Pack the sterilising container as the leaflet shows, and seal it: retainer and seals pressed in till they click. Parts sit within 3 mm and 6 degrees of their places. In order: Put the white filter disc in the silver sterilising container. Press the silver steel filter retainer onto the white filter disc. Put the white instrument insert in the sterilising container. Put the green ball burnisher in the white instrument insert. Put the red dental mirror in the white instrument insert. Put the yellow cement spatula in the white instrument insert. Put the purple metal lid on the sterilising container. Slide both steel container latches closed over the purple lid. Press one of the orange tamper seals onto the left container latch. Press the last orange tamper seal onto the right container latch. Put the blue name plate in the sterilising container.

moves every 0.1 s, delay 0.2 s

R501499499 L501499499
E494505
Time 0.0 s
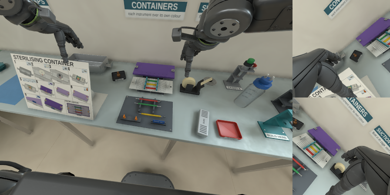C551 R535552331500600500511500599081t513490603i518589604m503590605r489590602l476588586e595495265 L436546343500600500489500401081t513510603i518411604m503411605r489410602l476412586e385510262 E506551

E482515
E474522
E477519
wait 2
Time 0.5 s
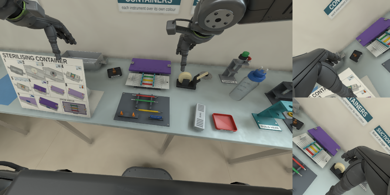C554 R528551335500600500504500600081t513490603i518589604m503590605r489590602l476588586e592494273 L429545340500600500496500400081t513510603i518411604m503411605r489410602l476412586e383508255 E502554

hold
hold
hold
hold
hold
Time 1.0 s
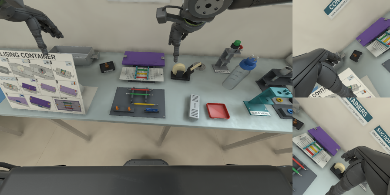C556 R524551336500600500501500600081t513490603i518589604m503590605r489590602l476588586e591494276 L425544338500600500499500400081t513510603i518411604m503411605r489410602l476412586e382508252 E500555

R500497498 L501497498
R500492498e500492501 L500491498e500492501
R501484499e500484501 L500483498e500484501
R501476499e500476501 L500475499e500476501
R501470499e500473500 L501469499e501471501
R501466499e500471499 L501466499e502469501
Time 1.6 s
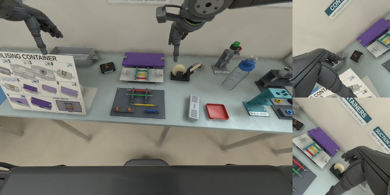C556 R524551336500600500501500600081t513490603i518589604m503590605r489590602l476588586e591494276 L425544338500600500499500400081t513510603i518411604m503411605r489410602l476412586e382508252 E500555

R501467499e500472500 L501468499e502469501
R501469499e500472500 L501470499e501470501
R501471499e500472501 L501471499e501471501
R501471499e500472501 L501471499e500471501
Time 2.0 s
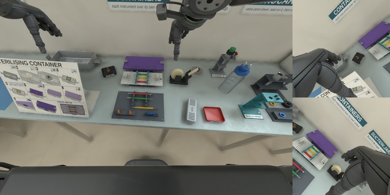C556 R524549336500600500501500600081t513490603i518589604m503590605r489590602l476588586e591493276 L425543338500600500499500400081t513510603i518411604m503411605r489410602l476412586e382507252 E500555

R501471499e500472501 L501470498e500471501
R501471498e500472501 L501471498e500471501
R501470498e499471500 L501470498e501470501
R501471498e499471501 L501471499e501471501
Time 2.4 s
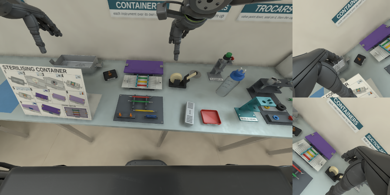C556 R524549336500600500501500600081t513490603i518589604m503590605r489590602l476588586e591493276 L425543338500600500499500400081t513510603i518411604m503411605r489410602l476412586e382507252 E500555

R501472499e499472501 L501471499e501471501
R501473499e499473501 L501472499e500472501
R501473499e499473501 L501472499e500472501
R501473499e500473501 L501473499e500472501
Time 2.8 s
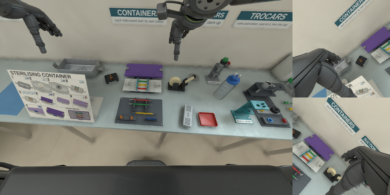C556 R524549336501600500501500600081t513490603i518589604m503590605r489590602l476588586e591493276 L425543338500600500499500400081t513510603i518411604m503411605r489410602l476412586e382507252 E500555

R500477499e499473502 L501476498e499473501
R500483498e499479503 L501483498e499479501
Re499487502
hold
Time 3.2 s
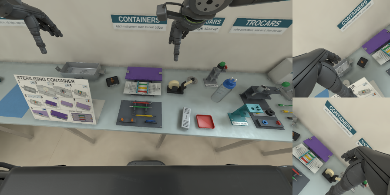C556 R524550336500600500501500600081t513490603i518589604m503590605r489590602l476588586e591494276 L425544338500600500499500400081t513510603i518411604m503411605r489410602l476412586e382508252 E500555

R501498499
L501498499
hold
hold
hold
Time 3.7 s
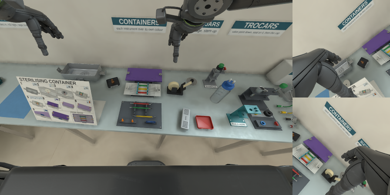C556 R524551336500600500501500600081t513490603i518589604m503590605r489590602l476588586e591494276 L425544338500600500499500400081t513510603i518411604m503411605r489410602l476412586e382508252 E500555

B501501500
B505504500
B512510499
B519517498
B526523497
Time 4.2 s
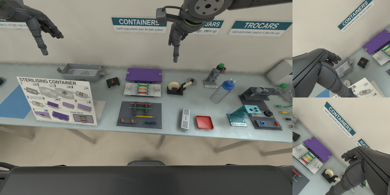C556 R524551336500600500501500600081t513490603i518589604m503590605r489590602l476588586e589494278 L425544338500600500499500400081t513510603i518411604m503411605r489410602l476412586e381508254 E500555

B533528496
B539533496
B544537496
B547540495
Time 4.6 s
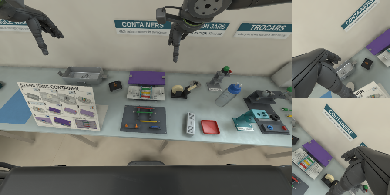C556 R524551336500600500501500600081t513490603i518589604m503590605r489590602l476588586e588494279 L425544338500600500499500400081t513510603i518411604m503411605r489410602l476412586e380508255 E500555

B550543494
B552545494
B553545495
B553544495
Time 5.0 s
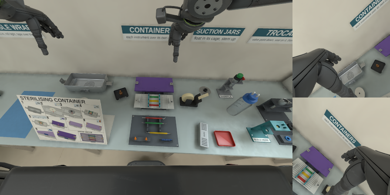C556 R524551336500600500501500600081t513490603i518589604m503590605r489590602l476588586e588494279 L425544338500600500499500400081t513510603i518411604m503411605r489410602l476412586e379508255 E500555

B551543495
B548541495
B544538495
B540535496
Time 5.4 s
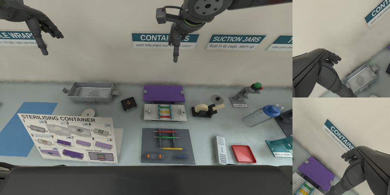C556 R524551336501600500501500600081t513490603i518589604m503590605r489590602l476588586e589494278 L425545338500600500499500400081t513510603i518411604m503411605r489410602l476412586e380508254 E500555

B535530497
B529524497
B522518497
B514513498
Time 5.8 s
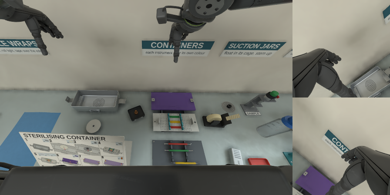C556 R525551335501600500501500600081t513490603i518589604m503590605r489590602l476588586e591493276 L425544337500600500499500400081t513510603i518411604m503411605r489410602l476412586e382508252 E500555

B507506500
hold
L502498496
hold
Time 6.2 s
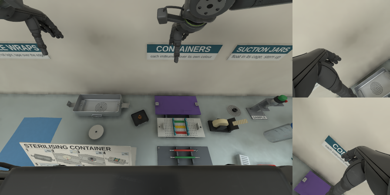C556 R525551335501600500501500600081t513490603i518589604m503590605r489590602l476588586e592493275 L425544337500600500499500400081t513510603i518411604m503411605r489410602l476412586e383508250 E500555

hold
hold
hold
hold
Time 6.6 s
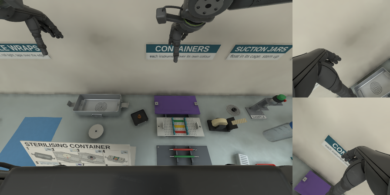C556 R524551336500600500501500600081t513490603i518589604m503590605r489590602l476588586e590494277 L425544338500600500499500400081t513510603i518411604m503411605r489410602l476412586e382508252 E500555

hold
hold
Lm500502500
Li498500500m500517498r500511501l500503502
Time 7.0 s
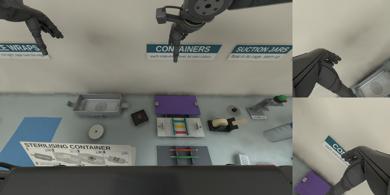C556 R524551336500600500501500600081t513490603i518589604m503590605r489590602l476588586e591494276 L425544338500600500499500400081t513510603i518411604m503411605r489410602l476412586e382508252 E500555

Li496500500m500540486r500539494l501520506
Li496500500m501547466r501551474l505547495
Li497500500m502533462r502540458l506551470
Lm501513473r502518462l504531461
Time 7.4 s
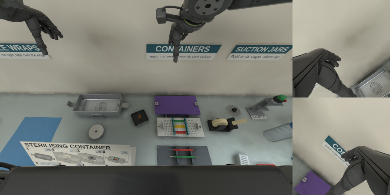C556 R524551336500600500501500600081t513490603i518589604m503590605r489590602l476588586e591494276 L425544338500600500499500400072t513510603i515411604m503441597r489437600l477426591e382508252 E500555

Lr500504479l501507471
Lm500500496r501500493l500500490
Lt500499500i500501500r500500497l500499496
L490498496500501500500t500494501i500506501
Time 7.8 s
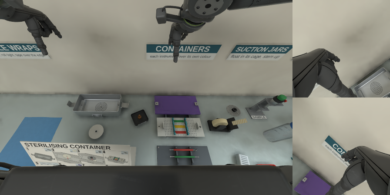C556 R524551336500600500501500600081t513490603i518589604m503590605r489590602l476588586e591494276 L425544338500600500499500400061t513511603i513411604m505464564r491466557l482467553e382508252 E500555

L475496492500502500500t500488501i500511501
L457494481500503500500t500485501i500515501
L445492468500504500500t500487500i500514500e477543467
L453495459500505500500t500488500i500513500e479545464
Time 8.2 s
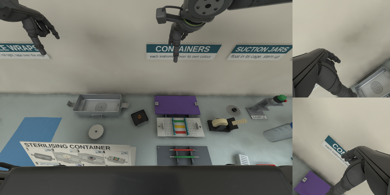C556 R524551336500600500501500600081t513490603i518589604m503590605r489590602l476588586e590494276 L420544336500600500498500400047t513502604i513420605m505463563r491466555l482467551e378513249 E500555

L472498454500505500500t500487500i500512500e484544470
L492501455500505501500t500488500i500512500e489538476
L504503456499505501500t500491500i500512500e495523472
L512518457499505502500t500491500i500505500e503502456
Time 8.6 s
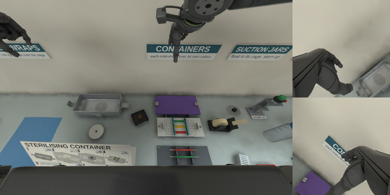C556 R524551336501600500501500600081t513490603i518589604m503590605r489590602l476588586e591494277 L407542325501600501493501400023t513486605i513437605m505463562r491466555l482467551e373529239 E500555

L518539457499506501500t500497500i500504500e510489442
L520560464498507501500t500496500
L521573476496509501500t500494498i500507498l501500499
L521580488493514505500t500499500i500501500
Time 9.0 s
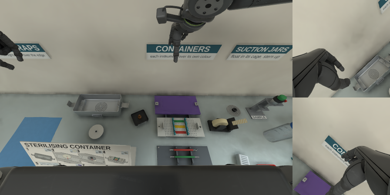C556 R524551336500600500501500600081t513490603i518589604m503590605r489590602l476588586e591494276 L410549312499600501487501401011t513477605i513445605m505463562r491466555l482467551e374527223 E500555

L522583495489519509500t500495499i500504499
L522579498486523512500t501487496i502513496m500500498r500500498l500500498
L521573498485525515500t500501500i500498500m501500500r501500500l500501500
L520567497484527516500r500500501
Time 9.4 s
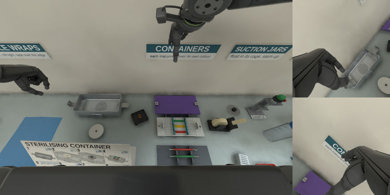C556 R524551336501600500501500600081t513490603i518589604m503590605r489590602l476588586e591494277 L416575308492599493472491404004t513473604i513450605m505463562r491466555l482467550e373530227 E500555

L519564497484527517500t499507502m500500501r500500501l500500501
L517558497485525516500i499497501
L516552498486522514500e505555547
L515547498487520513500e509538544
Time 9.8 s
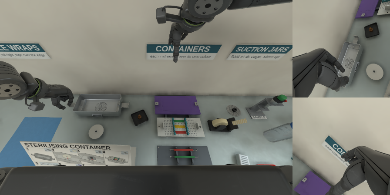C556 R524551336500600500501500600081t513490603i518589604m503590605r489590602l476588586e591493276 L421597307471594481450468420006t513474604i513447605m505463562r492466555l482467550e370546245 E500555

L516547498487521513500e511521546
L516549498487522514500e515509552
L516553497486524516500e519506557
L515558496484525517500e525507561
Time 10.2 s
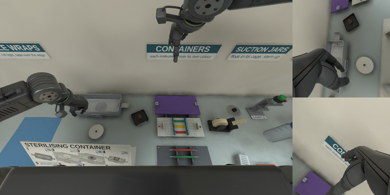C556 R524551336501600500501500600081t513490603i518589604m503590605r489590602l476588586e591493276 L425613307453585477439450439007t512474604i513447605m505463562r492466555l482467550e374556259 E500555

L515563495484526517500e534511564
L516567495484526517500e542513566
L515568495486524515500e548511564
L513565496488520512500e548515554
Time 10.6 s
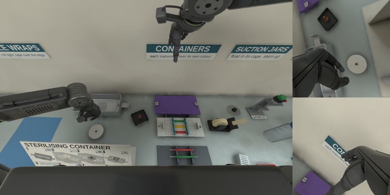C556 R524551336501600500501500600081t513490603i518589604m503590605r489590602l476588586e590493276 L429631306433571479437430467007t512474604i513447605m505463562r492466555l482467550e384559279 E500555

L510558497492514508500e542519539
L507550498495508505500
L505537498498504502500
hold
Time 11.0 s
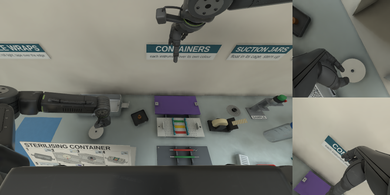C556 R524551336500600500501500600081t513490603i518589604m503590605r489590602l476588586e590493276 L433651305420558486443419489007t512474604i513447605m505463562r492466555l482467550e397565293 E500555

hold
hold
hold
L500500499
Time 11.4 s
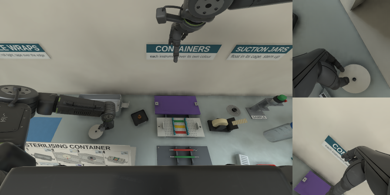C556 R524551336500600500501500600081t513490603i518589604m503590605r489590602l476588586e590493276 L434658305419557487443418492007t512474604i513447605m505463562r492466555l482467550e400568294 E500555

hold
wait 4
L502506499
L503512499
L502517499
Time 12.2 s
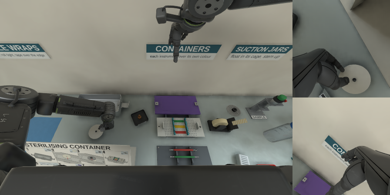C556 R524551336500600500501500600081t513490603i518589604m503590605r489590602l476588586e590493276 L434659305419557487443418491007t512474604i513447605m505463562r492466555l482467550e400568294 E500555

L500517498
L496512498
L493507497
L493502497
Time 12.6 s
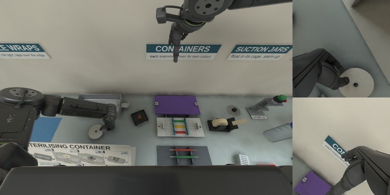C556 R524551336500600500501500600081t513490603i518589604m503590605r489590602l476588586e590493276 L434664305419557487443418492007t512474604i513447605m505463562r492466555l482467550e402571294 E500555

hold
hold
hold
hold
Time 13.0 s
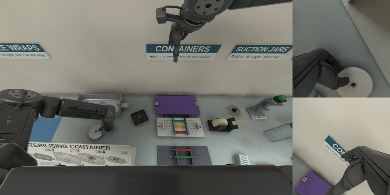C556 R524551336500600500501500600081t513490603i518589604m503590605r489590602l476588586e590493276 L432665305419557487443418491007t512474604i513447605m505463562r492466555l482467550e401571293 E500555

Lt500496500i500505500
hold
Lt500496500i501505500
Lt500496500i501505500
Lt500496500i501505500
Lt500496500i500505500
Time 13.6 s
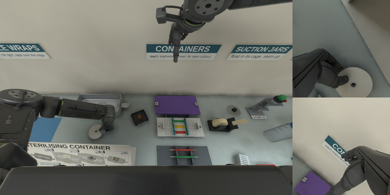C556 R524551336500600500501500600081t513490603i518589604m503590605r489590602l476588586e590493276 L432665305419557487443418491000t513470604i513452605m505463562r492466555l482467550e401571293 E500555

Lt500499500
Lt501495498i501506498m500500499r500500499l500500499
Lt501494497i501506497m500500497r500500497l500500498
Lt501491498i501507498
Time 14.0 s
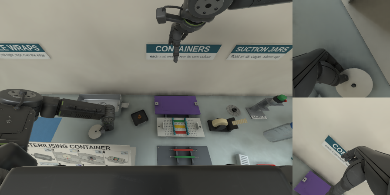C556 R524551336500600500501500600081t513490603i518589604m503590605r489590602l476588586e590493276 L432665305419557487443418491000t512469605i514455606m505463562r492466555l482467550e401571293 E500555

Lm500500497l501500498
Lt500493498m500500497r500500498l501499498
hold
hold
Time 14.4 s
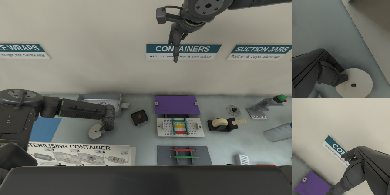C556 R524551336500600500501500600081t513490603i518589604m503590605r489590602l476588586e590493276 L432665305419557487443418491000t513469605i514456606m505463559r492466553l482467547e401571294 E500555

L499493500500501500500m500500498r500499498l500500498
L498485500
L498479500
L498476499
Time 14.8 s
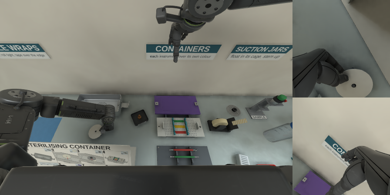C556 R524551336500600500501500600081t513490603i518589604m503590605r489590602l476588586e590493276 L432664305419557488443418492000t512469605i514457605m505463556r492466550l482466545e400570293 E500555

L498475499t501491498i501503499
L498476499
L498483499
L499490499
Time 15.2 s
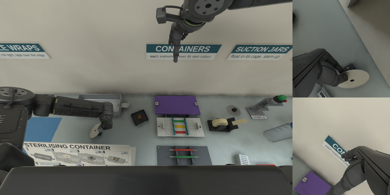C556 R524551336500600500501500600081t513490603i518589604m503590605r489590602l476588586e590493276 L431657305419558488443418492000t512468605i514458605m505463556r492466550l482466545e397566292 E500555

hold
hold
hold
hold
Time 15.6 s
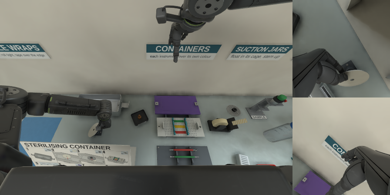C556 R524551336500600500501500600081t513490603i518589604m503590605r489590602l476588586e590493276 L431653305419557488443418492000t512467605i515457605m505463556r492466550l482466545e396565292 E500555

L499496514500502502500
L498493532500504503500e512493513
L497490553500506504500e522488522
L496487567500507505500t502493497e530483528
L495485576500508506500e535485529
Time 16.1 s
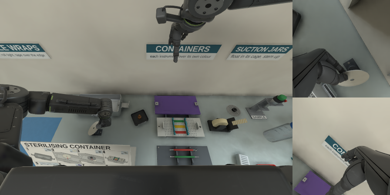C556 R524551336500600500501500600081t513490603i518589604m503590605r489590602l476588586e590493276 L430652311418556490445417493000t512467605i515457605m505463556r492466550l482466545e399563295 E500555

L495485579500509507500e538491527
L495495573500509506500e540504523
L496509562500508505500e541515518
L497523541
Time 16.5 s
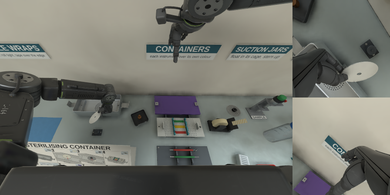C556 R524551336500600500501500600081t513490603i518589604m503590605r489590602l476588586e590493276 L429648335414550497450414499000t513467604i515457605m505463556r492466550l482466545e411560303 E500555

L498530523
L499525508501502501500
hold
hold
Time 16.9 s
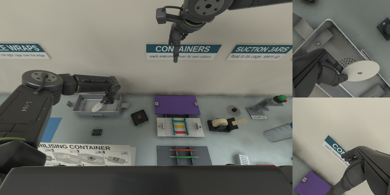C556 R524551336500600500501500600081t513490603i518589604m503590605r489590602l476588586e590493275 L428654348412547501453412502000t512467604i515457605m505463556r492466550l482466545e420567306 E500555

L500502498
hold
hold
L499496504508500499500t503493498
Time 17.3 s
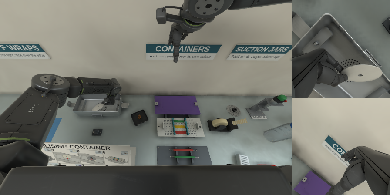C556 R524551336500600500501500600081t513490603i518589604m503590605r489590602l476588586e590493276 L428657349412547502453412502000t512467604i515457605m505463556r492466550l482466545e421568306 E500555

L498493508515500499500
L498492509521501499500
L498493507523501499500
L498495504524501498500
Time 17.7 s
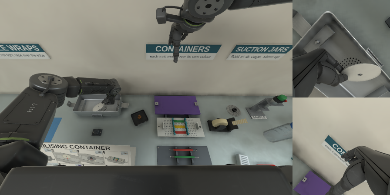C556 R524551336500600500501500600081t513490603i518589604m503590605r489590602l476588586e590493276 L428656350412547506453412493000t513467604i515457605m505463556r492466550l482466545e418566305 E500555

L498497502524501498500e480503489
L498499500525501498500
L498499500525501498500
L498499500525501498500
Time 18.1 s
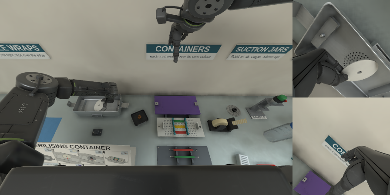C556 R524551336500600500501500600081t513490603i518589604m503590605r489590602l476588586e590493276 L427655353413545519451418471000t513467604i515457605m505463556r492466550l482466545e411566302 E500555

L498499500525501498500
L499500500524501499500
L499500500523501499500
L500500499517501499500
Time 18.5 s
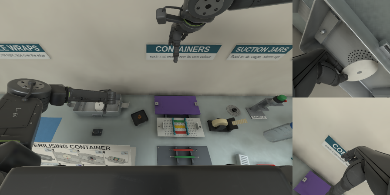C556 R524551336500600500501500600081t513490603i518589604m503590605r489590602l476588586e590493276 L426655354414540532449430451000t513467604i515457605m505463556r492466550l482466545e407569299 E500555

hold
hold
hold
L500499499
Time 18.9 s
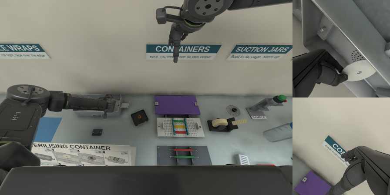C556 R524551336500600500501500600081t513490603i518589604m503590605r489590602l476588586e590493276 L426655354415536539447440439000t513467604i515457605m505463556r492466550l482466545e406571297 E500555

hold
L500500499499501501500
L500504498495503503500
L501508498490505506500e510498508
L502512498487506508500
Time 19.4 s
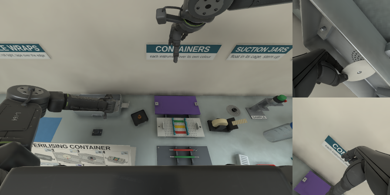C556 R524551336500600500501500600081t513490603i518589604m503590605r489590602l476588586e590493276 L426655354415535540447439441000t513467604i515457605m505463556r492466550l482466545e406571297 E500555

L502513498487506508500e513504507
L502512498490505506500e509509502
L501511498e505511498
L500510499e504511498
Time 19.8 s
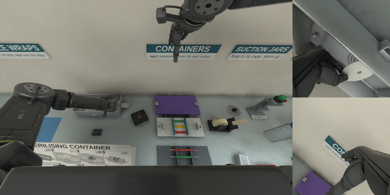C556 R524551336500600500501500600081t513490603i518589604m503590605r489590602l476588586e590493276 L426659354415533540450428453000t513467604i515457605m505463556r492466550l482466545e409572299 E500555

L499510498
L500506499
L500503499
hold
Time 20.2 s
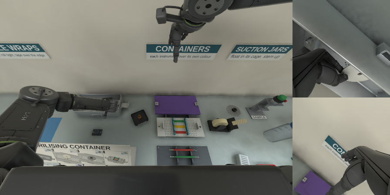C556 R524551336500600500501500600081t513490603i518589604m503590605r489590602l476588586e590493276 L426662354415533541450426455000t513467604i515457605m505463556r492466550l482466545e410575298 E500555

hold
hold
L500502499498502498500t502497499i500502499
L500504499495504496500t501500500i500499500
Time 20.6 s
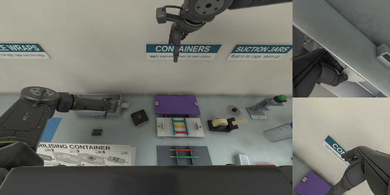C556 R524551336500600500501500600081t513490603i518589604m503590605r489590602l476588586e590493276 L426662354415533541450426455000t513467604i515457605m505463556r492466550l482466545e410575298 E500555

L500505499491507493500t500501500
L500504499487510490500t500501500i500497501
L500502499484511490500t500501500
L501500500482512492500t501502500i500495501
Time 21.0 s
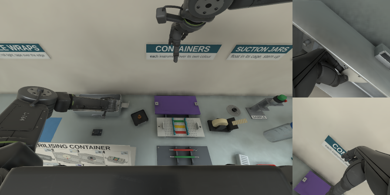C556 R524551336500600500501500600081t513490603i518589604m503590605r489590602l476588586e590493276 L427664354420541543443426465000t512470605i515458605m505463556r492466550l482466545e408573298 E500555

L502499501480512494500t501506500i499490500m500500503r500500502l500500501e497491501
L503498502480512494500i498492500m500500505l500500503
L503498502479512494500t500502500m500500505
L503498502480512494500t500499500i499498499m500500502r500500502l500500503
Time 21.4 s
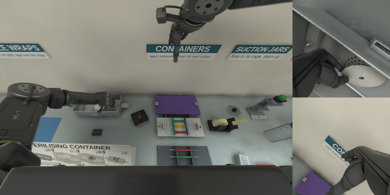C556 R524551336500600500501500600081t513490603i518589604m503590605r489590602l476588586e590493276 L427665354429556542434425489005t513474605i514450606m505463558r492466551l482466546e406570298 E500555

L504498502480511493500m500500502
L505498501480508491500r500500502
L506498501480507489500l500500501
L507496501480505488500r500500502
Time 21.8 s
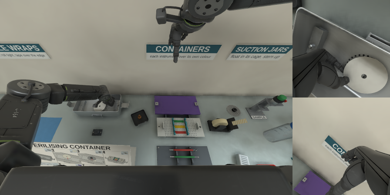C556 R524551336500600500501500600081t513490603i518589604m503590605r489590602l476588586e590493276 L428666355438570536430430513005t513473605i513448605m505463562r492466553l482466549e409568300 E500555

L507489500482503487500
L506479499485501487500l500501501
L503465497489498488500r500501501e490486498
L501454496493494489500e482477496
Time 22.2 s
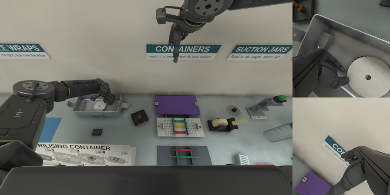C556 R524551336500600500501500600081t513490603i518589604m503590605r489590602l476588586e590493276 L431663354449583523422444530005t513473605i513448605m505463562r492466555l482467550e410569300 E500555

L499448496496493491500
L499450496497492492500
L499464497
hold
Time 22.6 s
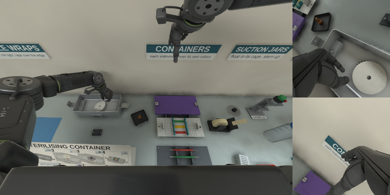C556 R524551336500600500501500600081t513490603i518589604m503590605r489590602l476588586e590493276 L431649353458589514415455528005t513473605i513448605m505463562r492467556l482467550e404562298 E500555

L500492498
hold
hold
hold
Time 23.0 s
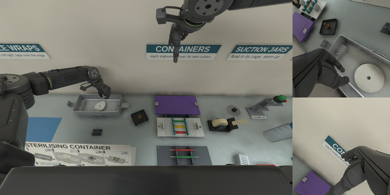C556 R524551336500600500501500600081t513490603i518589604m503590605r489590602l476588586e590493276 L431644353459591512413458526005t513473605i513448605m505463562r492467556l482467550e401560297 E500555

L486505498500502499500
L472510497499504498500
L459516496499506498500
L453518495499507498500
L451519495499507498500e497513493
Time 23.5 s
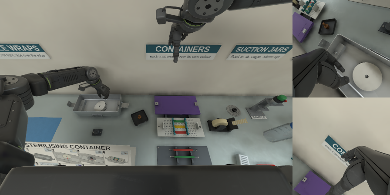C556 R524551336500600500501500600081t513490603i518589604m503590605r489590602l476588586e590493276 L426646353461591512413459528005t513473605i513448605m505463562r492467556l482467550e400562296 E500555

L451519495500507498500e499514495
L456521496500507498500e505516498
L463523495500506499500
L476524497500504499500
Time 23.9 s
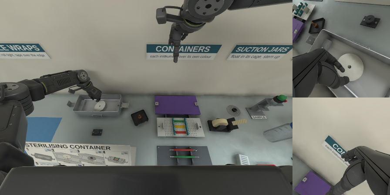C556 R524551336500600500501500600081t513490603i518589604m503590605r489590602l476588586e591493276 L411652352464592514415462535005t513473605i513448605m505463562r492467556l482467550e399566294 E500555

R501500499 L488525497
L497525498
L501524498
L502517498
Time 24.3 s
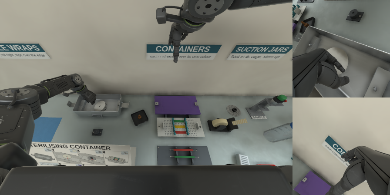C556 R524551336500600500501500600081t513490603i518589604m503590605r489590602l476588586e591493276 L403660352467593515416463539005t513473605i513448605m505463562r492467556l482467550e403573294 E500555

hold
hold
hold
hold
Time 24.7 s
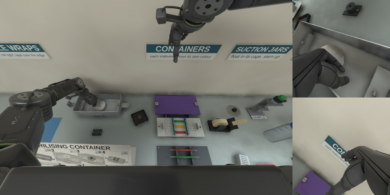C556 R524551336500600500501500600081t513490603i518589604m503590605r489590602l476588586e590493276 L403666351466593515416463539005t513473605i513448605m505463562r492467556l482467550e407576295 E500555

hold
hold
L501498499
hold
L501497499
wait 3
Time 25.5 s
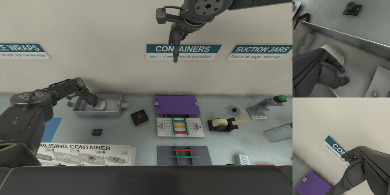C556 R524551336500600500501500600081t513490603i518589604m503590605r489590602l476588586e590493276 L403666352466593516416463539005t513473605i513448605m505463562r492467556l482467550e407576295 E500555

L504500498
L506500498
L508500498
L508500498
L508499498
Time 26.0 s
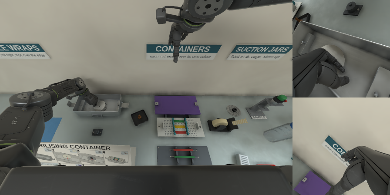C556 R524551336500600500501500600081t513490603i518589604m503590605r489590602l476588586e590493276 L404666352466593516416463539005t513473605i513448605m505463562r492467556l482467550e406576295 E500555

L508499498
L508499498
L508499498
L507499498
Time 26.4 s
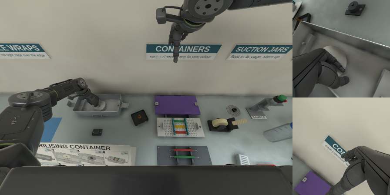C556 R524551336500600500501500600081t513490603i518589604m503590605r489590602l476588586e590493276 L406666351466593516416463539005t513473605i513448605m505463562r492467556l482467550e406576295 E500555

L507499498
L505499498
Li499498501
L502499498
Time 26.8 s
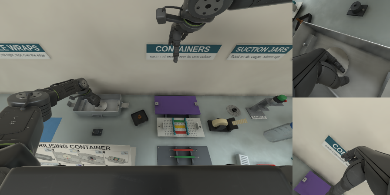C556 R524551336500600500501500600081t513490603i518589604m503590605r489590602l476588586e590493276 L408666351466593516416463539005t513473605i513449605m505463562r492467556l482467550e406575295 E500555

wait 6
L500500498
Li500498500
hold
hold
hold
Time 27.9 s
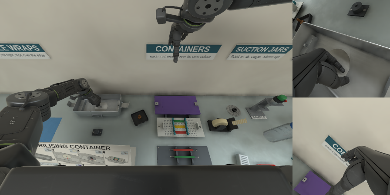C556 R524551336500600500501500600081t513490603i518589604m503590605r489590602l476588586e590493276 L409666351466593516416463539005t513473605i513448605m505463562r492467556l482467550e405575295 E500555

Li499497500
Rr500499500
Ri501500500m501500500r500483501l501493503
Ri502500500r501456489l503469505
Rm502500500r502448464l506449488 Li499497501
Rr502465456l505455464
Rr501488467l504478461
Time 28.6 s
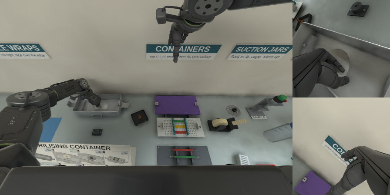C556 R524551336500600500501500600081t513490603i519589604m504590605r490545590l478554590e590493276 L409666351466593516416463539005t513473605i513448605m505463562r492467556l482467550e405575295 E500555

Rl501497477
Rr500500496l500501493 Li499497501
R503501499t500502501i500495501m500497500r500500498l500501497 L501499499
R514510500498503500500t500508501i500489501m500492500 L501493499
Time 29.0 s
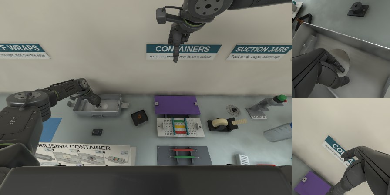C556 R524551336500600500501500600081t513489603i520589604m505590605r491533557l482533552e590493276 L409666351466593516416463539005t513473605i513448605m505463562r492467556l482467550e405575295 E500555

R528520501495506501500t500511501i500486501m500488500l500500499 L501487499
R545532502491510502500t500513500i500488500m500488500 L500482499i500499501
R557541502489513502500t500512500i500490500m500488500 L501479499i500502500
R565547503488514502500t500506500i500496500m500490500 L501478499e491484500
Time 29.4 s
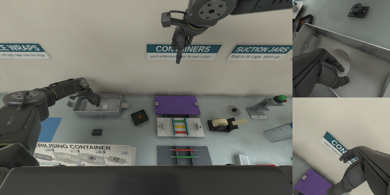C556 R531556336499600496506504600063t513501604i520574606m505578605r491533556l482533550e595497276 L409663351466593516416463539007t513473605i512445606m505463562r492467556l482467550e404573294 E500555

R568550503488515502500t500507500i500496500m500495500e538541496 L501479498i500502499
R569551503488515502500t500506500i500498500m500499500 L501479499
R569551502488515501500t501517498i500492499m500494499r500501498l500500499 L500479499
R568551502490515501500t500502500i500499500m500498500r500501500l501500500e530545491 L500479499
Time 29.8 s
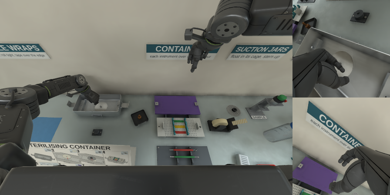C556 R551571337495598483522518596046t513510604i520568606m505569605r491533556l482533550e607509274 L409657351466593516416463539005t513473605i513448605m505463562r492467556l482467550e400568294 E500555

R568551502491515500500t500497500 L500479498
R568551502494516498500r500500501l500500501e524545489 L500479498
R569551502495515497500m500501500e520541488 L500479499
R569551501497515496500e517539488 L499478498
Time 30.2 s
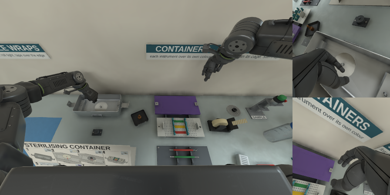C556 R573588338490596474537528589042t513513604i520567606m505567605r492534555l482533550e617523270 L409650351466593516416463539005t513473605i513448605m505463562r492467556l482467550e397564292 E500555

R569551501498515495500e515538487 L497478497
R568550501499515495500e511533490 L490479493
R568550501500515494500e508533493 L482481490
R568549502502515494500e506530494 L473484485
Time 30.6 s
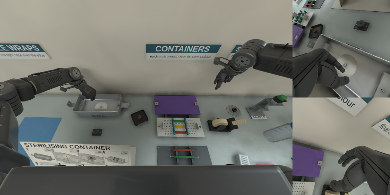C556 R595604338489595472552530580043t513511604i520567606m505568605r492534556l482533550e622535265 L408643350466593516416463539005t513473605i513448605m505463562r492467556l482467550e393560290 E500555

R568550502503515494500e504527496 L467485483
R568549501506515494500 L463486481
R568549501508515493500 L462486480
R568549501510516493500 L462486479
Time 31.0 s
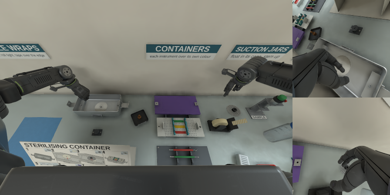C556 R616620339489596475566526571043t513511604i520567606m505568605r492534556l482533550e624544263 L398639346466593516416463539005t513473605i513448605m505463562r492467556l482467550e387557285 E500555

R567549501512516493500 L462486479
R566549502512515493500 L463486480
R564549502512514493500 L464486481
R559548502511513493500 L467488482
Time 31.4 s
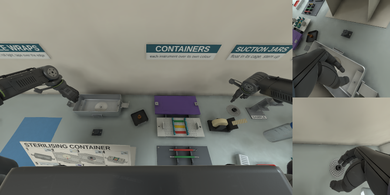C556 R638637339493599487579514560043t513511604i520567606m505568605r492534556l482533550e623550265 L386634340466593516416463539005t513473605i513448605m505463562r492467556l482467550e382555278 E500555

R550547502510512494500 L471490484
R536544502508508495500 L477492487
R522539502506505496500 L482493490
R510527502
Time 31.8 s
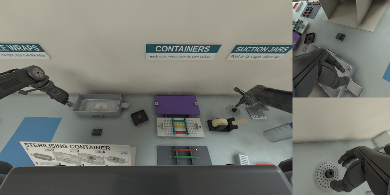C556 R656652339498600497587504550043t513511604i520567606m505568605r492534556l482533550e618560272 L376631335466593516416463539005t513473605i513448605m505463562r492467556l482467550e379554272 E500555

hold
R500505501 L498499498
hold
hold
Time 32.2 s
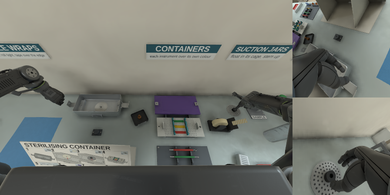C556 R659659340500600499588500548043t513511604i520567606m505568605r492534556l482533550e615566275 L374630334466593516416463539005t513473605i513448605m505463562r492467556l482467550e378553271 E500555

hold
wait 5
R500508498500501500500
R500518497
R500524497
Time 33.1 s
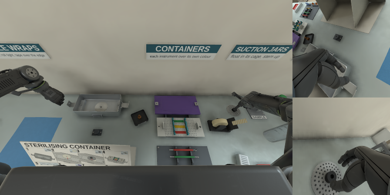C556 R659660340500600500588500548043t513511604i520567606m505568605r492534556l482533550e614567275 L374630334466593516416463539005t513473605i513448605m505463562r492467556l482467550e378553271 E500555

R499524498501500500500
R500516499
hold
hold
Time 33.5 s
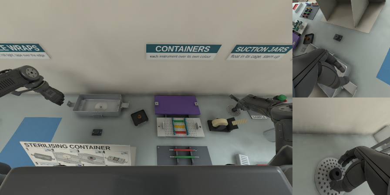C556 R659667339500600500588500548043t513511604i520567606m505568605r492534556l482533550e610574278 L374630334466593516416463539005t513473605i513448605m505463562r492467556l482467550e378553271 E500555

hold
hold
R499500499t500503500i500497500m500497500
Rt500505500i500495500m500495500
Rt500505500i500495500m500495500
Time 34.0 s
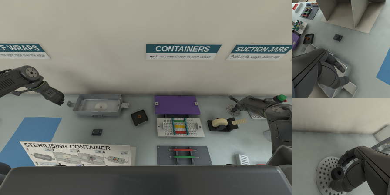C556 R659668340500600500588500548042t513512604i520567606m505567605r492534556l482533550e609575278 L374630334466593516416463539005t513473605i513448605m505463562r492467556l482467550e378553271 E500555

Rt500504500i500495500m500495500
Rt500504500i500494500m500495500
Ri500494500m500495500
Rt500504500i500494500m500495500
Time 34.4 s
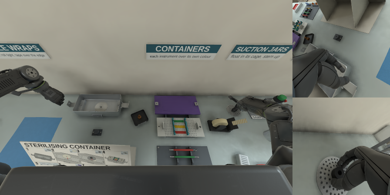C556 R659668340500600500588500548030t513517604i520560606m505560605r492534556l482533550e609576278 L374630334466593516416463539005t513473605i513448605m505463562r492467556l482467550e378553271 E500555

Rt500504500i500494500m500495500
Ri500494500m500495500
Rt500502499i500498499m500499499
Rt500508498i499496498m500498498r500500499l500500499
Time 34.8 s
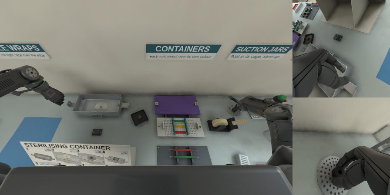C556 R659668340500600500588500548023t513519605i520554606m505555606r492534556l482533550e609576278 L374630334466593516416463539005t513473605i513448605m505463562r492467556l482467550e378553271 E500555

Rt501515497i499494498m500496498r500500497l501500498
Rt501516496i499493498m500494498
Ri499492498m500493498l501500498
Ri499491497r500500498l501500498
Rr500500498
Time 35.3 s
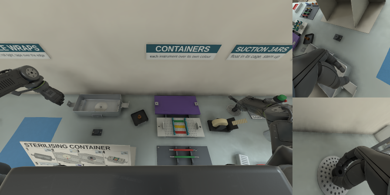C556 R659668340500600500588500548021t513521604i520554606m506555605r492534553l483533548e609576278 L374630334466593516416463539005t513473605i513448605m505463562r492467556l482467550e378553271 E500555

Rr500500498l500500498
hold
Rr500500498l500500498
R500497498
R500487498
R499476498r500501498l500501498
R499466498
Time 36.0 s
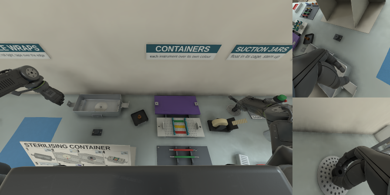C556 R659668339500600500588500548021t513521604i520553605m506555605r492534550l482533545e610575278 L374630334466593516416463539005t513473605i513448605m505463562r492467556l482467550e378553271 E500555

R499462498
R498457496
R496451494t502515497r500501499l500501500
R492441489
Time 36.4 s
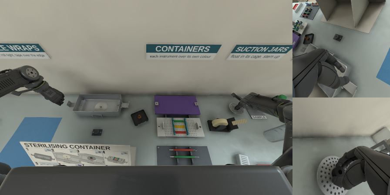C556 R659658339500600500588499548021t513521604i520553605m506555605r492535548l482534543e617564273 L374630334466593516416463539005t513473605i513448605m505463562r492467556l482467550e378553271 E500555

R488432483500500501500
R483427476
R478427469
R470439458
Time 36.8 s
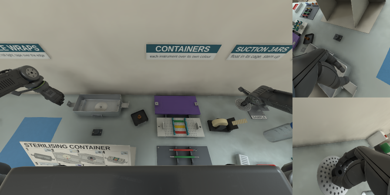C556 R656639336500600501588499547021t513521605i520553605m506555605r492535547l482535543e625553259 L373630334466593516416463539005t513473605i513448605m505463562r492467556l482467550e378553271 E500555

R463456448
R458476440
R456492438
R461501445e498501454
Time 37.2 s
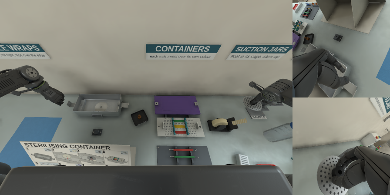C556 R647621324500600501588499547021t513521605i520553605m506555605r492535547l482535543e629549238 L374630334466593516416463539005t513473605i513448605m505463562r492467556l482467550e378553271 E500555

R469506456e497502466 Le501496503
R480505472
hold
R496502493t502516496i498492498r499501500
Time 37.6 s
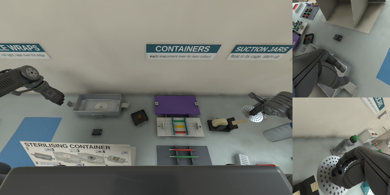C556 R635621308501600501588499547021t513521605i520553605m506555605r492535547l482535543e628549225 L374630334466593516416463539005t513473605i513448605m505463562r492467556l482467550e378553272 E500555

hold
hold
hold
hold
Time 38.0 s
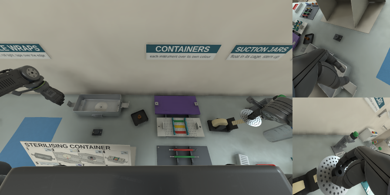C556 R633621305500600501588500547021t514521605i520554606m506555605r491536547l482535543e628550224 L374630334466593516416463539005t513473605i513448605m505463562r492467556l482467550e378552272 E500555

hold
hold
R500500499
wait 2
B500501503
B498503512
B496507524
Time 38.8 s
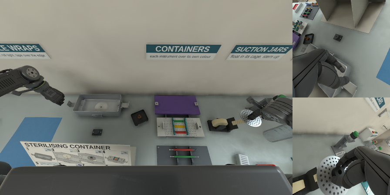C556 R633622305500600500588500547021t514521605i520554606m506555605r491536547l482535543e628550224 L374630334466593516416463539005t513473605i513448605m505463562r492467556l482467550e378552272 E500555

B494511537
B493514548
B491516558
B490519566
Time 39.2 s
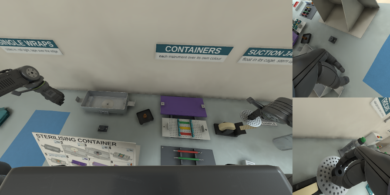C556 R633622305499600500588500547021t514521605i520554606m506555605r491536547l482535543e627550223 L373630334466593516416463539005t513473605i513448605m505463562r492467556l482467550e378552272 E500555

B489520572
R500499498t500515495 B488521576
B488522578
B488522576
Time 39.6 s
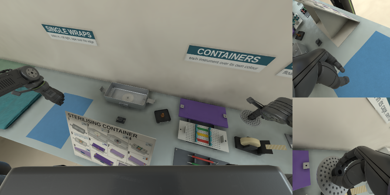C556 R633622305500600500588500547021t514521605i520554606m506555605r491536547l482535543e628550223 L374630334466593516416463539005t513473605i513448605m505463562r492467556l482467550e378552271 E500555

B488520573
B489519568
B491517560
B493514550
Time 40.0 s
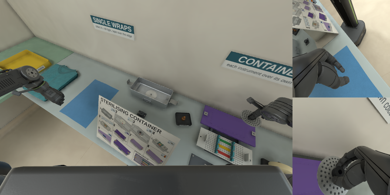C556 R633621305500600500588500547021t513521604i520554606m506555605r491536547l482535543e628550224 L374630334466593516416463539005t513473605i513448605m505463562r492467556l482467550e379552272 E500555

B494511540
B496508528
B498504515
hold
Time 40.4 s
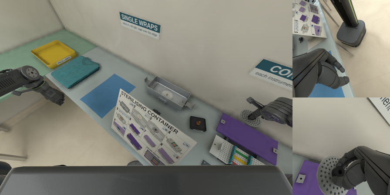C556 R633621305500600500588500547021t513521604i520554606m506555605r491536547l482535543e629550224 L374630334466593516416463539005t513473605i513448605m505463562r492467556l482467550e379552272 E500555

hold
hold
hold
hold
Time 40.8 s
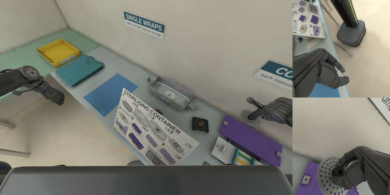C556 R633622305500600500588500547021t513521604i520554606m506555605r491536547l482535543e628550224 L373630334466593516416463539005t513473605i513448605m505463562r492467556l482467550e378552272 E500555

hold
R486503509500497500500
R472507521500493500500
R455512535500489500500
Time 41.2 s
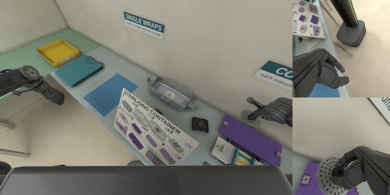C556 R633622306500600500588500548021t513521604i520554606m506555605r491536547l482535543e628550225 L374630334466593516416463539005t513473605i513448605m505463562r492467556l482467550e379552272 E500555

R444514543500486500500
R436515548500485500500
R433516550500484500500
R432516550500484500500
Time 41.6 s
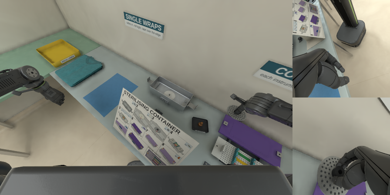C556 R617626318500600500581500559021t513521604i520554606m506555605r491536547l482535543e628550242 L374630334466593516416463539005t513473605i513448605m505463562r492467556l482467550e378552272 E500555

R431517551500483501500e475506577
R431517551501483501500
R432516551501483500500
R432516551501484500500
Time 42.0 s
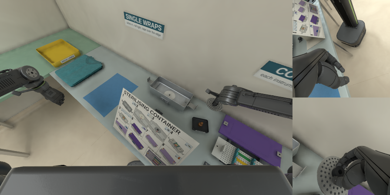C556 R595632335500600500568500573021t513521604i520554606m506555605r491536547l482535543e623552266 L374630334466593516416463539005t513473605i513448605m505463562r492467556l482467550e378552272 E500555

R432516551500484500500e454513561
R431517551500484500500e449514557
R432517551501483500500e446512552
R434519549501484501500
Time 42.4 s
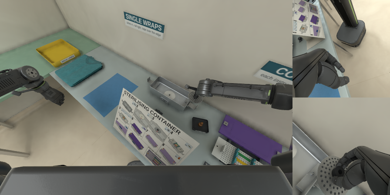C556 R574638352500600499555500584021t513521604i520554606m506555605r491536547l482535543e609556286 L374630334466593516416463539005t513473605i513448605m505463562r492467556l482467550e378552271 E500555

R439522546501485501500
R448529539501487501500
R459537531501490500500
R474541520501493500500
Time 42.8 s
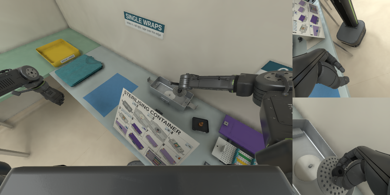C556 R554645368500600499540501592021t513521604i520554606m506555605r491536547l482535543e592561299 L374630334466593516416463539005t513473605i513448605m505463562r492467556l482467550e379552271 E500555

R487540511e467527506
R496529504
hold
hold
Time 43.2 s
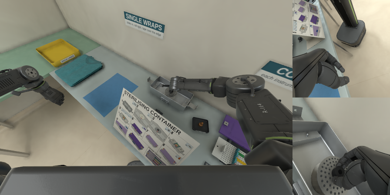C556 R547657373500600499534501594021t513521604i520554606m506555605r491536547l482535543e581570303 L374630334466593516416463539005t513473605i513448605m505463562r492467556l482467550e379552271 E500555

hold
hold
hold
hold
hold
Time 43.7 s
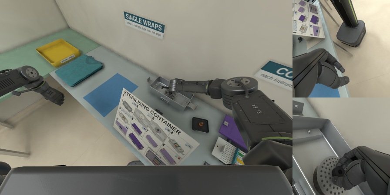C556 R547659373500600500534500594021t513521604i520554606m506555605r491536547l482535543e580571303 L374630334466593516416463539005t513473605i513448605m505463562r492467556l482467550e379552271 E500555

R502499499
hold
R502499499
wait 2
R501503499
R500508500
R500511500t502515496
R500511500
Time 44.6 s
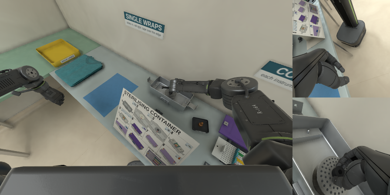C556 R547660373500600500534500594021t513521604i520554606m506555605r491536547l482535543e579572303 L374630334466593516416463539005t513473605i513448605m505463562r492467556l482467550e379552271 E500555

R501510500
R501510499
hold
hold
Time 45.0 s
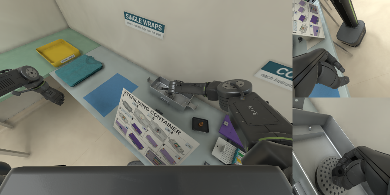C556 R547664374500600500534500594021t514521604i520554606m506555605r491536547l482535543e577575302 L374630334466593516416463539005t513473605i513448605m505463562r492467556l482467550e379552271 E500555

R501501499
hold
hold
hold
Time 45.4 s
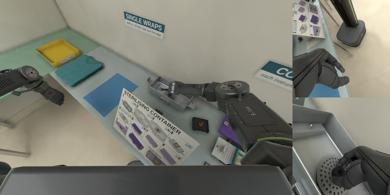C556 R547665374500600500534500594021t514521604i520554606m506555605r491536547l482535543e576575302 L374630334466593516416463539005t513473605i513448605m505463562r492467556l482467550e379552271 E500555

R501503499
R501506499
R501509499
R501509498
R501510498
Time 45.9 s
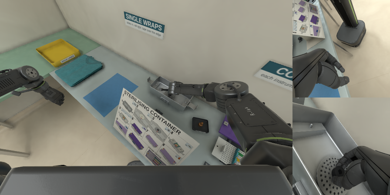C556 R547666374500600500534500594021t514521604i520554606m506555605r491536547l482535543e575577302 L374630334466593516416463539005t513473605i513448605m505463562r492467556l482467550e379552271 E500555

R501512498
R501513498
Rt500515497
hold
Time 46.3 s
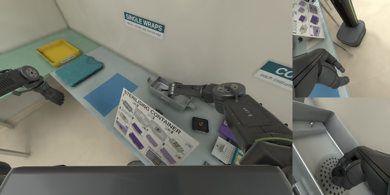C556 R548667375500600501534499594021t514520604i520553605m506554605r491536547l482535543e575578303 L374630334466593516416463539005t513473605i513448605m505463562r492467556l482467550e379553273 E500555

hold
R501508498
R501504498
R501500498
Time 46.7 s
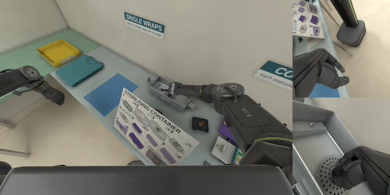C556 R548667376499600501534500594021t514520604i520553605m506554605r491536547l482535543e575578304 L374630335466593516416463539005t513473605i513448605m505463562r492467556l482467550e379553273 E500555

R501497498
R501496498
hold
hold
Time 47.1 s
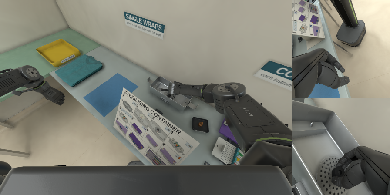C556 R547666374500600500534500594021t513520605i520553605m506554605r491536547l482535543e576577302 L374630334466593516416463539005t513473605i513448605m505463562r492467556l482467550e379552271 E500555

hold
hold
hold
Rt500508499i500495499m500496499
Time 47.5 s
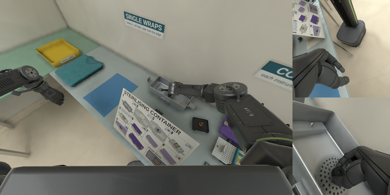C556 R547666374500600500534500594021t514520605i520554606m506555605r491536547l482535543e576577302 L374630334466593516416463539005t513473605i513448605m505463562r492467556l482467550e378552271 E500555

Rt500501500i500500501m500499500
Rt500499500i500501500m500501500
Rt500499499i499502499m500502499
Rt500498499i499502499m500502499
Rt500498500i500503500m500503500
Rt500493500i500510500m500508500r500498502l500500501
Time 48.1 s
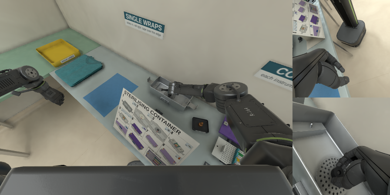C556 R547666374500600500534500594026t514518604i519556606m506557605r491536547l482535543e576577302 L374630334466593516416463539005t513473605i513448605m505463562r492467556l482467550e379552271 E500555

Rt499495500m500508500r500499503l501498503
Rr500499506l501498504
Rr500499505l500499502
Rr500500503l500500501
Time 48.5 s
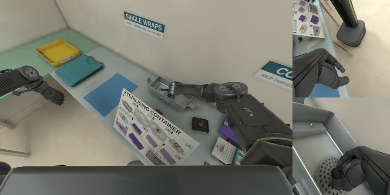C556 R547666374500600500534500594040t513513604i520565606m506565605r491535551l482533546e576577302 L374630334466593516416463539005t513473605i513448605m505463562r492467556l482467550e379552271 E500555

Rr500500502l500500501
hold
Rl500500501
Rr500500501l500500501
Rl500500501
Rl501500501
Rl501500501
hold
R501493499l500500501e500493502
R501481499
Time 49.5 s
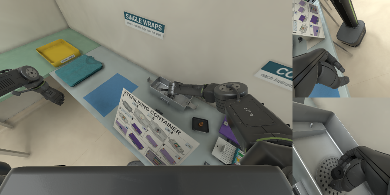C556 R547666374500600500534500594041t513512604i520566606m506566605r491534555l482533549e576577302 L374630334466593516416463539005t513473605i513448605m505463562r492467556l482467550e379552271 E500555

R501469499
R501462499
R501460497
R501458496
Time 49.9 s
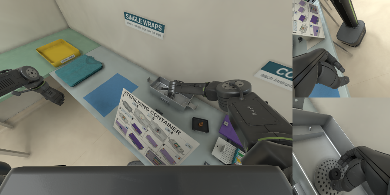C556 R547660374500600500534500594041t513512604i520566606m506566605r491534555l482533550e580571303 L374630334466593516416463539005t513473605i513448605m505463562r492467556l482467550e379552271 E500555

R501459485e522474498
R501462466e530472493
R501467453
R501473450
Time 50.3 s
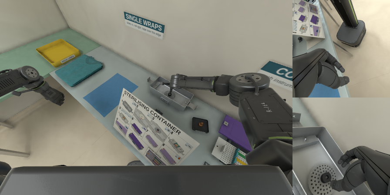C556 R547647372500600500534500594041t513512604i520566606m506566605r491534555l482533550e587563302 L374630334466593516416463539005t513473605i513448605m505463562r492467556l482467550e379552271 E500555

R501481460
R501490475
hold
hold
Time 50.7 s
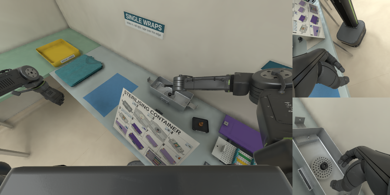C556 R547638358500600501534499594041t513512604i520566606m506566605r491534555l482533550e596558298 L374630334466593516416463539005t513473605i513448605m505463562r492467556l482467550e378552271 E500555

hold
hold
hold
B501500497
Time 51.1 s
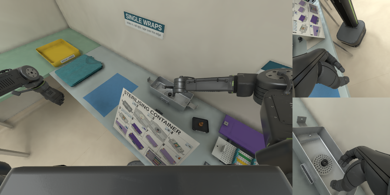C556 R547638357500600500534500594041t513512604i520566606m506566605r491534555l482533550e596558297 L374630334466593516416463539005t513473605i513448605m505463562r492467556l482467550e379552271 E500555

B503499489
B506498476
B508496463
B511495452
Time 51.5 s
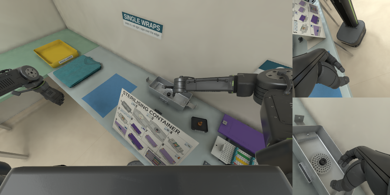C556 R547638357500600500534500594041t513512604i520566606m506566605r491534555l482533550e597558298 L374630334467593516416463539005t513473605i513448605m505463562r492467556l482467550e379552272 E500555

B513494442
B515493434
B517493428
B518492425
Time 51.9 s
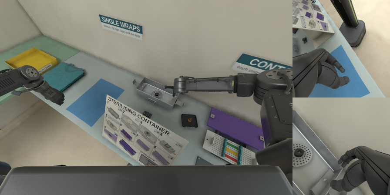C556 R547638357500600500534500594041t513512604i520566606m506566605r491534555l482533550e596558297 L374630334466593516416463539005t513473605i513448605m505463562r492467556l482467550e379552271 E500555

R501499499 B518492423
B517492424
B517493426
B516493431
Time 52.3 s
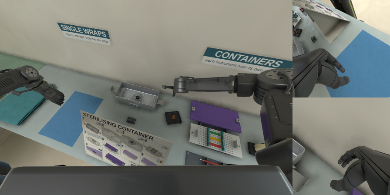C556 R547638356500600500534500594041t513512604i520566606m506566605r491534555l482533550e596558297 L374630334466593515416463539005t513473605i513448605m505463562r492467556l482467550e379552271 E500555

B514493439
B512494448
B510496458
B507498470
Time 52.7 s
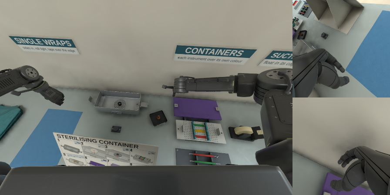C556 R547638356500600500534500594041t513512604i520566606m506566605r491534555l482533550e596558297 L374630334466593515416463539005t513473605i513448605m505463562r492467556l482467550e378552271 E500555

B504499483
hold
hold
hold
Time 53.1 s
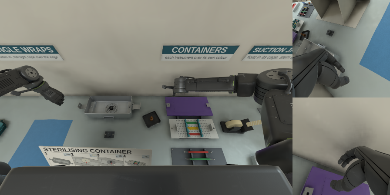C556 R547638356500600500534500594041t513512604i520566606m506566605r491534555l482533550e596558297 L374630334466593515416463539005t513473605i513448605m505463562r492467556l482467550e378552271 E500555

hold
hold
hold
Lt500503500i500496501m500500502
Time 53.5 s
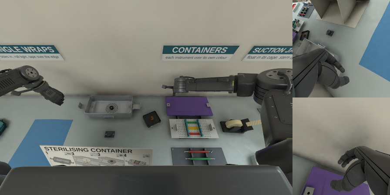C556 R547638357500600500534500594041t513512604i520566606m506566605r491534555l482533550e596558298 L374630334466593516416463539005t513473605i513448605m505463562r492467556l482467550e379552271 E500555

Lt499512502i499485502m499498515
Lt500525501i501474501m498482534
Lt500531499i504471499m499463539
Lt501526497i507478497m500455527
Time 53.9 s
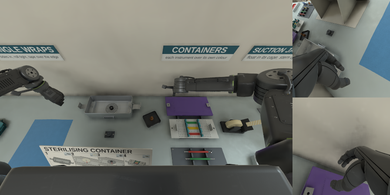C556 R547638357500600500534500594041t513512604i520566606m506566605r491534555l482533550e596558298 L374630334466593516416463539025t512485606i512433608m504461580r492467556l482467550e379552271 E500555

Lt500515497i506488497m502464509
Lm502480500
hold
Rt500502500i500498500m500499500 L502499498t500499501i500503501m500500499
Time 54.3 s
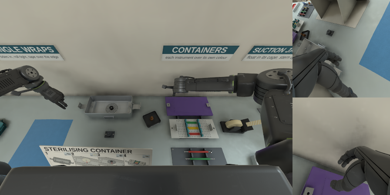C556 R547638357500600500534500594041t513512604i520566606m506566605r491534555l482533550e596558297 L374630334466593516416463539081t513510603i519412604m505413606r492467556l482467550e378552271 E500555

R506500494503495499500t500505500i500495500m500495500 L515500497500499499500t500493501i500511501m500508500
R511501488506490497500t500505500i500495500 L532501495500498498500t500489501i500515501m500512500
R518502482509483495500t500505500i500494500m500495500 L553503492499497497500t500488501i500512500m500512500
R522502477512479493500t500504500m500496500 L570504489499495496500i500511500m500512500
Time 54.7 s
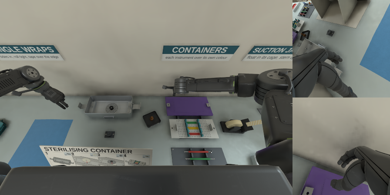C556 R548638355501600502530497595033t513516604i520562606m506562605r491534555l482533550e598558296 L377630333467593515415464538073t513505604i520422605m505419605r492467556l482467550e378552270 E500555

R524502475513477493500t500501500i500498500m500499500 L581505487499494495500t500495499i500512500m500512500e501501502
R525503474513476492500t501513497i500493498m499494498r500500499l501500499 L586505486499494494500t500496498i500512500m500512500e503499507
R525503474513475492500t500502500i500499500m500499500r500499500l501500500 L587506486499494494500t500492499i500507500m500512500
R525504473512475492500t500509498i500495499m500496499r500500499l500500499 L587506486499494493500t500489500i500505500m500505500
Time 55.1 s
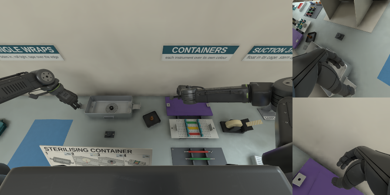C556 R555639349507598517506483598024t513521604i520557605m506558605r491534555l482533550e607559288 L400632330470594513412467534047t513495605i520437605m505434605r492467556l482467550e378552270 E500555

R526503472511474492500t499496501i500503501m500502501r500500501l500500501e531504457 L587506486499494493500t500488500i500503500m500505500
R527503472509474492500 L588506486498494493500t500498500m500502500
R528503472507473492500m500502501 L588506486498494494500t501487497i499509498m500509497r500499498l501500499
R529503472505473491500e524497454 L588506486499494494500t500497500i500501500m500501500r500499500l501500500e524509534
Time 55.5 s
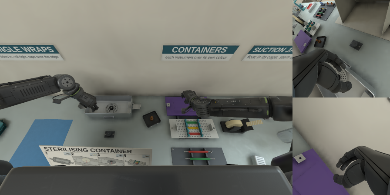C556 R563640341510595531476472593021t512524604i520557605m505557605r491534556l482533550e617559275 L427634326475596510408473528030t513484605i520442605m505442605r492467556l482467550e381553276 E500555

R529503471502473490500 L588506486499494493500t500496500e528508537
R530503471500473490500 L587506486499494493500t500490498i500503499m500503499r500500499l500500499
R530503472498473490500 L587506486499494493500t499500500i501498500m500499500r500501500l499500500
R530503473496473491500 L587507486499494493500l500500501
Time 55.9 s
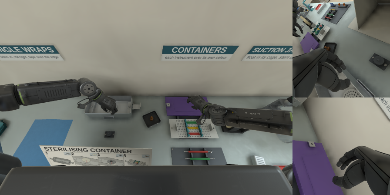C556 R572641333509592537447473580024t512522604i520558606m505558605r491534556l482533550e624557260 L455636321480598507405479522020t513477604i519445605m505444605r492466555l482467550e389556287 E500555

R529502473495473492500 L587507486499494493500l500500501
R528502473493473493500 L587507486499495494500m500498501e553517537
R528502474491473495500 L587506486499494494500e557517534
R528502475489473495500 L587506486499494494500e561519530
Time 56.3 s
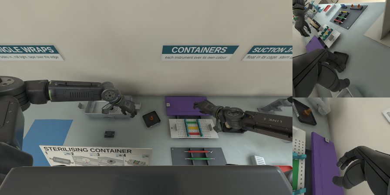C556 R581642324507593535423482562024t512522604i520558606m505558605r491534556l482533550e627554250 L482639317486599504403485517024t512479604i520442605m505443605r492467555l482467550e403561299 E500555

R527502476487474496500 L587506486499494493500e564523524
R526502477485474497500 L587506486500494493500e566524519
R525503478484475498500 L587507486500494493500e568525513
R524504478484475498500 L586507486500494493500e571525508
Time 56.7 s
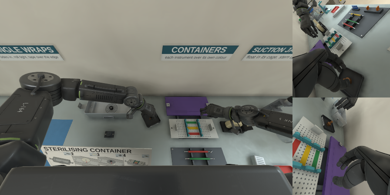C556 R590643316502597525408493538024t512522604i520558606m505558605r491534556l482533550e627552246 L510641313491600502401491510024t512479604i520442605m505442605r492467555l482467550e422567307 E500555

R524508479484476498500 L582510487499494494500
R523513480484477498500 L575514488500495494500
R517519484487481499500e493511525 L558521490500496495500
R510523490491487499500e492513525 L540527493
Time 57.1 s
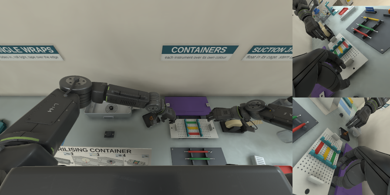C556 R598646308500600508401499513024t512522604i520558606m505558605r491534556l482533550e627552250 L536644308497600500400497504024t512479604i520442605m505442605r492467555l482467550e444575308 E500555

R504519494 L521524496500498498500
R500511497 L509515498
hold
hold
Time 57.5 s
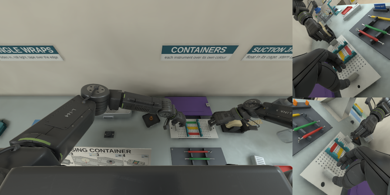C556 R600652306500600500400500502024t512522604i520558606m505558605r491534556l482533550e625556256 L546652306499600499400499502024t512479604i520442605m505442605r492467555l482467550e453581305 E500555

hold
hold
hold
hold
R497499499 L498500499
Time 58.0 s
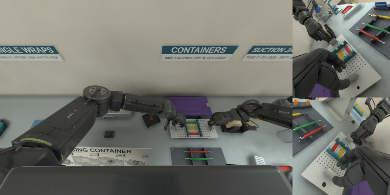C556 R600653306500600500400500502024t512522604i520558606m505558605r491534556l482533550e625556256 L546652306500600500400500502024t512479604i520442605m505442605r492467555l482467550e454582305 E500555

hold
R497499500
hold
hold
hold
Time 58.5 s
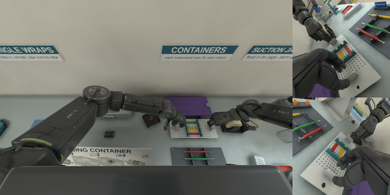C556 R600653306500600500400500502024t512522604i520558606m505558605r491534556l482533550e625556256 L546653307500600500400500502024t512479604i520442605m505442605r492467555l482467550e454582305 E500555

L499499499
hold
R499503498 L499504499
R500512497 L500512499
R500519497 L500519499501500500500
R500523497 L500522498
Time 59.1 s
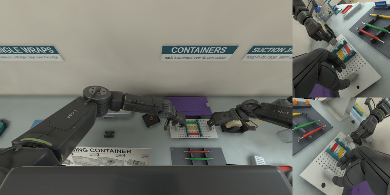C556 R600654306500600500400500502024t512522604i520558606m505558605r491534556l482533550e624557257 L546654307500600500400500502024t512479604i520442605m505442605r492467555l482467550e454583304 E500555

R499519498 L499519499
L499512499
hold
hold
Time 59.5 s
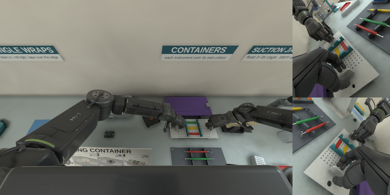C556 R600660305500600500400500502024t512522604i520558606m505558605r491534556l482533550e623560260 L546660306500600500400500502024t512479604i520442605m505442605r492467555l482467550e455586302 E500555

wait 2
Rt500505500i500494500m500495500 Lt501496501i500504501m500505500
Li500504501
Ri500494500m500495500 Lt500495500i500506500m500506500
Rt500504500i500494500m500495500 Lt500494500i500508500m500506500
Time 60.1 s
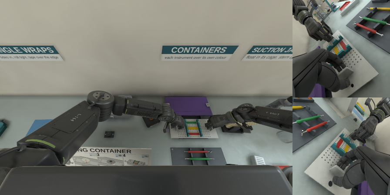C556 R600661305500600500400500502019t512524604i520555606m505555605r491534556l482533550e623560260 L546661307500600500400500502021t512477605i520444606m505445606r492467555l482467550e456586302 E500555

Rt500504500i500494500m500495500 Lt500495500i500507500m500506500
Rt500504500i500493499m500495500 Lt500495500i499507500m500506500
Rt500504500i500493499m500495500 Lt500495500i499507499m500506500
Rt500504500i500498499m500495500 Lt500495500i499503499m500501499
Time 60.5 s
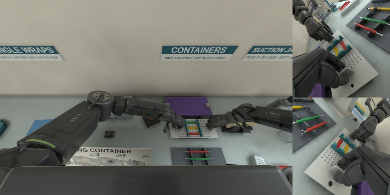C556 R600661305500600500400500502007t512529604i520548606m505549605r491534556l482533550e623560260 L547661307500600500400500502007t513471605i521452606m505452606r492467555l482467550e456586302 E500555

Rt500504500m500499499 Lt500498500i500504499m500503499
Rt501504498i499495498m499497498r500500499l500500499 Lt501493497i499507497m499505497l500500499
Rt501510496i498492498m499495497r500500497l500500498 Lt501488495i498510496m499508496r500500498l501500498
Rt502513494i497489496m499491496l501500498 Lt501484494i497511496m499509496
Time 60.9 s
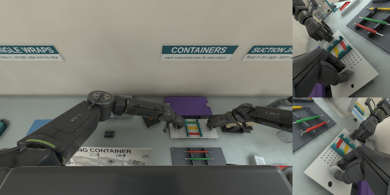C556 R600661305500600500400500502003t512531605i520547606m506547606r491534556l482533550e623560260 L547661307500600500400500502003t513469605i521453607m506453606r492467555l482467550e456586302 E500555

R500499499t501513495l501500498 Lr500500497l501500498
Rm500492496r500500498l501500498 Lt502485494l500500498
Rr500500498 Lr500500498l500500498
Rr500500498l500500498 Lr500500498l500500498
hold
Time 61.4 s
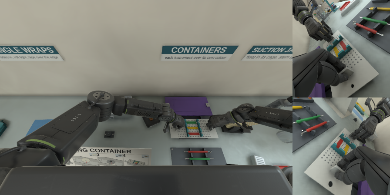C556 R600661305500600500400500502001t512532604i519546606m506546605r492534552l483533547e623560260 L547661307500600500400500502001t513468604i521454606m505454606r492467552l482467547e456586302 E500555

Rr500500498l500500498 Lr500500498l500499498
hold
R500492499 L498493498
R500481499r500501498l500501499 L498481499r499499498l500499498
R496469500 L494470500
R488462502 L487463502
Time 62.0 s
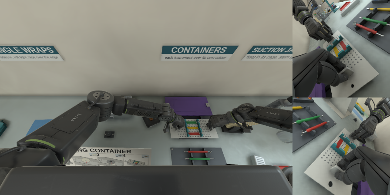C556 R600659305500600500400500502001t512532604i519546606m506546605r492534549l482533544e623559259 L547659306500600500400500502001t513468604i521454606m505454606r492467549l482466544e455586302 E500555

R472461506 L471462506e468476514
R452464512r500501499l500501499 L451464512r500499499l500499500e451472513
R435468517 L434468516e438469510
R425471519e493492524 L423471519
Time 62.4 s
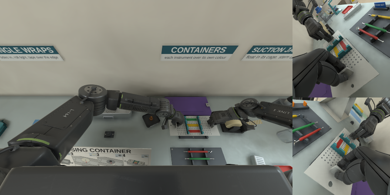C556 R593648307500600500400500502001t512532604i519546606m506546605r492535548l482534544e625554255 L540648309500600501400500502001t513468604i521454606m505454606r491466547l482465543e446579307 E500555

R420474520e488492535 L419475520
R418478520 L417479520i497511496r500499500
R418483520 L416484521
R417488521 L416489521
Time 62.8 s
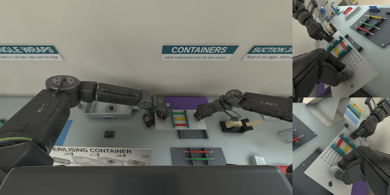C556 R570640314501600500400501502001t512532604i519546606m506546605r492535547l482535543e622552265 L516639315500600501400500502001t513468604i521454606m505454606r492465547l482465543e424569307 E500555

R416493521 L415494521
R415496521 L414497521t501486495i496512495
R415497521 L414498521
R415498520 L413499521e457493465
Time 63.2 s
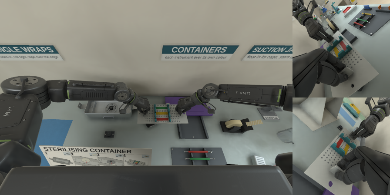C556 R544637322501600500400501502001t512532604i519546606m506546605r492535547l482535543e612551283 L491637323500600501400500502001t513468604i521454606m505454606r492464547l482465543e404565298 E500555

R415498520 L414499521
R415499520 L414500521
R416500521 L414501521
R416501521 L414501522
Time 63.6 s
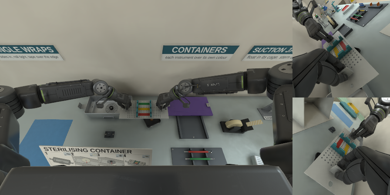C556 R518637330501600500400501502001t512532604i519546606m506546605r492535547l482535543e593551300 L464637330500600500400500502001t512468604i520454606m505454606r492464547l482465543e391563287 E500555

R416502521 L415502521e487500483
R416502521 L415503521e492500488
R419505519 L418506520e498502496
R423508519 L422509520e504506502
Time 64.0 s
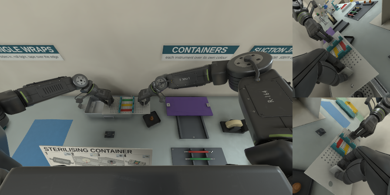C556 R491638337501600499400501502001t512533604i520546606m506547605r492535547l482535543e570554310 L438638338501600500400501502001t513468604i520454606m505454606r492464547l482465543e386563280 E500555

R436515515 L434515516e510511509
R453522511 L452521511
R471522506 L470521506
L485515502
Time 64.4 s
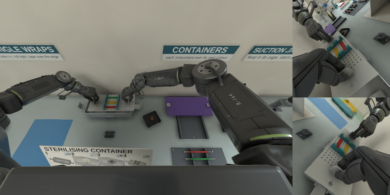C556 R470642343501600499400501502001t512533604i520546606m506547605r492535547l482535543e549563310 L416642344501600500400501502001t513467604i520454606m505454606r492464547l482465543e388566281 E500555

hold
Rt501511496i499490497r500501499
hold
R502500498
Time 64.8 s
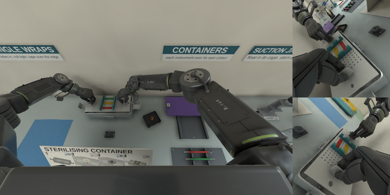C556 R465646344500600500400500502001t512533604i520546606m506547605r492536547l482535543e543568308 L412646345501600500400501502001t513468604i520454606m505454606r492464547l482465543e390569283 E500555

L501499499
R503501498 L502500500
R504502498500500500500e502508498 L503501500500501501500
R505503499 L504502501
L503501500
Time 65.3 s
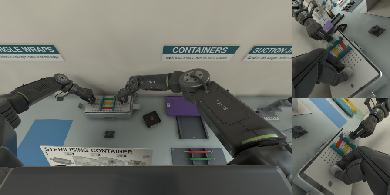C556 R465646344500600500400500502001t513532604i521546606m506547605r492536547l482535543e543568308 L412646346501600500400501502001t512468604i520454606m505454606r492464547l482465543e390569283 E500555

R504501499500500500500
hold
hold
hold
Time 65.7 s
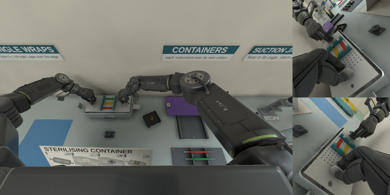C556 R466647344500600500400500502001t513532604i521546606m506547605r492536547l482535543e544570308 L413647346500600500400500503001t513468604i520454606m505454606r492464547l482465543e391569283 E500555

R502505498 L501506499
R502512498e494518494 L500513499499500500500
R502519498499500499500e492526489 L500520498
R502522498e490528487 L501522498
R503520499e490524488 L501519498
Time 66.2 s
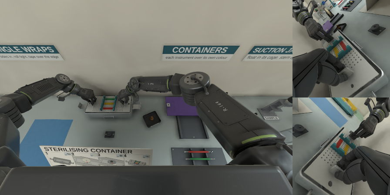C556 R466649344499600500400499502001t513532604i521546606m506547605r492536547l482535543e543573307 L413649346501600500400501503001t512468604i520454606m505454606r492464547l482465543e393571285 E500555

R503516498e491519490 L501516498
R503513498e492515491 L501513498
R503512498e492513491 L501511499
L501507499
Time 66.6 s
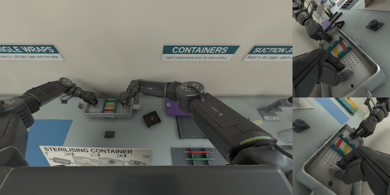C556 R466655344500600498400500503001t513532604i521546606m506547605r492536547l482535543e541580303 L413656346501600499400501503001t513468604i520454606m505454606r492464547l482465543e396575286 E500555

hold
hold
R502500498
L501499498
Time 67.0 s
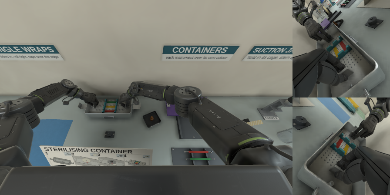C556 R466658344500600499400500503001t513532604i521546606m506547605r492536547l482535543e539582302 L413658346501600499400501503001t513468604i520454606m505454606r492464547l482465543e398576287 E500555

hold
Rt501508497i497492497m499494497 Lt501490497i498509497m500507497
Rt500503499i499497499m500498499 Lt500497499i500503499m500502499
Rt500499500i500501500m500501500 Lt500501500i500499500m500499500
Rt500499500i500501500m500501500 Lt500501500i500499500m499499500
Rt500498500i500502500m500502500 Lt500502500i499499500m500498500
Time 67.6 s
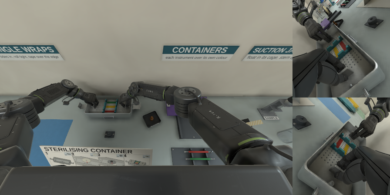C556 R466658345500600499400500503003t513532604i521547607m506548606r492536547l482535543e539582302 L413658346501600499400501503003t513469605i520453607m506453606r492464547l482465543e397576287 E500555

R502499498t500497500i500502500m500502500 Lt500502500i499498500m500498500
Rt500494500i500507499m500505499r500499501l500500501 Lt500506500i499494499m500494499r500500501l500501501
Ri499507498m500505499l500500502 Lt500506500i500492499m500494499r500502503l500500502
Ri499505499m499504500r500498505l500499503 Lt500504500i500495499m500496499r500501505l500501503
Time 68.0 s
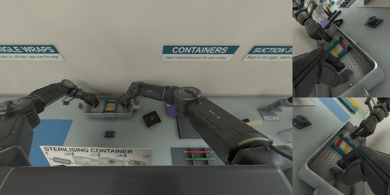C556 R466658344500600499400501502010t513528604i521551606m506551605r492536547l482535543e539582302 L413658346501600499400501503009t512471605i519450607m505449606r492464547l482465543e398576287 E500555

Ri499501500r500499503l501498505 Lr500501503l501503503
Rr500499506l500499503 Li500501500r500500502l501502504
Lr500500502
Rr500500504l500500501 Ll500500502
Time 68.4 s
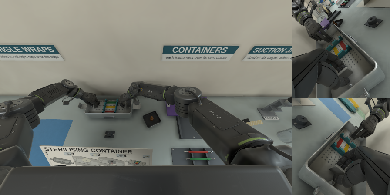C556 R466658344500600499400500502017t513525604i520555606m505555605r492534552l482533548e539582302 L413658346501600499400501503018t512475605i519445606m505445605r492466552l482467547e398576287 E500555

Rl501499502 Lr500500502
Lr500500502l500500501
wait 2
Lr500500501
hold
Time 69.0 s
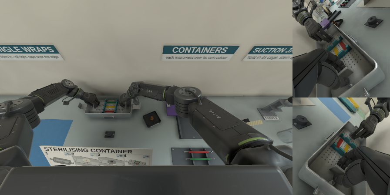C556 R466658344500600499400500502017t513525604i520554606m505555605r492534556l482533550e539582302 L413658346501600499400501503017t512475605i519446606m505445605r492466555l482467550e398576287 E500555

R503499498 L503498498
hold
hold
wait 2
R501487498 L501487498
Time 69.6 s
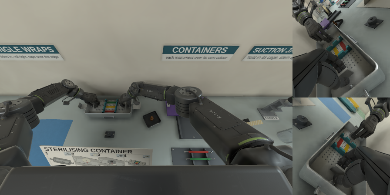C556 R466658344500600499400500502017t513525604i520554606m505555605r492534556l482533550e540582302 L413658346500600499400500503017t512475605i519446606m505445605r492466556l482467550e397576287 E500555

R501475498e513491507 L501475498
R502464498 L501464499
R502458498 L501458498
R502447499 L501447499e482471492
R501436499 L501436499e480466488
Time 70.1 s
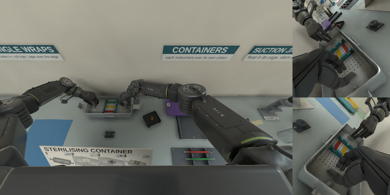C556 R467651344501600499400501502017t513525604i520554606m505555605r492534556l482533550e545578305 L413651346500600499400500503017t512475605i519446606m505445605r492466556l482467550e392571284 E500555

R500425499 L501426499e481464488
R501420498 L501420498e483466488
R501417498 L501418498e486468488
R501420498e510453508 L502420498e491471491
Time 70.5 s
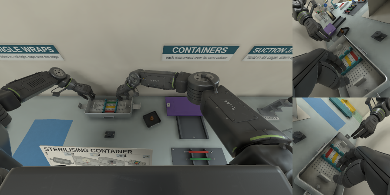C556 R466631344500600499400500503017t513525604i520554606m505555605r492534556l482533550e552564310 L413631346500600500400500503017t512475605i519446606m505445605r492466556l482467550e385559280 E500555

R501431498e507459504 L502431498
R501445498 L501445499
R501466499 L501466499
R501482499 L501482499
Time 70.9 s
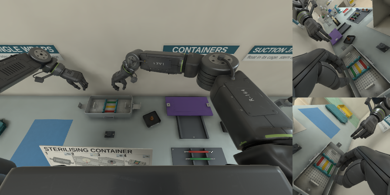C556 R466607344500600499400500503017t513525604i520554606m505555605r492534556l482533550e555551312 L413607346500600500400500503017t512475605i519446606m505445605r492466556l482467550e382551277 E500555

hold
L501497499
hold
hold
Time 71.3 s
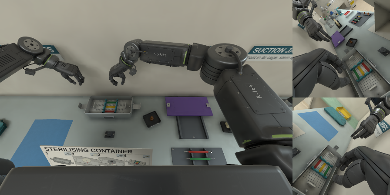C556 R466601344501600499400501502017t513525604i520554606m505555605r492534556l482533550e555548312 L413601346500600499400500503017t512475605i519446606m505445605r492466556l482467550e382550276 E500555

B497499500
B488498500
B474495500
B461492499
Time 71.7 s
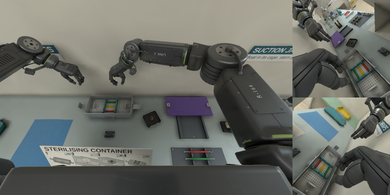C556 R466601344501600498400501502017t513525604i520554606m505555605r492534556l482533550e556548310 L413601345500600499400500503017t512475605i519446606m505445605r492466556l482467550e382550275 E500555

B451490499
B443489499
B439488499
B440488499
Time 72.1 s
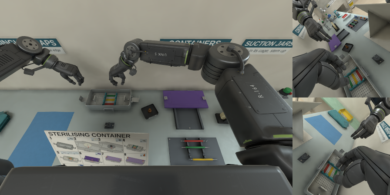C556 R467600343500600499400501502017t513525604i520554606m505555605r492534556l482533550e556548312 L413600345500600499400500503017t512475605i519446606m505445605r492466556l482467550e381550275 E500555

B444489500
B450490500
B459492499
B470494499
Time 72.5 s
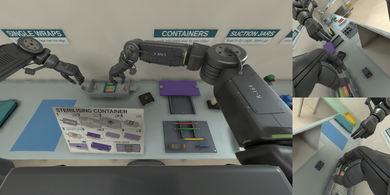C556 R466601345501600499400501502017t513525604i520554606m505555605r492534556l482533550e555549313 L413601346500600499400500503017t512475605i519446606m505445605r492466556l482467550e382550278 E500555

B484497500
hold
hold
hold
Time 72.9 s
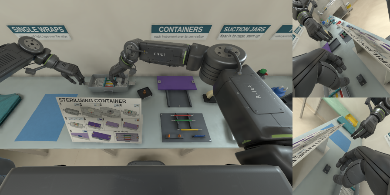C556 R466601345500600499400500502017t513525604i520554606m505555605r492534556l482533550e554549314 L413600347500600500400500503017t512475605i519446606m505445605r492466556l482467550e381550279 E500555

hold
hold
hold
hold
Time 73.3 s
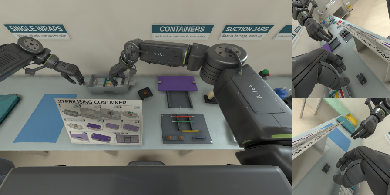C556 R466601344501600499400501502017t513525604i520554606m505555605r492534556l482533550e556548311 L413601346500600499400500503017t512475605i519446606m505445605r492466556l482467550e382550276 E500555

hold
hold
hold
hold
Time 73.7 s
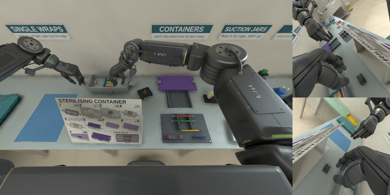C556 R466601344501600499400501502017t513525604i520554606m505555605r492534556l482533550e555548312 L413601346500600499400500503017t512475605i519446606m505445605r492466556l482467550e382550277 E500555

hold
R516495501504505503500t500499501i500501500
R529492504507510505500
R536491505509512507500
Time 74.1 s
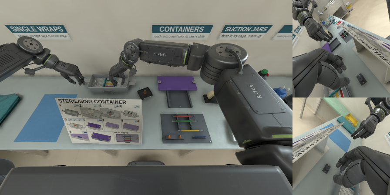C556 R467601344500600499400500503017t513525604i520555606m505555605r492534556l482533550e557548312 L413601346500600499400500503017t512475605i519446606m505445605r492466556l482467550e382550277 E500555

R536494504508511506500
R532496503507509506500
R530499503506508505500
R526499502505507505500e527489492
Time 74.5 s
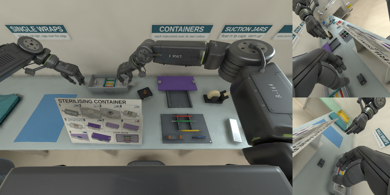C556 R477599347494599509401492516019t513524605i520555606m505555605r492534556l482533550e570544310 L413601346500600499400500503017t512475605i519446606m505445605r492466556l482467550e381550276 E500555

R525500500505507504500e512453491
R531500502506509505500e491413486
R543499506508512506500
R554497511509515507500e482417476
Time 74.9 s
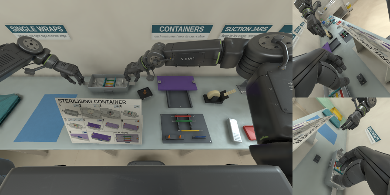C556 R485599347489598516403486522019t513524605i520555606m505555605r492534556l482533550e575532307 L413601346500600499400500503017t512475605i519446606m505445605r492466556l482467550e381550276 E500555

R564496515511518508500e510457478
R575498517512522509500e547495481
R585500519511524510500e572518478
R591502519509526510500e579529473
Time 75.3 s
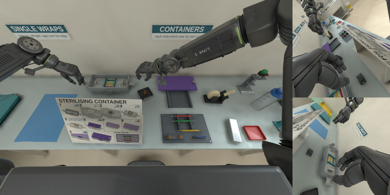C556 R503598351484595528410474536019t513524605i520555606m505555605r492534556l482533550e577512300 L413601346501600499400501503017t512475605i519446606m505445605r492466556l482467550e382550277 E500555

R592503516506526510500
R589505513502526510500e570537461
R583513505500526511500e565545457
R571528489498526512500e557556456
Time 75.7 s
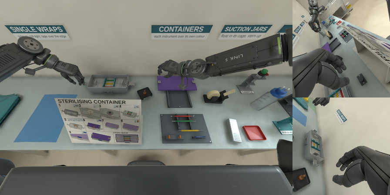C556 R530599357483590540427461557019t513524605i520555606m505555605r492534556l482533550e600522289 L413601346500600499400500503017t512475605i519446606m505445605r492466556l482467550e381550276 E500555

R557544473497527510500e547561458
R542557459493527507500e535562463
R531563451490527504500e523557468
R524567447487526501500e515554474
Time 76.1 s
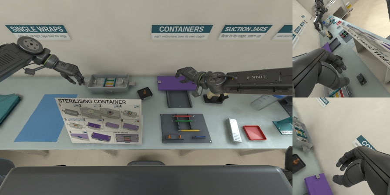C556 R550610352484589543452455576019t513524605i520555606m505555605r492534556l482533550e617540276 L413601346500600499400500503017t512475605i519446606m505445605r492466556l482467550e381550277 E500555

R520567445484525500500e508545481
R519568446483525499500e501539490
R518567447483524499500e498535494
R517565452484522499500e494533499
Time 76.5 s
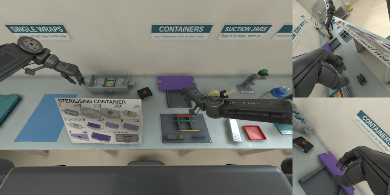C556 R557631335493595531477468592019t513524605i520555606m505555605r492534556l482533550e621555269 L413601346500600499400500503017t512475605i519446606m505445605r492466556l482467550e381550277 E500555

R514561459486519499500
R510553470490513499500
R506542480494508499500
R503526490497504499500
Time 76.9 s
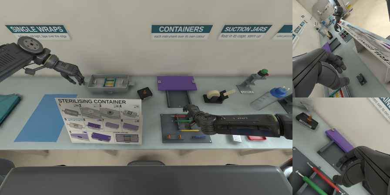C556 R562652321499599517498483599019t513524605i520555606m505555605r492534556l482533550e619566269 L413601346500600499400500503017t512475605i519446606m505445605r492466556l482467550e381550277 E500555

R502513495
hold
hold
hold
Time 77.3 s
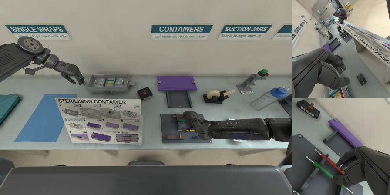C556 R563659318500599514501486599019t513524605i520555606m505555605r492534556l482533550e617569269 L413601346500600499400500503017t512475605i519446606m505445605r492466556l482467550e381550277 E500555

hold
hold
hold
R500500500
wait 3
R499508499
R498515500499501500500
R498520500
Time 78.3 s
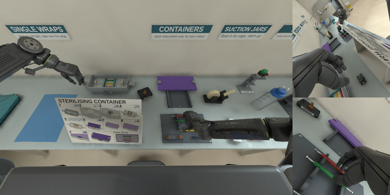C556 R563659319500599514501486599019t513524605i520555606m505555605r492534556l482533550e617570270 L413601346500600499400500503017t512475605i519446606m505445605r492466556l482467550e381550277 E500555

R499519499
R500513499500500500500
hold
hold
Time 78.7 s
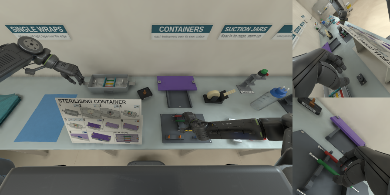C556 R562665319500599513502487599019t513524605i520555606m505555605r492534556l482533550e615573271 L413601346500600499400500503017t512475605i519446606m505445605r492466556l482467550e381550277 E500555

hold
R500500499
hold
Rt500504500i500496500m500497500
Rt500507500i500494500m500495500
Ri500494500m500495500
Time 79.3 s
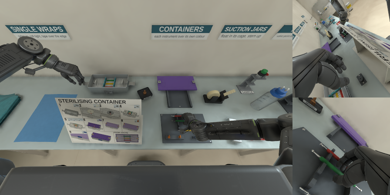C556 R562666319500599513502487599018t513524605i520555606m505555605r492534556l482533550e614574272 L413601346500600499400500503017t512475605i519446606m505445605r492466556l482467550e381550277 E500555

Rt500506500i500494500m500495500
Rt500501500i500494500m500495500
Rt500503499i500497499m500498499
Rt500508497i499497498m500498498r500500499
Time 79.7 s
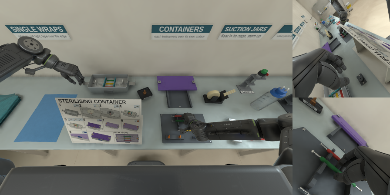C556 R562666319500599513502487599007t513529605i520549606m505549606r492534556l482533550e614574272 L413601346500600499400500503017t512475605i519446606m505445605r492466556l482467550e381550277 E500555

Rr500500497l500501498
Rt501507498l500500498
Rl500500498
Rr500500498l500501498
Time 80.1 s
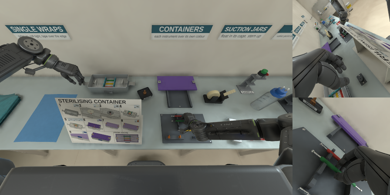C556 R562666319500599513502487599006t512530605i520548605m505549605r492534554l482533549e614574272 L413601346500600499400500503017t512475605i519446606m505445605r492466556l482467550e381550277 E500555

hold
hold
R500488499e503492501 L501496499
R502476499e508485497 L501493499
R512467499e516476488 L500489499e501493501
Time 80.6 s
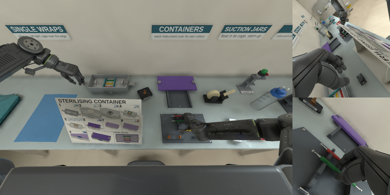C556 R562665319500599513502487599006t513530605i520548605m505549605r492534551l482534546e614573272 L413601346500600499400500503017t512475605i519446606m505445605r492466556l482467550e381550277 E500555

R525465499e522471477 L500486498e500489501
R545468499e527467463 L500485498e501487501
R559472499e527466454 L501485498e502488502
R560478499 L501487499e502490502
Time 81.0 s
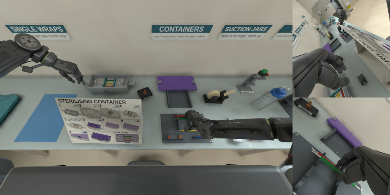C556 R569655319501599513502487599006t513530605i520548605m505549605r492534551l482534546e621565265 L413597346500600499400500503017t512475605i519446606m505445605r492466556l482467550e381547277 E500555

R552483499 L501489499e502491503
R534489499
hold
hold
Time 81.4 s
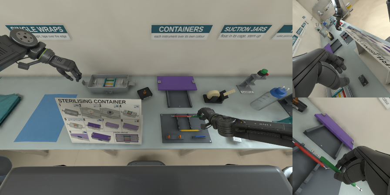C556 R585649319500599513502487599006t513530605i520548605m505549605r492534551l482534546e626557252 L413593346500600499400500503017t512475605i519446606m505445605r492466556l482467550e381544277 E500555

hold
hold
hold
hold
hold
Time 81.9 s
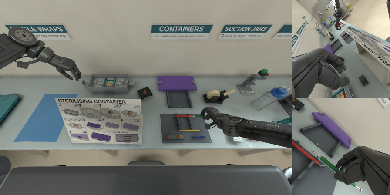C556 R587648318500599513502487599006t513530605i520548605m505549605r492534551l482534546e627556251 L413593346500600499400500503017t512475605i519446606m505445605r492466556l482467550e381544277 E500555

hold
L499500499
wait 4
B501501506
B504503518
B507505531
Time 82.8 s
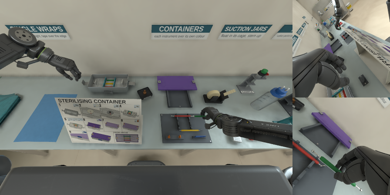C556 R587648318500599513502487599006t513530605i520548605m505549605r492534551l482534546e626556251 L412593346500600499400500503017t512475605i519446606m505445605r492466556l482467550e381544277 E500555

R498499500500500500500 L498501500 B509507542
B511509552
B514511561
B515513568
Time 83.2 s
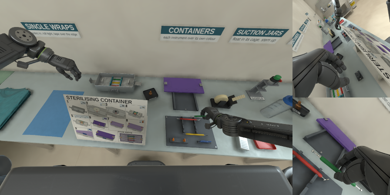C556 R587648319500599513502487599006t513530605i520548605m505549605r492534551l482534546e625556255 L412593347500600499400500503017t512475605i519446606m505445605r492466556l482467550e379544276 E500555

B516513573
R499499499 B516514577
B517514578
B516514576
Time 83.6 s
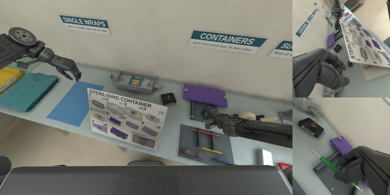C556 R587648318500599513502487599006t513530605i520548605m505549605r492534551l482534546e625556255 L412593346500600499400500503017t512475605i519446606m505445605r492466556l482467550e379544274 E500555

B515513573
B514512567
B513510560
B511509551
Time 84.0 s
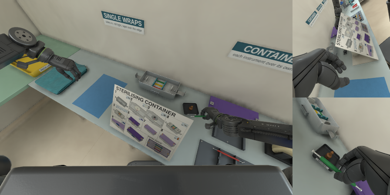C556 R587648318500599513502487599006t513530605i520548605m505549605r492534551l482534546e626556254 L412593346500600499400500503017t512475605i519446606m505445605r492466556l482467550e379544274 E500555

B509507540
B506505528
B504502516
hold
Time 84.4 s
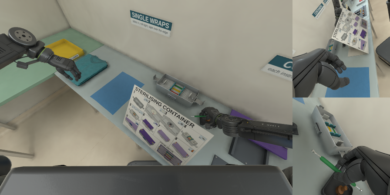C556 R587648318500599513502487599006t513530605i520548605m505549605r492534551l482534546e627556251 L413593346501600499400501503017t512475605i519446606m505445605r492466556l482467550e381544276 E500555

hold
hold
hold
hold
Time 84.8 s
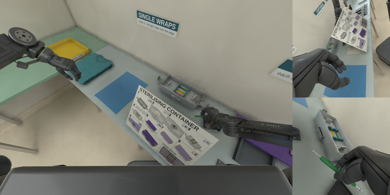C556 R587648318500599513502487599006t513530605i520548605m505549605r492534551l482534546e627556251 L412593346500600499400500503017t512475605i519446606m505445605r492466556l482467550e381544277 E500555

R496495513501504499500
R493491527503509499500
R489488546504515499500
R485487560505519498500
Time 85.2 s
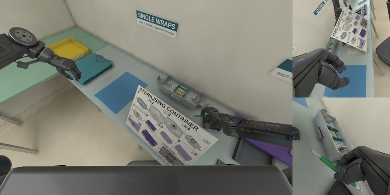C556 R587647320501599514504486599006t513530605i520548605m505549605r492534551l482534546e626557253 L413593346500600499400500503017t512475605i519446606m505445605r492466556l482467550e381544277 E500555

R482489570506522498500e471512563
R481491574507523497500e463513567
R480494576507523497500
R480496576507523497500
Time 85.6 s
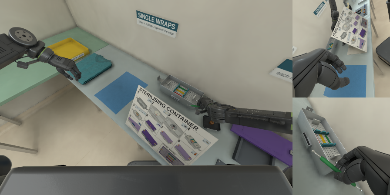C556 R583644339506598518523481595006t513530605i520548605m505549605r492534551l482534546e619561271 L412593346500600499400500503017t512475605i519446606m505445605r492466556l482467550e381544277 E500555

R479499576507524497500
R480503575507523498500e433522556
R481512569507522498500
R484522559506518498500
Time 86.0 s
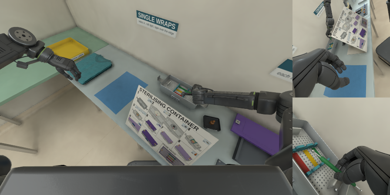C556 R578643364514596522546474585006t513530605i520548605m505549605r492534551l482534546e602567290 L412593346500600499400500503017t512475605i519446606m505445605r492466556l482467550e381544277 E500555

R489529540504513498500
R494531521503508499500
R498524508
hold
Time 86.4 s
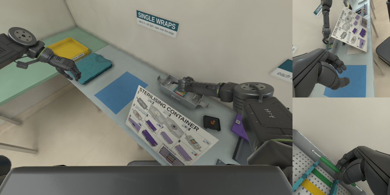C556 R573650382520595524560469574006t513530605i520548605m505549605r492534551l482534546e583576299 L413593346500600499400500503017t512475605i519446606m505445605r492466556l482467550e381544276 E500555

hold
hold
hold
hold
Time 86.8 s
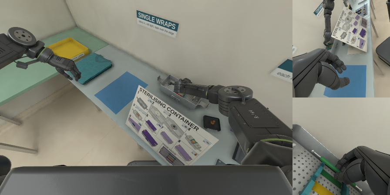C556 R573655384521595524562468572006t513530605i520548605m505549605r492534551l482534546e579579300 L412593346500600499400500503017t512475605i519446606m505445605r492466556l482467550e381544276 E500555

R501503498501499501500
R501507497502498502500
R501510497
R501511498
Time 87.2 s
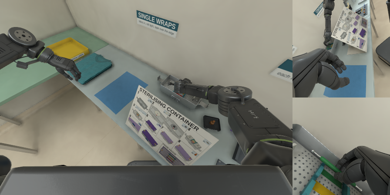C556 R573656384520595525561468572006t513530605i520548605m505549605r492534551l482534546e579579299 L413593346500600499400500503017t512475605i519446606m505445605r492466556l482467550e381544276 E500555

hold
R501504499
hold
hold
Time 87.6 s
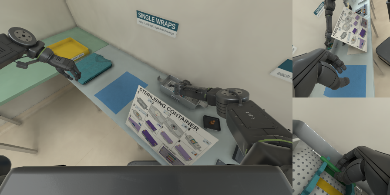C556 R573659384519595526561467572006t513530605i520549605m505549605r492534551l482534546e578581299 L413593346500600499400500503017t512475605i519446606m505445605r492466556l482467550e381544276 E500555

hold
hold
hold
R502500498
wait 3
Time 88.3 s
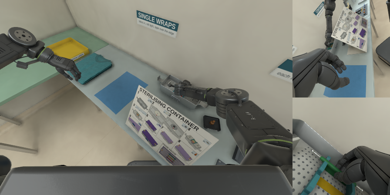C556 R573659384519595526561467572006t513530605i520549605m505549605r492534551l482534546e578581299 L413593346500600499400500503017t512475605i519446606m505445605r492466556l482467550e381544276 E500555

hold
Rt500503499i500498500m500499500
Rt500499500i500500501m500499500
Ri500501500m500501500
Rt500498500i500502499m500502500
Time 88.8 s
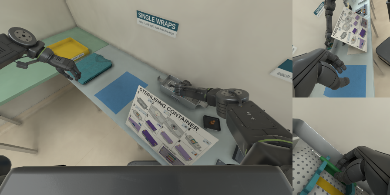C556 R573659384519595526561467572007t513530605i520549606m505549605r492534551l482534546e578581299 L413593346500600499400500503017t512475605i519446606m505445605r492466556l482467550e381544276 E500555

Rt500498500i500503499m500503500
Rt500497500i500503500m500503500
Rt500497500m500501500
Rt500497500
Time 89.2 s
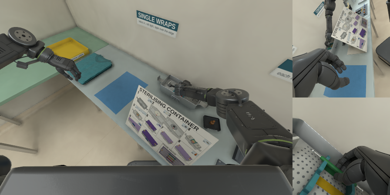C556 R573659383519595526561467572011t513528605i520552605m505552605r492534551l482534546e578581299 L413593346500600499400500503017t512475605i519446606m505445605r492466556l482467550e381544276 E500555

Rt500497500
hold
hold
Rt500498501
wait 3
R501490498t501497500
R501480498e510486503
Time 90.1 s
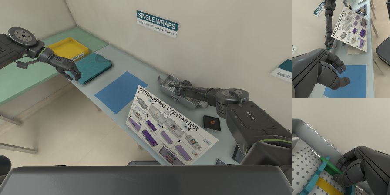C556 R573659384519595526561467572013t513526605i520552606m505552605r492534551l482534546e578581299 L413593346500600499400500503017t512475605i519446606m505445605r492466556l482467550e381544276 E500555

R501471499t500499500r500500501l500500501e514480504
R500468499t500501500r500500502
R501465499t499502500l500500501
R500462499r500500502l500500501
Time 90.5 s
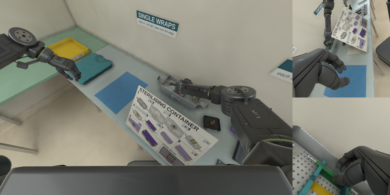C556 R573652383519594527561467572015t513524605i520552606m505552605r492534552l482534547e582576299 L413593346500600499400500503017t512475605i519446606m505445605r492466556l482467550e381544276 E500555

R500463499m500501500r500500502l500499503
R501468499
R501478499
hold
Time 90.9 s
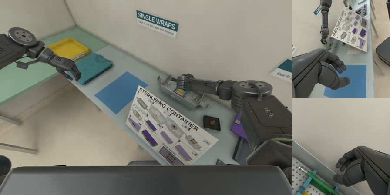C556 R573641383519594527561467572014t512526605i520552606m505553605r492534555l482533550e588570299 L413593346500600499400500503017t512475605i519446606m505445605r492466556l482467550e381544276 E500555

hold
hold
hold
hold
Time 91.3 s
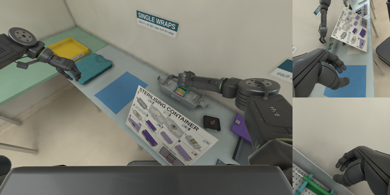C556 R573638384519595526561467572014t512526605i520552606m505553605r492534555l482533550e589569299 L413593346500600499400500503017t512475605i519446606m505445605r492466556l482467550e381544276 E500555

B499500496
B498500490
B497500482
B496500474
B495500467
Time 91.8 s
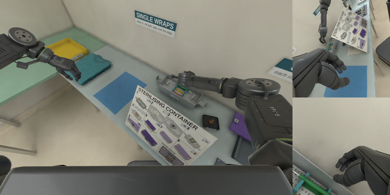C556 R573638383519594526561467572014t512526605i520552606m505553605r492534555l482533550e590569299 L413593346500600499400500503017t512475605i519446606m505445605r492466556l482467550e381544276 E500555

B494501460
B492501454
B491501448
B490500442
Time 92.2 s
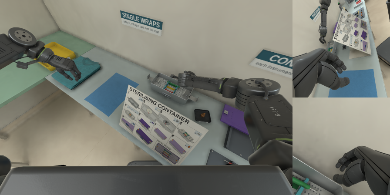C556 R573638383519595526561467572014t512526605i520552606m505553605r492534555l482533550e589569299 L413593346500600499400500503017t512475605i519446606m505445605r492466556l482467550e381544276 E500555

R501499498 B490501436
B489501431
B488501427
B488501424
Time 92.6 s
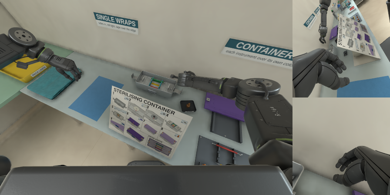C556 R573638383519595526561467572014t512526605i520552606m505553605r492534555l482533550e589569299 L412593346500600499400500503017t512475605i519446606m505445605r492466556l482467550e381544276 E500555

B487501421
B487501419
B486501417
B486502416
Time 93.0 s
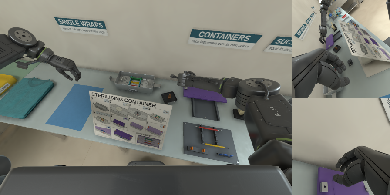C556 R573638383519595526561467572014t512526605i520552606m505553605r492534555l482533550e589569299 L413593346500600499400500503017t512475605i519446606m505445605r492466556l482467550e381544276 E500555

B486502415
B487502415
B487501417
B487501419
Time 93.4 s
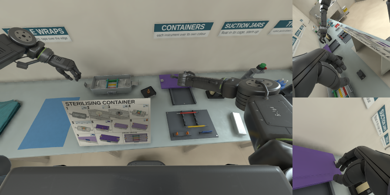C556 R573638383519595526561467572014t512526605i520552606m505553605r492534555l482533550e589569299 L412593346500600499400500503017t512475605i519446606m505445605r492466556l482467550e381544276 E500555

B487501421
B487501424
B488501428
B489501432
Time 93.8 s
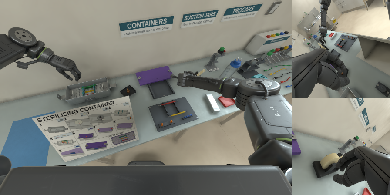C556 R573638383519595526561468572014t512526605i520552606m505553605r492534555l482533550e589569299 L412593346500600499400500503017t512475605i519446606m505445605r492466556l482467550e381544276 E500555

B490501436
B491501442
B491501448
B492500454
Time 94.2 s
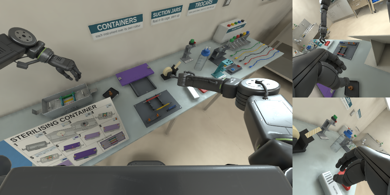C556 R573638384519595526561467572014t512526605i520552606m505553605r492534555l482533550e589569299 L412593346500600499400500503017t512475605i519446606m505445605r492466556l482467550e381544277 E500555

B494500461
B495500468
B496500475
B497500482
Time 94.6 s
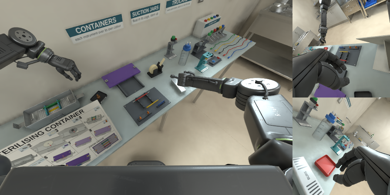C556 R573638384519595527561467572014t512526605i520552606m505553605r492534555l482533550e589569299 L412593346500600499400500503017t512475605i519446606m505445605r492466556l482467550e381544277 E500555

B498501490
hold
hold
hold
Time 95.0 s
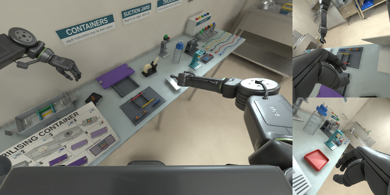C556 R573638383519595526561467572014t512526605i520552606m505553605r492534555l482533550e589569299 L412593346500600499400500503017t512475605i519446606m505445605r492466556l482467550e381544276 E500555

hold
hold
hold
hold
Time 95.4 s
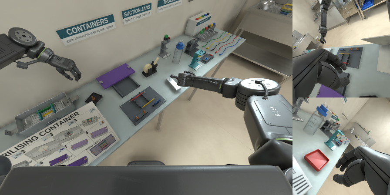C556 R573638383519595526561467572014t512526605i520552606m505553605r492534555l482533550e589569299 L413593346500600499400500503017t512475605i519446606m505445605r492466556l482467550e381544276 E500555

L511507502499491501500t500501500i501499500m500499500
L522516506498481501500
L532525510497472502500
L537529512496467502500
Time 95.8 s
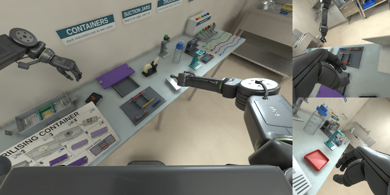C556 R573638383519595526561467572014t512526605i520552606m505553605r492534555l482533550e589569299 L415595347500600498400499495019t512476605i520445606m506445605r492466556l482467550e381544276 E500555

L540530513496464502500
L541531513496463502500e506501510
Re498499501 L541532513497462502500e509498514
L542532513497462501500e514496521
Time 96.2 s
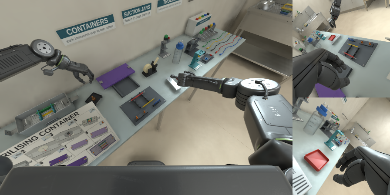C556 R573638383519595526561467572014t512526605i520552606m505553605r492534555l482533550e589569299 L426605351498600492409495459019t512476605i520445606m506445605r492466556l482467550e382546278 E500555

L542532513497462501500
L542531513497463501500
L542531512497463502500
L542531512497463502500
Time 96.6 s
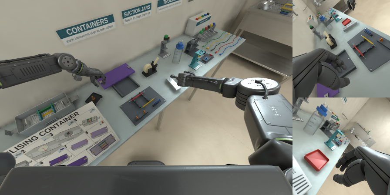C556 R573638383519595526561467572014t512526605i520552606m505553605r492534555l482533550e589568299 L439616355499599487433490426019t512476605i520445606m506444605r492466556l482467550e387544284 E500555

L542531513497463502500
L541531513497463502500
L541532514497462502500
L541532514497462502500e550519535
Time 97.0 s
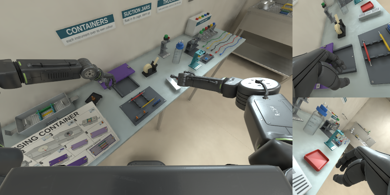C556 R573638383519595526561467572014t512526605i520552606m505553605r492534555l482533550e589568299 L452626359503598483468484407019t512476605i520445606m506444605r492466556l482467550e397544296 E500555

L541532514497462502500
L541532513497462502500
L540533513497462503500
L541533513497462503500
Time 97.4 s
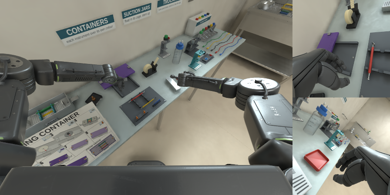C556 R573639383519595526561467572014t512526605i520552606m505553605r492534555l482533550e589569299 L465637363508598480508480402019t512476605i520445606m506444605r492466556l482467550e413551305 E500555

L540536513497462503500
L539538512497464502500
L532540508497470502500
L523538504498479501500e559537497
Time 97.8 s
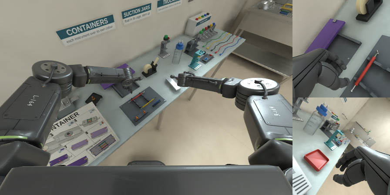C556 R573639383519595526561467572014t512526605i520552606m505553605r492534555l482533550e589569299 L478649368513597481547477415019t512476605i520445606m506444605r492466556l482467550e434563310 E500555

L513528501499488501500
hold
hold
L499501499501499500500
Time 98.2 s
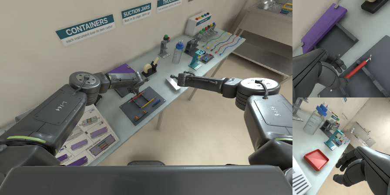C556 R573638383519595526561468572014t512526605i520552606m505553605r492534555l482533550e589568299 L484658369516597481562475426019t512476605i520445606m506444605r492466556l482467550e448571309 E500555

hold
hold
L500507499
L500514500
L500519500
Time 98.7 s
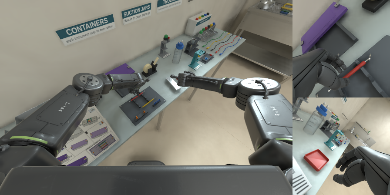C556 R573638383519595526561467572014t512526605i520552606m505553605r492534555l482533550e589568299 L484659369516597482563476426019t512476605i520445606m506444605r492466556l482467550e449572309 E500555

L499518499
L499513498
hold
L499502498
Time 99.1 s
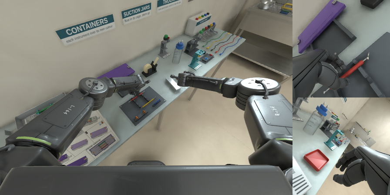C556 R573638383519595526561468572014t512526605i520552606m505553605r492534555l482533550e589568299 L484664369516597481563475426019t512476605i520445606m506444605r492466556l482467550e453577307 E500555

hold
hold
hold
hold
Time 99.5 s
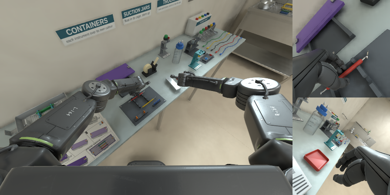C556 R573638383519595526561467572014t512526605i520552606m505553605r492534555l482533550e589568299 L484666370516597482563476426019t512476605i520445606m506444605r492466556l482467550e454578306 E500555

hold
L498498498
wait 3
Lt500496500i500504500m500503500
Lt500494500i500507500m500505500
Lt500494500m500505500
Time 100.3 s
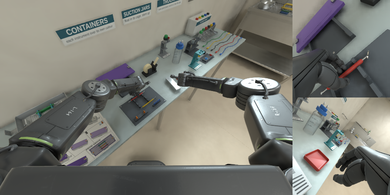C556 R573638383519595526561467572014t512526605i520552606m505553605r492534555l482533550e589568299 L484666370516597482563476426019t512476605i520445606m506445605r492466556l482467550e453577306 E500555

Lt500495500i499507500m500505500
Lt500495500i499507500m500505500
Lt500500499i500502499m500505500
Lt500496499i500505498m500501499
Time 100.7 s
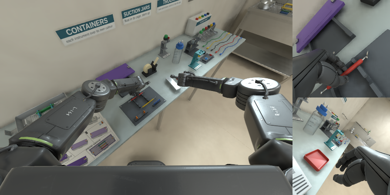C556 R573638383519595526561467572014t512526605i520552606m505553605r492534555l482533550e589568299 L484666370516597482563476426007t512471605i520452607m506451605r492466556l482467550e453577307 E500555

Lt501492498i499506498m500501499r500500499l500500499
Li499505499r500500497l500500498
hold
Lm499502499l501499498
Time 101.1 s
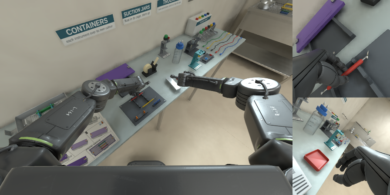C556 R573638383519595526561467572014t512526605i520552606m505553605r492534555l482533550e589568299 L484666369516597482563476426006t512471605i521453606m506452605r492466555l482467549e453577306 E500555

Li498506498r500499498
hold
hold
L499487498
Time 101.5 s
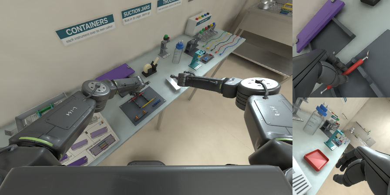C556 R573638383519595526561467572014t512526605i520552606m505553605r492534555l482533550e589568299 L484666370516597482563476426006t512470605i521453607m505452605r492465552l483466547e453577306 E500555

L497475497
L488466495
L476463491e457466510
L456465485e442464506
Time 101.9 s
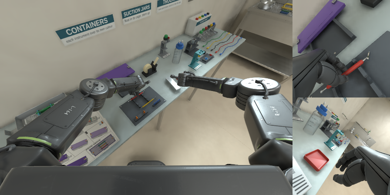C556 R573638383519595526561468572014t512526605i520552606m505553605r492534555l482533550e589568299 L483661369516597482563476426006t512470605i520453606m505451605r492465552l483466547e448573309 E500555

L440468480e432464499
L428471476e427467491
L423474474e426471482
L421477474e429475475
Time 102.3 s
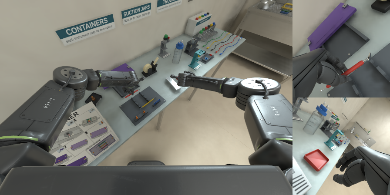C556 R573638383519595526561468572014t512526605i520552606m505553605r492534555l482533550e589568299 L470651366515597482563477426006t512470605i520453606m505451605r492465552l483466547e428561310 E500555

L420482473e434480470
L420487473e440483466
L420492473e443491460
L420496473e447498456
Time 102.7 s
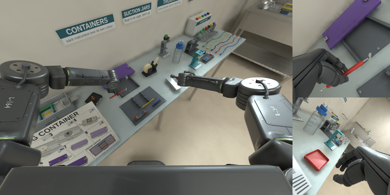C556 R573638383519595526561467572014t512526605i520552606m505553605r492534555l482533550e589568299 L445644359516597482563476426006t512470605i520453606m505451605r492465552l483466547e406553301 E500555

L419498473
L419499474
L419499474
L420499474
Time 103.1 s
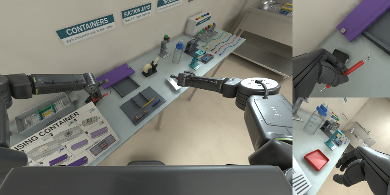C556 R573638383519595526561467572014t512526605i520552606m505553605r492534555l482533550e589568299 L420643351516597482563476426006t512470605i520453606m505451605r492465552l483466547e389552287 E500555

L420499473
L420500473
L420500473
L420501474
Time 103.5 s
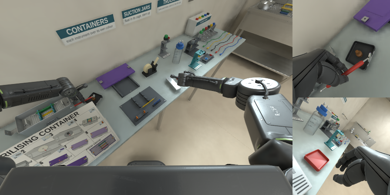C556 R573638383519595526561467572014t512526605i520552606m505553605r492534555l482533550e589568299 L394643344516597482563475426006t512470605i520453606m505451605r492465552l483466547e379552272 E500555

L420502474
L421503475
L423505475
L429511477
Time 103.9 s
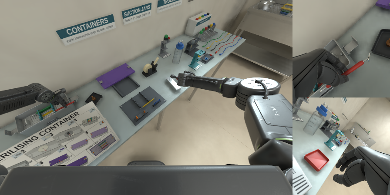C556 R573638384519595526561467572014t512526605i520552606m505553605r492534555l482533550e589568299 L368644336517597481563475426006t512470605i520453606m505451605r492465552l483466547e375553263 E500555

L437518479
L454525485
L471529490
L487523495
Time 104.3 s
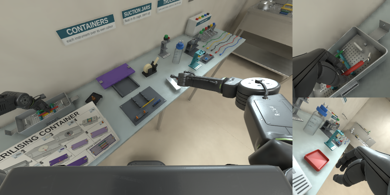C556 R573638384519595526561467572014t512526605i520552606m505553605r492534555l482533550e589568299 L346648330517597481563475426006t512470605i520453606m505451605r492465552l483466547e376557263 E500555

hold
L500505498
L501501499500500501500
hold
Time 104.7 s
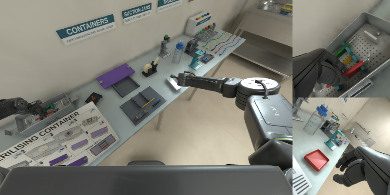C556 R573638383519595526561467572014t512526605i520552606m505553605r492534555l482533550e589568299 L340655328516597481563475426006t512470605i520453606m505451605r492465552l483466547e378562266 E500555

hold
L503502500500496500500
L504505502501492500500
L504508502
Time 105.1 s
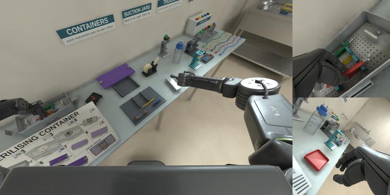C556 R573638384519595526561467572014t512526605i520552606m505553605r492534555l482533550e589568299 L340656328516597481563476426006t512470605i520453606m505451605r492465552l483466547e378562267 E500555

L503509500500495500500
L502507499500498500500
hold
hold
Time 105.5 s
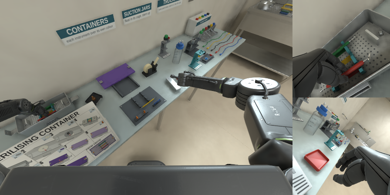C556 R573638384519595526561467572014t512526605i520552606m505553605r492534555l482533550e589568299 L341658329517597483568476431006t512470605i520453606m505451605r492465552l483466547e379564269 E500555

hold
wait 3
L503498500
L504498501
hold
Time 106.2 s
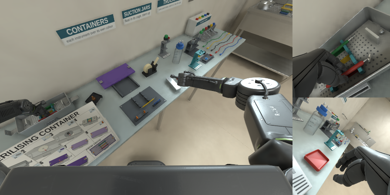C556 R573638384519595526561467572014t512526605i520552606m505553605r492534555l482533550e589568299 L341659329517597483568476431006t512470605i520453606m505451605r492465552l483466547e380565269 E500555

hold
hold
hold
L500499498
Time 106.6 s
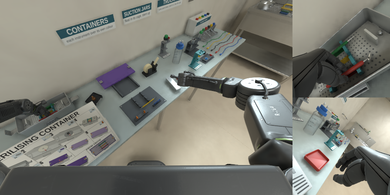C556 R573638384519595526561467572014t512526605i520552606m505553605r492534555l482533550e589568299 L342659329517597483568476431006t512470605i520453606m505451605r492465552l483466547e380565269 E500555

L500499497
hold
hold
hold
Lt502495498i499504498l500500499
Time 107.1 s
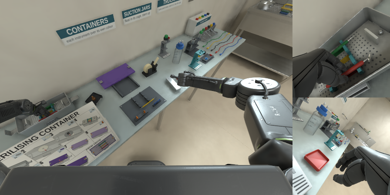C556 R573638384519595526561467572014t512526605i520552606m505553605r492534555l482533550e589568299 L341659329517597483568476431006t512470605i520453606m505451605r492465552l483466547e380565269 E500555

Lt501498500i500501500m500501500l500500499
Lt500501500i500499500m500499500l500500501
Lt500501500i500499500m500498500l500500501
Lt500502500i500498500m500498500
Lt500502500i500497500m500497500
Lt500504500i499494500m500496500r500500501
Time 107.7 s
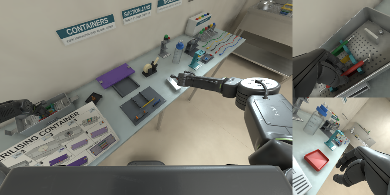C556 R573638384519595526561467572014t512526605i520552606m505553605r492534555l482533550e589568299 L341659329517597483568476431009t512472605i520451606m505450605r492465551l482466547e379565269 E500555

Lt501502499i499495499m500498499r500500502l500500501
Li500498499r500501503l500501502
Lt501499499m500501500l500501502
hold
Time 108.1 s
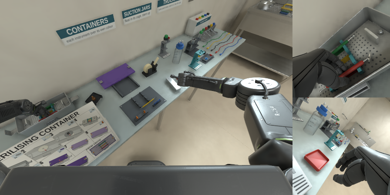C556 R573638384519595526561467572014t512526605i520552606m505553605r492534555l482533550e589568299 L341659329517597483568476431016t512475605i519447606m505447605r492465553l482467548e379565269 E500555

Lr500500501l500500501
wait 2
Rt500499500i499502500m500499500
Rt500492501i499511502m499493495
Rt500479502i497523502m499485480
Rt500470500i494530499m500486467
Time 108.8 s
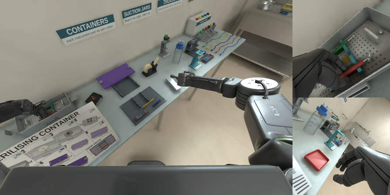C556 R573638384519595526561467572017t512524605i520556606m505551604r492534555l482533550e589568299 L341659329517597483568476431014t513474604i520447605m505448605r492466555l482467550e380565269 E500555

Rt500472497i494525496m501491468
Rm501499479
Rm500500490
hold
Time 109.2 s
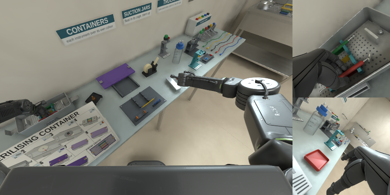C556 R573638384519595526561467572057t512492604i514588604m505536567r492534555l482533550e589568299 L341659329517597483568476431014t513474604i520447605m505448605r492466555l482467550e380565269 E500555

hold
R490502495494494500500t500505501i499495501m500500499 L501492499e499494502
R479505490488487501500t500509500i499490499 L501485499
R467508486483481501500t500512495i499489495 L501479499
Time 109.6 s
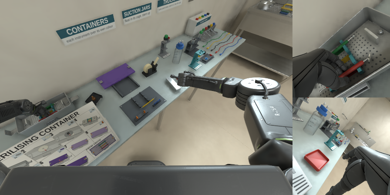C556 R573638383519595525560468573059t512491604i513588604m505536563r492534555l482533550e589568299 L341659329517597483568476431014t513474604i520447605m505448605r492466555l482467550e379564269 E500555

R461510483480477502500t500513488i500488488 L501477498
R457511481478474502500t501511487i501489488 L501477498
R454512480478472503500t501511491i501490492 L501476498
R451513479479471503500t501511496i501490497 L500475499
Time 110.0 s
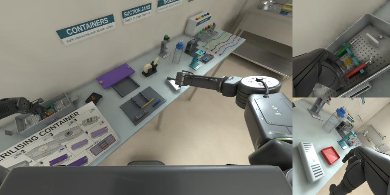C556 R561642378514599509542486590033t513507594i513570594m505536562r492534555l482533550e589567300 L341652329517597483568476431014t513474604i520447605m505448605r492466555l482467550e377559266 E500555

R449513478482470504500t500510499i501489500e485498508 L497472499
R447514477484469506500t500505500i500495500e485500507 L491468499
R445514476487468507500t500504500i500496500e484503506 L485464499
R443516474491467508500t500499500i500498499e484507505 L479461498
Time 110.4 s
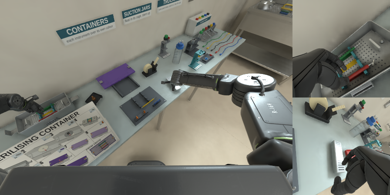C556 R544646372510599492510507599016t514519591i514559592m505536562r492534555l482533550e585566302 L340644329517597483568476431014t513474604i520447605m505448605r492466555l482467550e375555262 E500555

R441516472495466508500t501505498i502489496m500500498r500500499l501500499e485509503 L477459498
R442516472500466508500t500501500i500499500m500501500r500500501l501500500e486510502 L476458498
R442516471504466508500t500504499i500497500m500501500r499500500 L476459499
R444519471508467507500t500500501i499504502m500500501r500500501 L478462499
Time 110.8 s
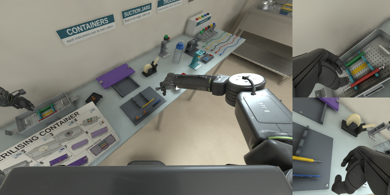C556 R526652364506599487473514595010t514522590i515552590m505537561r492534555l482533550e580568304 L333632329517597483568476431014t513474604i520447605m505448605r492466555l482467550e374552260 E500555

R447523472509469507500 L481467499
R459527478508476505500 L485472499
R472529485506483504500 L489479499
R486522491 L494486499
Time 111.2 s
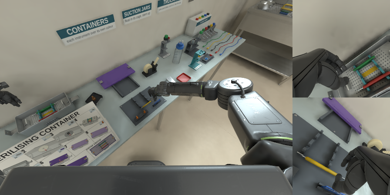C556 R508658356502600497442504581011t514522591i514556591m505537562r492534555l483533550e575574303 L326621329518597483568476431014t513474604i520447605m505448605r492466555l482467550e374550261 E500555

R494513495
hold
hold
hold
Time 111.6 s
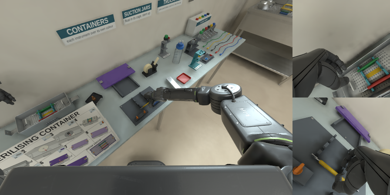C556 R504664354501600500435501576012t514522591i514556592m505537562r492534556l483533550e572579302 L324618329518597483568476431014t513474604i520447605m505448605r492466555l482467550e375550261 E500555

R501499499
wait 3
R501499500
hold
hold
R501499499
hold
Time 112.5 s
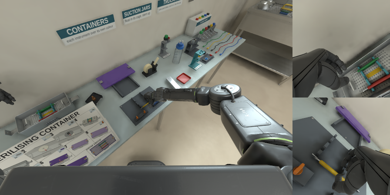C556 R504664355501600500435500576012t514522591i514556592m505537562r492534556l483533550e572579302 L324618329517597483568476431014t513474604i520447605m505448605r492466555l482467550e375550261 E500555

hold
R501506498
R500514497
R500519497
R501518498501500500500
R501513498
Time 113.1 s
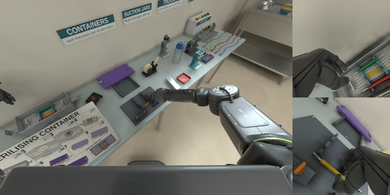C556 R504668355501600500435500576012t514522591i514556592m505537562r492534556l483533550e571581302 L324618329517597483568476431014t513474604i520447605m505448605r492466555l482467550e374550261 E500555

hold
hold
hold
Rm500500501
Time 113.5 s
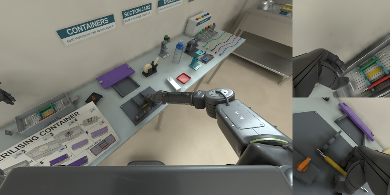C556 R504671354501600501435500576012t514522591i514556591m505537562r492534556l483533550e569583301 L324618329517597483568476431014t513474604i520447605m505448605r492466555l482467550e375550262 E500555

Rr499500500
Rt500503500i500497500
Rt501505499i501495500
Rt501505500
Rt500503500i500495500
Ri500495500
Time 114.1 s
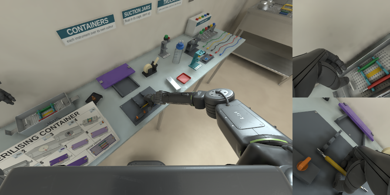C556 R504671355501600501435500576005t515526590i515552592m505536562r491534555l482533550e569583301 L324618329517597483568476431014t513474604i520447605m505448605r492466555l482467550e375550262 E500555

Rt500501500i501495500
Rt500502500i501495500
Rt500503500i500495500
Rt500501499i500499499m500500499
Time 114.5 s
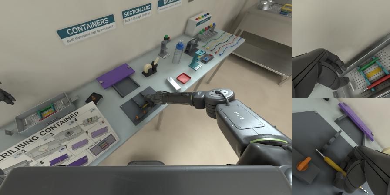C556 R504671355501600501435500576001t515528591i516547592m505536562r491534555l482533550e569583301 L324618329517597483568476431014t513474604i520447605m505448605r492466555l482467550e375550262 E500555

Rt501504497i501497497m500500498r500500498l500500498
Rm500500497
Rt501505498i501496498r500500498
Ri500496499m500500497r500500498l501500498
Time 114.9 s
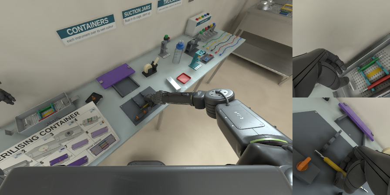C556 R504671355501600501435500576000t515529590i516546591m505537561r491534554l482533549e569583301 L324618329517597483568476431014t513474604i520447605m505448605r492466555l482467550e375550262 E500555

Rt500504499r500500498
Rm500500497r500500498l501500498
hold
Rm500500497r500500498l500500498
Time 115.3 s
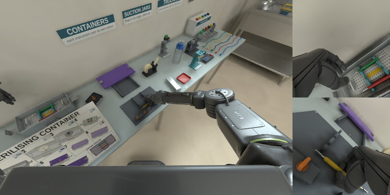C556 R504671354501600501435500576000t515529590i516546592m505537558r491534552l483533547e569583301 L324618329517597483568476431014t513474604i520447605m505448605r492466555l482467550e375550261 E500555

R501498499
R502490498e502491504
R503480498m500500499r500501498l500501499e509486505
R504470498t501503499i501497499e514480506
R508465498m500500501l500501500
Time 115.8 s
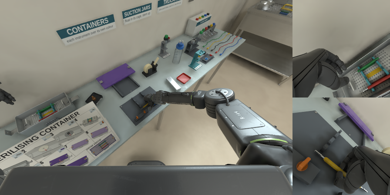C556 R504670354501600501435500576000t514529590i516546592m505537555r492534550l482533545e571582301 L324618329517597483568476431014t513474604i520447605m505448605r492466555l482467550e375550261 E500555

R523462498t500502499r500500501l500500501
R540462498m500500502
R552462499t500503499i500497498
R557464498e546462491
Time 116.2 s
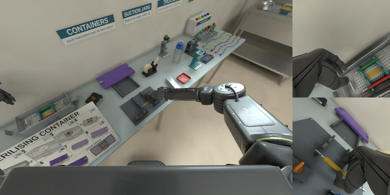C556 R508659354501600501435500576001t515528591i516546592m505537556r492535550l482534545e580574302 L324618329517597483568476431014t513474604i520447605m505448605r492466555l482467550e375550261 E500555

R551468498t501505498i500496498
R540475498m500500499r500501499
R525484499i501495498m500500498l500500499
R513492499t501505498r500501498
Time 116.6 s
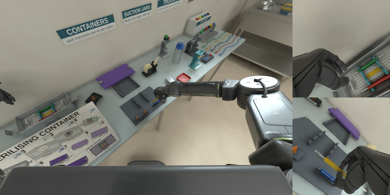C556 R524648354501600501435499576000t514528591i516546592m505537557r492535550l482534545e593563298 L324618329517597483568476431014t513474604i520447605m505448605r492466555l482467550e374550261 E500555

Rt501504498i501497498r500500499
Rt500503499m500500501r500499500l501500500
Rr500499501l501500501
Rm500500502
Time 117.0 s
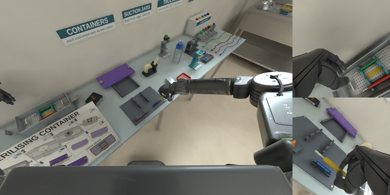C556 R529645354501600501435500576000t515528591i516546592m505537555r492535549l482534544e595561298 L324618329517597483568476431014t513474604i520447605m505448605r492466555l482467550e374550262 E500555

Rt501503499r500500501l500500501
B501500504
B502500510
B503500518
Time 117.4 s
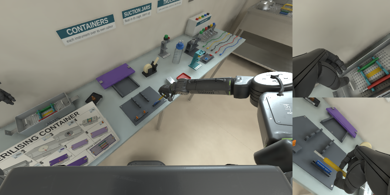C556 R529645354501600501435500576000t514528591i516546592m505537557r492535550l482534545e595561298 L324618329517597483568476431014t513474604i520447605m505448605r492466555l482467550e374550261 E500555

B504500525
B505500533
B507500540
B508500546
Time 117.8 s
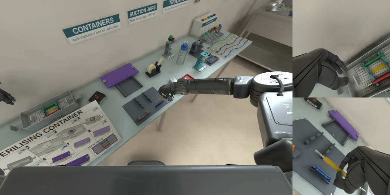C556 R529645354501600501435500576001t515528591i516546592m505537557r492535550l482534546e594561299 L324618329517597483568476431014t513474604i520447605m505448605r492466555l482467550e374550260 E500555

B509500552
B510501558
B511501563
B511501568
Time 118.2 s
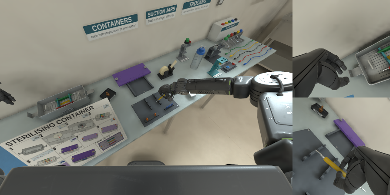C556 R529645354501600501435500576001t515528591i516546592m505537557r492535550l482534546e593561300 L324618329517597483568476431014t513474604i520447605m505448605r492466555l482467550e373550259 E500555

B512501572
B513501576
B514500579
B514500582
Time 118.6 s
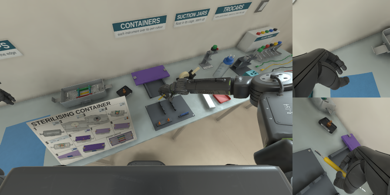C556 R529645354501600501435500576001t515528591i516546592m505537557r492535550l482534546e593561301 L324618329517597483568476431014t513474604i520447605m505448605r492466555l482467550e373550259 E500555

B514501583
B514501584
B514501585
B514501585
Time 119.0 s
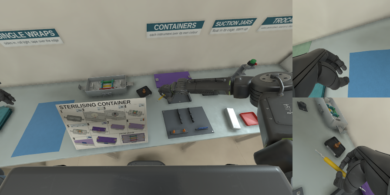C556 R529645354501600501435500576001t515528591i516546592m505537557r492535550l482534546e592561301 L323618329517597483568476431014t513474604i520447605m505448605r492466555l482467550e373550258 E500555

B514501583
B514501581
B514501579
B513501576
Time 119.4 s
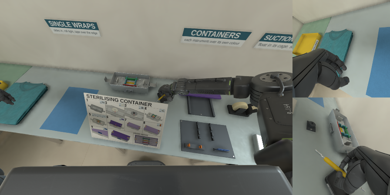C556 R529645354501600501435500576001t515528591i516546592m505537557r492535550l482534546e593561301 L324618329517597483568476431014t513474604i520447605m505448605r492466555l482467550e373550258 E500555

B512501573
B511501569
B511500564
B510500559
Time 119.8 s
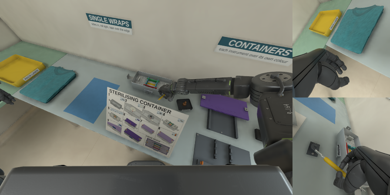C556 R529645354501600501435500576001t515528591i516546592m505537557r492535550l482534546e593561300 L324618329517597483568476431014t513474604i520447605m505448605r492466555l482467550e373550258 E500555

B509500553
B508500547
B507500540
B506500533
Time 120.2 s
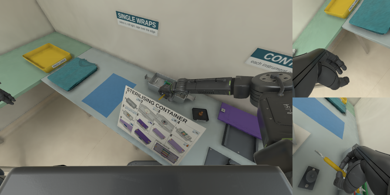C556 R529645354501600501435500576001t515528591i516546592m505537557r492535550l482534546e594561299 L324618329517597483568476431014t513474604i520447605m505448605r492466555l482467550e374550260 E500555

B504500526
B503500519
R501499498500500501500 B502500512
hold
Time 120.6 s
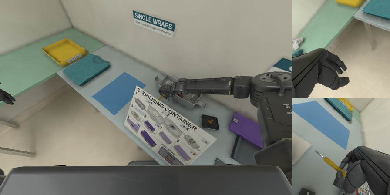C556 R529645354501600501435500576001t515528591i516546592m505537557r492535550l482534546e595561298 L324618329517597483568476431014t513474604i520447605m505448605r492466555l482467550e374550261 E500555

hold
R502500500500501500500
R509500504501509500500
R517501509502518500500
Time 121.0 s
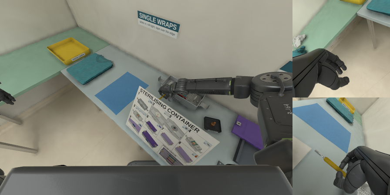C556 R529645354500600501435500576001t515528591i516546592m505537557r492535550l482534546e595561297 L324618329517597483568476431014t513474604i520447605m505448605r492466555l482467550e374550261 E500555

R526501514503527500500
R532501517504532500500
R535502519505535500500
R537502520505537500500
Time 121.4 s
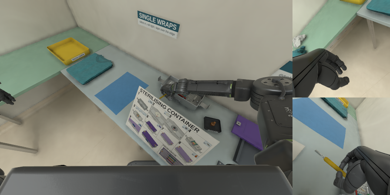C556 R534646357500600502451499587001t515528591i516546592m505537557r492535550l482534546e598566294 L324618329517597483568476431014t513474604i520447605m505448605r492466555l482467550e374550261 E500555

R536502520505537500500t501504498e498515496
R536502521504538500500t501505498i500496498e494512499
R536502520504538500500m500500499r500500499l500500499e491511502
R536502521505538500500m500500498e488511504
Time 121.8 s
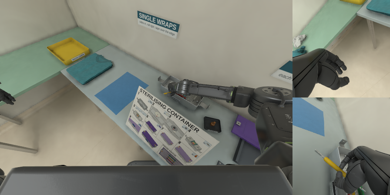C556 R545646363502600506489494599000t515528591i516546592m505537557r492535550l482534546e599571292 L324618329517597483568476431014t513474604i520447605m505448605r492466555l482467550e374550262 E500555

R536503520505537500500t501505498r500501498
R536503520505537499500l500501499
R535508520504537499500
R533516519504535499500
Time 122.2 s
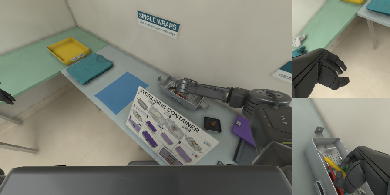C556 R557647370504599509530490595000t515529591i516546592m505537555r492535549l482534545e595575293 L324618329517597483568476431014t513474604i520447605m505448605r492466555l482467550e374550261 E500555

R525526514503527500500
R516531508502518500500
R509525503
hold
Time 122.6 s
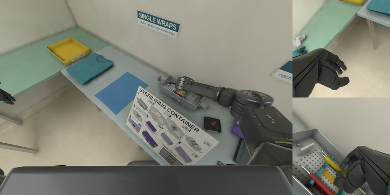C556 R567653376508599510561487578000t515529591i516546592m505537555r492536548l482535544e587581295 L324618329517597483568476431014t513474604i520447605m505448605r492466555l482467550e374550261 E500555

R502506499
Rt500503498
Rt500503499i500497499m500500501r500499501l501499501
Rr500499502
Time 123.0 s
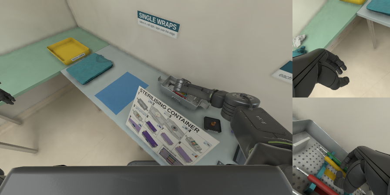C556 R568658377509599510565486575000t515529591i516546592m505537555r492536548l482535544e584583295 L324618329517597483568476431014t513474604i520447605m505448605r492466555l482467550e374550261 E500555

Rm500500502
Ri501497498l500500501
R500499499
R499499499
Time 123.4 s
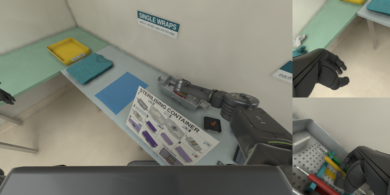C556 R568658377509599510565486575000t515529591i515546592m505537556r492535550l482534545e584583295 L324618329517597483568476431014t513474604i520447605m505448605r492466555l482467550e374550261 E500555

hold
hold
hold
hold
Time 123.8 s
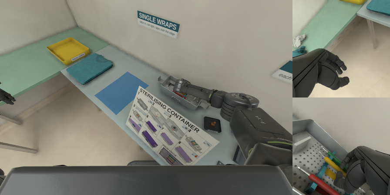C556 R568658377509599510565486575000t515528591i516546592m505537557r492535550l482534546e584583296 L324618329517597483568476431014t513474604i520447605m505448605r492466555l482467550e374550261 E500555

R500503500499499499500e493498504
R500506500499498498500
R500509500
R501510499
hold
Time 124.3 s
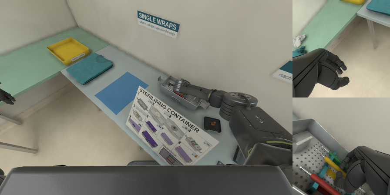C556 R567659377510599510564486576000t515528591i516546592m505537557r492535550l482534546e582583296 L324618329517597483568476431014t513474604i520447605m505448605r492466555l482467550e374550261 E500555

hold
hold
hold
Rt500502499
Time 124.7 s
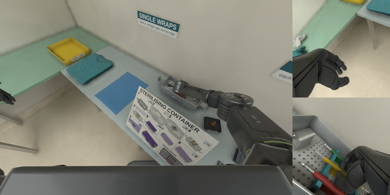C556 R567661377511599509563486576000t515529591i516546592m505537557r492535550l482534546e581584297 L324618329517597483568476431014t513474604i520447605m505448605r492466555l482467550e374550262 E500555

Rt500501500i500499500
R501501499500500500500t500499500i500501500
Rt500498500i500501500
Rt500497500i500502500
Rt500496500i500503500
R501501498t500494501i499504500
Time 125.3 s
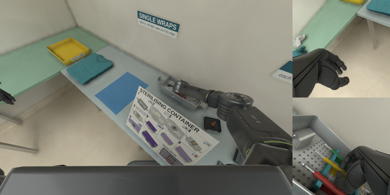C556 R567661377510599509563486576001t515529590i516548592m505537557r492535550l482534546e581584297 L324618329517597483568476431014t513474604i520447605m505448605r492466555l482467550e374550262 E500555

Ri500503500
Rt500493502i500501500
Rt500493502
Rt500492502
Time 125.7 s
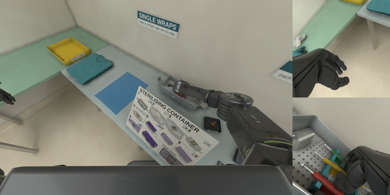C556 R567661377510599509564486576004t515528590i516552592m505537557r492535550l482534546e581584297 L324618329517597483568476431014t513474604i520447605m505448605r492466555l482467550e374550261 E500555

hold
Rt501493502
Rt501493501
hold
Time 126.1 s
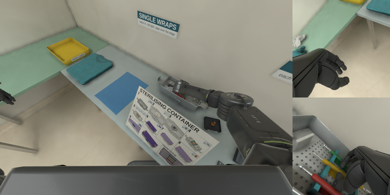C556 R567661377510599509564486576007t515525590i516551592m505537557r492535550l482534546e581584297 L324618329517597483568476431014t513474604i520447605m505448605r492466555l482467550e374550261 E500555

hold
Rt500495501
hold
R499500497
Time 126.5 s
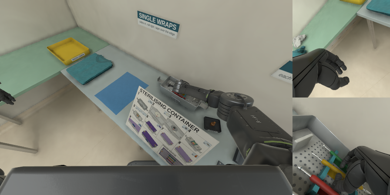C556 R567661377510599509564486576008t515523590i516551592m505537557r492535550l482534546e581584297 L324618329517597483568476431014t513474604i520447605m505448605r492466555l482467550e374550261 E500555

R499497496
R498494495t500495500
R498491495t500496500
R498489496
R499488497
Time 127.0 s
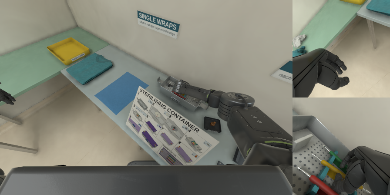C556 R567660376510599509563486576010t515521590i516551592m505537557r492535550l482534546e582583296 L324618329517597483568476431014t513474604i520447605m505448605r492466555l482467550e374550261 E500555

R500490498t500504501i500502500m500500502r500500502l500500501
Rt499506500i499502499m500500504l500499502
Rm500500504r500500503l500499503
Rt500503500m500500503
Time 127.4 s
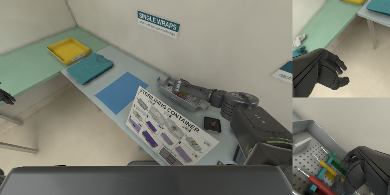C556 R566657376511599509563486576011t515521591i516552592m505537558r492535551l482534546e584582296 L324618329517597483568476431014t513474604i520447605m505448605r492466555l482467550e374550261 E500555

Rl501500502
Ri500499500m500500501r500500502
R501498499
R501490499l500500501
R501480498r500499501
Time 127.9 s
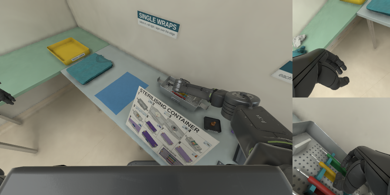C556 R566657376511599509563486576007t515526591i515553591m505537562r492535555l483533549e584582296 L324618329517597483568476431014t513474604i520447605m505448605r492466555l482467550e374550261 E500555

R501472493
R501471485
R501479470e527487490
R501488458
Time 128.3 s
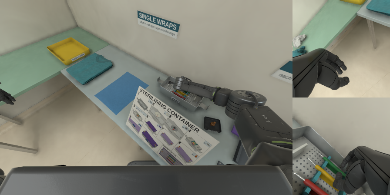C556 R566650374511599510563486576006t515526591i515553591m505537562r492534556l482533550e589579295 L324618329517597483568476431014t513474604i520447605m505448605r492466555l482467550e374550261 E500555

R502495454
R501498459
R501500472
hold
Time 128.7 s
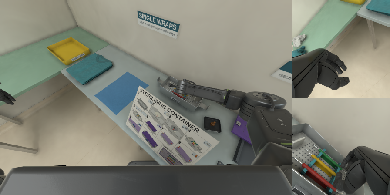C556 R566646362511599510563486576006t515526591i515553591m505537562r492534556l482533550e597577290 L324618329517597483568476431014t513474604i520447605m505448605r492466555l482467550e374550262 E500555

hold
hold
hold
hold
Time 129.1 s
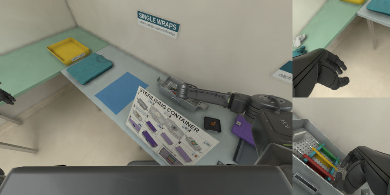C556 R566647358511599509563486576006t515526591i515553591m505537562r492534556l482533550e599577289 L324618329517597483568476431014t513474604i520447605m505448605r492466555l482467550e374550262 E500555

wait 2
B500499498
B501495489
B502489477
B504483464
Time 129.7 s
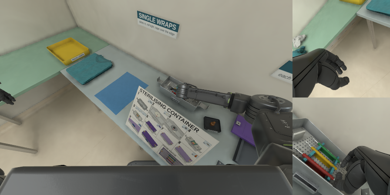C556 R566647359511599509563486576006t515526591i515553591m505537562r492534556l482533550e600577289 L324618329518597483568476431014t513474604i520447605m505448605r492466555l482467550e375550262 E500555

R505501500 B504478452
B505473442
B505470435
B505467429
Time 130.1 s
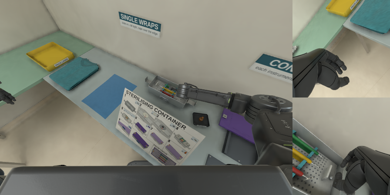C556 R567647358511599509564486576006t515526591i515553591m505537562r492534556l482533550e600577288 L324618330518597483568476431014t513474604i520447605m505448605r492466555l482467550e375550261 E500555

B505465425
B506464423
B505465423
B505466425
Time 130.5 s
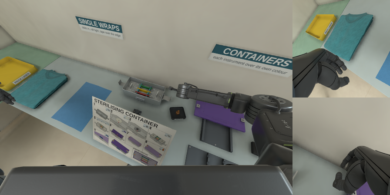C556 R566647358511599509563486576006t515526591i515553591m505537562r492534556l482533550e599577288 L324618329517597483568476431014t513474604i520447605m505448605r492466555l482467550e375550261 E500555

B505468430
B505471437
B504475445
B504480455
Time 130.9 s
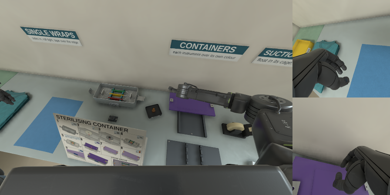C556 R566647358510599509563486576006t515526591i515553591m505537562r492534556l482533550e598577288 L323618329517597483568476431014t513474604i520447605m505448605r492466555l482467550e374550261 E500555

B503485467
B502490479
hold
hold
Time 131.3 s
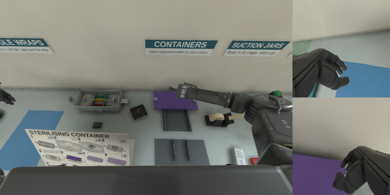C556 R566647358510599509563486576006t515526591i515553591m505537562r492534556l482533550e598577288 L323618329517597483568476431014t513474604i520447605m505448605r492466555l482467550e373550261 E500555

hold
hold
hold
hold
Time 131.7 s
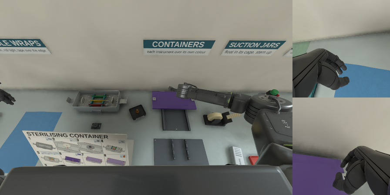C556 R566647358511599509563486576006t515526591i515553591m505537562r492534556l482533550e600577289 L324618329518597483568476431014t513474604i520447605m505448605r492466555l482467550e375550262 E500555

hold
hold
hold
hold
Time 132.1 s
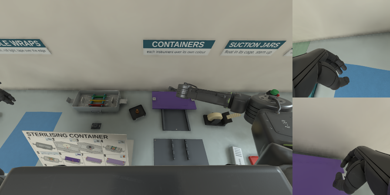C556 R566647358511599509563486576006t515526591i515553591m505537562r492534556l482533550e599577289 L323618329517597483568476431014t513474604i520447605m505448605r492466555l482467550e374550262 E500555

hold
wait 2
Lt500504501i500495501m500503498
Lt499515502i498483502m499512488
Lt500527501i497472500m500517472
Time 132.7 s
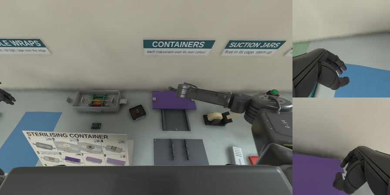C556 R566647358511599509563486576006t515526591i515553591m505537562r492534556l482533550e599577289 L324618329517597483568476431014t513474604i520447606m505448605r492466555l482467550e374550262 E500555

Lt500531498i494471497m501510466
Lt501523497m501503472
Li496491498
Lm500500494
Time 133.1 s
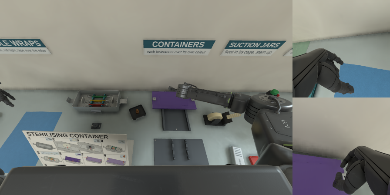C556 R566647358511599509563486576006t515526591i515553591m505537562r492534556l482533550e599577289 L324618329517597483568476431050t512503605i516416605m505464572r492466555l482467550e374550262 E500555

hold
Rt500497500i500503500 L504499499t500493501i500502500
R502500499500498500500t499491500i499509500 L519502502501502500500t500490499i500506501
R504500499499497500500t498489500i498513500 L538505505501504501500t500487494i500511494
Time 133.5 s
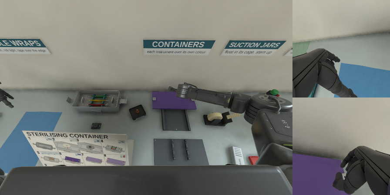C556 R566647358511599509563486576007t515526591i515553591m505537562r492534556l482533550e599577289 L324618329517597483568476431060t513511603i513413604m505463563r492466555l482467550e374550262 E500555

R507501499499495501500t499490501 L560509509502507501500t500487487i500510490
R509501499499493501500t499494500 L575511511503509501500t500489488i500507488
R510502498499492501500 L585512513503510501500t499495493i500507490
R510502499499491501500 L589513514503511501500t500497497i500503494
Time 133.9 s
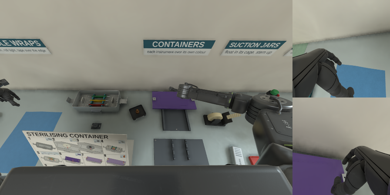C556 R567647358510599509561487578024t513514591i513566592m505537562r492534556l482533550e601576288 L335620331515597483565477428036t514493596i513427599m505463563r492466555l482467550e372549254 E500555

R511502499498490501500 L590514514503511500500t500497499i500503497
R511502499498490501500 L590514514503511500500i500502499
R512502499498489502500 L590514514504511500500t500491498i501509498m500500498r500500498l500500499e503500519
R512502499498489502500 L591514514504511500500t500498500i500502500m500500499r500500501l501500500
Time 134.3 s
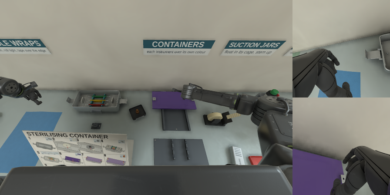C556 R570648358508599508553489584026t513512591i513566592m505537562r492534556l482533550e604575285 L362625336512598485556481420028t513488591i513432591m505463563r492466555l482467550e372550253 E500555

R512502499498489502500 L591514514503511500500t500502501i500499501m500500501r500500501
R512502499498490501500 L590514514503511500500t500504501m500500501l500500501
R512502499498490501500 L589515513503510501500
R512502499499490501500 L589515513503510501500e521509548
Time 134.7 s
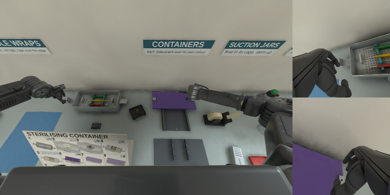C556 R573649358506600506542492590026t513512591i513566592m505537562r492534556l482533550e607573282 L391630340509599487547484413024t513486591i513435591m505463562r492466555l483467550e374550262 E500555

R512501499499490501500 L589515513503511501500e527511552
R512501499498489501500 L589514514503511500500e533511555
R511502499498489501500 L589514514503511500500
R511502499498489501500 L589515513503510501500
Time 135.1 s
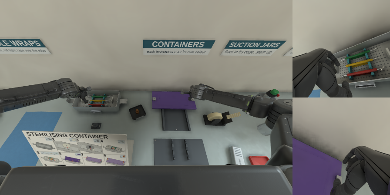C556 R577649358504600505532494595026t513512591i513566592m505537562r492534556l482533550e610571280 L419635345506599489537488408026t513487591i513434592m505463562r492466556l482467550e382553278 E500555

R511502499498490502500 L589515513504511501500e550520551
R511502499498490502500 L588515513504511501500e555520548
R511503499498490501500 L588514514504511500500e559518544
R511503499498490501500 L588514513503510500500e565520540
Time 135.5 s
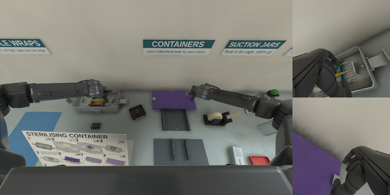C556 R580650358502600503521496598026t513512591i513566592m505537562r492534556l482533550e612569278 L447640349504600492526491404026t513487591i513434592m505463562r492466556l482467550e397559294 E500555

R510505499498490501500 L588514513503510501500e568521534
R510508499498490501500 L588515513504510501500e572522528
R508511499499492501500 L587515514504511501500e574521522
R506512499 L586515514504511501500e577520516
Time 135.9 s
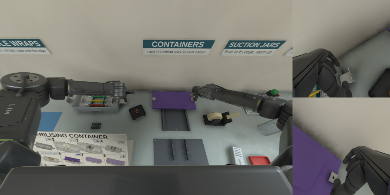C556 R583652358501600501510499600026t513512591i513566592m505537562r492534556l482533550e612568277 L475645353502600495514494401026t513487591i513434592m505463562r492466556l482467550e418565306 E500555

R503512499500497500500 L582517513503510501500e577521508
R501511499500498500500 L574519511503509500500e574522501
R500509499 L557525508503507500500e562523494
R498507499 L538527506
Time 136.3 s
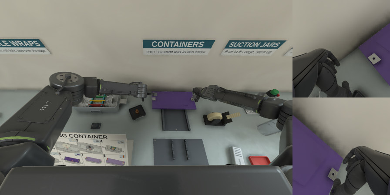C556 R585656358500600500503500600026t513512591i513566592m505537562r492534556l482533550e611569278 L502650358500600497503497400026t513487591i513434592m505463562r492466556l482467550e442572309 E500555

L519521503502503500500
R498502498 L507512501
hold
hold
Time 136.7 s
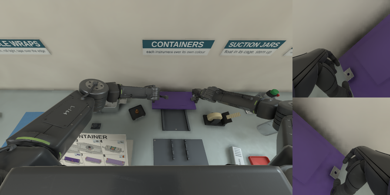C556 R585659358500600500503500600026t513512591i513566592m505537562r492534556l482533550e610570278 L515658359500600499498499400026t513487591i513434592m505463562r492466556l482467550e454578307 E500555

R499499499
hold
hold
hold
L497500499
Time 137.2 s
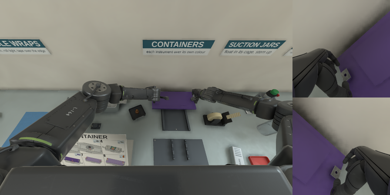C556 R585659358500600500503500600026t513512591i513566592m505537562r492534556l482533550e610571278 L515659360500600500497500400026t513487591i513434592m505463562r492466556l482467550e454578306 E500555

R498498498 L496500499
hold
hold
hold
R499500499 L499500499
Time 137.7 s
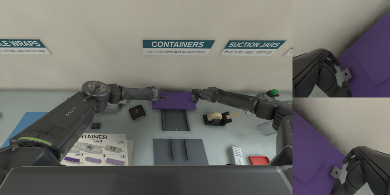C556 R585659358500600500503500600026t513512591i513566592m505537562r492534556l482533550e610570278 L515659360500600500497500400026t513487591i513434592m505463562r492466556l482467550e454578306 E500555

R499506498 L500505499
R499511498 L501510498
R499515498 L501513498
R499514499 L500514498
R499510499 L499510499
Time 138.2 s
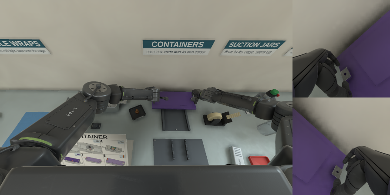C556 R585661357500600500503500600026t513512591i513566592m505537562r492534556l482533550e609572279 L515661360500600500497500400026t513487591i513434592m505463562r492466556l482467550e455580305 E500555

hold
hold
R499501498
hold
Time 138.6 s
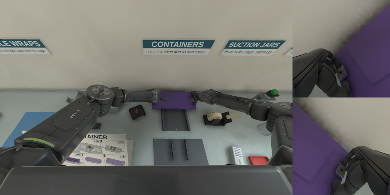C556 R585664358500600500503500600026t513512591i513566591m505537562r492534556l482533550e608574279 L515664360500600500497500400026t513487591i513434591m505463562r492466556l482467550e456581305 E500555

hold
Rt500503500i500497501 Lt500497500i500502501
Rt501505500i501495500 Lt500495500i500505501
hold
Ri501495500 Li501505500
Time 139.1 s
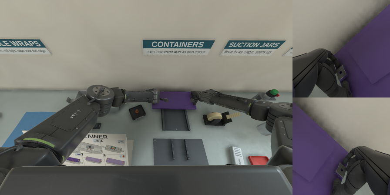C556 R585664358500600500503500600023t513515591i513564591m505537562r492534556l482533550e608574279 L515664360500600500497500400023t513485591i513436591m505463562r492466556l482467550e457581305 E500555

Ri500496501 Li501505500
Ri500496501 Lt501499500i501505501
Rt500502500i500496501 Lt501498500i500504501
Rt500504500i500496501 Lt501497500i500504501
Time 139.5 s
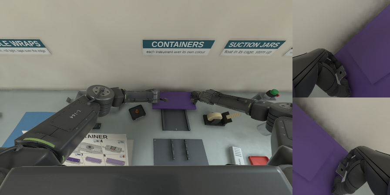C556 R585664358500600500503500600018t514518591i514559591m505537562r492534556l482533550e608574279 L515664360500600500497500400017t513482590i515442591m505463562r492466556l482467550e457581305 E500555

Ri500495500 Lt501496500i500499500
Rt501504500i500501500 Lt500499500i500500501
Rt500501499i500499499 Lt500498499i500503499m500500499r500500499l500500499
Rt501503499i501496499m500500498r500500498l500500498 Lt500497499i501506499m500500497r500500497l501500498
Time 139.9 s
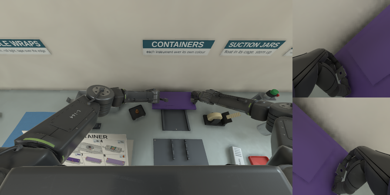C556 R585664358500600500503500600014t514520591i514556591m505537562r492534556l482533550e608574279 L515664360500600500497500400014t514479590i515443591m505463562r492466556l482467550e457581305 E500555

Rt500505498i501493498m500500497 Lt500494498i501507498
Rr500500497l501500498 Lm500500497l501500498
Rt500506498i501493498m500500497l501500498 Lt500494498i501507498m500500497r500500498l500500498
Rr500500498 Lr500500498
Rm500500497r500500498l500500498 Lm500500497r500500498l500500498
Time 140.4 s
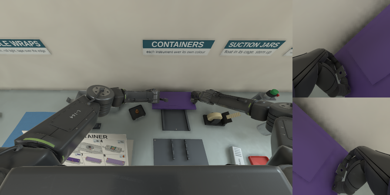C556 R585664358500600500503500600012t514521590i514556591m505537559r492534553l483533548e608574279 L515664360500600500497500400013t514479590i515444591m505463559r492466553l483467548e457581305 E500555

hold
Rm500500497r500500498l500500498 Lm500500498r500500498l501499498
R499499499 L499499498m500500498r500500498
R499489499m500500498r500500498l500500498 L499489498
R499476498e508484499 L499476498m500499498r499499498l500500499
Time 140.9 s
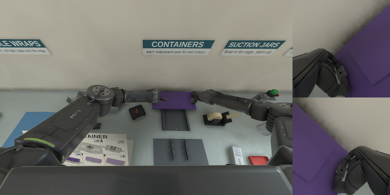C556 R585664358500600500503500600012t514522590i515556591m505537555r492533550l482533545e608574279 L515664360500600500497500400012t514479591i515444591m505463555r492466550l483466545e456581305 E500555

R499458496 L499459496
R498444491i501492497m500501499r499501499l500501499 L499445491
R499431485 L499432485i501508497r500499499l500499499
R499422480 L499422481
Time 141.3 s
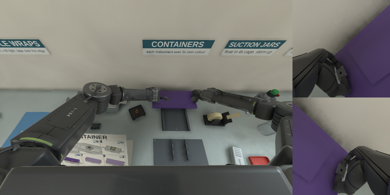C556 R585656357500600500503500600012t514522591i514556592m505537554r492533549l482533544e612568276 L515656359500600500497500400013t514478591i514444592m505462553r492465548l482466544e451576307 E500555

R498417478 L499416479e477455513
R498414477r500501499l500501500e522465468 L499414477500500500500e482444512
R498414476e518468468 L499413477e488429511
R498413476e515472469 L499413476e496413505
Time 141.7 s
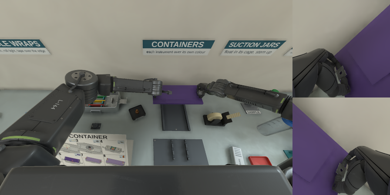C556 R585633352500600501503499600013t514522591i514556592m505538553r491534548l482534543e621556267 L515633354500600500497500400013t514478591i514444592m505462553r492465547l482465543e443562312 E500555

R498414476e512477471 L499414476e501407498
R498417477e509481475 L499417477e504408490
R498428480 L499428479e504423486
R498443484 L499443484e505437484
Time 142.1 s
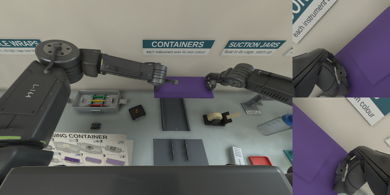C556 R585606345500600501503499600013t514522591i514556592m505538553r491535547l482535543e625548257 L515606347501600501497501400013t514478591i514444592m505462553r492465547l482465543e442535312 E500555

R498463489 L499463489e504458487
R498480494
hold
hold
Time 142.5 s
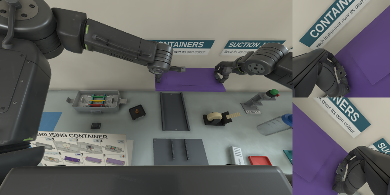C556 R585589341500600500503500600013t514522591i514556592m505538553r491535547l482535543e626545253 L515589343500600501497501400013t514478591i514444592m505462553r492465547l482465543e442519309 E500555

hold
hold
hold
B495505500
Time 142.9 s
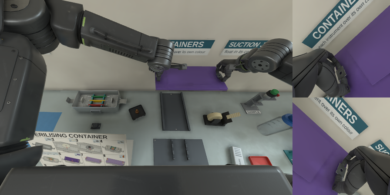C556 R585588340500600500503500600013t514522591i514556592m505538553r491535547l482535543e626545253 L515588342500600500497500400013t514478591i514444592m505462553r492465547l482465543e443518308 E500555

B486514500
B476524500
B468533500
B461539500
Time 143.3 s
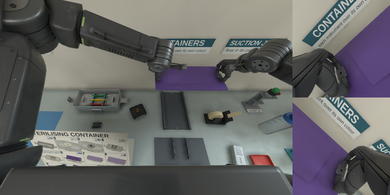C556 R584588339500600500503500600013t514522591i514556592m505538553r491535547l482535543e624545251 L514588341499600500497500400013t514478591i514444592m505462553r492465547l482465543e440517306 E500555

B457543500
B456544500
L502500501 B458542500
B462538500
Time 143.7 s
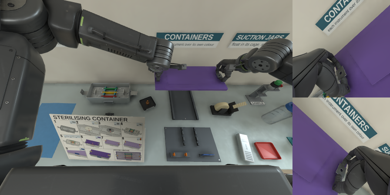C556 R585587340500600500503500600013t514522591i514556592m505538553r491535547l482535543e627545253 L515587342500600501497501400013t514478591i514444592m505462553r492465547l482465543e443518309 E500555

B468533500
B475525500
B484516500
B495506500
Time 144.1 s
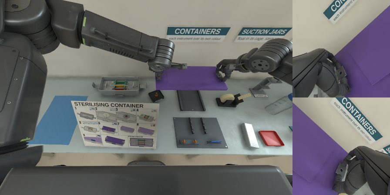C556 R586587341500600500503500600013t514522591i514556592m505538553r491535547l482535543e627545254 L515587343500600500497500400013t514478591i514444592m505462553r492465547l482465543e444518309 E500555

B507501500
B518499500
B529499499
B539499498
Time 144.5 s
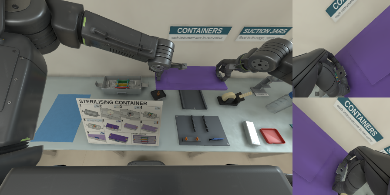C556 R585588341500600500503500600013t514522591i514556592m505538553r491535547l482535543e626545255 L515587343500600501497501400013t514478591i514444592m505462553r492465547l482465543e443518310 E500555

B545500498
B548500498
B548500498
B546500498
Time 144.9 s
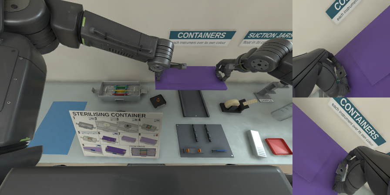C556 R585588341500600500503500600013t514522591i514556592m505538553r491535547l482535543e626545254 L515588343500600500497500400013t514478591i514444592m505462553r492465547l482465543e443518308 E500555

B540500498
B530499499
B519499499
B508500500
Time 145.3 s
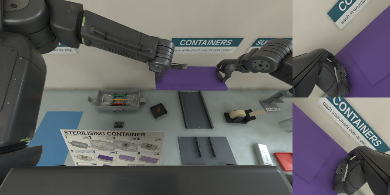C556 R585588339500600500503500600013t514522591i514556592m505538553r491535547l482535543e626545251 L515588341500600500497500400013t514478591i514444592m505462553r492465547l482465543e442517306 E500555

hold
hold
hold
hold
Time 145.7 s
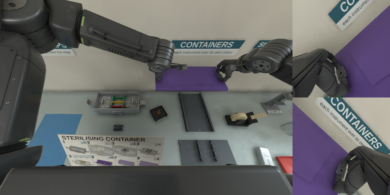C556 R585587340500600500503500600013t514522591i514556592m505538553r491535547l482535543e626545253 L515587342500600501497501400013t514478591i514444592m505462553r492465547l482465543e442517308 E500555

Lt502495499i502508496r500499500
hold
hold
hold
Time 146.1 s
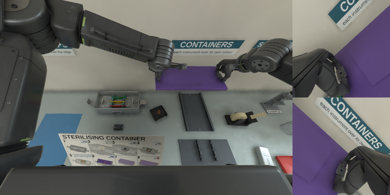C556 R585588340500600500503500600013t514522591i514556592m505538553r491535547l482535543e626545253 L515588342500600500497500400013t514479591i515445592m505462553r492464547l482465543e442518307 E500555

hold
hold
hold
R485507501 L485507501
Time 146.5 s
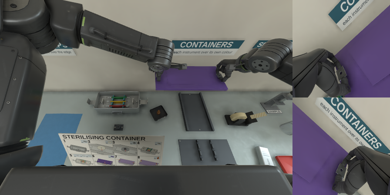C556 R585588340500600500503500600013t514522591i514556592m505538553r491535547l482535543e626545253 L515587342500600500497500400013t515479591i515445592m505462553r492464547l482465543e443518308 E500555

R469515502 L469515502
R450525504 L450525503
R437531506 L437532505e452515496
R430536508 L430536506e449518493
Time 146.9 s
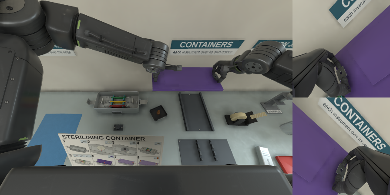C556 R578592341500600500503500600013t514522591i514556592m505538553r491535547l482535543e624546259 L507592343500600500497500400013t515479591i515445592m505462553r492464547l482465543e435520308 E500555

R427538508501499500500 L427539506501499500500e447519489
R427539507 L427539505e447521486
R427538506 L427539505t500494497e444529482
R427538506 L427539505e441539477
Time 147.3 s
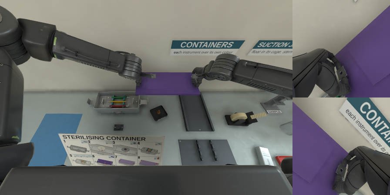C556 R556604345501600500502500600013t514522591i514556592m505538553r491535547l482535543e617549276 L486604346500600501498501400013t515479591i515445592m505462553r492464547l482465543e419525305 E500555

R426539507 L426539505e441545471
R425539508e441526548 L426540506e446543468
R425539507501499500500t501505499i501492496r500501499e437528542 L426540506e453540465
R426539507e433528536 L426539506501499500500
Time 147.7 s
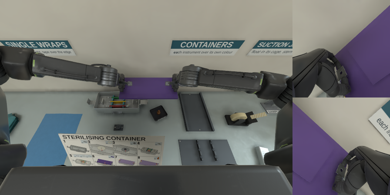C556 R533617348500600500502500600013t514522591i514556592m505538553r491535547l482535543e601557293 L463616349500600501498501400013t515479591i515445592m505462553r492464547l482465543e400538297 E500555

R427539507e431530529 L427539506e466531465
R428539507e429530522 L428539505501499501500e473527468
R430539507e428530515 L430539505e480523474
R435539507e430529509 L434539505e488518481
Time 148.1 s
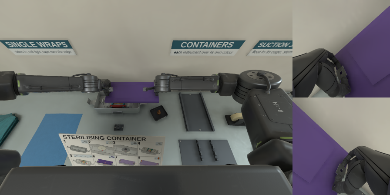C556 R510630351501600501501499600013t514521591i514555592m505538553r492536547l482535543e580566304 L440630352501600501499501400013t515479591i515445592m505462553r492464547l482465543e388548286 E500555

R442540506502499501500e434527503 L441539505e493516490
R457539505 L456538504501499500500e499517496
R472535503 L472534502e503518501
R487524501501500500500 L487524500e505515504
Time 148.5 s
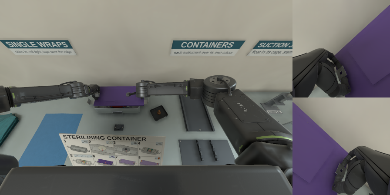C556 R491643353500600501501499600013t514521591i514555591m505538553r492536547l482535543e560575306 L420643354500600502499502400013t515479591i515445592m505462553r492464547l482465543e385554281 E500555

R496513500
hold
L501500499
hold
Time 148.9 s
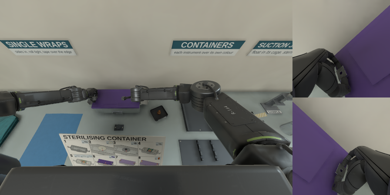C556 R487649354500600502500498600013t514521591i514555591m505538553r492536547l482535543e554578305 L417649355500600502499502400013t515479591i515445592m505462553r492464547l482465543e385558281 E500555

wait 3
R502499499 L502498498
R504499499 L503498498
L503498499
Rt501506497
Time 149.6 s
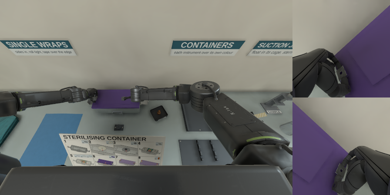C556 R487650354500600502501498600013t514521591i514555591m505538553r492536547l482535543e554578305 L417649355500600502500502400013t515479591i515445592m505462553r492464547l482465543e386558281 E500555

hold
hold
R501502499 L501502499499500500500
R501505498499501500500 L501505499
R501507498 L501507499
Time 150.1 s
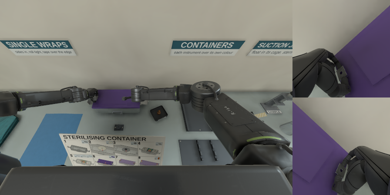C556 R487650354500600502500498600013t514521591i514555591m505538553r492536547l482535543e555578305 L417649355500600502500502400013t515479591i515445592m505462553r492464547l482465543e386558281 E500555

R501507499 L501508499
R501507499 L501508498
R501507499 L501507498
L501505498
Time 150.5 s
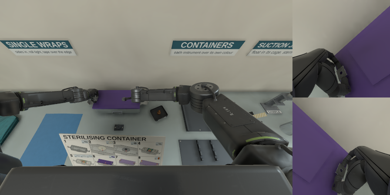C556 R487652354500600501501499600013t514521591i514555591m505538553r492536547l482535543e554580304 L417652355500600501500501400013t515479591i515445592m505462553r492464547l482465543e387559282 E500555

R501504499
hold
hold
hold
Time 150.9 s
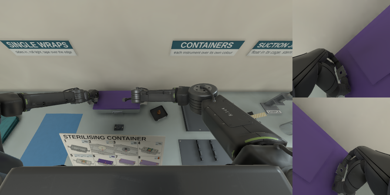C556 R487654355500600501501499600013t514521591i514555591m505538553r492536547l482535543e553581305 L417653355500600501500501400013t515478591i515444591m505462553r492464547l482465543e387560283 E500555

Rt500503499i500496499 Lt500497499i500504498
Rt500500501i500499500 Lt500500501i500501500
Rt500499500i500501500 Lt500501500i500499500
Rt500498500i500502500 Lt500502500i500498500
Rt500497500i500502500 Lt500503500i500498500
Rt500496500i500503500 Lt500504500i500497500
Rt499490501i498510500m500499503r500499503l500500501 Lt499510502i499490501m500501503r500500501l500500502
Rt499490501i498512501m500500505l501498503 Lt498510501i498489501m500500505r500503503l500501503
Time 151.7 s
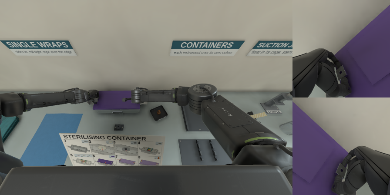C556 R487654355500600501501499600016t514519590i515557591m505538553r492536547l482535543e553581305 L417654355500600501500501400016t515481590i515442591m505462553r492464547l482465543e387560283 E500555

Rt498491500i498511500m500500505r500499506l500498504 Lt497510500i497489500m500500505r500502505l500502505
Rt499494500i499507500m500500505r500499504l500499502 Lm500500505r500501503
Rt500498500m500499505r500499505l500499504 Lm500500504r500500502l500500502
Rt501506499i501493499m500499503r500500502l501500503 Lt500499500i500502500m500501504r500500504l500500502
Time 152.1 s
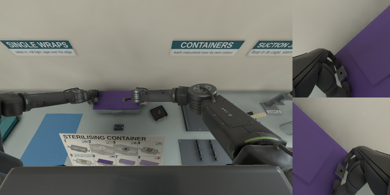C556 R487654355500600501501499600031t512510591i513570591m505537559r492534552l482533547e553581305 L417653355500600501500501400031t512490591i513430591m505463559r492466552l482467548e387560283 E500555

Rt502515497i503484496m500500499r500500499l501500501 Lt502488498i502512498m500501500r500500502l501500501
Rt503523494i504477492m500500497l501500498 Lt502479495i503521493m500500497r500499499l501500499
Rt500497501i499503502m500500501r500500501l500500501 Lt503476493i504522492m500500497r500500498
Rt501490502i498510504m500500503 Lt501507501i499493503m500500502r500500502l500500501
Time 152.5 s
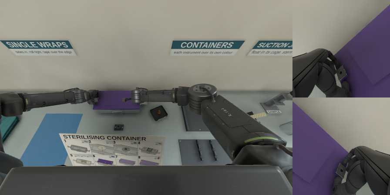C556 R487654354500600501501499600013t513521589i515557587m505537560r492534553l482533548e553581304 L417654355500600501500501400015t513480589i514441588m505464560r492466554l482467549e387560283 E500555

Rt500489502i498512504 Lt500511502i498489504r500500502
Rt500492501r500500501 Lt500513502i498487504
Rt499494500 Lt500506501i499493502r500500501l500500501
hold
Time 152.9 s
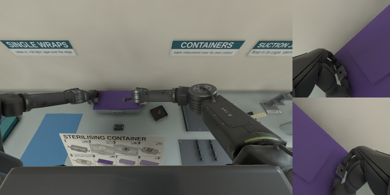C556 R487654355500600501501499600027t514512591i513567591m505537562r492534555l482533550e553581305 L417654355500600501500501400026t513487591i513434591m505464562r492466555l482467549e387560283 E500555

Rt501497500
Rt501499500
Li499499500
Rt502500499 Lt499499499
Rt502501499i500500501
hold
Rt501501499 Lt500499500i500500501
Rt499502500i500499501
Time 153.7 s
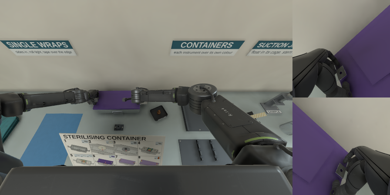C556 R487654355500600501501499600029t515511591i513567591m505537563r492534555l482533550e553581305 L417654355500600501500501400028t513488590i513433591m505464562r492466555l482467550e387560283 E500555

R501497498t498501500 L500496499
R501488498t498501500 L500488499
R501480498 L501479499i499501500
R501473499i500499499 L501473499i500501499
R501476498 L502476498
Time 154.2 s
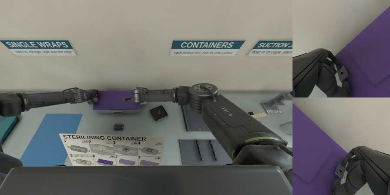C556 R487651354500600501501499600027t513512590i513567592m505537563r492534555l482533550e554579305 L417651355500600501500501400027t513488590i513433592m505464562r492466555l482467550e386559282 E500555

R501484499i500500499 L501484498
hold
hold
hold
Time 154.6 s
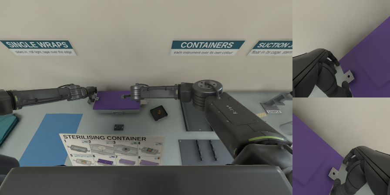C556 R487645354500600501501499600026t513512590i513566591m505537563r492534555l482533550e556577306 L417645355500600501500501400026t513488590i513434591m505464562r492466555l482467550e384555281 E500555

hold
R501499498
Lt500500501i500499502m500500501
Lt501503506i501495508m499499510
Lt503511512i502486513m499490528
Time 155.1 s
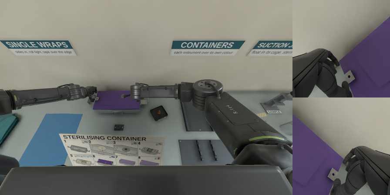C556 R487645354500600501501499600026t513512590i513566591m505537563r492534555l482533550e556577306 L417645355500600501500501400027t513488590i513433591m505464562r492466555l482467550e385555280 E500555

Lt500519512i505481510m499465539
Lt500519507i505487505m501454532
Lt498511501i505496501m501462515
Lt499505499i503498500m501476502
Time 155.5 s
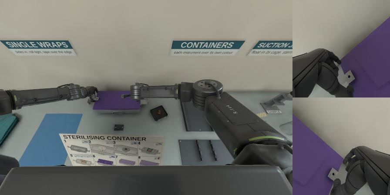C556 R487645354500600501501499600026t513512590i513566591m505537563r492534555l482533550e556577306 L417645355500600501500501400061t514503604i516415605m504444599r492466555l482467550e385555280 E500555

hold
hold
Rt500500501i500501502
Rt501497506i500506508m499501509
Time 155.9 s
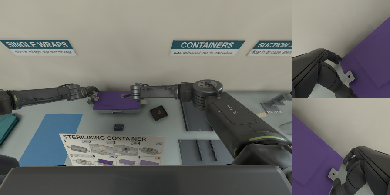C556 R487645354500600501501499600026t513512590i513566591m505537563r492534555l482533550e556577306 L417645355500600501500501400081t513510603i520411604m505411606r492466555l482467550e385555280 E500555

Rt502489512i502514513m499511529
Rt501482512i504519510m499537540
Rt500482506i506514504m501549531
Rt499489501
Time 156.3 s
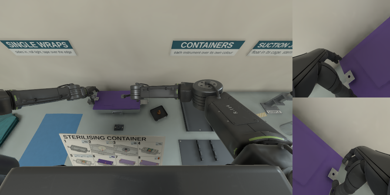C556 R487645354500600501501499600041t514505600i514578603m504541583r492534555l482533550e556577306 L417645355500600501500501400081t513511603i520411604m505410606r492466555l482467550e385555280 E500555

Rt499494499i503502500m501522501
hold
hold
hold
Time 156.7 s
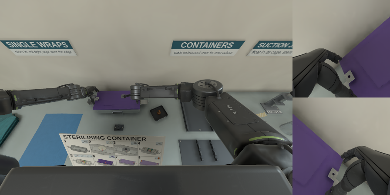C556 R487645354500600501501499600081t513490603i519589604m505588606r492534555l482533550e556577306 L417645355500600501500501400081t513511603i520411604m505410606r492466555l482467550e385555280 E500555

R514501499500500504500t499510501i500495501m500495500 L488501499496500497500t500491501i500507501m500505500
R526502498499500507500e532500498 L476503498492500493500e500494501
R538504498499500511500i500494501m500495500e546500495 L465503498489499490500t500492501i500506501e501492502
R543504497499499512500t500506500i500495500m500495500 L460503499488498489500t499494500i500504500m500504500e501497502
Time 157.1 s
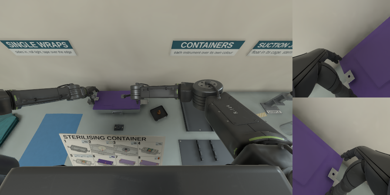C556 R489645354499600501501499600079t513495604i520586605m505587605r492534555l482533550e560577306 L415646355502600499499499400079t513506604i520416605m505413606r492466555l482467550e385554281 E500555

R545505497500499513500t500506500i500496500m500495500 L457502501489498488500t499494500i500504500m500504500e500508498
R547512497500500513500t500507500i500496500m500495500 L456509501488498487500t500495500m500504500
R546520497500500514500t500507500i500496500m500495500 L458518500488498486500t500494500i500504500m500504500
R535527497499500511500t500507500i500496500m500495500 L471525498490499488500t500494500i500504500m500504500
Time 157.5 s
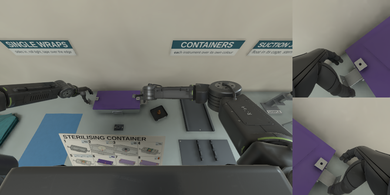C556 R501647354486599501501499600064t512503604i520580606m505581605r492534555l482533550e576577302 L402647354513598485501485401065t512498604i520422606m505418606r492466555l482467550e384555280 E500555

R519529497t500506500i500496500m500495500 L487528498t500495500i500504500m500505500
R507523498t500505500i500496500m500495500 L497522498498500496500t500495500i500504500m500505500
Ri500496500m500495500 L501513498t500496500i500504500m500505500
Rt500503500i500496500m500495500 Lt500496500i500504500m500505500
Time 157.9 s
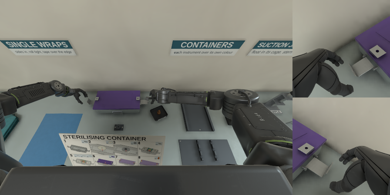C556 R511655353475597500501500600051t512511604i519575606m505575605r492534555l482533550e583582296 L394655354525593475499474403054t513492604i520426606m505424606r492466555l482467550e388566282 E500555

R501501499t500503500i500496500m500495500 Lt500497500i500504500m500505500
Rt500503500i500496500m500495500 Lt500497500i500504500m500505500
Rt500503500i500496500m500495500 Lt500497500i500504500m500505500
Rt500503500i500495500m500495500 Lt500497500i500505500m500505500
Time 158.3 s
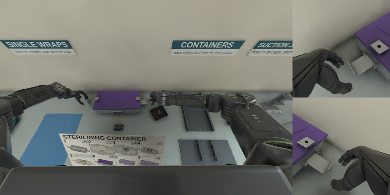C556 R511657353475597500501500600042t512515604i519570606m505568605r492534555l482533550e583583296 L394657354526593475499474403044t513487604i520431606m505430606r492466555l482467550e389568282 E500555

Rt500503500i500495500m500495500 Lt500497500i500505500m500505500
Rt500503500i500495500m500495500 Lt500497500i500506500m500505500
Rt500503500i500495500m500495500 Lt500496500i500506500m500506500
Rt500503500i500494500m500495500 Lt500496500i500506500m500506500
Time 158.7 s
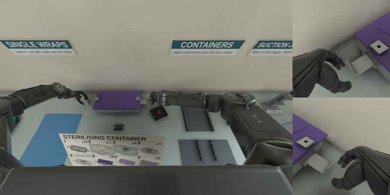C556 R511657353475597500501500600032t512518604i519564606m505562605r492534555l482533550e583583296 L394657354526593475499474403035t513484604i520437606m505436606r492466555l482467550e389568282 E500555

Rt500503500i500494500m500495500 Lt500496500i500506500m500506500
Rt500503500i500494500m500495500 L501499499t500496500i500506500m500506500
Rt500504500i500494500m500495500 Lt500496500i500506500m500506500
Rt500504500i500494500m500495500 Lt500496500i500506500m500506500
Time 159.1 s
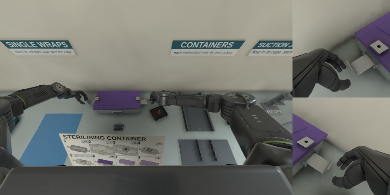C556 R511657353475597500501500600022t512521604i519557606m505556605r492534555l482533550e583583296 L394657354526593475499474403023t513479604i520445606m505443606r492466555l482467550e389568282 E500555

Rt500504500i500494500m500495500 Lt500496500i500505500m500506500
Rt500504500m500496500 Lt500496500
Rt500504500 Lt500495500
Rt500504500 Lt500495500
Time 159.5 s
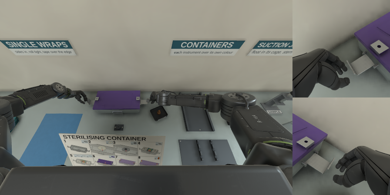C556 R511657353475597500501500600011t513526604i520550606m505550605r492534555l482533550e583583296 L394657354526593475499474403011t513475605i520451606m505451606r492466555l482467550e389568282 E500555

Rt500505499i500497499m500497499 Lt500496499i499502499m500503499
Rt500501500i500499500m500499500 Lt500499500i500500499m500500499
Rt500501500 Lt500499500
hold
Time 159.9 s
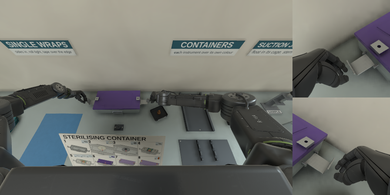C556 R511657353475597500501500600003t513531604i520547605m505547605r492534555l482533550e583583296 L394657354526593475499474403004t513469604i520453605m505453605r492466555l482467550e389568282 E500555

hold
R494493500501500501500 L508492500
R487486501e493494507 L515485501
R482479501 L520479501501500500500
R480477500 L523476500
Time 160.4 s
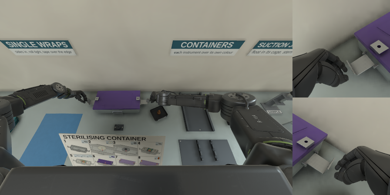C556 R510656353474597500501500600003t513531604i520547606m505547605r492534555l482533550e582582297 L395656354526593475499474403004t513469604i520452605m505452605r492466555l482467550e388566282 E500555

R477478499 L526477499i500499501e496477502
R473481498i501502500 L529481498e498481503
R471487498 L531486498i501497502e501484506
R470492498 L530492498
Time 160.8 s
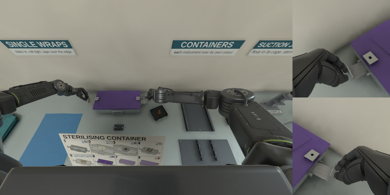C556 R503649354474597501501499600003t513531604i519546605m505547605r492534555l482533550e579579300 L401649355525594476499475403003t513469604i519455604m505452605r492466555l482467550e386559282 E500555

R474497498i501503500 L527497499i501496501
R478502498i501503501 L523501499i501496501
R483504499 L519503500
R487506499 L516504499i501495502
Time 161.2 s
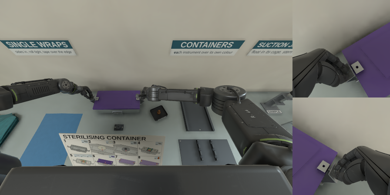C556 R494647354474596501501499600003t513531604i520547604m505547605r492534555l482533550e572580302 L410647355526594476499475403003t513469604i520455605m505452605r492466555l482467550e387556284 E500555

R490507499 L513505499i501494502m501499502
R491507499 L511506499e503506502
R492508499i500499500m501502501 L510506499m501496503
R493509499m501503502 L510507499i502493502m501494504
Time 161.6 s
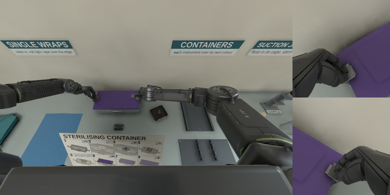C556 R490647355474597501501499600004t513531604i520549606m505546604r492534555l482533550e568581303 L414647355525594476499475403001t513469604i519455605m505456603r492466555l482467550e388556286 E500555

R493509499t500499501 L510507499i502492502m501492504
R495507499m500504503 L508505499i502491502m501491505
R499500499t501498501m500505504e499498502 L504498499m501490505
R503492499t501497501e505493503 L499490499i502491503m501489506
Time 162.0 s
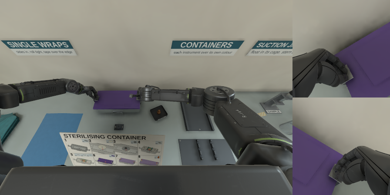C556 R488647355474597501501499600001t512533604i520548606m505545603r492534555l482533550e566582304 L416648356525594476500476403000t513469604i519455604m505458602r492466555l482467550e388557287 E500555

R506480499m501506504e511487504 L494478499i502492503m501488506
R508470499t500499500m501506503 L492470499i501497501m500490504
R507473498t500501500m500500499 L495472498i499505498m500498500
Rm499498499 L498482497i498506498m499505497
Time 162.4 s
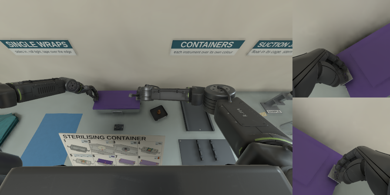C556 R489644354474597501501500600006t512530605i520548606m506550607r492534555l482533550e569578303 L416644355526593475499475403010t513469604i522446607m506447608r492466555l482467550e386553283 E500555

R503493498m499497499 Li499505499m500506497
Rm500498499
Lm500502499
hold
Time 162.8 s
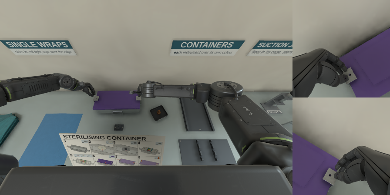C556 R490639354474597501501499600004t513531605i520548606m505548606r492534555l482533550e570576304 L415638355526594476499475403005t513469604i520452606m505451606r492466555l482467550e385552282 E500555

R502498498 L501497498
R508495498 L501486498
R515491499 L501473498
R524485499 L502456499
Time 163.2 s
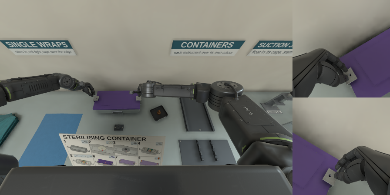C556 R490639353474597501501499600004t513531605i520548606m505547605r492534555l482533550e571576304 L415638354526593475499475403004t513469604i520452606m505452605r492466555l482467550e385551281 E500555

R532481499 L502443499
R539477499e535482494 L502433499e491476486
R543475499e538479492 L501429499e493476486
R542475499 L501429498e494478487
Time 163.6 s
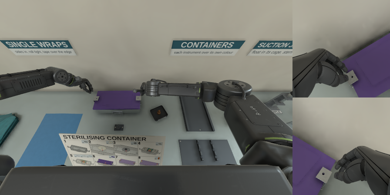C556 R497634353474597501501499600004t513531605i520548606m505547605r492534555l482533550e580573302 L415625355526594476499475403004t513469604i520453606m505452605r492466555l482467550e382546277 E500555

R538477499 L501432498e496479489
R531481499 L501442499e498484493
R524485499 L501454499
R515490499 L501471499
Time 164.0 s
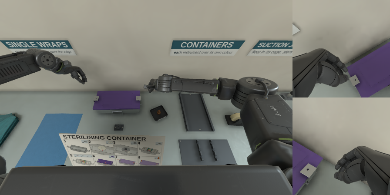C556 R510627353474596501501499600004t513531605i520548606m505547605r492534555l482533550e591567299 L415603355525594476499475403004t513469604i520453606m505452605r492466555l482467550e379539272 E500555

R508495499
hold
hold
hold
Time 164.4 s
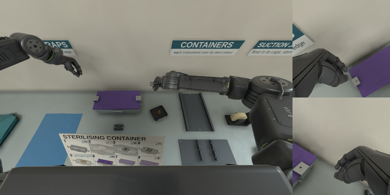C556 R515624353474597501501499600004t513531605i520548606m505547605r492534555l482533550e594565297 L415594355526594475499475403004t513469604i520453606m505452605r492466555l482467550e379537272 E500555

hold
B494498500
B485495500
L502498496500500500500 B474492501
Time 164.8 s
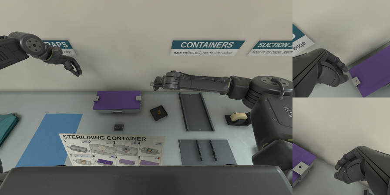C556 R515624353474597500501500600004t513531605i520548606m505547605r492534555l482533550e594565297 L415594354526593475499474403004t513469604i520453606m505452605r492466555l482467550e379537271 E500555

B463488501
B454485501
B447483501
B442481501
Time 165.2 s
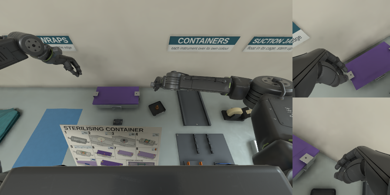C556 R515624352474597501501499600004t513531605i520548606m505547605r492534555l482533550e595565296 L415594353526593475499474403004t513469604i520453606m505452605r492466555l482467550e379537270 E500555

B438480502
B437480502
L501499499 B437480501
B439480501
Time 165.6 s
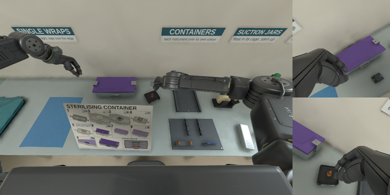C556 R515624353474597501501500600004t513531605i520548606m505547605r492534555l482533550e594565297 L415594354526593475499474403004t513469604i520453606m505452605r492466555l482467550e379537271 E500555

B444482502
B451484502
B458487501
B467489500
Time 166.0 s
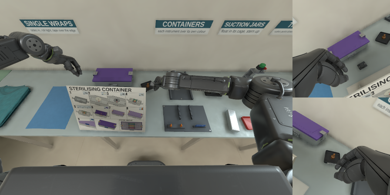C556 R514623354474596501501499600004t513531605i520548606m505547605r492534555l482533550e593565299 L415593355526593475499475403004t513469604i520453606m505452605r492466555l482467550e379537273 E500555

B478493500
B489496500
hold
hold
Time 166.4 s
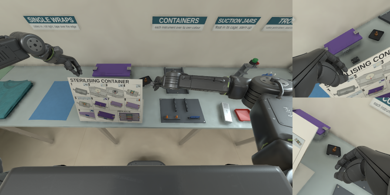C556 R514624354474596501501499600004t513531605i520548606m505547605r492534555l482533550e593565299 L415593356526593475499475403004t513469604i520453606m505452605r492466555l482467550e379537274 E500555

hold
hold
hold
hold
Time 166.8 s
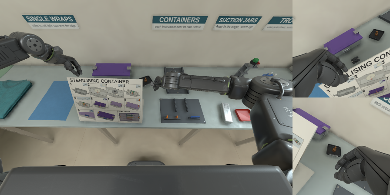C556 R515624353474597500501500600004t513531605i520548606m505547605r492534555l482533550e594565297 L415594354526593475499474403004t513469604i520453606m505452605r492466555l482467550e379537271 E500555

hold
hold
hold
hold
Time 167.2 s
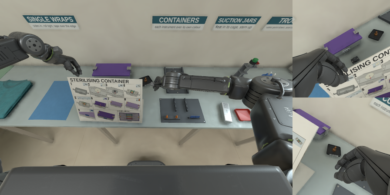C556 R515624353474597501501499600004t513531605i520548606m505547605r492534555l482533550e594565298 L415594355526593475499474403004t513469604i520453606m505452605r492466555l482467550e379537272 E500555

hold
hold
Lt500502500i500497500m500501500
Lt499511502i499486502m499507493
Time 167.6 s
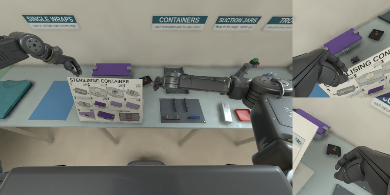C556 R515624353474597501501499600004t513531605i520548606m505547605r492534555l482533550e594565297 L415594355526593475499474403004t513469604i520453606m505452605r492466555l482467550e379537272 E500555

Lt499526502i499473502m499514478
Lt500535499i494466498m500511465
Lt500531497i494473496m501504470
Li495484496m501498480
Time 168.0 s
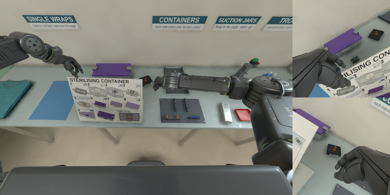C556 R515624353474597501501499600004t513531605i520548606m505547605r492534555l482533550e594565297 L415594355526593475499474403033t512492607i518426608m504466582r492466555l482467550e379537272 E500555

Lt500508498i497494498
hold
hold
hold
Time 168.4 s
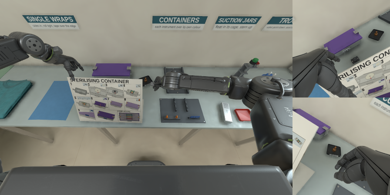C556 R515624353474597501501499600004t513531605i520548606m505547605r492534555l482533550e594565297 L415594355526593475499474403060t512510603i513411604m505464562r492466555l482467550e379537272 E500555

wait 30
L504499498500501500500t500498501i500502501
R503498499 L517498495501505500500t500490501i500511501
R506497499 L533496492503509500500t500484501i500516501
R509496499 L554495487504515500500t501489500i500513500
R512496499 L569493484505520500500t501494500i500511500
R514495499 L580493481506523500500t501498498i500513500e512491519
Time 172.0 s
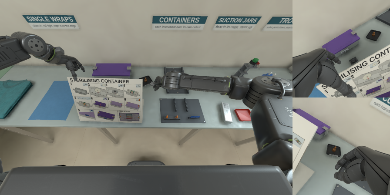C556 R516623353474597501501500600004t513531605i520548606m505547605r492534555l482533550e595564297 L420593353524594475493476403043t512500605i513425605m505464562r492466555l482467550e380537272 E500555

R516494499 L585494480506524500500t500497498i500513500e517488525
R518493499 L587496479506525500500t500491500i500512500
R520493499 L587497479506525500500t500488500i500505500
R521492499 L587497479506525499500t500488500i500504500
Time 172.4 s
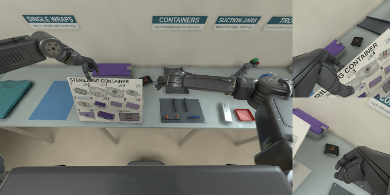C556 R520622353474597501501499600004t513531605i520548606m505547605r492534555l482533550e598563295 L444591348518595476470482406030t513494604i513439605m505464562r492466555l482467550e384534279 E500555

R522492499 L586498479506525499500t500489500e535491539
R522491499 L587499479506526499500t500497499i501506499e541491541
R523491499 L587500479507526499500t501485496i503519494m500499498r500500498l500500498e546492541
R524491499 L586506479507526499500t500497500i500499500m500499500r499500500l501500500e551499541
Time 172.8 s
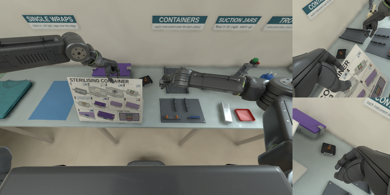C556 R526620353474597501501499600004t513531605i520548606m505547605r492534555l482533550e603561291 L471591341511597478446488417013t513480605i513444605m505464562r492466555l482467550e394531291 E500555

R524491498 L583514479507527499500t500490498i500506498m500500499r500500499l500500499e557504540
R523491498 L577530481507527499500t499504502i498490503m500500501r500500501l500500501
R523491499 L569544482507528499500
R522492499 L559558485507527499500
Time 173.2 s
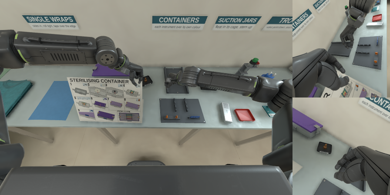C556 R533617353474597501501499600004t513531605i520548606m505547605r492534555l482533550e608558287 L497594335505598483424493435001t513471603i514453603m505463561r492466555l482467549e411531303 E500555

R521492499 L550568486507527499500e549545523
R519492499 L544574488507526499500e547549517
R518492499 L540576488507525499500e548553512
R516493499 L539576489507524499500e547556506
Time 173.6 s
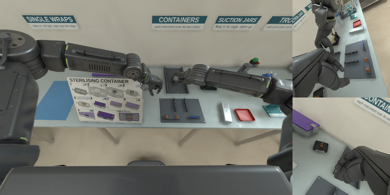C556 R540614353474596501501499600004t513531605i520548606m505547605r492534555l482533550e611556283 L516612330501599489408497461010t512476605i513446605m505463562r492466555l482467550e427543311 E500555

R515494499 L537575489507524499500e549558501
R513494498 L534572491507521499500
R511495499 L529567492506518499500
R508495499 L520559494505513499500
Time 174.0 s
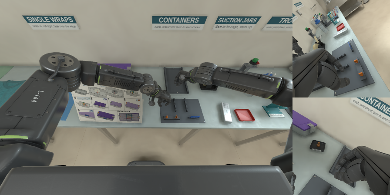C556 R546613353474596501501499600004t513531605i520548606m505547605r492534555l482533550e614555279 L528636327500600495401499487010t512477605i513445605m505463562r492466555l482467550e442561312 E500555

R505496499 L512549495503509500500
R503497499 L505532497
L502517498
hold
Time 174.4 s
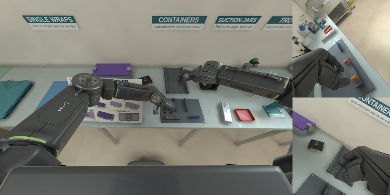C556 R549611353474596501501499600004t513531605i520548606m505547605r492534555l482533550e615554278 L535654326500600499400500501010t512477605i513445605m505463562r492466555l482467550e450576308 E500555

hold
hold
hold
hold
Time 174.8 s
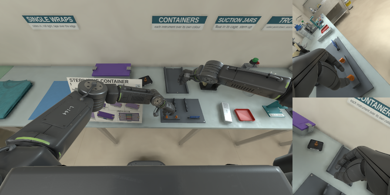C556 R549611353474597501501499600004t513531605i520548606m505547605r492534555l482533550e615554278 L535657326499600499400499502010t512477605i513445605m505463562r492466555l482467550e451577307 E500555

hold
R498499498 L498499499
R497499498 L497499499
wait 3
L499500498
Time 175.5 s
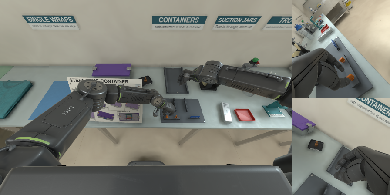C556 R549611353474597501501499600004t513531605i520548606m505547605r492534555l482533550e615554278 L535657326499600499400499502010t512477605i513445605m505463562r492466555l482467550e451577307 E500555

hold
hold
L499506498501500499500
R498499499 L499513497
L499517497
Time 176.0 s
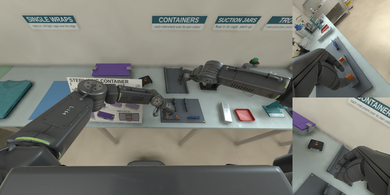C556 R549611353474596501501499600004t513531605i520548606m505547605r492534555l482533550e615554278 L535657326499600499400499502010t512477605i513445605m505463562r492466555l482467550e451577307 E500555

L499517498
L499512498
hold
hold
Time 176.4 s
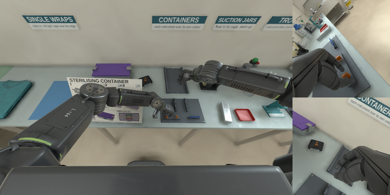C556 R549611353474597501501499600004t513531605i520548606m505547605r492534555l482533550e615554278 L535662325500600500400500502010t512477605i513445605m505463562r492466555l482467550e452582305 E500555

L499500499
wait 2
Lt500496500i500503500
Lt500494500i500505500
Lt500494500i501506500
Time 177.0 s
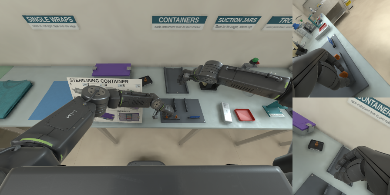C556 R549611353474597501501499600004t513531605i520548606m505547605r492534555l482533550e615554278 L535664325500600500400500502010t512476605i513446605m505463562r492466555l482467550e452582305 E500555

Lt500494500i501506500
Lt500495500i501506500
Lt500495500i501506500
hold
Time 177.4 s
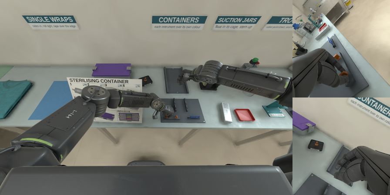C556 R549611353474597501501499600004t513531605i520548606m505547605r492534555l482533550e615554278 L535664325500600500400500502000t513469605i514452606m505463562r492466555l482467550e452582305 E500555

Lt501494498i501506498m500500499r500500499l500500499
Lt501493497i501507497m500500497r500500497l500500498
Lt501490497i501508497
Li501509497m500500497l501500498
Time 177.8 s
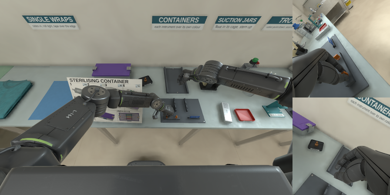C556 R549611353474597501501499600004t513531605i520548606m505547605r492534555l482533550e615554278 L535664325500600500400500502000t513468605i514454606m505463562r492466555l482467550e452582305 E500555

Lm500500497r500500498l501499498
hold
hold
Rt500495501i500506502m500498498 Lm500500499r500499498l500500498
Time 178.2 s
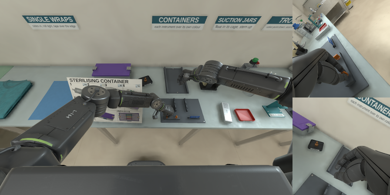C556 R549611353474597501501499600004t513531605i520548606m505547605r492534555l482533550e615554278 L535664325500600500400500502000t512467605i514454606m505463557r492466552l482466547e452582305 E500555

Rt499483502i499519503m499490487
Rt500469501i495532501m499486471
Rt500465498i495532497m499492465
Rt501474496i497522495m501500476
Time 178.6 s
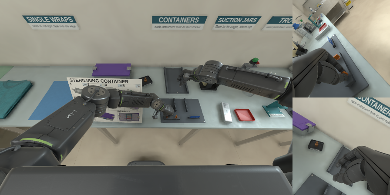C556 R549611353474597501501499600024t512515607i519567609m504537590r492534555l482533550e615554278 L535664325500600500400500502000t512467605i514454606m505463556r492465550l482466545e452582305 E500555

Ri496511497m501503487
Rm501501495
Rm500500496
R499501498500499500500t500507501i499498500m500500498 L499498499
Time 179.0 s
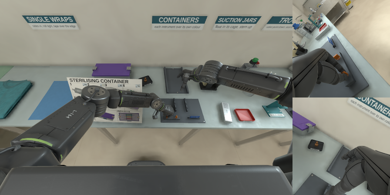C556 R549611353474597501501499600059t513490603i514588604m505536564r492534555l482533550e615554278 L535664325500600500400500502000t512467605i514454606m505463556r492465550l482466545e452582305 E500555

R499507493501492499500t500513501i499492501 L499493499e501493504
R500514488502483498500t500515501i500487501 L499487499
R500520483504475497500t500513500i500485501e505498493 L499482499
R501524480505470496500t500513500i500486500e505500492 L498480498
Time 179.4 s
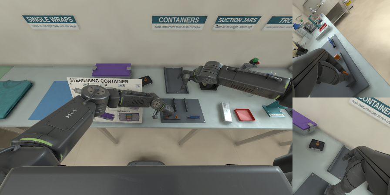C556 R549613351475597499494499600044t513502605i513580605m505536562r492534555l482533550e616555277 L535662325500600500400500502000t512467605i514454606m505463556r492465550l482466545e452580306 E500555

R501527479505467496500t500514500i500487500e504499494 L493481495
R501529478505465495500t500513500i500488500 L486483491
R501529478505465495500t500510500i500488500 L476488487
R500529478505465495500t501507498i501490498m500500499l500500499 L468493483e467491502
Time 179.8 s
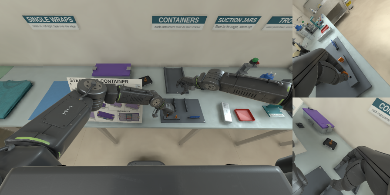C556 R549622345480598496460495591020t513518605i513563605m505536562r492534555l482533550e617555275 L533656325500600500400500502000t512467605i514454606m505463556r492465550l482466545e449575308 E500555

R500528478505465495500t500499500i500499500m500501500l501500500 L463497480e461497498
R500528477505465496500t500501500i500498500l501500500 L460498478e459499496
R500528477505465496500t501516495i502484495m500500499r500500499l500500499 L459499478
R501529477505465496500t499500500i499500500m500500501r500500501l499500500 L459499478
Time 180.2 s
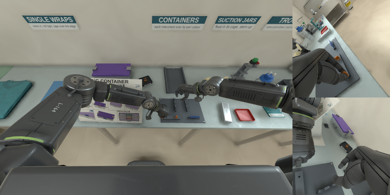C556 R550631338487599495428495569012t513522604i513557605m505537562r492534555l483533550e617556275 L523655320500600501400500502000t512467605i514454606m505463556r492465550l482466545e437572309 E500555

R501529477505464495500t500506499i500496499m500499500r500500499 L460499478
R501530476505464495500t499493503i498508503m500500501r500500501l500500501 L461499478
R500533476505464495500 L464499480
R500537477505466496500t500495501 L469499482
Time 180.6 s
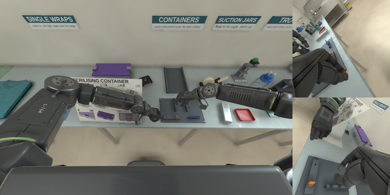C556 R551641331494600496407496537003t513528603i513551604m505536562r492534555l482533550e615562275 L510654313500600501400500502000t512467605i514454606m505463556r492465550l482466545e424571306 E500555

R500539482504474497500i500502500e487520509 L475500486
R500537488503482498500 L481500489
R500527493
L494500495
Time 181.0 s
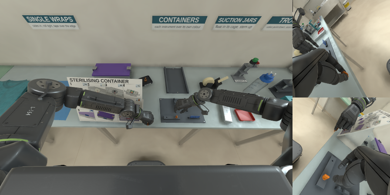C556 R551653326499600499400499506010t513524604i513555605m505537563r492534556l482533550e612569278 L502655309500600501400500502000t512467605i514454606m505463556r492465550l482466545e416571303 E500555

hold
hold
hold
hold
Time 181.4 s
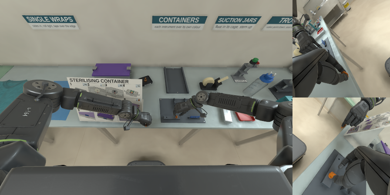C556 R551657325499600500400499502010t513523604i513555605m505537563r492534556l482533550e611571278 L500655308500600500400500502000t512467605i514454606m505463556r492465550l482466545e415571302 E500555

hold
hold
R500499499
R500499500
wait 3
R499507499
R499514499500500499500
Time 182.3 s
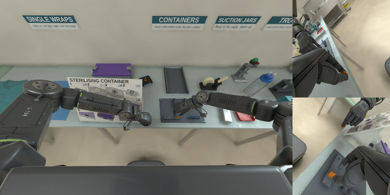C556 R551657325499600500400499502010t513523604i513555605m505537563r492534556l482533550e611571278 L500655308500600500400500502000t512467605i514454606m505463556r492465550l482466545e415571302 E500555

R499518499
R499517499
R499512498
hold
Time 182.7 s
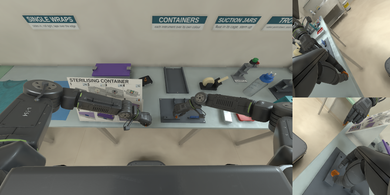C556 R551662325500600500400500502010t513523604i513555605m505537563r492534556l482533550e609574279 L500655308500600500400500502000t512467605i514454606m505463556r492465550l482466545e415571302 E500555

hold
hold
hold
Rt500505500i500496500
hold
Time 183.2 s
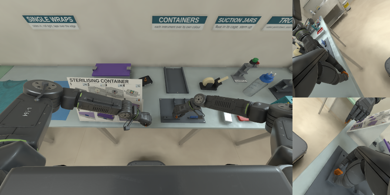C556 R551664325500600500400500502010t513523604i513555605m505537563r492534556l482533550e608575279 L500655308500600500400500502000t512467605i514454606m505463556r492465550l482466545e415571302 E500555

Rt500505500i500495500
Rt500505500i501495500
Rt500504500i501495500
Rt500504500i501495500
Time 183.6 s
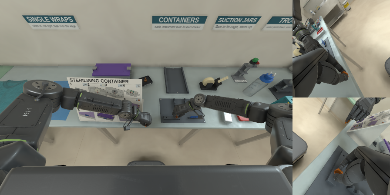C556 R551664325500600500400500502002t513529605i513550605m505537563r492534556l482533550e608575279 L500655308500600500400500502000t512467605i514454606m505463556r492465550l482466545e415571302 E500555

Rt499504500i500495500
Rt500501499i500498499
Rt501506498i501494498m500500498r500500498l500500499
Ri501494497m500500497l501500498
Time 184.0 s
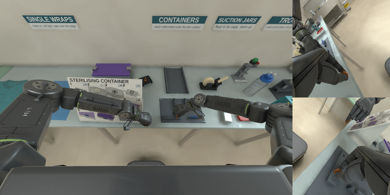C556 R551664325500600500400500502000t512531605i513546606m505537563r492534556l482533550e609575279 L500655308500600500400500502000t512467605i514454606m505463556r492465550l482466545e415571302 E500555

Rt501507498i501494498r500500497
Rm500500497l501500498
Rr500500498l500500498
Rm500500497r500500498l500500498
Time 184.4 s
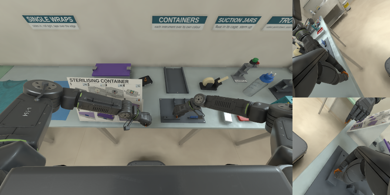C556 R551664325500600500400500502000t513532604i514546606m505537559r492534553l483533548e608575279 L500655308500600500400500502000t512467605i514454606m505463556r492465550l482466545e415571302 E500555

hold
hold
R500494499m500500499r500501498l500501499 L506489499
R500488499 L514478499
R500483499 L524463499
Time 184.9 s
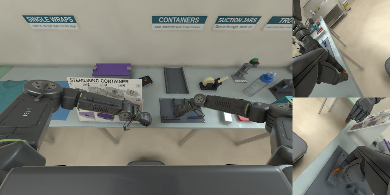C556 R551663325500600500400500502000t513532604i514546606m505537556r492534551l482533546e609575279 L500654308500600500400500502000t512467605i514454606m505463556r492465550l482466545e415571302 E500555

R499480499 L531452499e517479514
R500478499 L537444499
R499476499 L539441499
R499475499 L539441499
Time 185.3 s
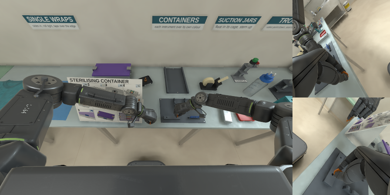C556 R551658325500600500400500502000t513532604i514546606m505537556r492535550l482534545e611571278 L509641308500600500400500502000t512467605i514454606m505463556r492465550l482466545e419566306 E500555

R499475500e506485499 L537443498
R499478499 L530452498
R499482499 L523462498
R499488499 L514477498
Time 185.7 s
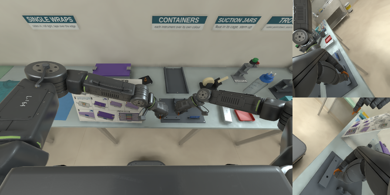C556 R551650325500600500400500502000t513532604i514546606m505537556r492535550l482534545e613567277 L521623308500600500400500502000t512467605i514454606m505463556r492465550l482466545e427557310 E500555

L507487499
hold
hold
hold
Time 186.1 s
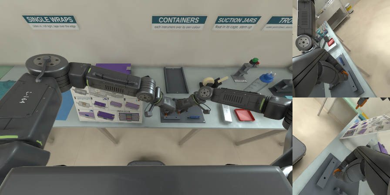C556 R551648325500600500400500502000t513532604i514546606m505537556r492535550l482534545e613566277 L525617308500600500400500502000t512467605i514454606m505463556r492465550l482466545e430554311 E500555

hold
B502500500
B507502500
B514504499
B522506499
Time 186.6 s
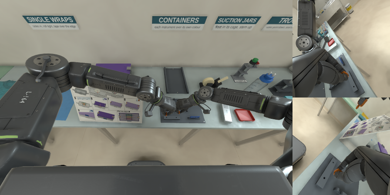C556 R551647326500600500400500502000t513532604i514546606m505537556r492535550l482534545e613566278 L525617308500600501400500502000t512467605i514454606m505463556r492465550l482466545e429554312 E500555

B530508499
B536510499
B541511499
B546513498
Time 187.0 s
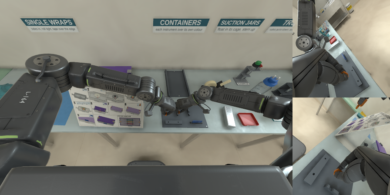C556 R551648326500600500400500502000t513532604i514546606m505537556r492535550l482534545e613566278 L525617309500600500400500502000t512467605i514454606m505463556r492465550l482466545e429554312 E500555

B551514498
B554514498
B555515498
B556515498
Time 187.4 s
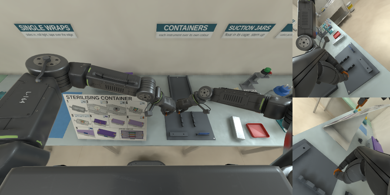C556 R551647326500600500400500502000t513532604i514546606m505537556r492535550l482534545e613566278 L525617309500600500400500502000t512467605i514454606m505463556r492465550l482466545e430554312 E500555

B556515498
B555515498
B552514498
B549513499
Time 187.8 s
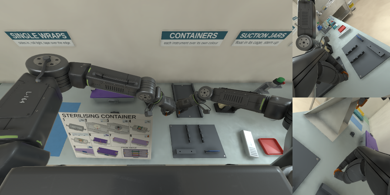C556 R551648325500600500400500502000t513532604i514546606m505537556r492535550l482534545e613565277 L525617308500600500400500502000t512467605i514454606m505463556r492465550l482466545e430554311 E500555

B544512499
B539511498
B533509498
B527507499
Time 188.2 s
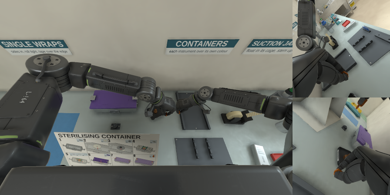C556 R551648325500600500400500502000t513532604i514546606m505537556r492535550l482534545e614565276 L525617308500600500400500502000t512467605i514454606m505463556r492465550l482466545e430554311 E500555

B519505500
B512503500
hold
hold
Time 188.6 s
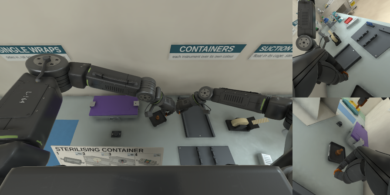C556 R551648324500600500400500502000t513532604i514546606m505537556r492535550l482534545e614565275 L525617307500600500400500502000t512467605i514454606m505463556r492465550l482466545e430554310 E500555

L497500498 B500500500
L484502503
L466505510
L446509516
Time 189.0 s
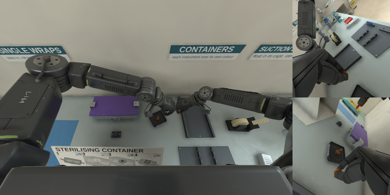C556 R551647325500600500400500502000t513532604i514546606m505537556r492535550l482534545e613566277 L524617308500600501400500502000t512467605i514454606m505463556r492465550l482466545e428554312 E500555

L432511518
L424512519500499500500e440499471
L421512520e440498466
L420512521e445500463
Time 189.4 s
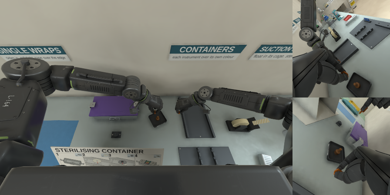C556 R551648325500600500400500502000t513532604i514546606m505537556r492535550l482534545e614565277 L506621314501600500400501502000t512467605i514454606m505463556r492465550l482466545e412554305 E500555

L420512522e450503461
L419513522e456507460
L419513522e462507461
L419513522e469505465
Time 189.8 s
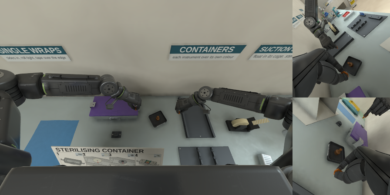C556 R551648325500600500400500502000t513532604i514546606m505537556r492535550l482534545e614566277 L480625322501600500400501501000t512467605i514454606m505463556r492465550l482466545e395555293 E500555

L419513522500499501500
L419513522
L420513522
L420513522
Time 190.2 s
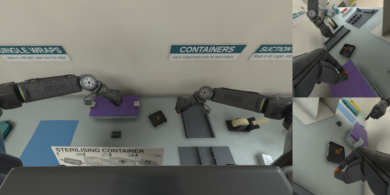C556 R551647325500600500400500502000t513532604i514546606m505537556r492535550l482534545e614565277 L455629330501600500400501500000t512467605i514454606m505463556r492465550l482466545e385557282 E500555

L421513522e495505490
L424514520e500507498
L430516519e504508503
L445521514
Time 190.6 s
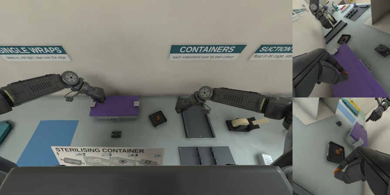C556 R551647325500600500400500502000t513532604i514546606m505537556r492535550l482534545e614566277 L430633338501600500400501500000t512467605i514454606m505463556r492465550l482466545e383559277 E500555

L461524510
L479519505
hold
L498504500
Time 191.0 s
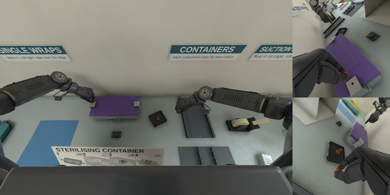C556 R552647325500600500400500502000t513532604i514546606m505537556r492535550l482534545e614565277 L415640342501600500400501500000t512467605i514454606m505463556r492465550l482466545e385563279 E500555

hold
L500500499
hold
L500500500500499500500
L500504501500497499500
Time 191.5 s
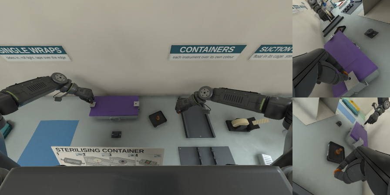C556 R551647325500600500400500502000t513532604i514546606m505537556r492535550l482534545e614566277 L414641342500600500400500500000t512467605i514454606m505463556r492465550l482466545e385564280 E500555

L500508502500495498500
L500511501
L500512501500497499500
L500512500
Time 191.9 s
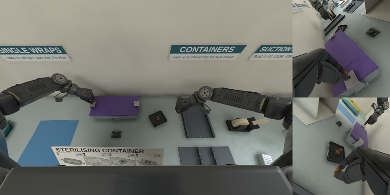C556 R551647325500600500400500502000t513532604i514546606m505537556r492535550l482534545e614566277 L414644343502600500400502496000t512467605i514454606m505463556r492465550l482466545e386565280 E500555

L501511499
hold
L500504499
hold
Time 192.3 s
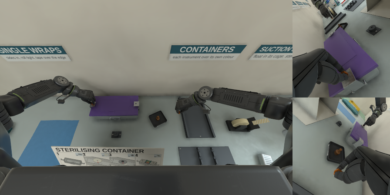C556 R551647325500600500400500502000t513532604i514546606m505537556r492535550l482534545e614566277 L414647343502600500400502495000t512467605i514454606m505463556r492465550l482466545e387567281 E500555

hold
hold
L500506499
L500510499
L500513499
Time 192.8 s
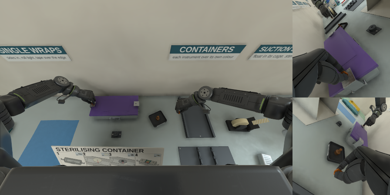C556 R551648326500600500400500502000t513532604i514546606m505537556r492535550l482534545e614566278 L414647344502600500400502495000t512467605i514454606m505463556r492465550l482466545e387567281 E500555

L500515498
L499515498
L499515499
hold
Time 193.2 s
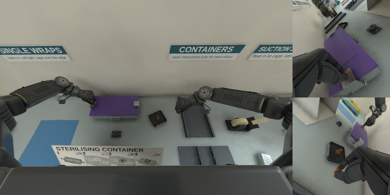C556 R551648326500600500400500502000t513532604i514546606m505537556r492535550l482534545e613566279 L414647345502600500400502495000t512467605i514455606m505463556r492465550l482466545e387568283 E500555

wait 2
L499510499
L499505499
L499501499
L500497499
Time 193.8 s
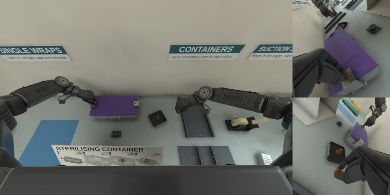C556 R551648326500600500400500502000t513532604i514546606m505537556r492535550l482534545e613566279 L414647344502600500400502495000t512467605i514455606m505463556r492465550l482466545e387568283 E500555

L500496499
hold
hold
hold
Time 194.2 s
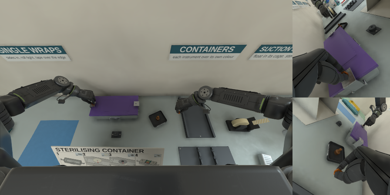C556 R551647325500600500400500502000t513532604i514546606m505537556r492535550l482534545e614565277 L414647343502600499400502495000t513467605i514454606m505463556r492465550l482466545e387567281 E500555

Lt500493498i501507498
Lt500498499i500502499
Lt500501500i500499500
Lt500501500i500499500
Lt500502500i500499500
Lt500502500i500498500
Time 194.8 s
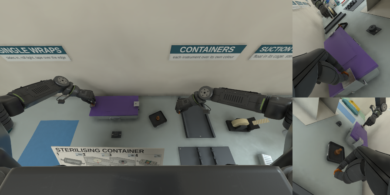C556 R551647325500600500400500502000t513532604i514546606m505537556r492535550l482534545e614565277 L414646343502600500400502495000t512469605i513453606m505463556r492465550l482466545e387567280 E500555

Lt500505500i499495500m500500501r500500501l500500501
Lt500507499i499493499m500501503r500501502l500501502
Lt500505499i499495499m500500504r500502503l500502502
Lm500500504r500502503l500501502
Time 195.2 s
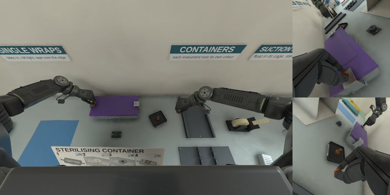C556 R551647325500600500400500502000t513532604i514546606m505537556r492535550l482534545e614565277 L414646343502600500400502495003t512472605i513450606m505463557r492465550l482466545e387567280 E500555

Li500499500m500500502
Lm500500502r500500502l501500501
Ll501500501
Ll500500501
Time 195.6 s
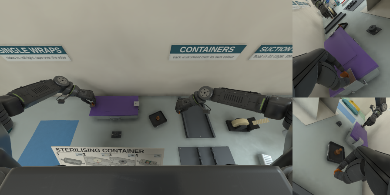C556 R551647325500600500400500502000t513532604i514546606m505537556r492535550l482534545e614565277 L414646343502600500400502495009t512476604i513446605m506463562r492467554l482468548e387567280 E500555

Lr500499501l500500501
Ll500500501
hold
hold
Ll500499501
hold
L501499499
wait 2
R487497502 L501497499
R473495506 L501495499e500495502
R454491511 L500493499
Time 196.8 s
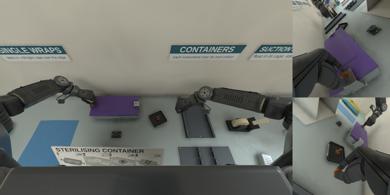C556 R551647325500600500400500502000t513532604i514546606m505537556r492535550l482534545e614566277 L414646343502600500400502495009t512476604i513446605m506463562r492466555l482467550e387567280 E500555

R440489514500499500500 L500492499
R431487516e461501540 L500491499
R427486517e454499542 L500491499
R426486517e450497541 L500491499
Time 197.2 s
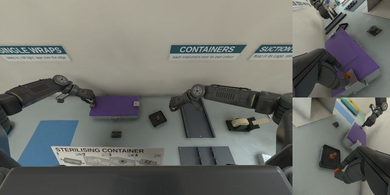C556 R537645329500600500400500502000t513532604i514546606m505537556r492535550l482534545e605566287 L414644343502600500400502495009t512476604i513446605m506463562r492466555l482467550e386565280 E500555

R426486517501499501500 L500491499
R426486517 L501492498
R426487517 L501491498
R428489516e437502526 L501491499
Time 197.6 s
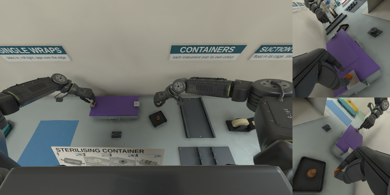C556 R514641335500600499400500501000t513532604i514546606m505537556r492535550l482534545e590566300 L414642343502600500400502495009t512476604i513446605m506463562r492466555l482467550e385564280 E500555

R432492515e437503521 L501491499
R446502512501499500500 L501491499
R463511508 L501492499
R481512503
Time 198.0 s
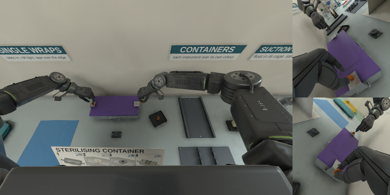C556 R491638341500600499400500500000t513532604i514546606m505537556r492535550l482534545e571567307 L415639343502600500400502495009t512476604i513446605m506463562r492466555l482467550e385562279 E500555

L502496499
R499503499
hold
hold
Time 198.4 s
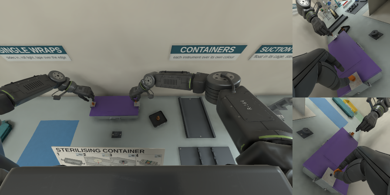C556 R484641343500600500400500500000t513532604i514546606m505537556r492535550l482534545e565570307 L415638343502600500400502495009t512476604i513446605m506463562r492466555l482467550e385562279 E500555

hold
hold
L501499498
R503499499
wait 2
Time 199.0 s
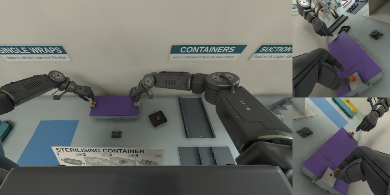C556 R484641343500600500400500500000t513532604i514546606m505537556r492535550l482534545e565570307 L415638343502600500400502495009t512476604i513446605m506463562r492466555l482467550e385562279 E500555

hold
hold
R501504498499504503500
R502509497498507505500
R502512497498507505500
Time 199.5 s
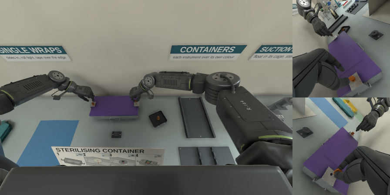C556 R484641343500600500400500500000t513532604i514546606m505537556r492535550l482534545e566570307 L415638343502600500400502495009t512476604i513446605m506463562r492466555l482467550e385562278 E500555

R502512498499505503500
R501512499t502505499i501493498
R501511499
hold
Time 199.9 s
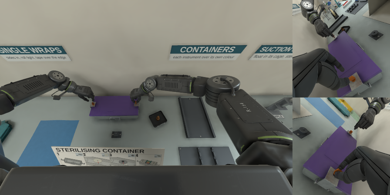C556 R484645343496600499400496506000t513532604i514546606m505537556r492535550l482534545e566573306 L415638343502600500400502495009t512476604i513446605m506463562r492466555l482467550e384562278 E500555

L501499499
hold
hold
R501506499
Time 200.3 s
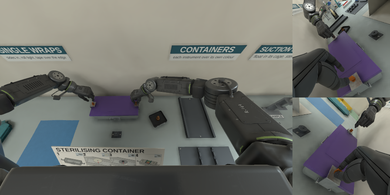C556 R484647343495600499400495507000t513532605i514545606m505537556r492535550l482534545e566575306 L415638343502600500400502495009t512476604i513446605m506463562r492466555l482467550e385562279 E500555

R501509499
R501512498
R501514498
Rt500506498i501494498
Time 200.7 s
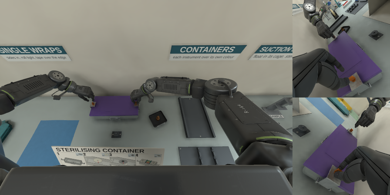C556 R484647344495600499400495507000t514532605i514545606m505537556r492535550l482534545e566575306 L415638343502600500400502495009t512476604i513446605m506463562r492466555l482467550e385562279 E500555

R501515498
hold
hold
R501510498
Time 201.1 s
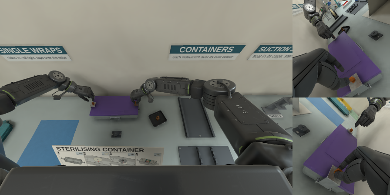C556 R484648345495600499400495507000t513532604i514545606m505537556r492535550l482534545e565576307 L414638344502600500400502495009t512476604i513446605m506463562r492466555l482467550e385562281 E500555

R501505498
R501500498e502496501
R501497498
R501496498
hold
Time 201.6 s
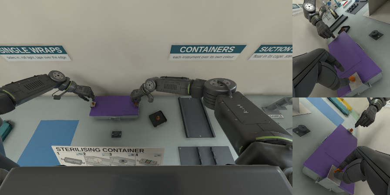C556 R484647343496600499400496507000t513532604i514545606m505537556r492535550l482534545e566574306 L415638343502600500400502495009t512476604i513446605m506463562r492466555l482467550e385562279 E500555

hold
hold
hold
hold
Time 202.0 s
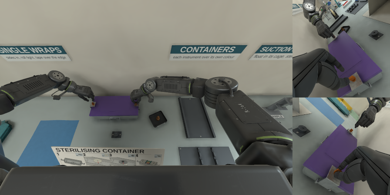C556 R484647343496600499400496507000t513532605i514545606m505537556r492535550l482534545e566574306 L415638343502600500400502495009t512476604i513446605m506463562r492466555l482467550e384562278 E500555

Rt501505498i501496498
Rt500502500i500498500
Rt500499500i500501500
Rt500499500i500501500
Rt500498500i500502499
Rt500498500i499504500
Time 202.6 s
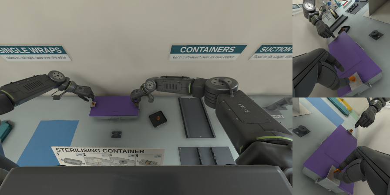C556 R484646343496600499400496507000t513530605i514546606m505537556r492535550l482534545e566574306 L415638343502600500400502495009t512476604i513446605m506463562r492466555l482467550e384562278 E500555

R502499499t500495500i499509499m500500501r500500501l500500501
Rt500495500i498513499m500500504r500500502
Ri499508498m500500505
Ri500503500r500500502l500500501
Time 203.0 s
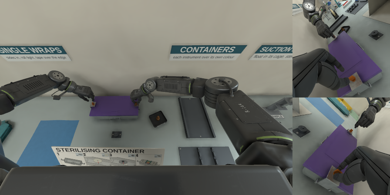C556 R484646343496600499400496507006t513526605i513552606m505537557r492535551l482534546e566574306 L415638343502600500400502495009t512476604i513446605m506463562r492466555l482467550e385562279 E500555

Ri500499500l500500501
Ri500498500m500500501r500500502l500500501
Rm500500501l500500501
Rm500500501r500499503l501499503
Rm500500501
hold
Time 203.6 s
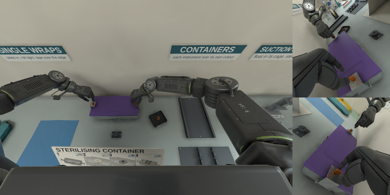C556 R484646343496600499400496507009t513524605i513554605m505537562r492534554l482534548e566574306 L415638343502600500400502495009t512476604i513446605m506463562r492466555l482467550e385562279 E500555

hold
R501490498 L501494499
R501479498 L501489499
R501468499 L501484499
R501463499 L501482498
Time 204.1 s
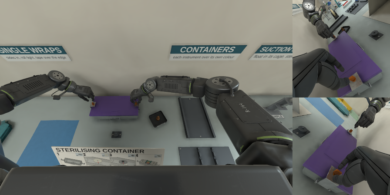C556 R484644343496600499400496507009t513524605i513554605m505537562r492534556l483533550e567572306 L415637343502600500400502495009t512476604i513446605m506463562r492466555l482467550e384561278 E500555

R501463499e507478505 L502482499
R501468499e504480505 L501485499
R501478499 L501490499
L501494499
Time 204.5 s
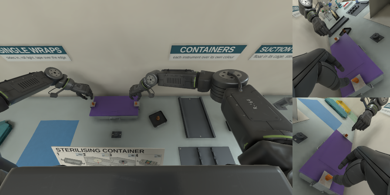C556 R484633343496600499400496507009t513524605i513554605m505537562r492534556l483533550e570565308 L415631343502600500400502495009t512476604i513446605m506463562r492466555l482467550e383559277 E500555

hold
hold
hold
hold
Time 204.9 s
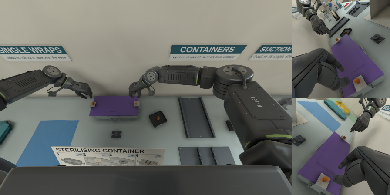C556 R484630343496600499400496507009t513524605i513554605m505537562r492534556l483533550e570563308 L415630343502600500400502495009t512476604i513446605m506463562r492466555l482467550e383559277 E500555

hold
hold
hold
L502499498
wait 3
L501499499 B499500499
B493497494
B482492483
B469487470
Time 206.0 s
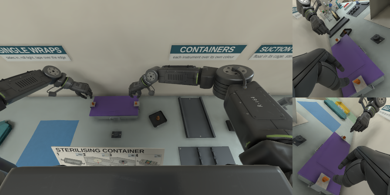C556 R484630343496600498400496507009t513524605i513554605m505537562r492534556l483533550e571563307 L415630343502600499400502495009t512476604i513446605m506463562r492466555l482467550e383559276 E500555

R505496494 B457484459
B448481452
B443479448
B442479446
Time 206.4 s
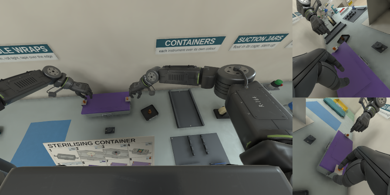C556 R485630342495600499400496507009t513524605i513554605m505537562r492534556l483533550e571562307 L415630342502600500400502495009t512476604i513446605m506463562r492466555l482467550e382558275 E500555

B444480447
B450481452
B458484461
B469488471
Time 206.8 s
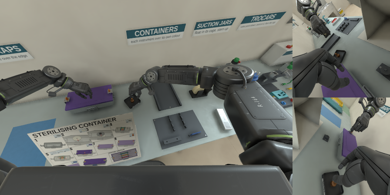C556 R484630343495600499400495507009t513524605i513554605m505537562r492534556l483533550e570563309 L415630343502600500400502495009t512476604i513446605m506463562r492466555l482467550e382559278 E500555

B482493483
hold
hold
hold
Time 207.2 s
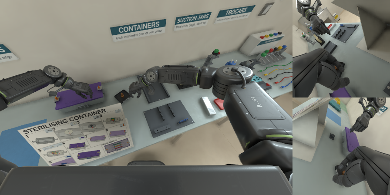C556 R484630344495600499400495507009t513524605i513554605m505537562r492534556l483533550e569564310 L414630344502600500400502495009t512476604i513446605m506463562r492466555l482467550e382559279 E500555

hold
hold
hold
hold
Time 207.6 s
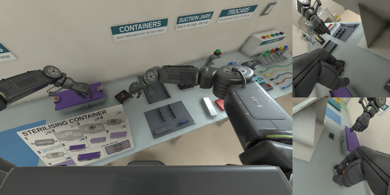C556 R485630343496600499400496507009t513524605i513554605m505537562r492534556l483533550e571563308 L415630343502600500400502495009t512476604i513446605m506463562r492466555l482467550e383559276 E500555

hold
hold
hold
hold
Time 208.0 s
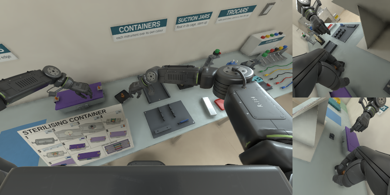C556 R484630343496600499400496507009t513524605i513554605m505537562r492534556l483533550e570563308 L415630343502600500400502495009t512476604i513446605m506463562r492466555l482467550e383559277 E500555

hold
R515502493503498500500t500496500i500504500 L495495493501494499500
R529506489507496501500t500490500i500510500 L488491488502488498500
R548511483511494501500t500486499i500515500 L481486481503482497500
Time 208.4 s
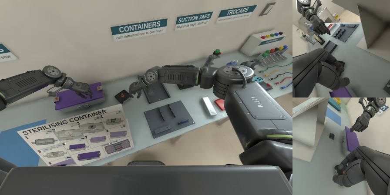C556 R485630343496600499400496507010t513523605i513555605m505537562r492534556l483533550e571563308 L415630343502600500400502494009t512476604i513446605m506463562r492466555l482467550e382558276 E500555

R562514477514492501500t500483499i500517500e558500477 L477482476503478496500
R572516473516491501500t500482500i500517500e564500469 L474481474503475495500
R576518472517490501500t500485500i500514500e565501462 L473480473504474494500
R577519471517490501500e563504455 L472481473504474494500
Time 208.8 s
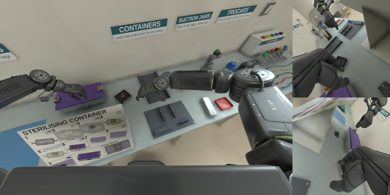C556 R502634337494599513400494498038t513505605i513575606m505537562r492534556l483533550e588563301 L408625337506600504404507472009t512476604i513446605m506463562r492466555l482467550e375555263 E500555

R577520472518489501500e561505448 L472481473504474495500
R578519472518489501500e557505442 L472481473503473495500
R578519472518489501500e551507437 L473481473503473495500
R578519472517490501500e545507433 L473481473504473495500
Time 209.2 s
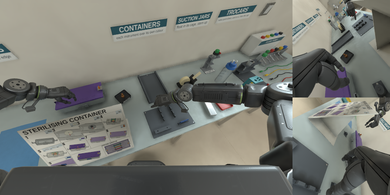C556 R526640329490594532401495485052t513496604i513583605m505537562r492534556l483533550e608564286 L398619329510599510417514446009t512476604i513446605m506463562r492466555l482467550e371550246 E500555

R577520472517490501500e537508433 L472481473504474495500
R573523475517491501500e529506438 L472481473504474495500
R566526478516491500500 L473481474504474495500
R550530484512493500500 L476483478503477495500
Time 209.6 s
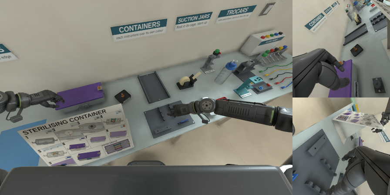C556 R550647321485587547403497474052t513496604i513583605m505537562r492534556l483533550e621567264 L389613321511598517437521425009t512476604i513446605m506463562r492466555l482467550e370545231 E500555

R532530490508495500500 L481487482502482496500
R517523495 L487492488501488497500
hold
hold
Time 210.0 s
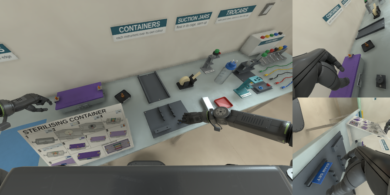C556 R562655317481582555405499468052t513496604i513583605m505537562r492534556l483533550e622570256 L382609316511597523456525414009t512476604i513446605m506463562r492466555l482467550e372541221 E500555

hold
hold
hold
R500507499
R500514500501500500500
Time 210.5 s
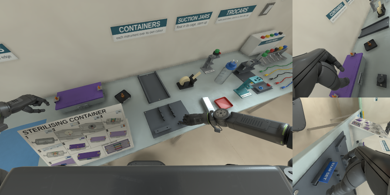C556 R563657317481581555405500468052t513496604i513583605m505537562r492534556l483533550e622571256 L381609315511597523458526413009t512476604i513446605m506463562r492466555l482467550e372541219 E500555

R500519500e494516499
R500518499e494516498
R501512499e496511498
Re498506499
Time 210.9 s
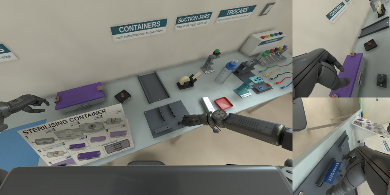C556 R563662317481581556405500468052t513496604i513583605m505537562r492534556l483533550e621575256 L381609315511597523458526413009t512476604i513446605m506463562r492466555l482467550e372541219 E500555

R500502499
hold
hold
hold
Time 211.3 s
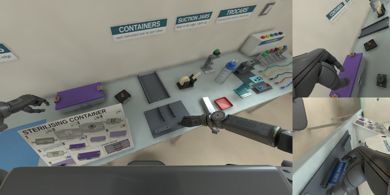C556 R563663317481581556405500468052t513496604i513583605m505537562r492534556l483533550e620576256 L381609315512597523458526413009t512476604i513446605m506463562r492466555l482467550e372541219 E500555

hold
Rt500504500i500497500
Rt500506500i500495500
hold
Rt500505500i500496500
Rt500505500i500496500
Rt500505500i500495500
Rt500505500i500496500
Rt500501500i500499500
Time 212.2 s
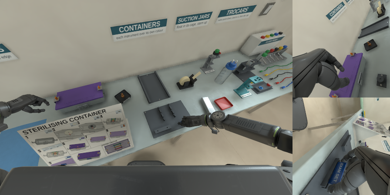C556 R563663317481581556405500468039t513504604i513575605m505537562r492534556l483533550e620576256 L381609315511597523458526413009t512476604i513446605m506463562r492466555l482467550e372541219 E500555

Rt500504500i500496500m500500498r500500498l500500499
Rm500500497l500500498
Rt500505500i500495500r500500497
Ri500495500m500500497l500500498
Rr500500498
Rr499501498
hold
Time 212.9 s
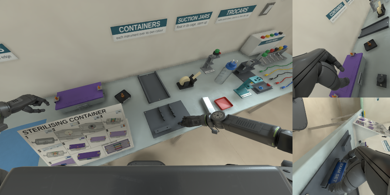C556 R563663317481581556405500468038t513505604i512574605m505537558r492534551l482533547e620576256 L381609315511597523458526413009t512476604i513446605m506463562r492466555l482467550e372541219 E500555

R501498499
R501490499l500501499
R501480499
R500470499
R500463499
R500464499
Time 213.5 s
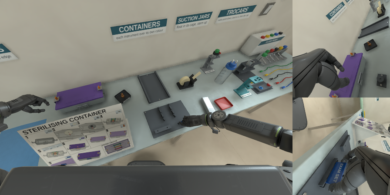C556 R563660317481581556405500468038t513505604i512574605m505537558r491534551l482534546e622573255 L381609315511597523458526413009t512476604i513446605m506463562r492466555l482467550e372541219 E500555

R500468499
R500478499500500500500
hold
hold
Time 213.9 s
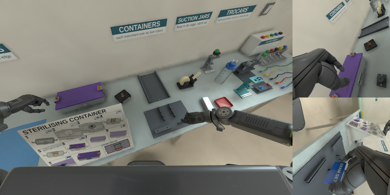C556 R563649317481581556405500468038t513505604i512574605m505537558r491534551l482534546e624567253 L381609315512597523458526413009t512476604i513446605m506463562r492466555l482467550e372541219 E500555

hold
hold
hold
hold
R500500499
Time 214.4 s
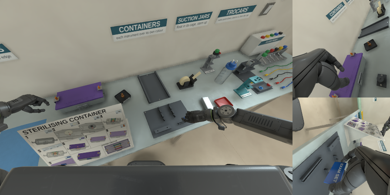C556 R563647317481581556405500468038t513505604i512574605m505537558r491534551l482534546e625566252 L381609315511597523458526413009t512476604i513446605m506463562r492466555l482467550e372541219 E500555

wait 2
B501500503
B505500511
B510500524
B515501537
B520502548
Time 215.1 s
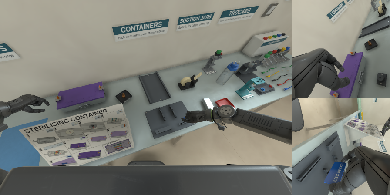C556 R563647318481581556405500468038t513505604i512574605m505537558r491534551l482534546e624566253 L381608316511597523458526413009t512476604i513446605m506463562r492466555l482467550e372541220 E500555

B524502557
R499500501 B527502565
B529502571
B531503575
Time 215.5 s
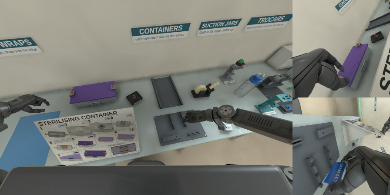C556 R563647317481581556405500468038t513505604i512574605m505537558r491534551l482534546e624566253 L381608315511597523458526413009t512476604i513446605m506463562r492466555l482467550e372541219 E500555

B532503577
B532503577
B530503574
B528503569
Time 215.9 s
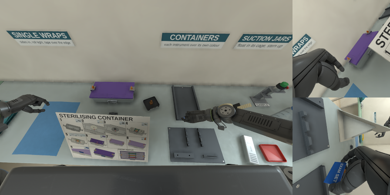C556 R563647317481581556405500468038t513505604i512574605m505537558r491534551l482534546e624566252 L381608315511597523458526413009t512476604i513446605m506463562r492466555l482467550e372541219 E500555

B526503563
B522502554
B518501544
B513501532
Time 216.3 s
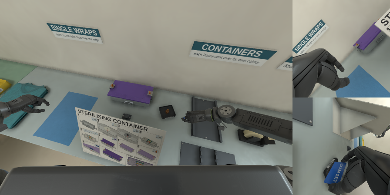C556 R563647317481581556405500468038t513505604i512574605m505537558r491534551l482534546e625566252 L381609315512597523458526413009t512476604i513446605m506463562r492466555l482467550e372541219 E500555

B508500520
hold
hold
hold
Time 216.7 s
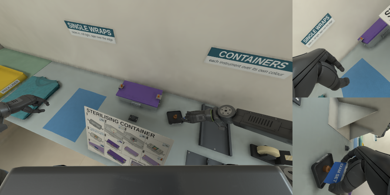C556 R563647317481581556405500468038t513505604i512574605m505537558r491534551l482534546e625566252 L381609315512597523458526413009t512476604i513446605m506463562r492466555l482467550e372541218 E500555

hold
hold
hold
hold
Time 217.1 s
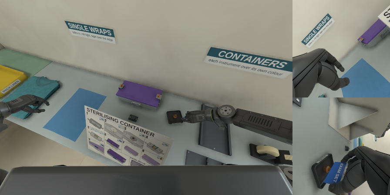C556 R563647317481581556405500468038t513505604i512574605m505537558r491534551l482534546e625566253 L381608315511597523458526413009t512476604i513446605m506463562r492466555l482467550e372541220 E500555

hold
R498499499499501500500
R485495503496504498500
R469490509492507497500
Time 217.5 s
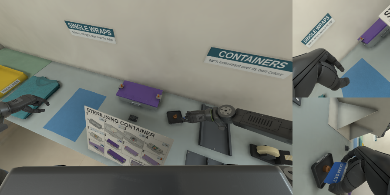C556 R563647317482581556405500468038t513505604i512574605m505537558r491534551l482534546e625566253 L381608315511597523458526413009t512476604i513446605m506463562r492466555l482467550e372541219 E500555

R450484515487511495500
R437481520484515494500
R427483523484518494500
R422487525487520494500
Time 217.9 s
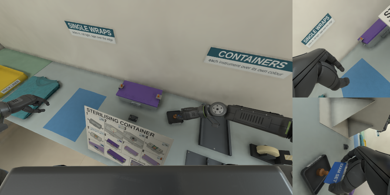C556 R550644321490588546403501477038t513505604i512574605m505537558r491534551l482534546e621567262 L381608315511597523458526413009t512476604i513446605m506463562r492466555l482467550e372541220 E500555

R419492525493520495500
R417495525499521496500
R416498524504521499500
R416499523509521501500
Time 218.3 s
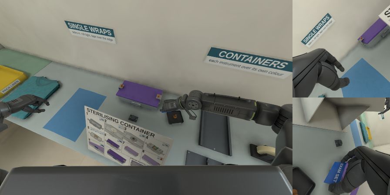C556 R525641329505593537400506497038t513505604i512574605m505537558r491534551l482534546e608575281 L381609315511597523458525413009t512476604i513446605m506463562r492466555l482467550e372541219 E500555

R416502522515521504500
R418505521521521507500
R427515521524519509500
R439525521525516510500e434552480
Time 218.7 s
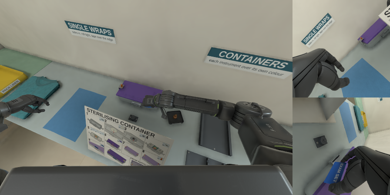C556 R499642338512588546402503520038t513505604i512574605m505537558r491534551l482534546e586591289 L381609315511597523458526413009t512476604i513446605m506463562r492466555l482467550e373541219 E500555

R460534518521511509500
R479538514516506507500
R494531508510502505500
R501520504
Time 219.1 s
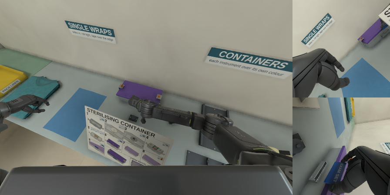C556 R483650345512576564406488533038t513505604i512574605m505537558r491534551l482534546e569605283 L382609315512597523458526413009t512476604i513446605m506463562r492466555l482467550e373541219 E500555

hold
R502504499
hold
hold
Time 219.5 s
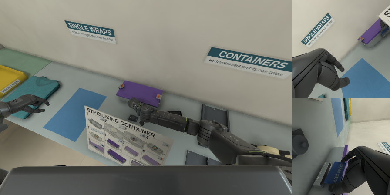C556 R482655347511573567407484532038t513505604i512574605m505537558r491534551l482534546e566608280 L382609315511597523458526413009t512476604i513446605m506463562r492466555l482467550e373541219 E500555

hold
hold
R502500499
R503500499
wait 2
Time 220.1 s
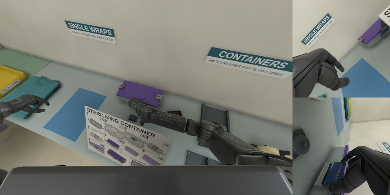C556 R483655347511573567407484532038t513505604i512574605m505537558r491534551l482534546e566608280 L382609315512597523458526413009t512476604i513446605m506463562r492466555l482467550e373541219 E500555

hold
R501501501
R501502503499501500500
R501502504
R502502504
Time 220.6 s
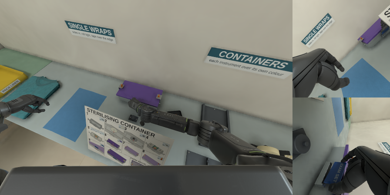C556 R483655347511573567407484532038t513505604i512574605m505537558r491534551l482534546e566608280 L382609315512597523458526413009t512476604i513446605m506463562r492466555l482467550e373541219 E500555

R502501503
R502501503
R502501502
R502502501
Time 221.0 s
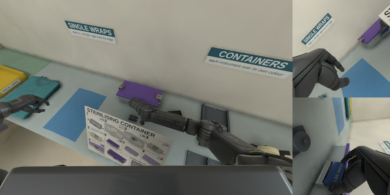C556 R483656348512574566407485533038t513505604i512574605m505537558r491534551l482534546e566608281 L382609315512597523458526413009t512476604i513446605m506463562r492466555l482467550e373541219 E500555

R503501499
R504501498500500499500
R503501498499500496500
R500502500497501492500
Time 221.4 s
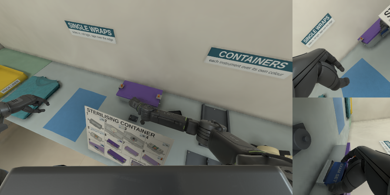C556 R484657349512574566407485533038t513505604i512574605m505537558r491534551l482534546e566608281 L382609315512597523458526413009t512476604i513446605m506463562r492466555l482467550e373541219 E500555

R498504501494501489500t499503500i501494501
R496505502492501489500
R498505502491501493500
R499505502490500497500
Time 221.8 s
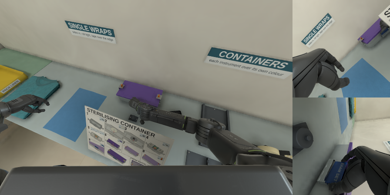C556 R484658349518575563406494534037t512506604i512576605m505537558r491534551l482534546e563606284 L382609315512597523458526413009t512476604i513446605m506463562r492466555l482467550e373541219 E500555

R501504502491500501500
R501503501491500502500
R501502500494500502500
hold
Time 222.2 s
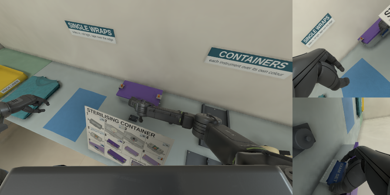C556 R483660350521581555406501535037t512506604i513575606m505537558r491534551l482534546e561603287 L382609315512597523458526413009t512476604i513446605m506463562r492466555l482467550e373541219 E500555

hold
R501499499
hold
hold
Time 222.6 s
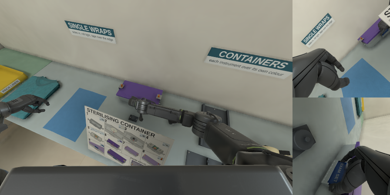C556 R483660350520583552406501535038t512505604i513575606m505537558r491534551l482534546e561603288 L382609315512597523458526413009t512476604i513446605m506463562r492466555l482467550e373541219 E500555

hold
hold
Rt501504500
R500499499
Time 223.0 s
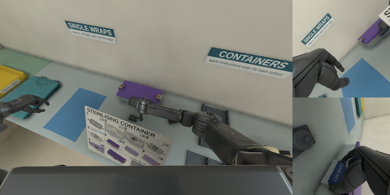C556 R483660350520583552406501535038t512505604i513575606m505537558r491534551l482534546e561603288 L382609315512597523458526413009t512476604i513446605m506463562r492466555l482467550e373541219 E500555

hold
hold
hold
Rt500502500i500497500
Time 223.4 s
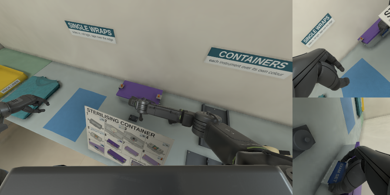C556 R483660350520583552406501535039t513505604i513575606m505537558r491534551l482534546e561603288 L382609315512597523458526413009t512476604i513446605m506463562r492466555l482467550e373541219 E500555

Rt500501500i500501500
Rt500499500
Rt500498500i500502500
Rt500497500i500502500
Rt500497500i500503500
Rt500491500i500507500m500500502r500500502l500500501
Rm500500503r500499502l500499502
Rt500495500m500500504r500499503
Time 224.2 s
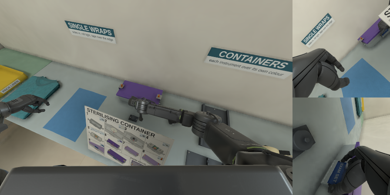C556 R483660350520583552406501535044t512501604i513579606m505537558r491534551l482534546e561603288 L382609315512597523458526413009t512476604i513446605m506463562r492466555l482467550e373541219 E500555

Rr500500502l501499502
Rr500500502
Rl500500501
Rr500500501l500500501
hold
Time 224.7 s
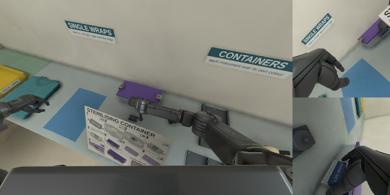C556 R483660350520583552406501535053t512495604i513584606m505537562r491534555l482533550e561603288 L382609315512597523458526413009t512476604i513446605m506463562r492466555l482467550e373541219 E500555

hold
R499493492
R496485485
R495476483
R497470486e507494505
R498466490e507490508
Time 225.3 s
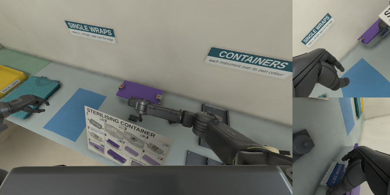C556 R482657347520583552406501535053t512495604i513584606m505537562r491534555l482533550e562603287 L382609315512597523458526413009t512476604i513446605m506463562r492466555l482467550e373541219 E500555

R499464493e507489510
R499463495
R500463496
R500463498
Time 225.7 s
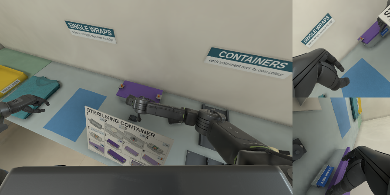C556 R481646344520583552406501535053t512495604i513584606m505537562r491534555l482533550e565600290 L382609315512597523458526413009t512476604i513446605m506463562r492466555l482467550e373541219 E500555

R501463498
R501463499
R501466499
R501475499
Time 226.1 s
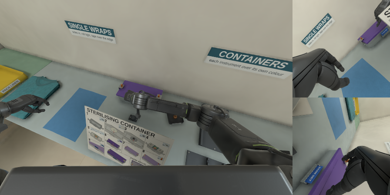C556 R481634344520583552406501535053t512495604i513584606m505537562r491534555l482533550e566596293 L382608315512597523458526413009t512476604i513446605m506463562r492466555l482467550e373541219 E500555

R501486499
hold
hold
hold
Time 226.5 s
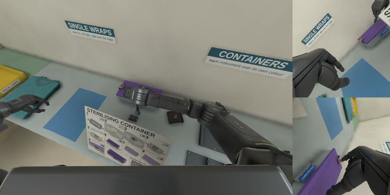C556 R481628344520583552406501535053t512495604i513584606m505537562r491534555l482533550e566594295 L382609315512597523458526413009t512476604i513446605m506463562r492466555l482467550e373541219 E500555

hold
R515498493
R531497486
R551496478e550497485
R565495472e563493478
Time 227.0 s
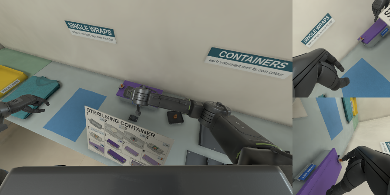C556 R484628342520583552406501535053t512495604i513584606m505537562r491534555l482533550e570594293 L382609315512597523458526413009t512476604i513446605m506463562r492466555l482467550e373541219 E500555

R574495468e572488470
R578495466e575483463
R580495465e575476457
R580494464
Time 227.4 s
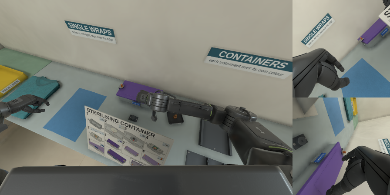C556 R505626333520583552406500535053t512495604i513584606m505537562r491534555l482533550e591592285 L382609315512597523458526413009t512476604i513446605m506463562r492466555l482467550e372541219 E500555

R580494464
R580494464
R580495465
R577494466
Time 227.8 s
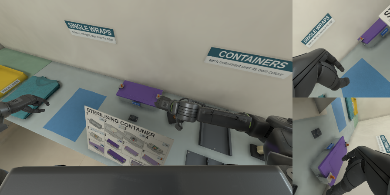C556 R530625322520583552406500535053t512495604i513584606m505537562r491534555l482533550e614580267 L381608315512597523458526413009t512476604i513446605m506463562r492466555l482467550e372541219 E500555

R567495470
R553496476
R534497485
hold
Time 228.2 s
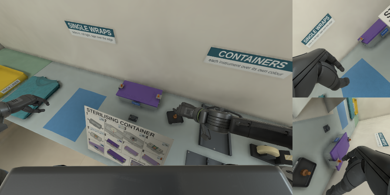C556 R551623312520583552406500535053t512495604i513584606m505537562r491534555l482533550e626562249 L381608315512597523458526413009t512476604i513446605m506463562r492466555l482467550e372541220 E500555

hold
R502500498
hold
hold
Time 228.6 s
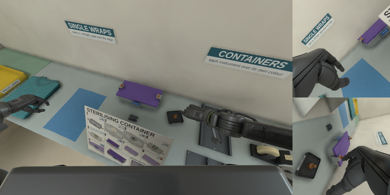C556 R556623310520583552406501535053t512495604i513584606m505537562r491534555l482533550e628557245 L381608315512597523458526413009t512476604i513446605m506463562r492466555l482467550e372541219 E500555

hold
hold
hold
hold
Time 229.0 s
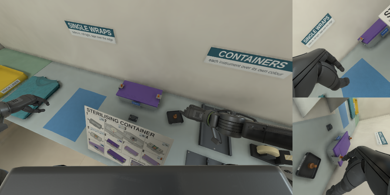C556 R556623310520583552406501535053t512495604i513584606m505537562r491534555l482533550e628557245 L381608315511597523458526413009t512476604i513446605m506463562r492466555l482467550e372541220 E500555

hold
hold
hold
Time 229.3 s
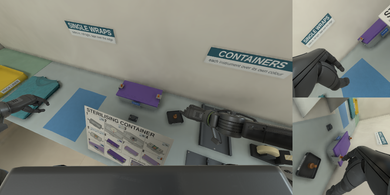C556 R556623310520583552406501535053t512495604i513584606m505537562r491534555l482533550e628557245 L381608315512597523458526413009t512476604i513446605m506463562r492466555l482467550e372541219 E500555

hold
hold
hold
hold
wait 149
done
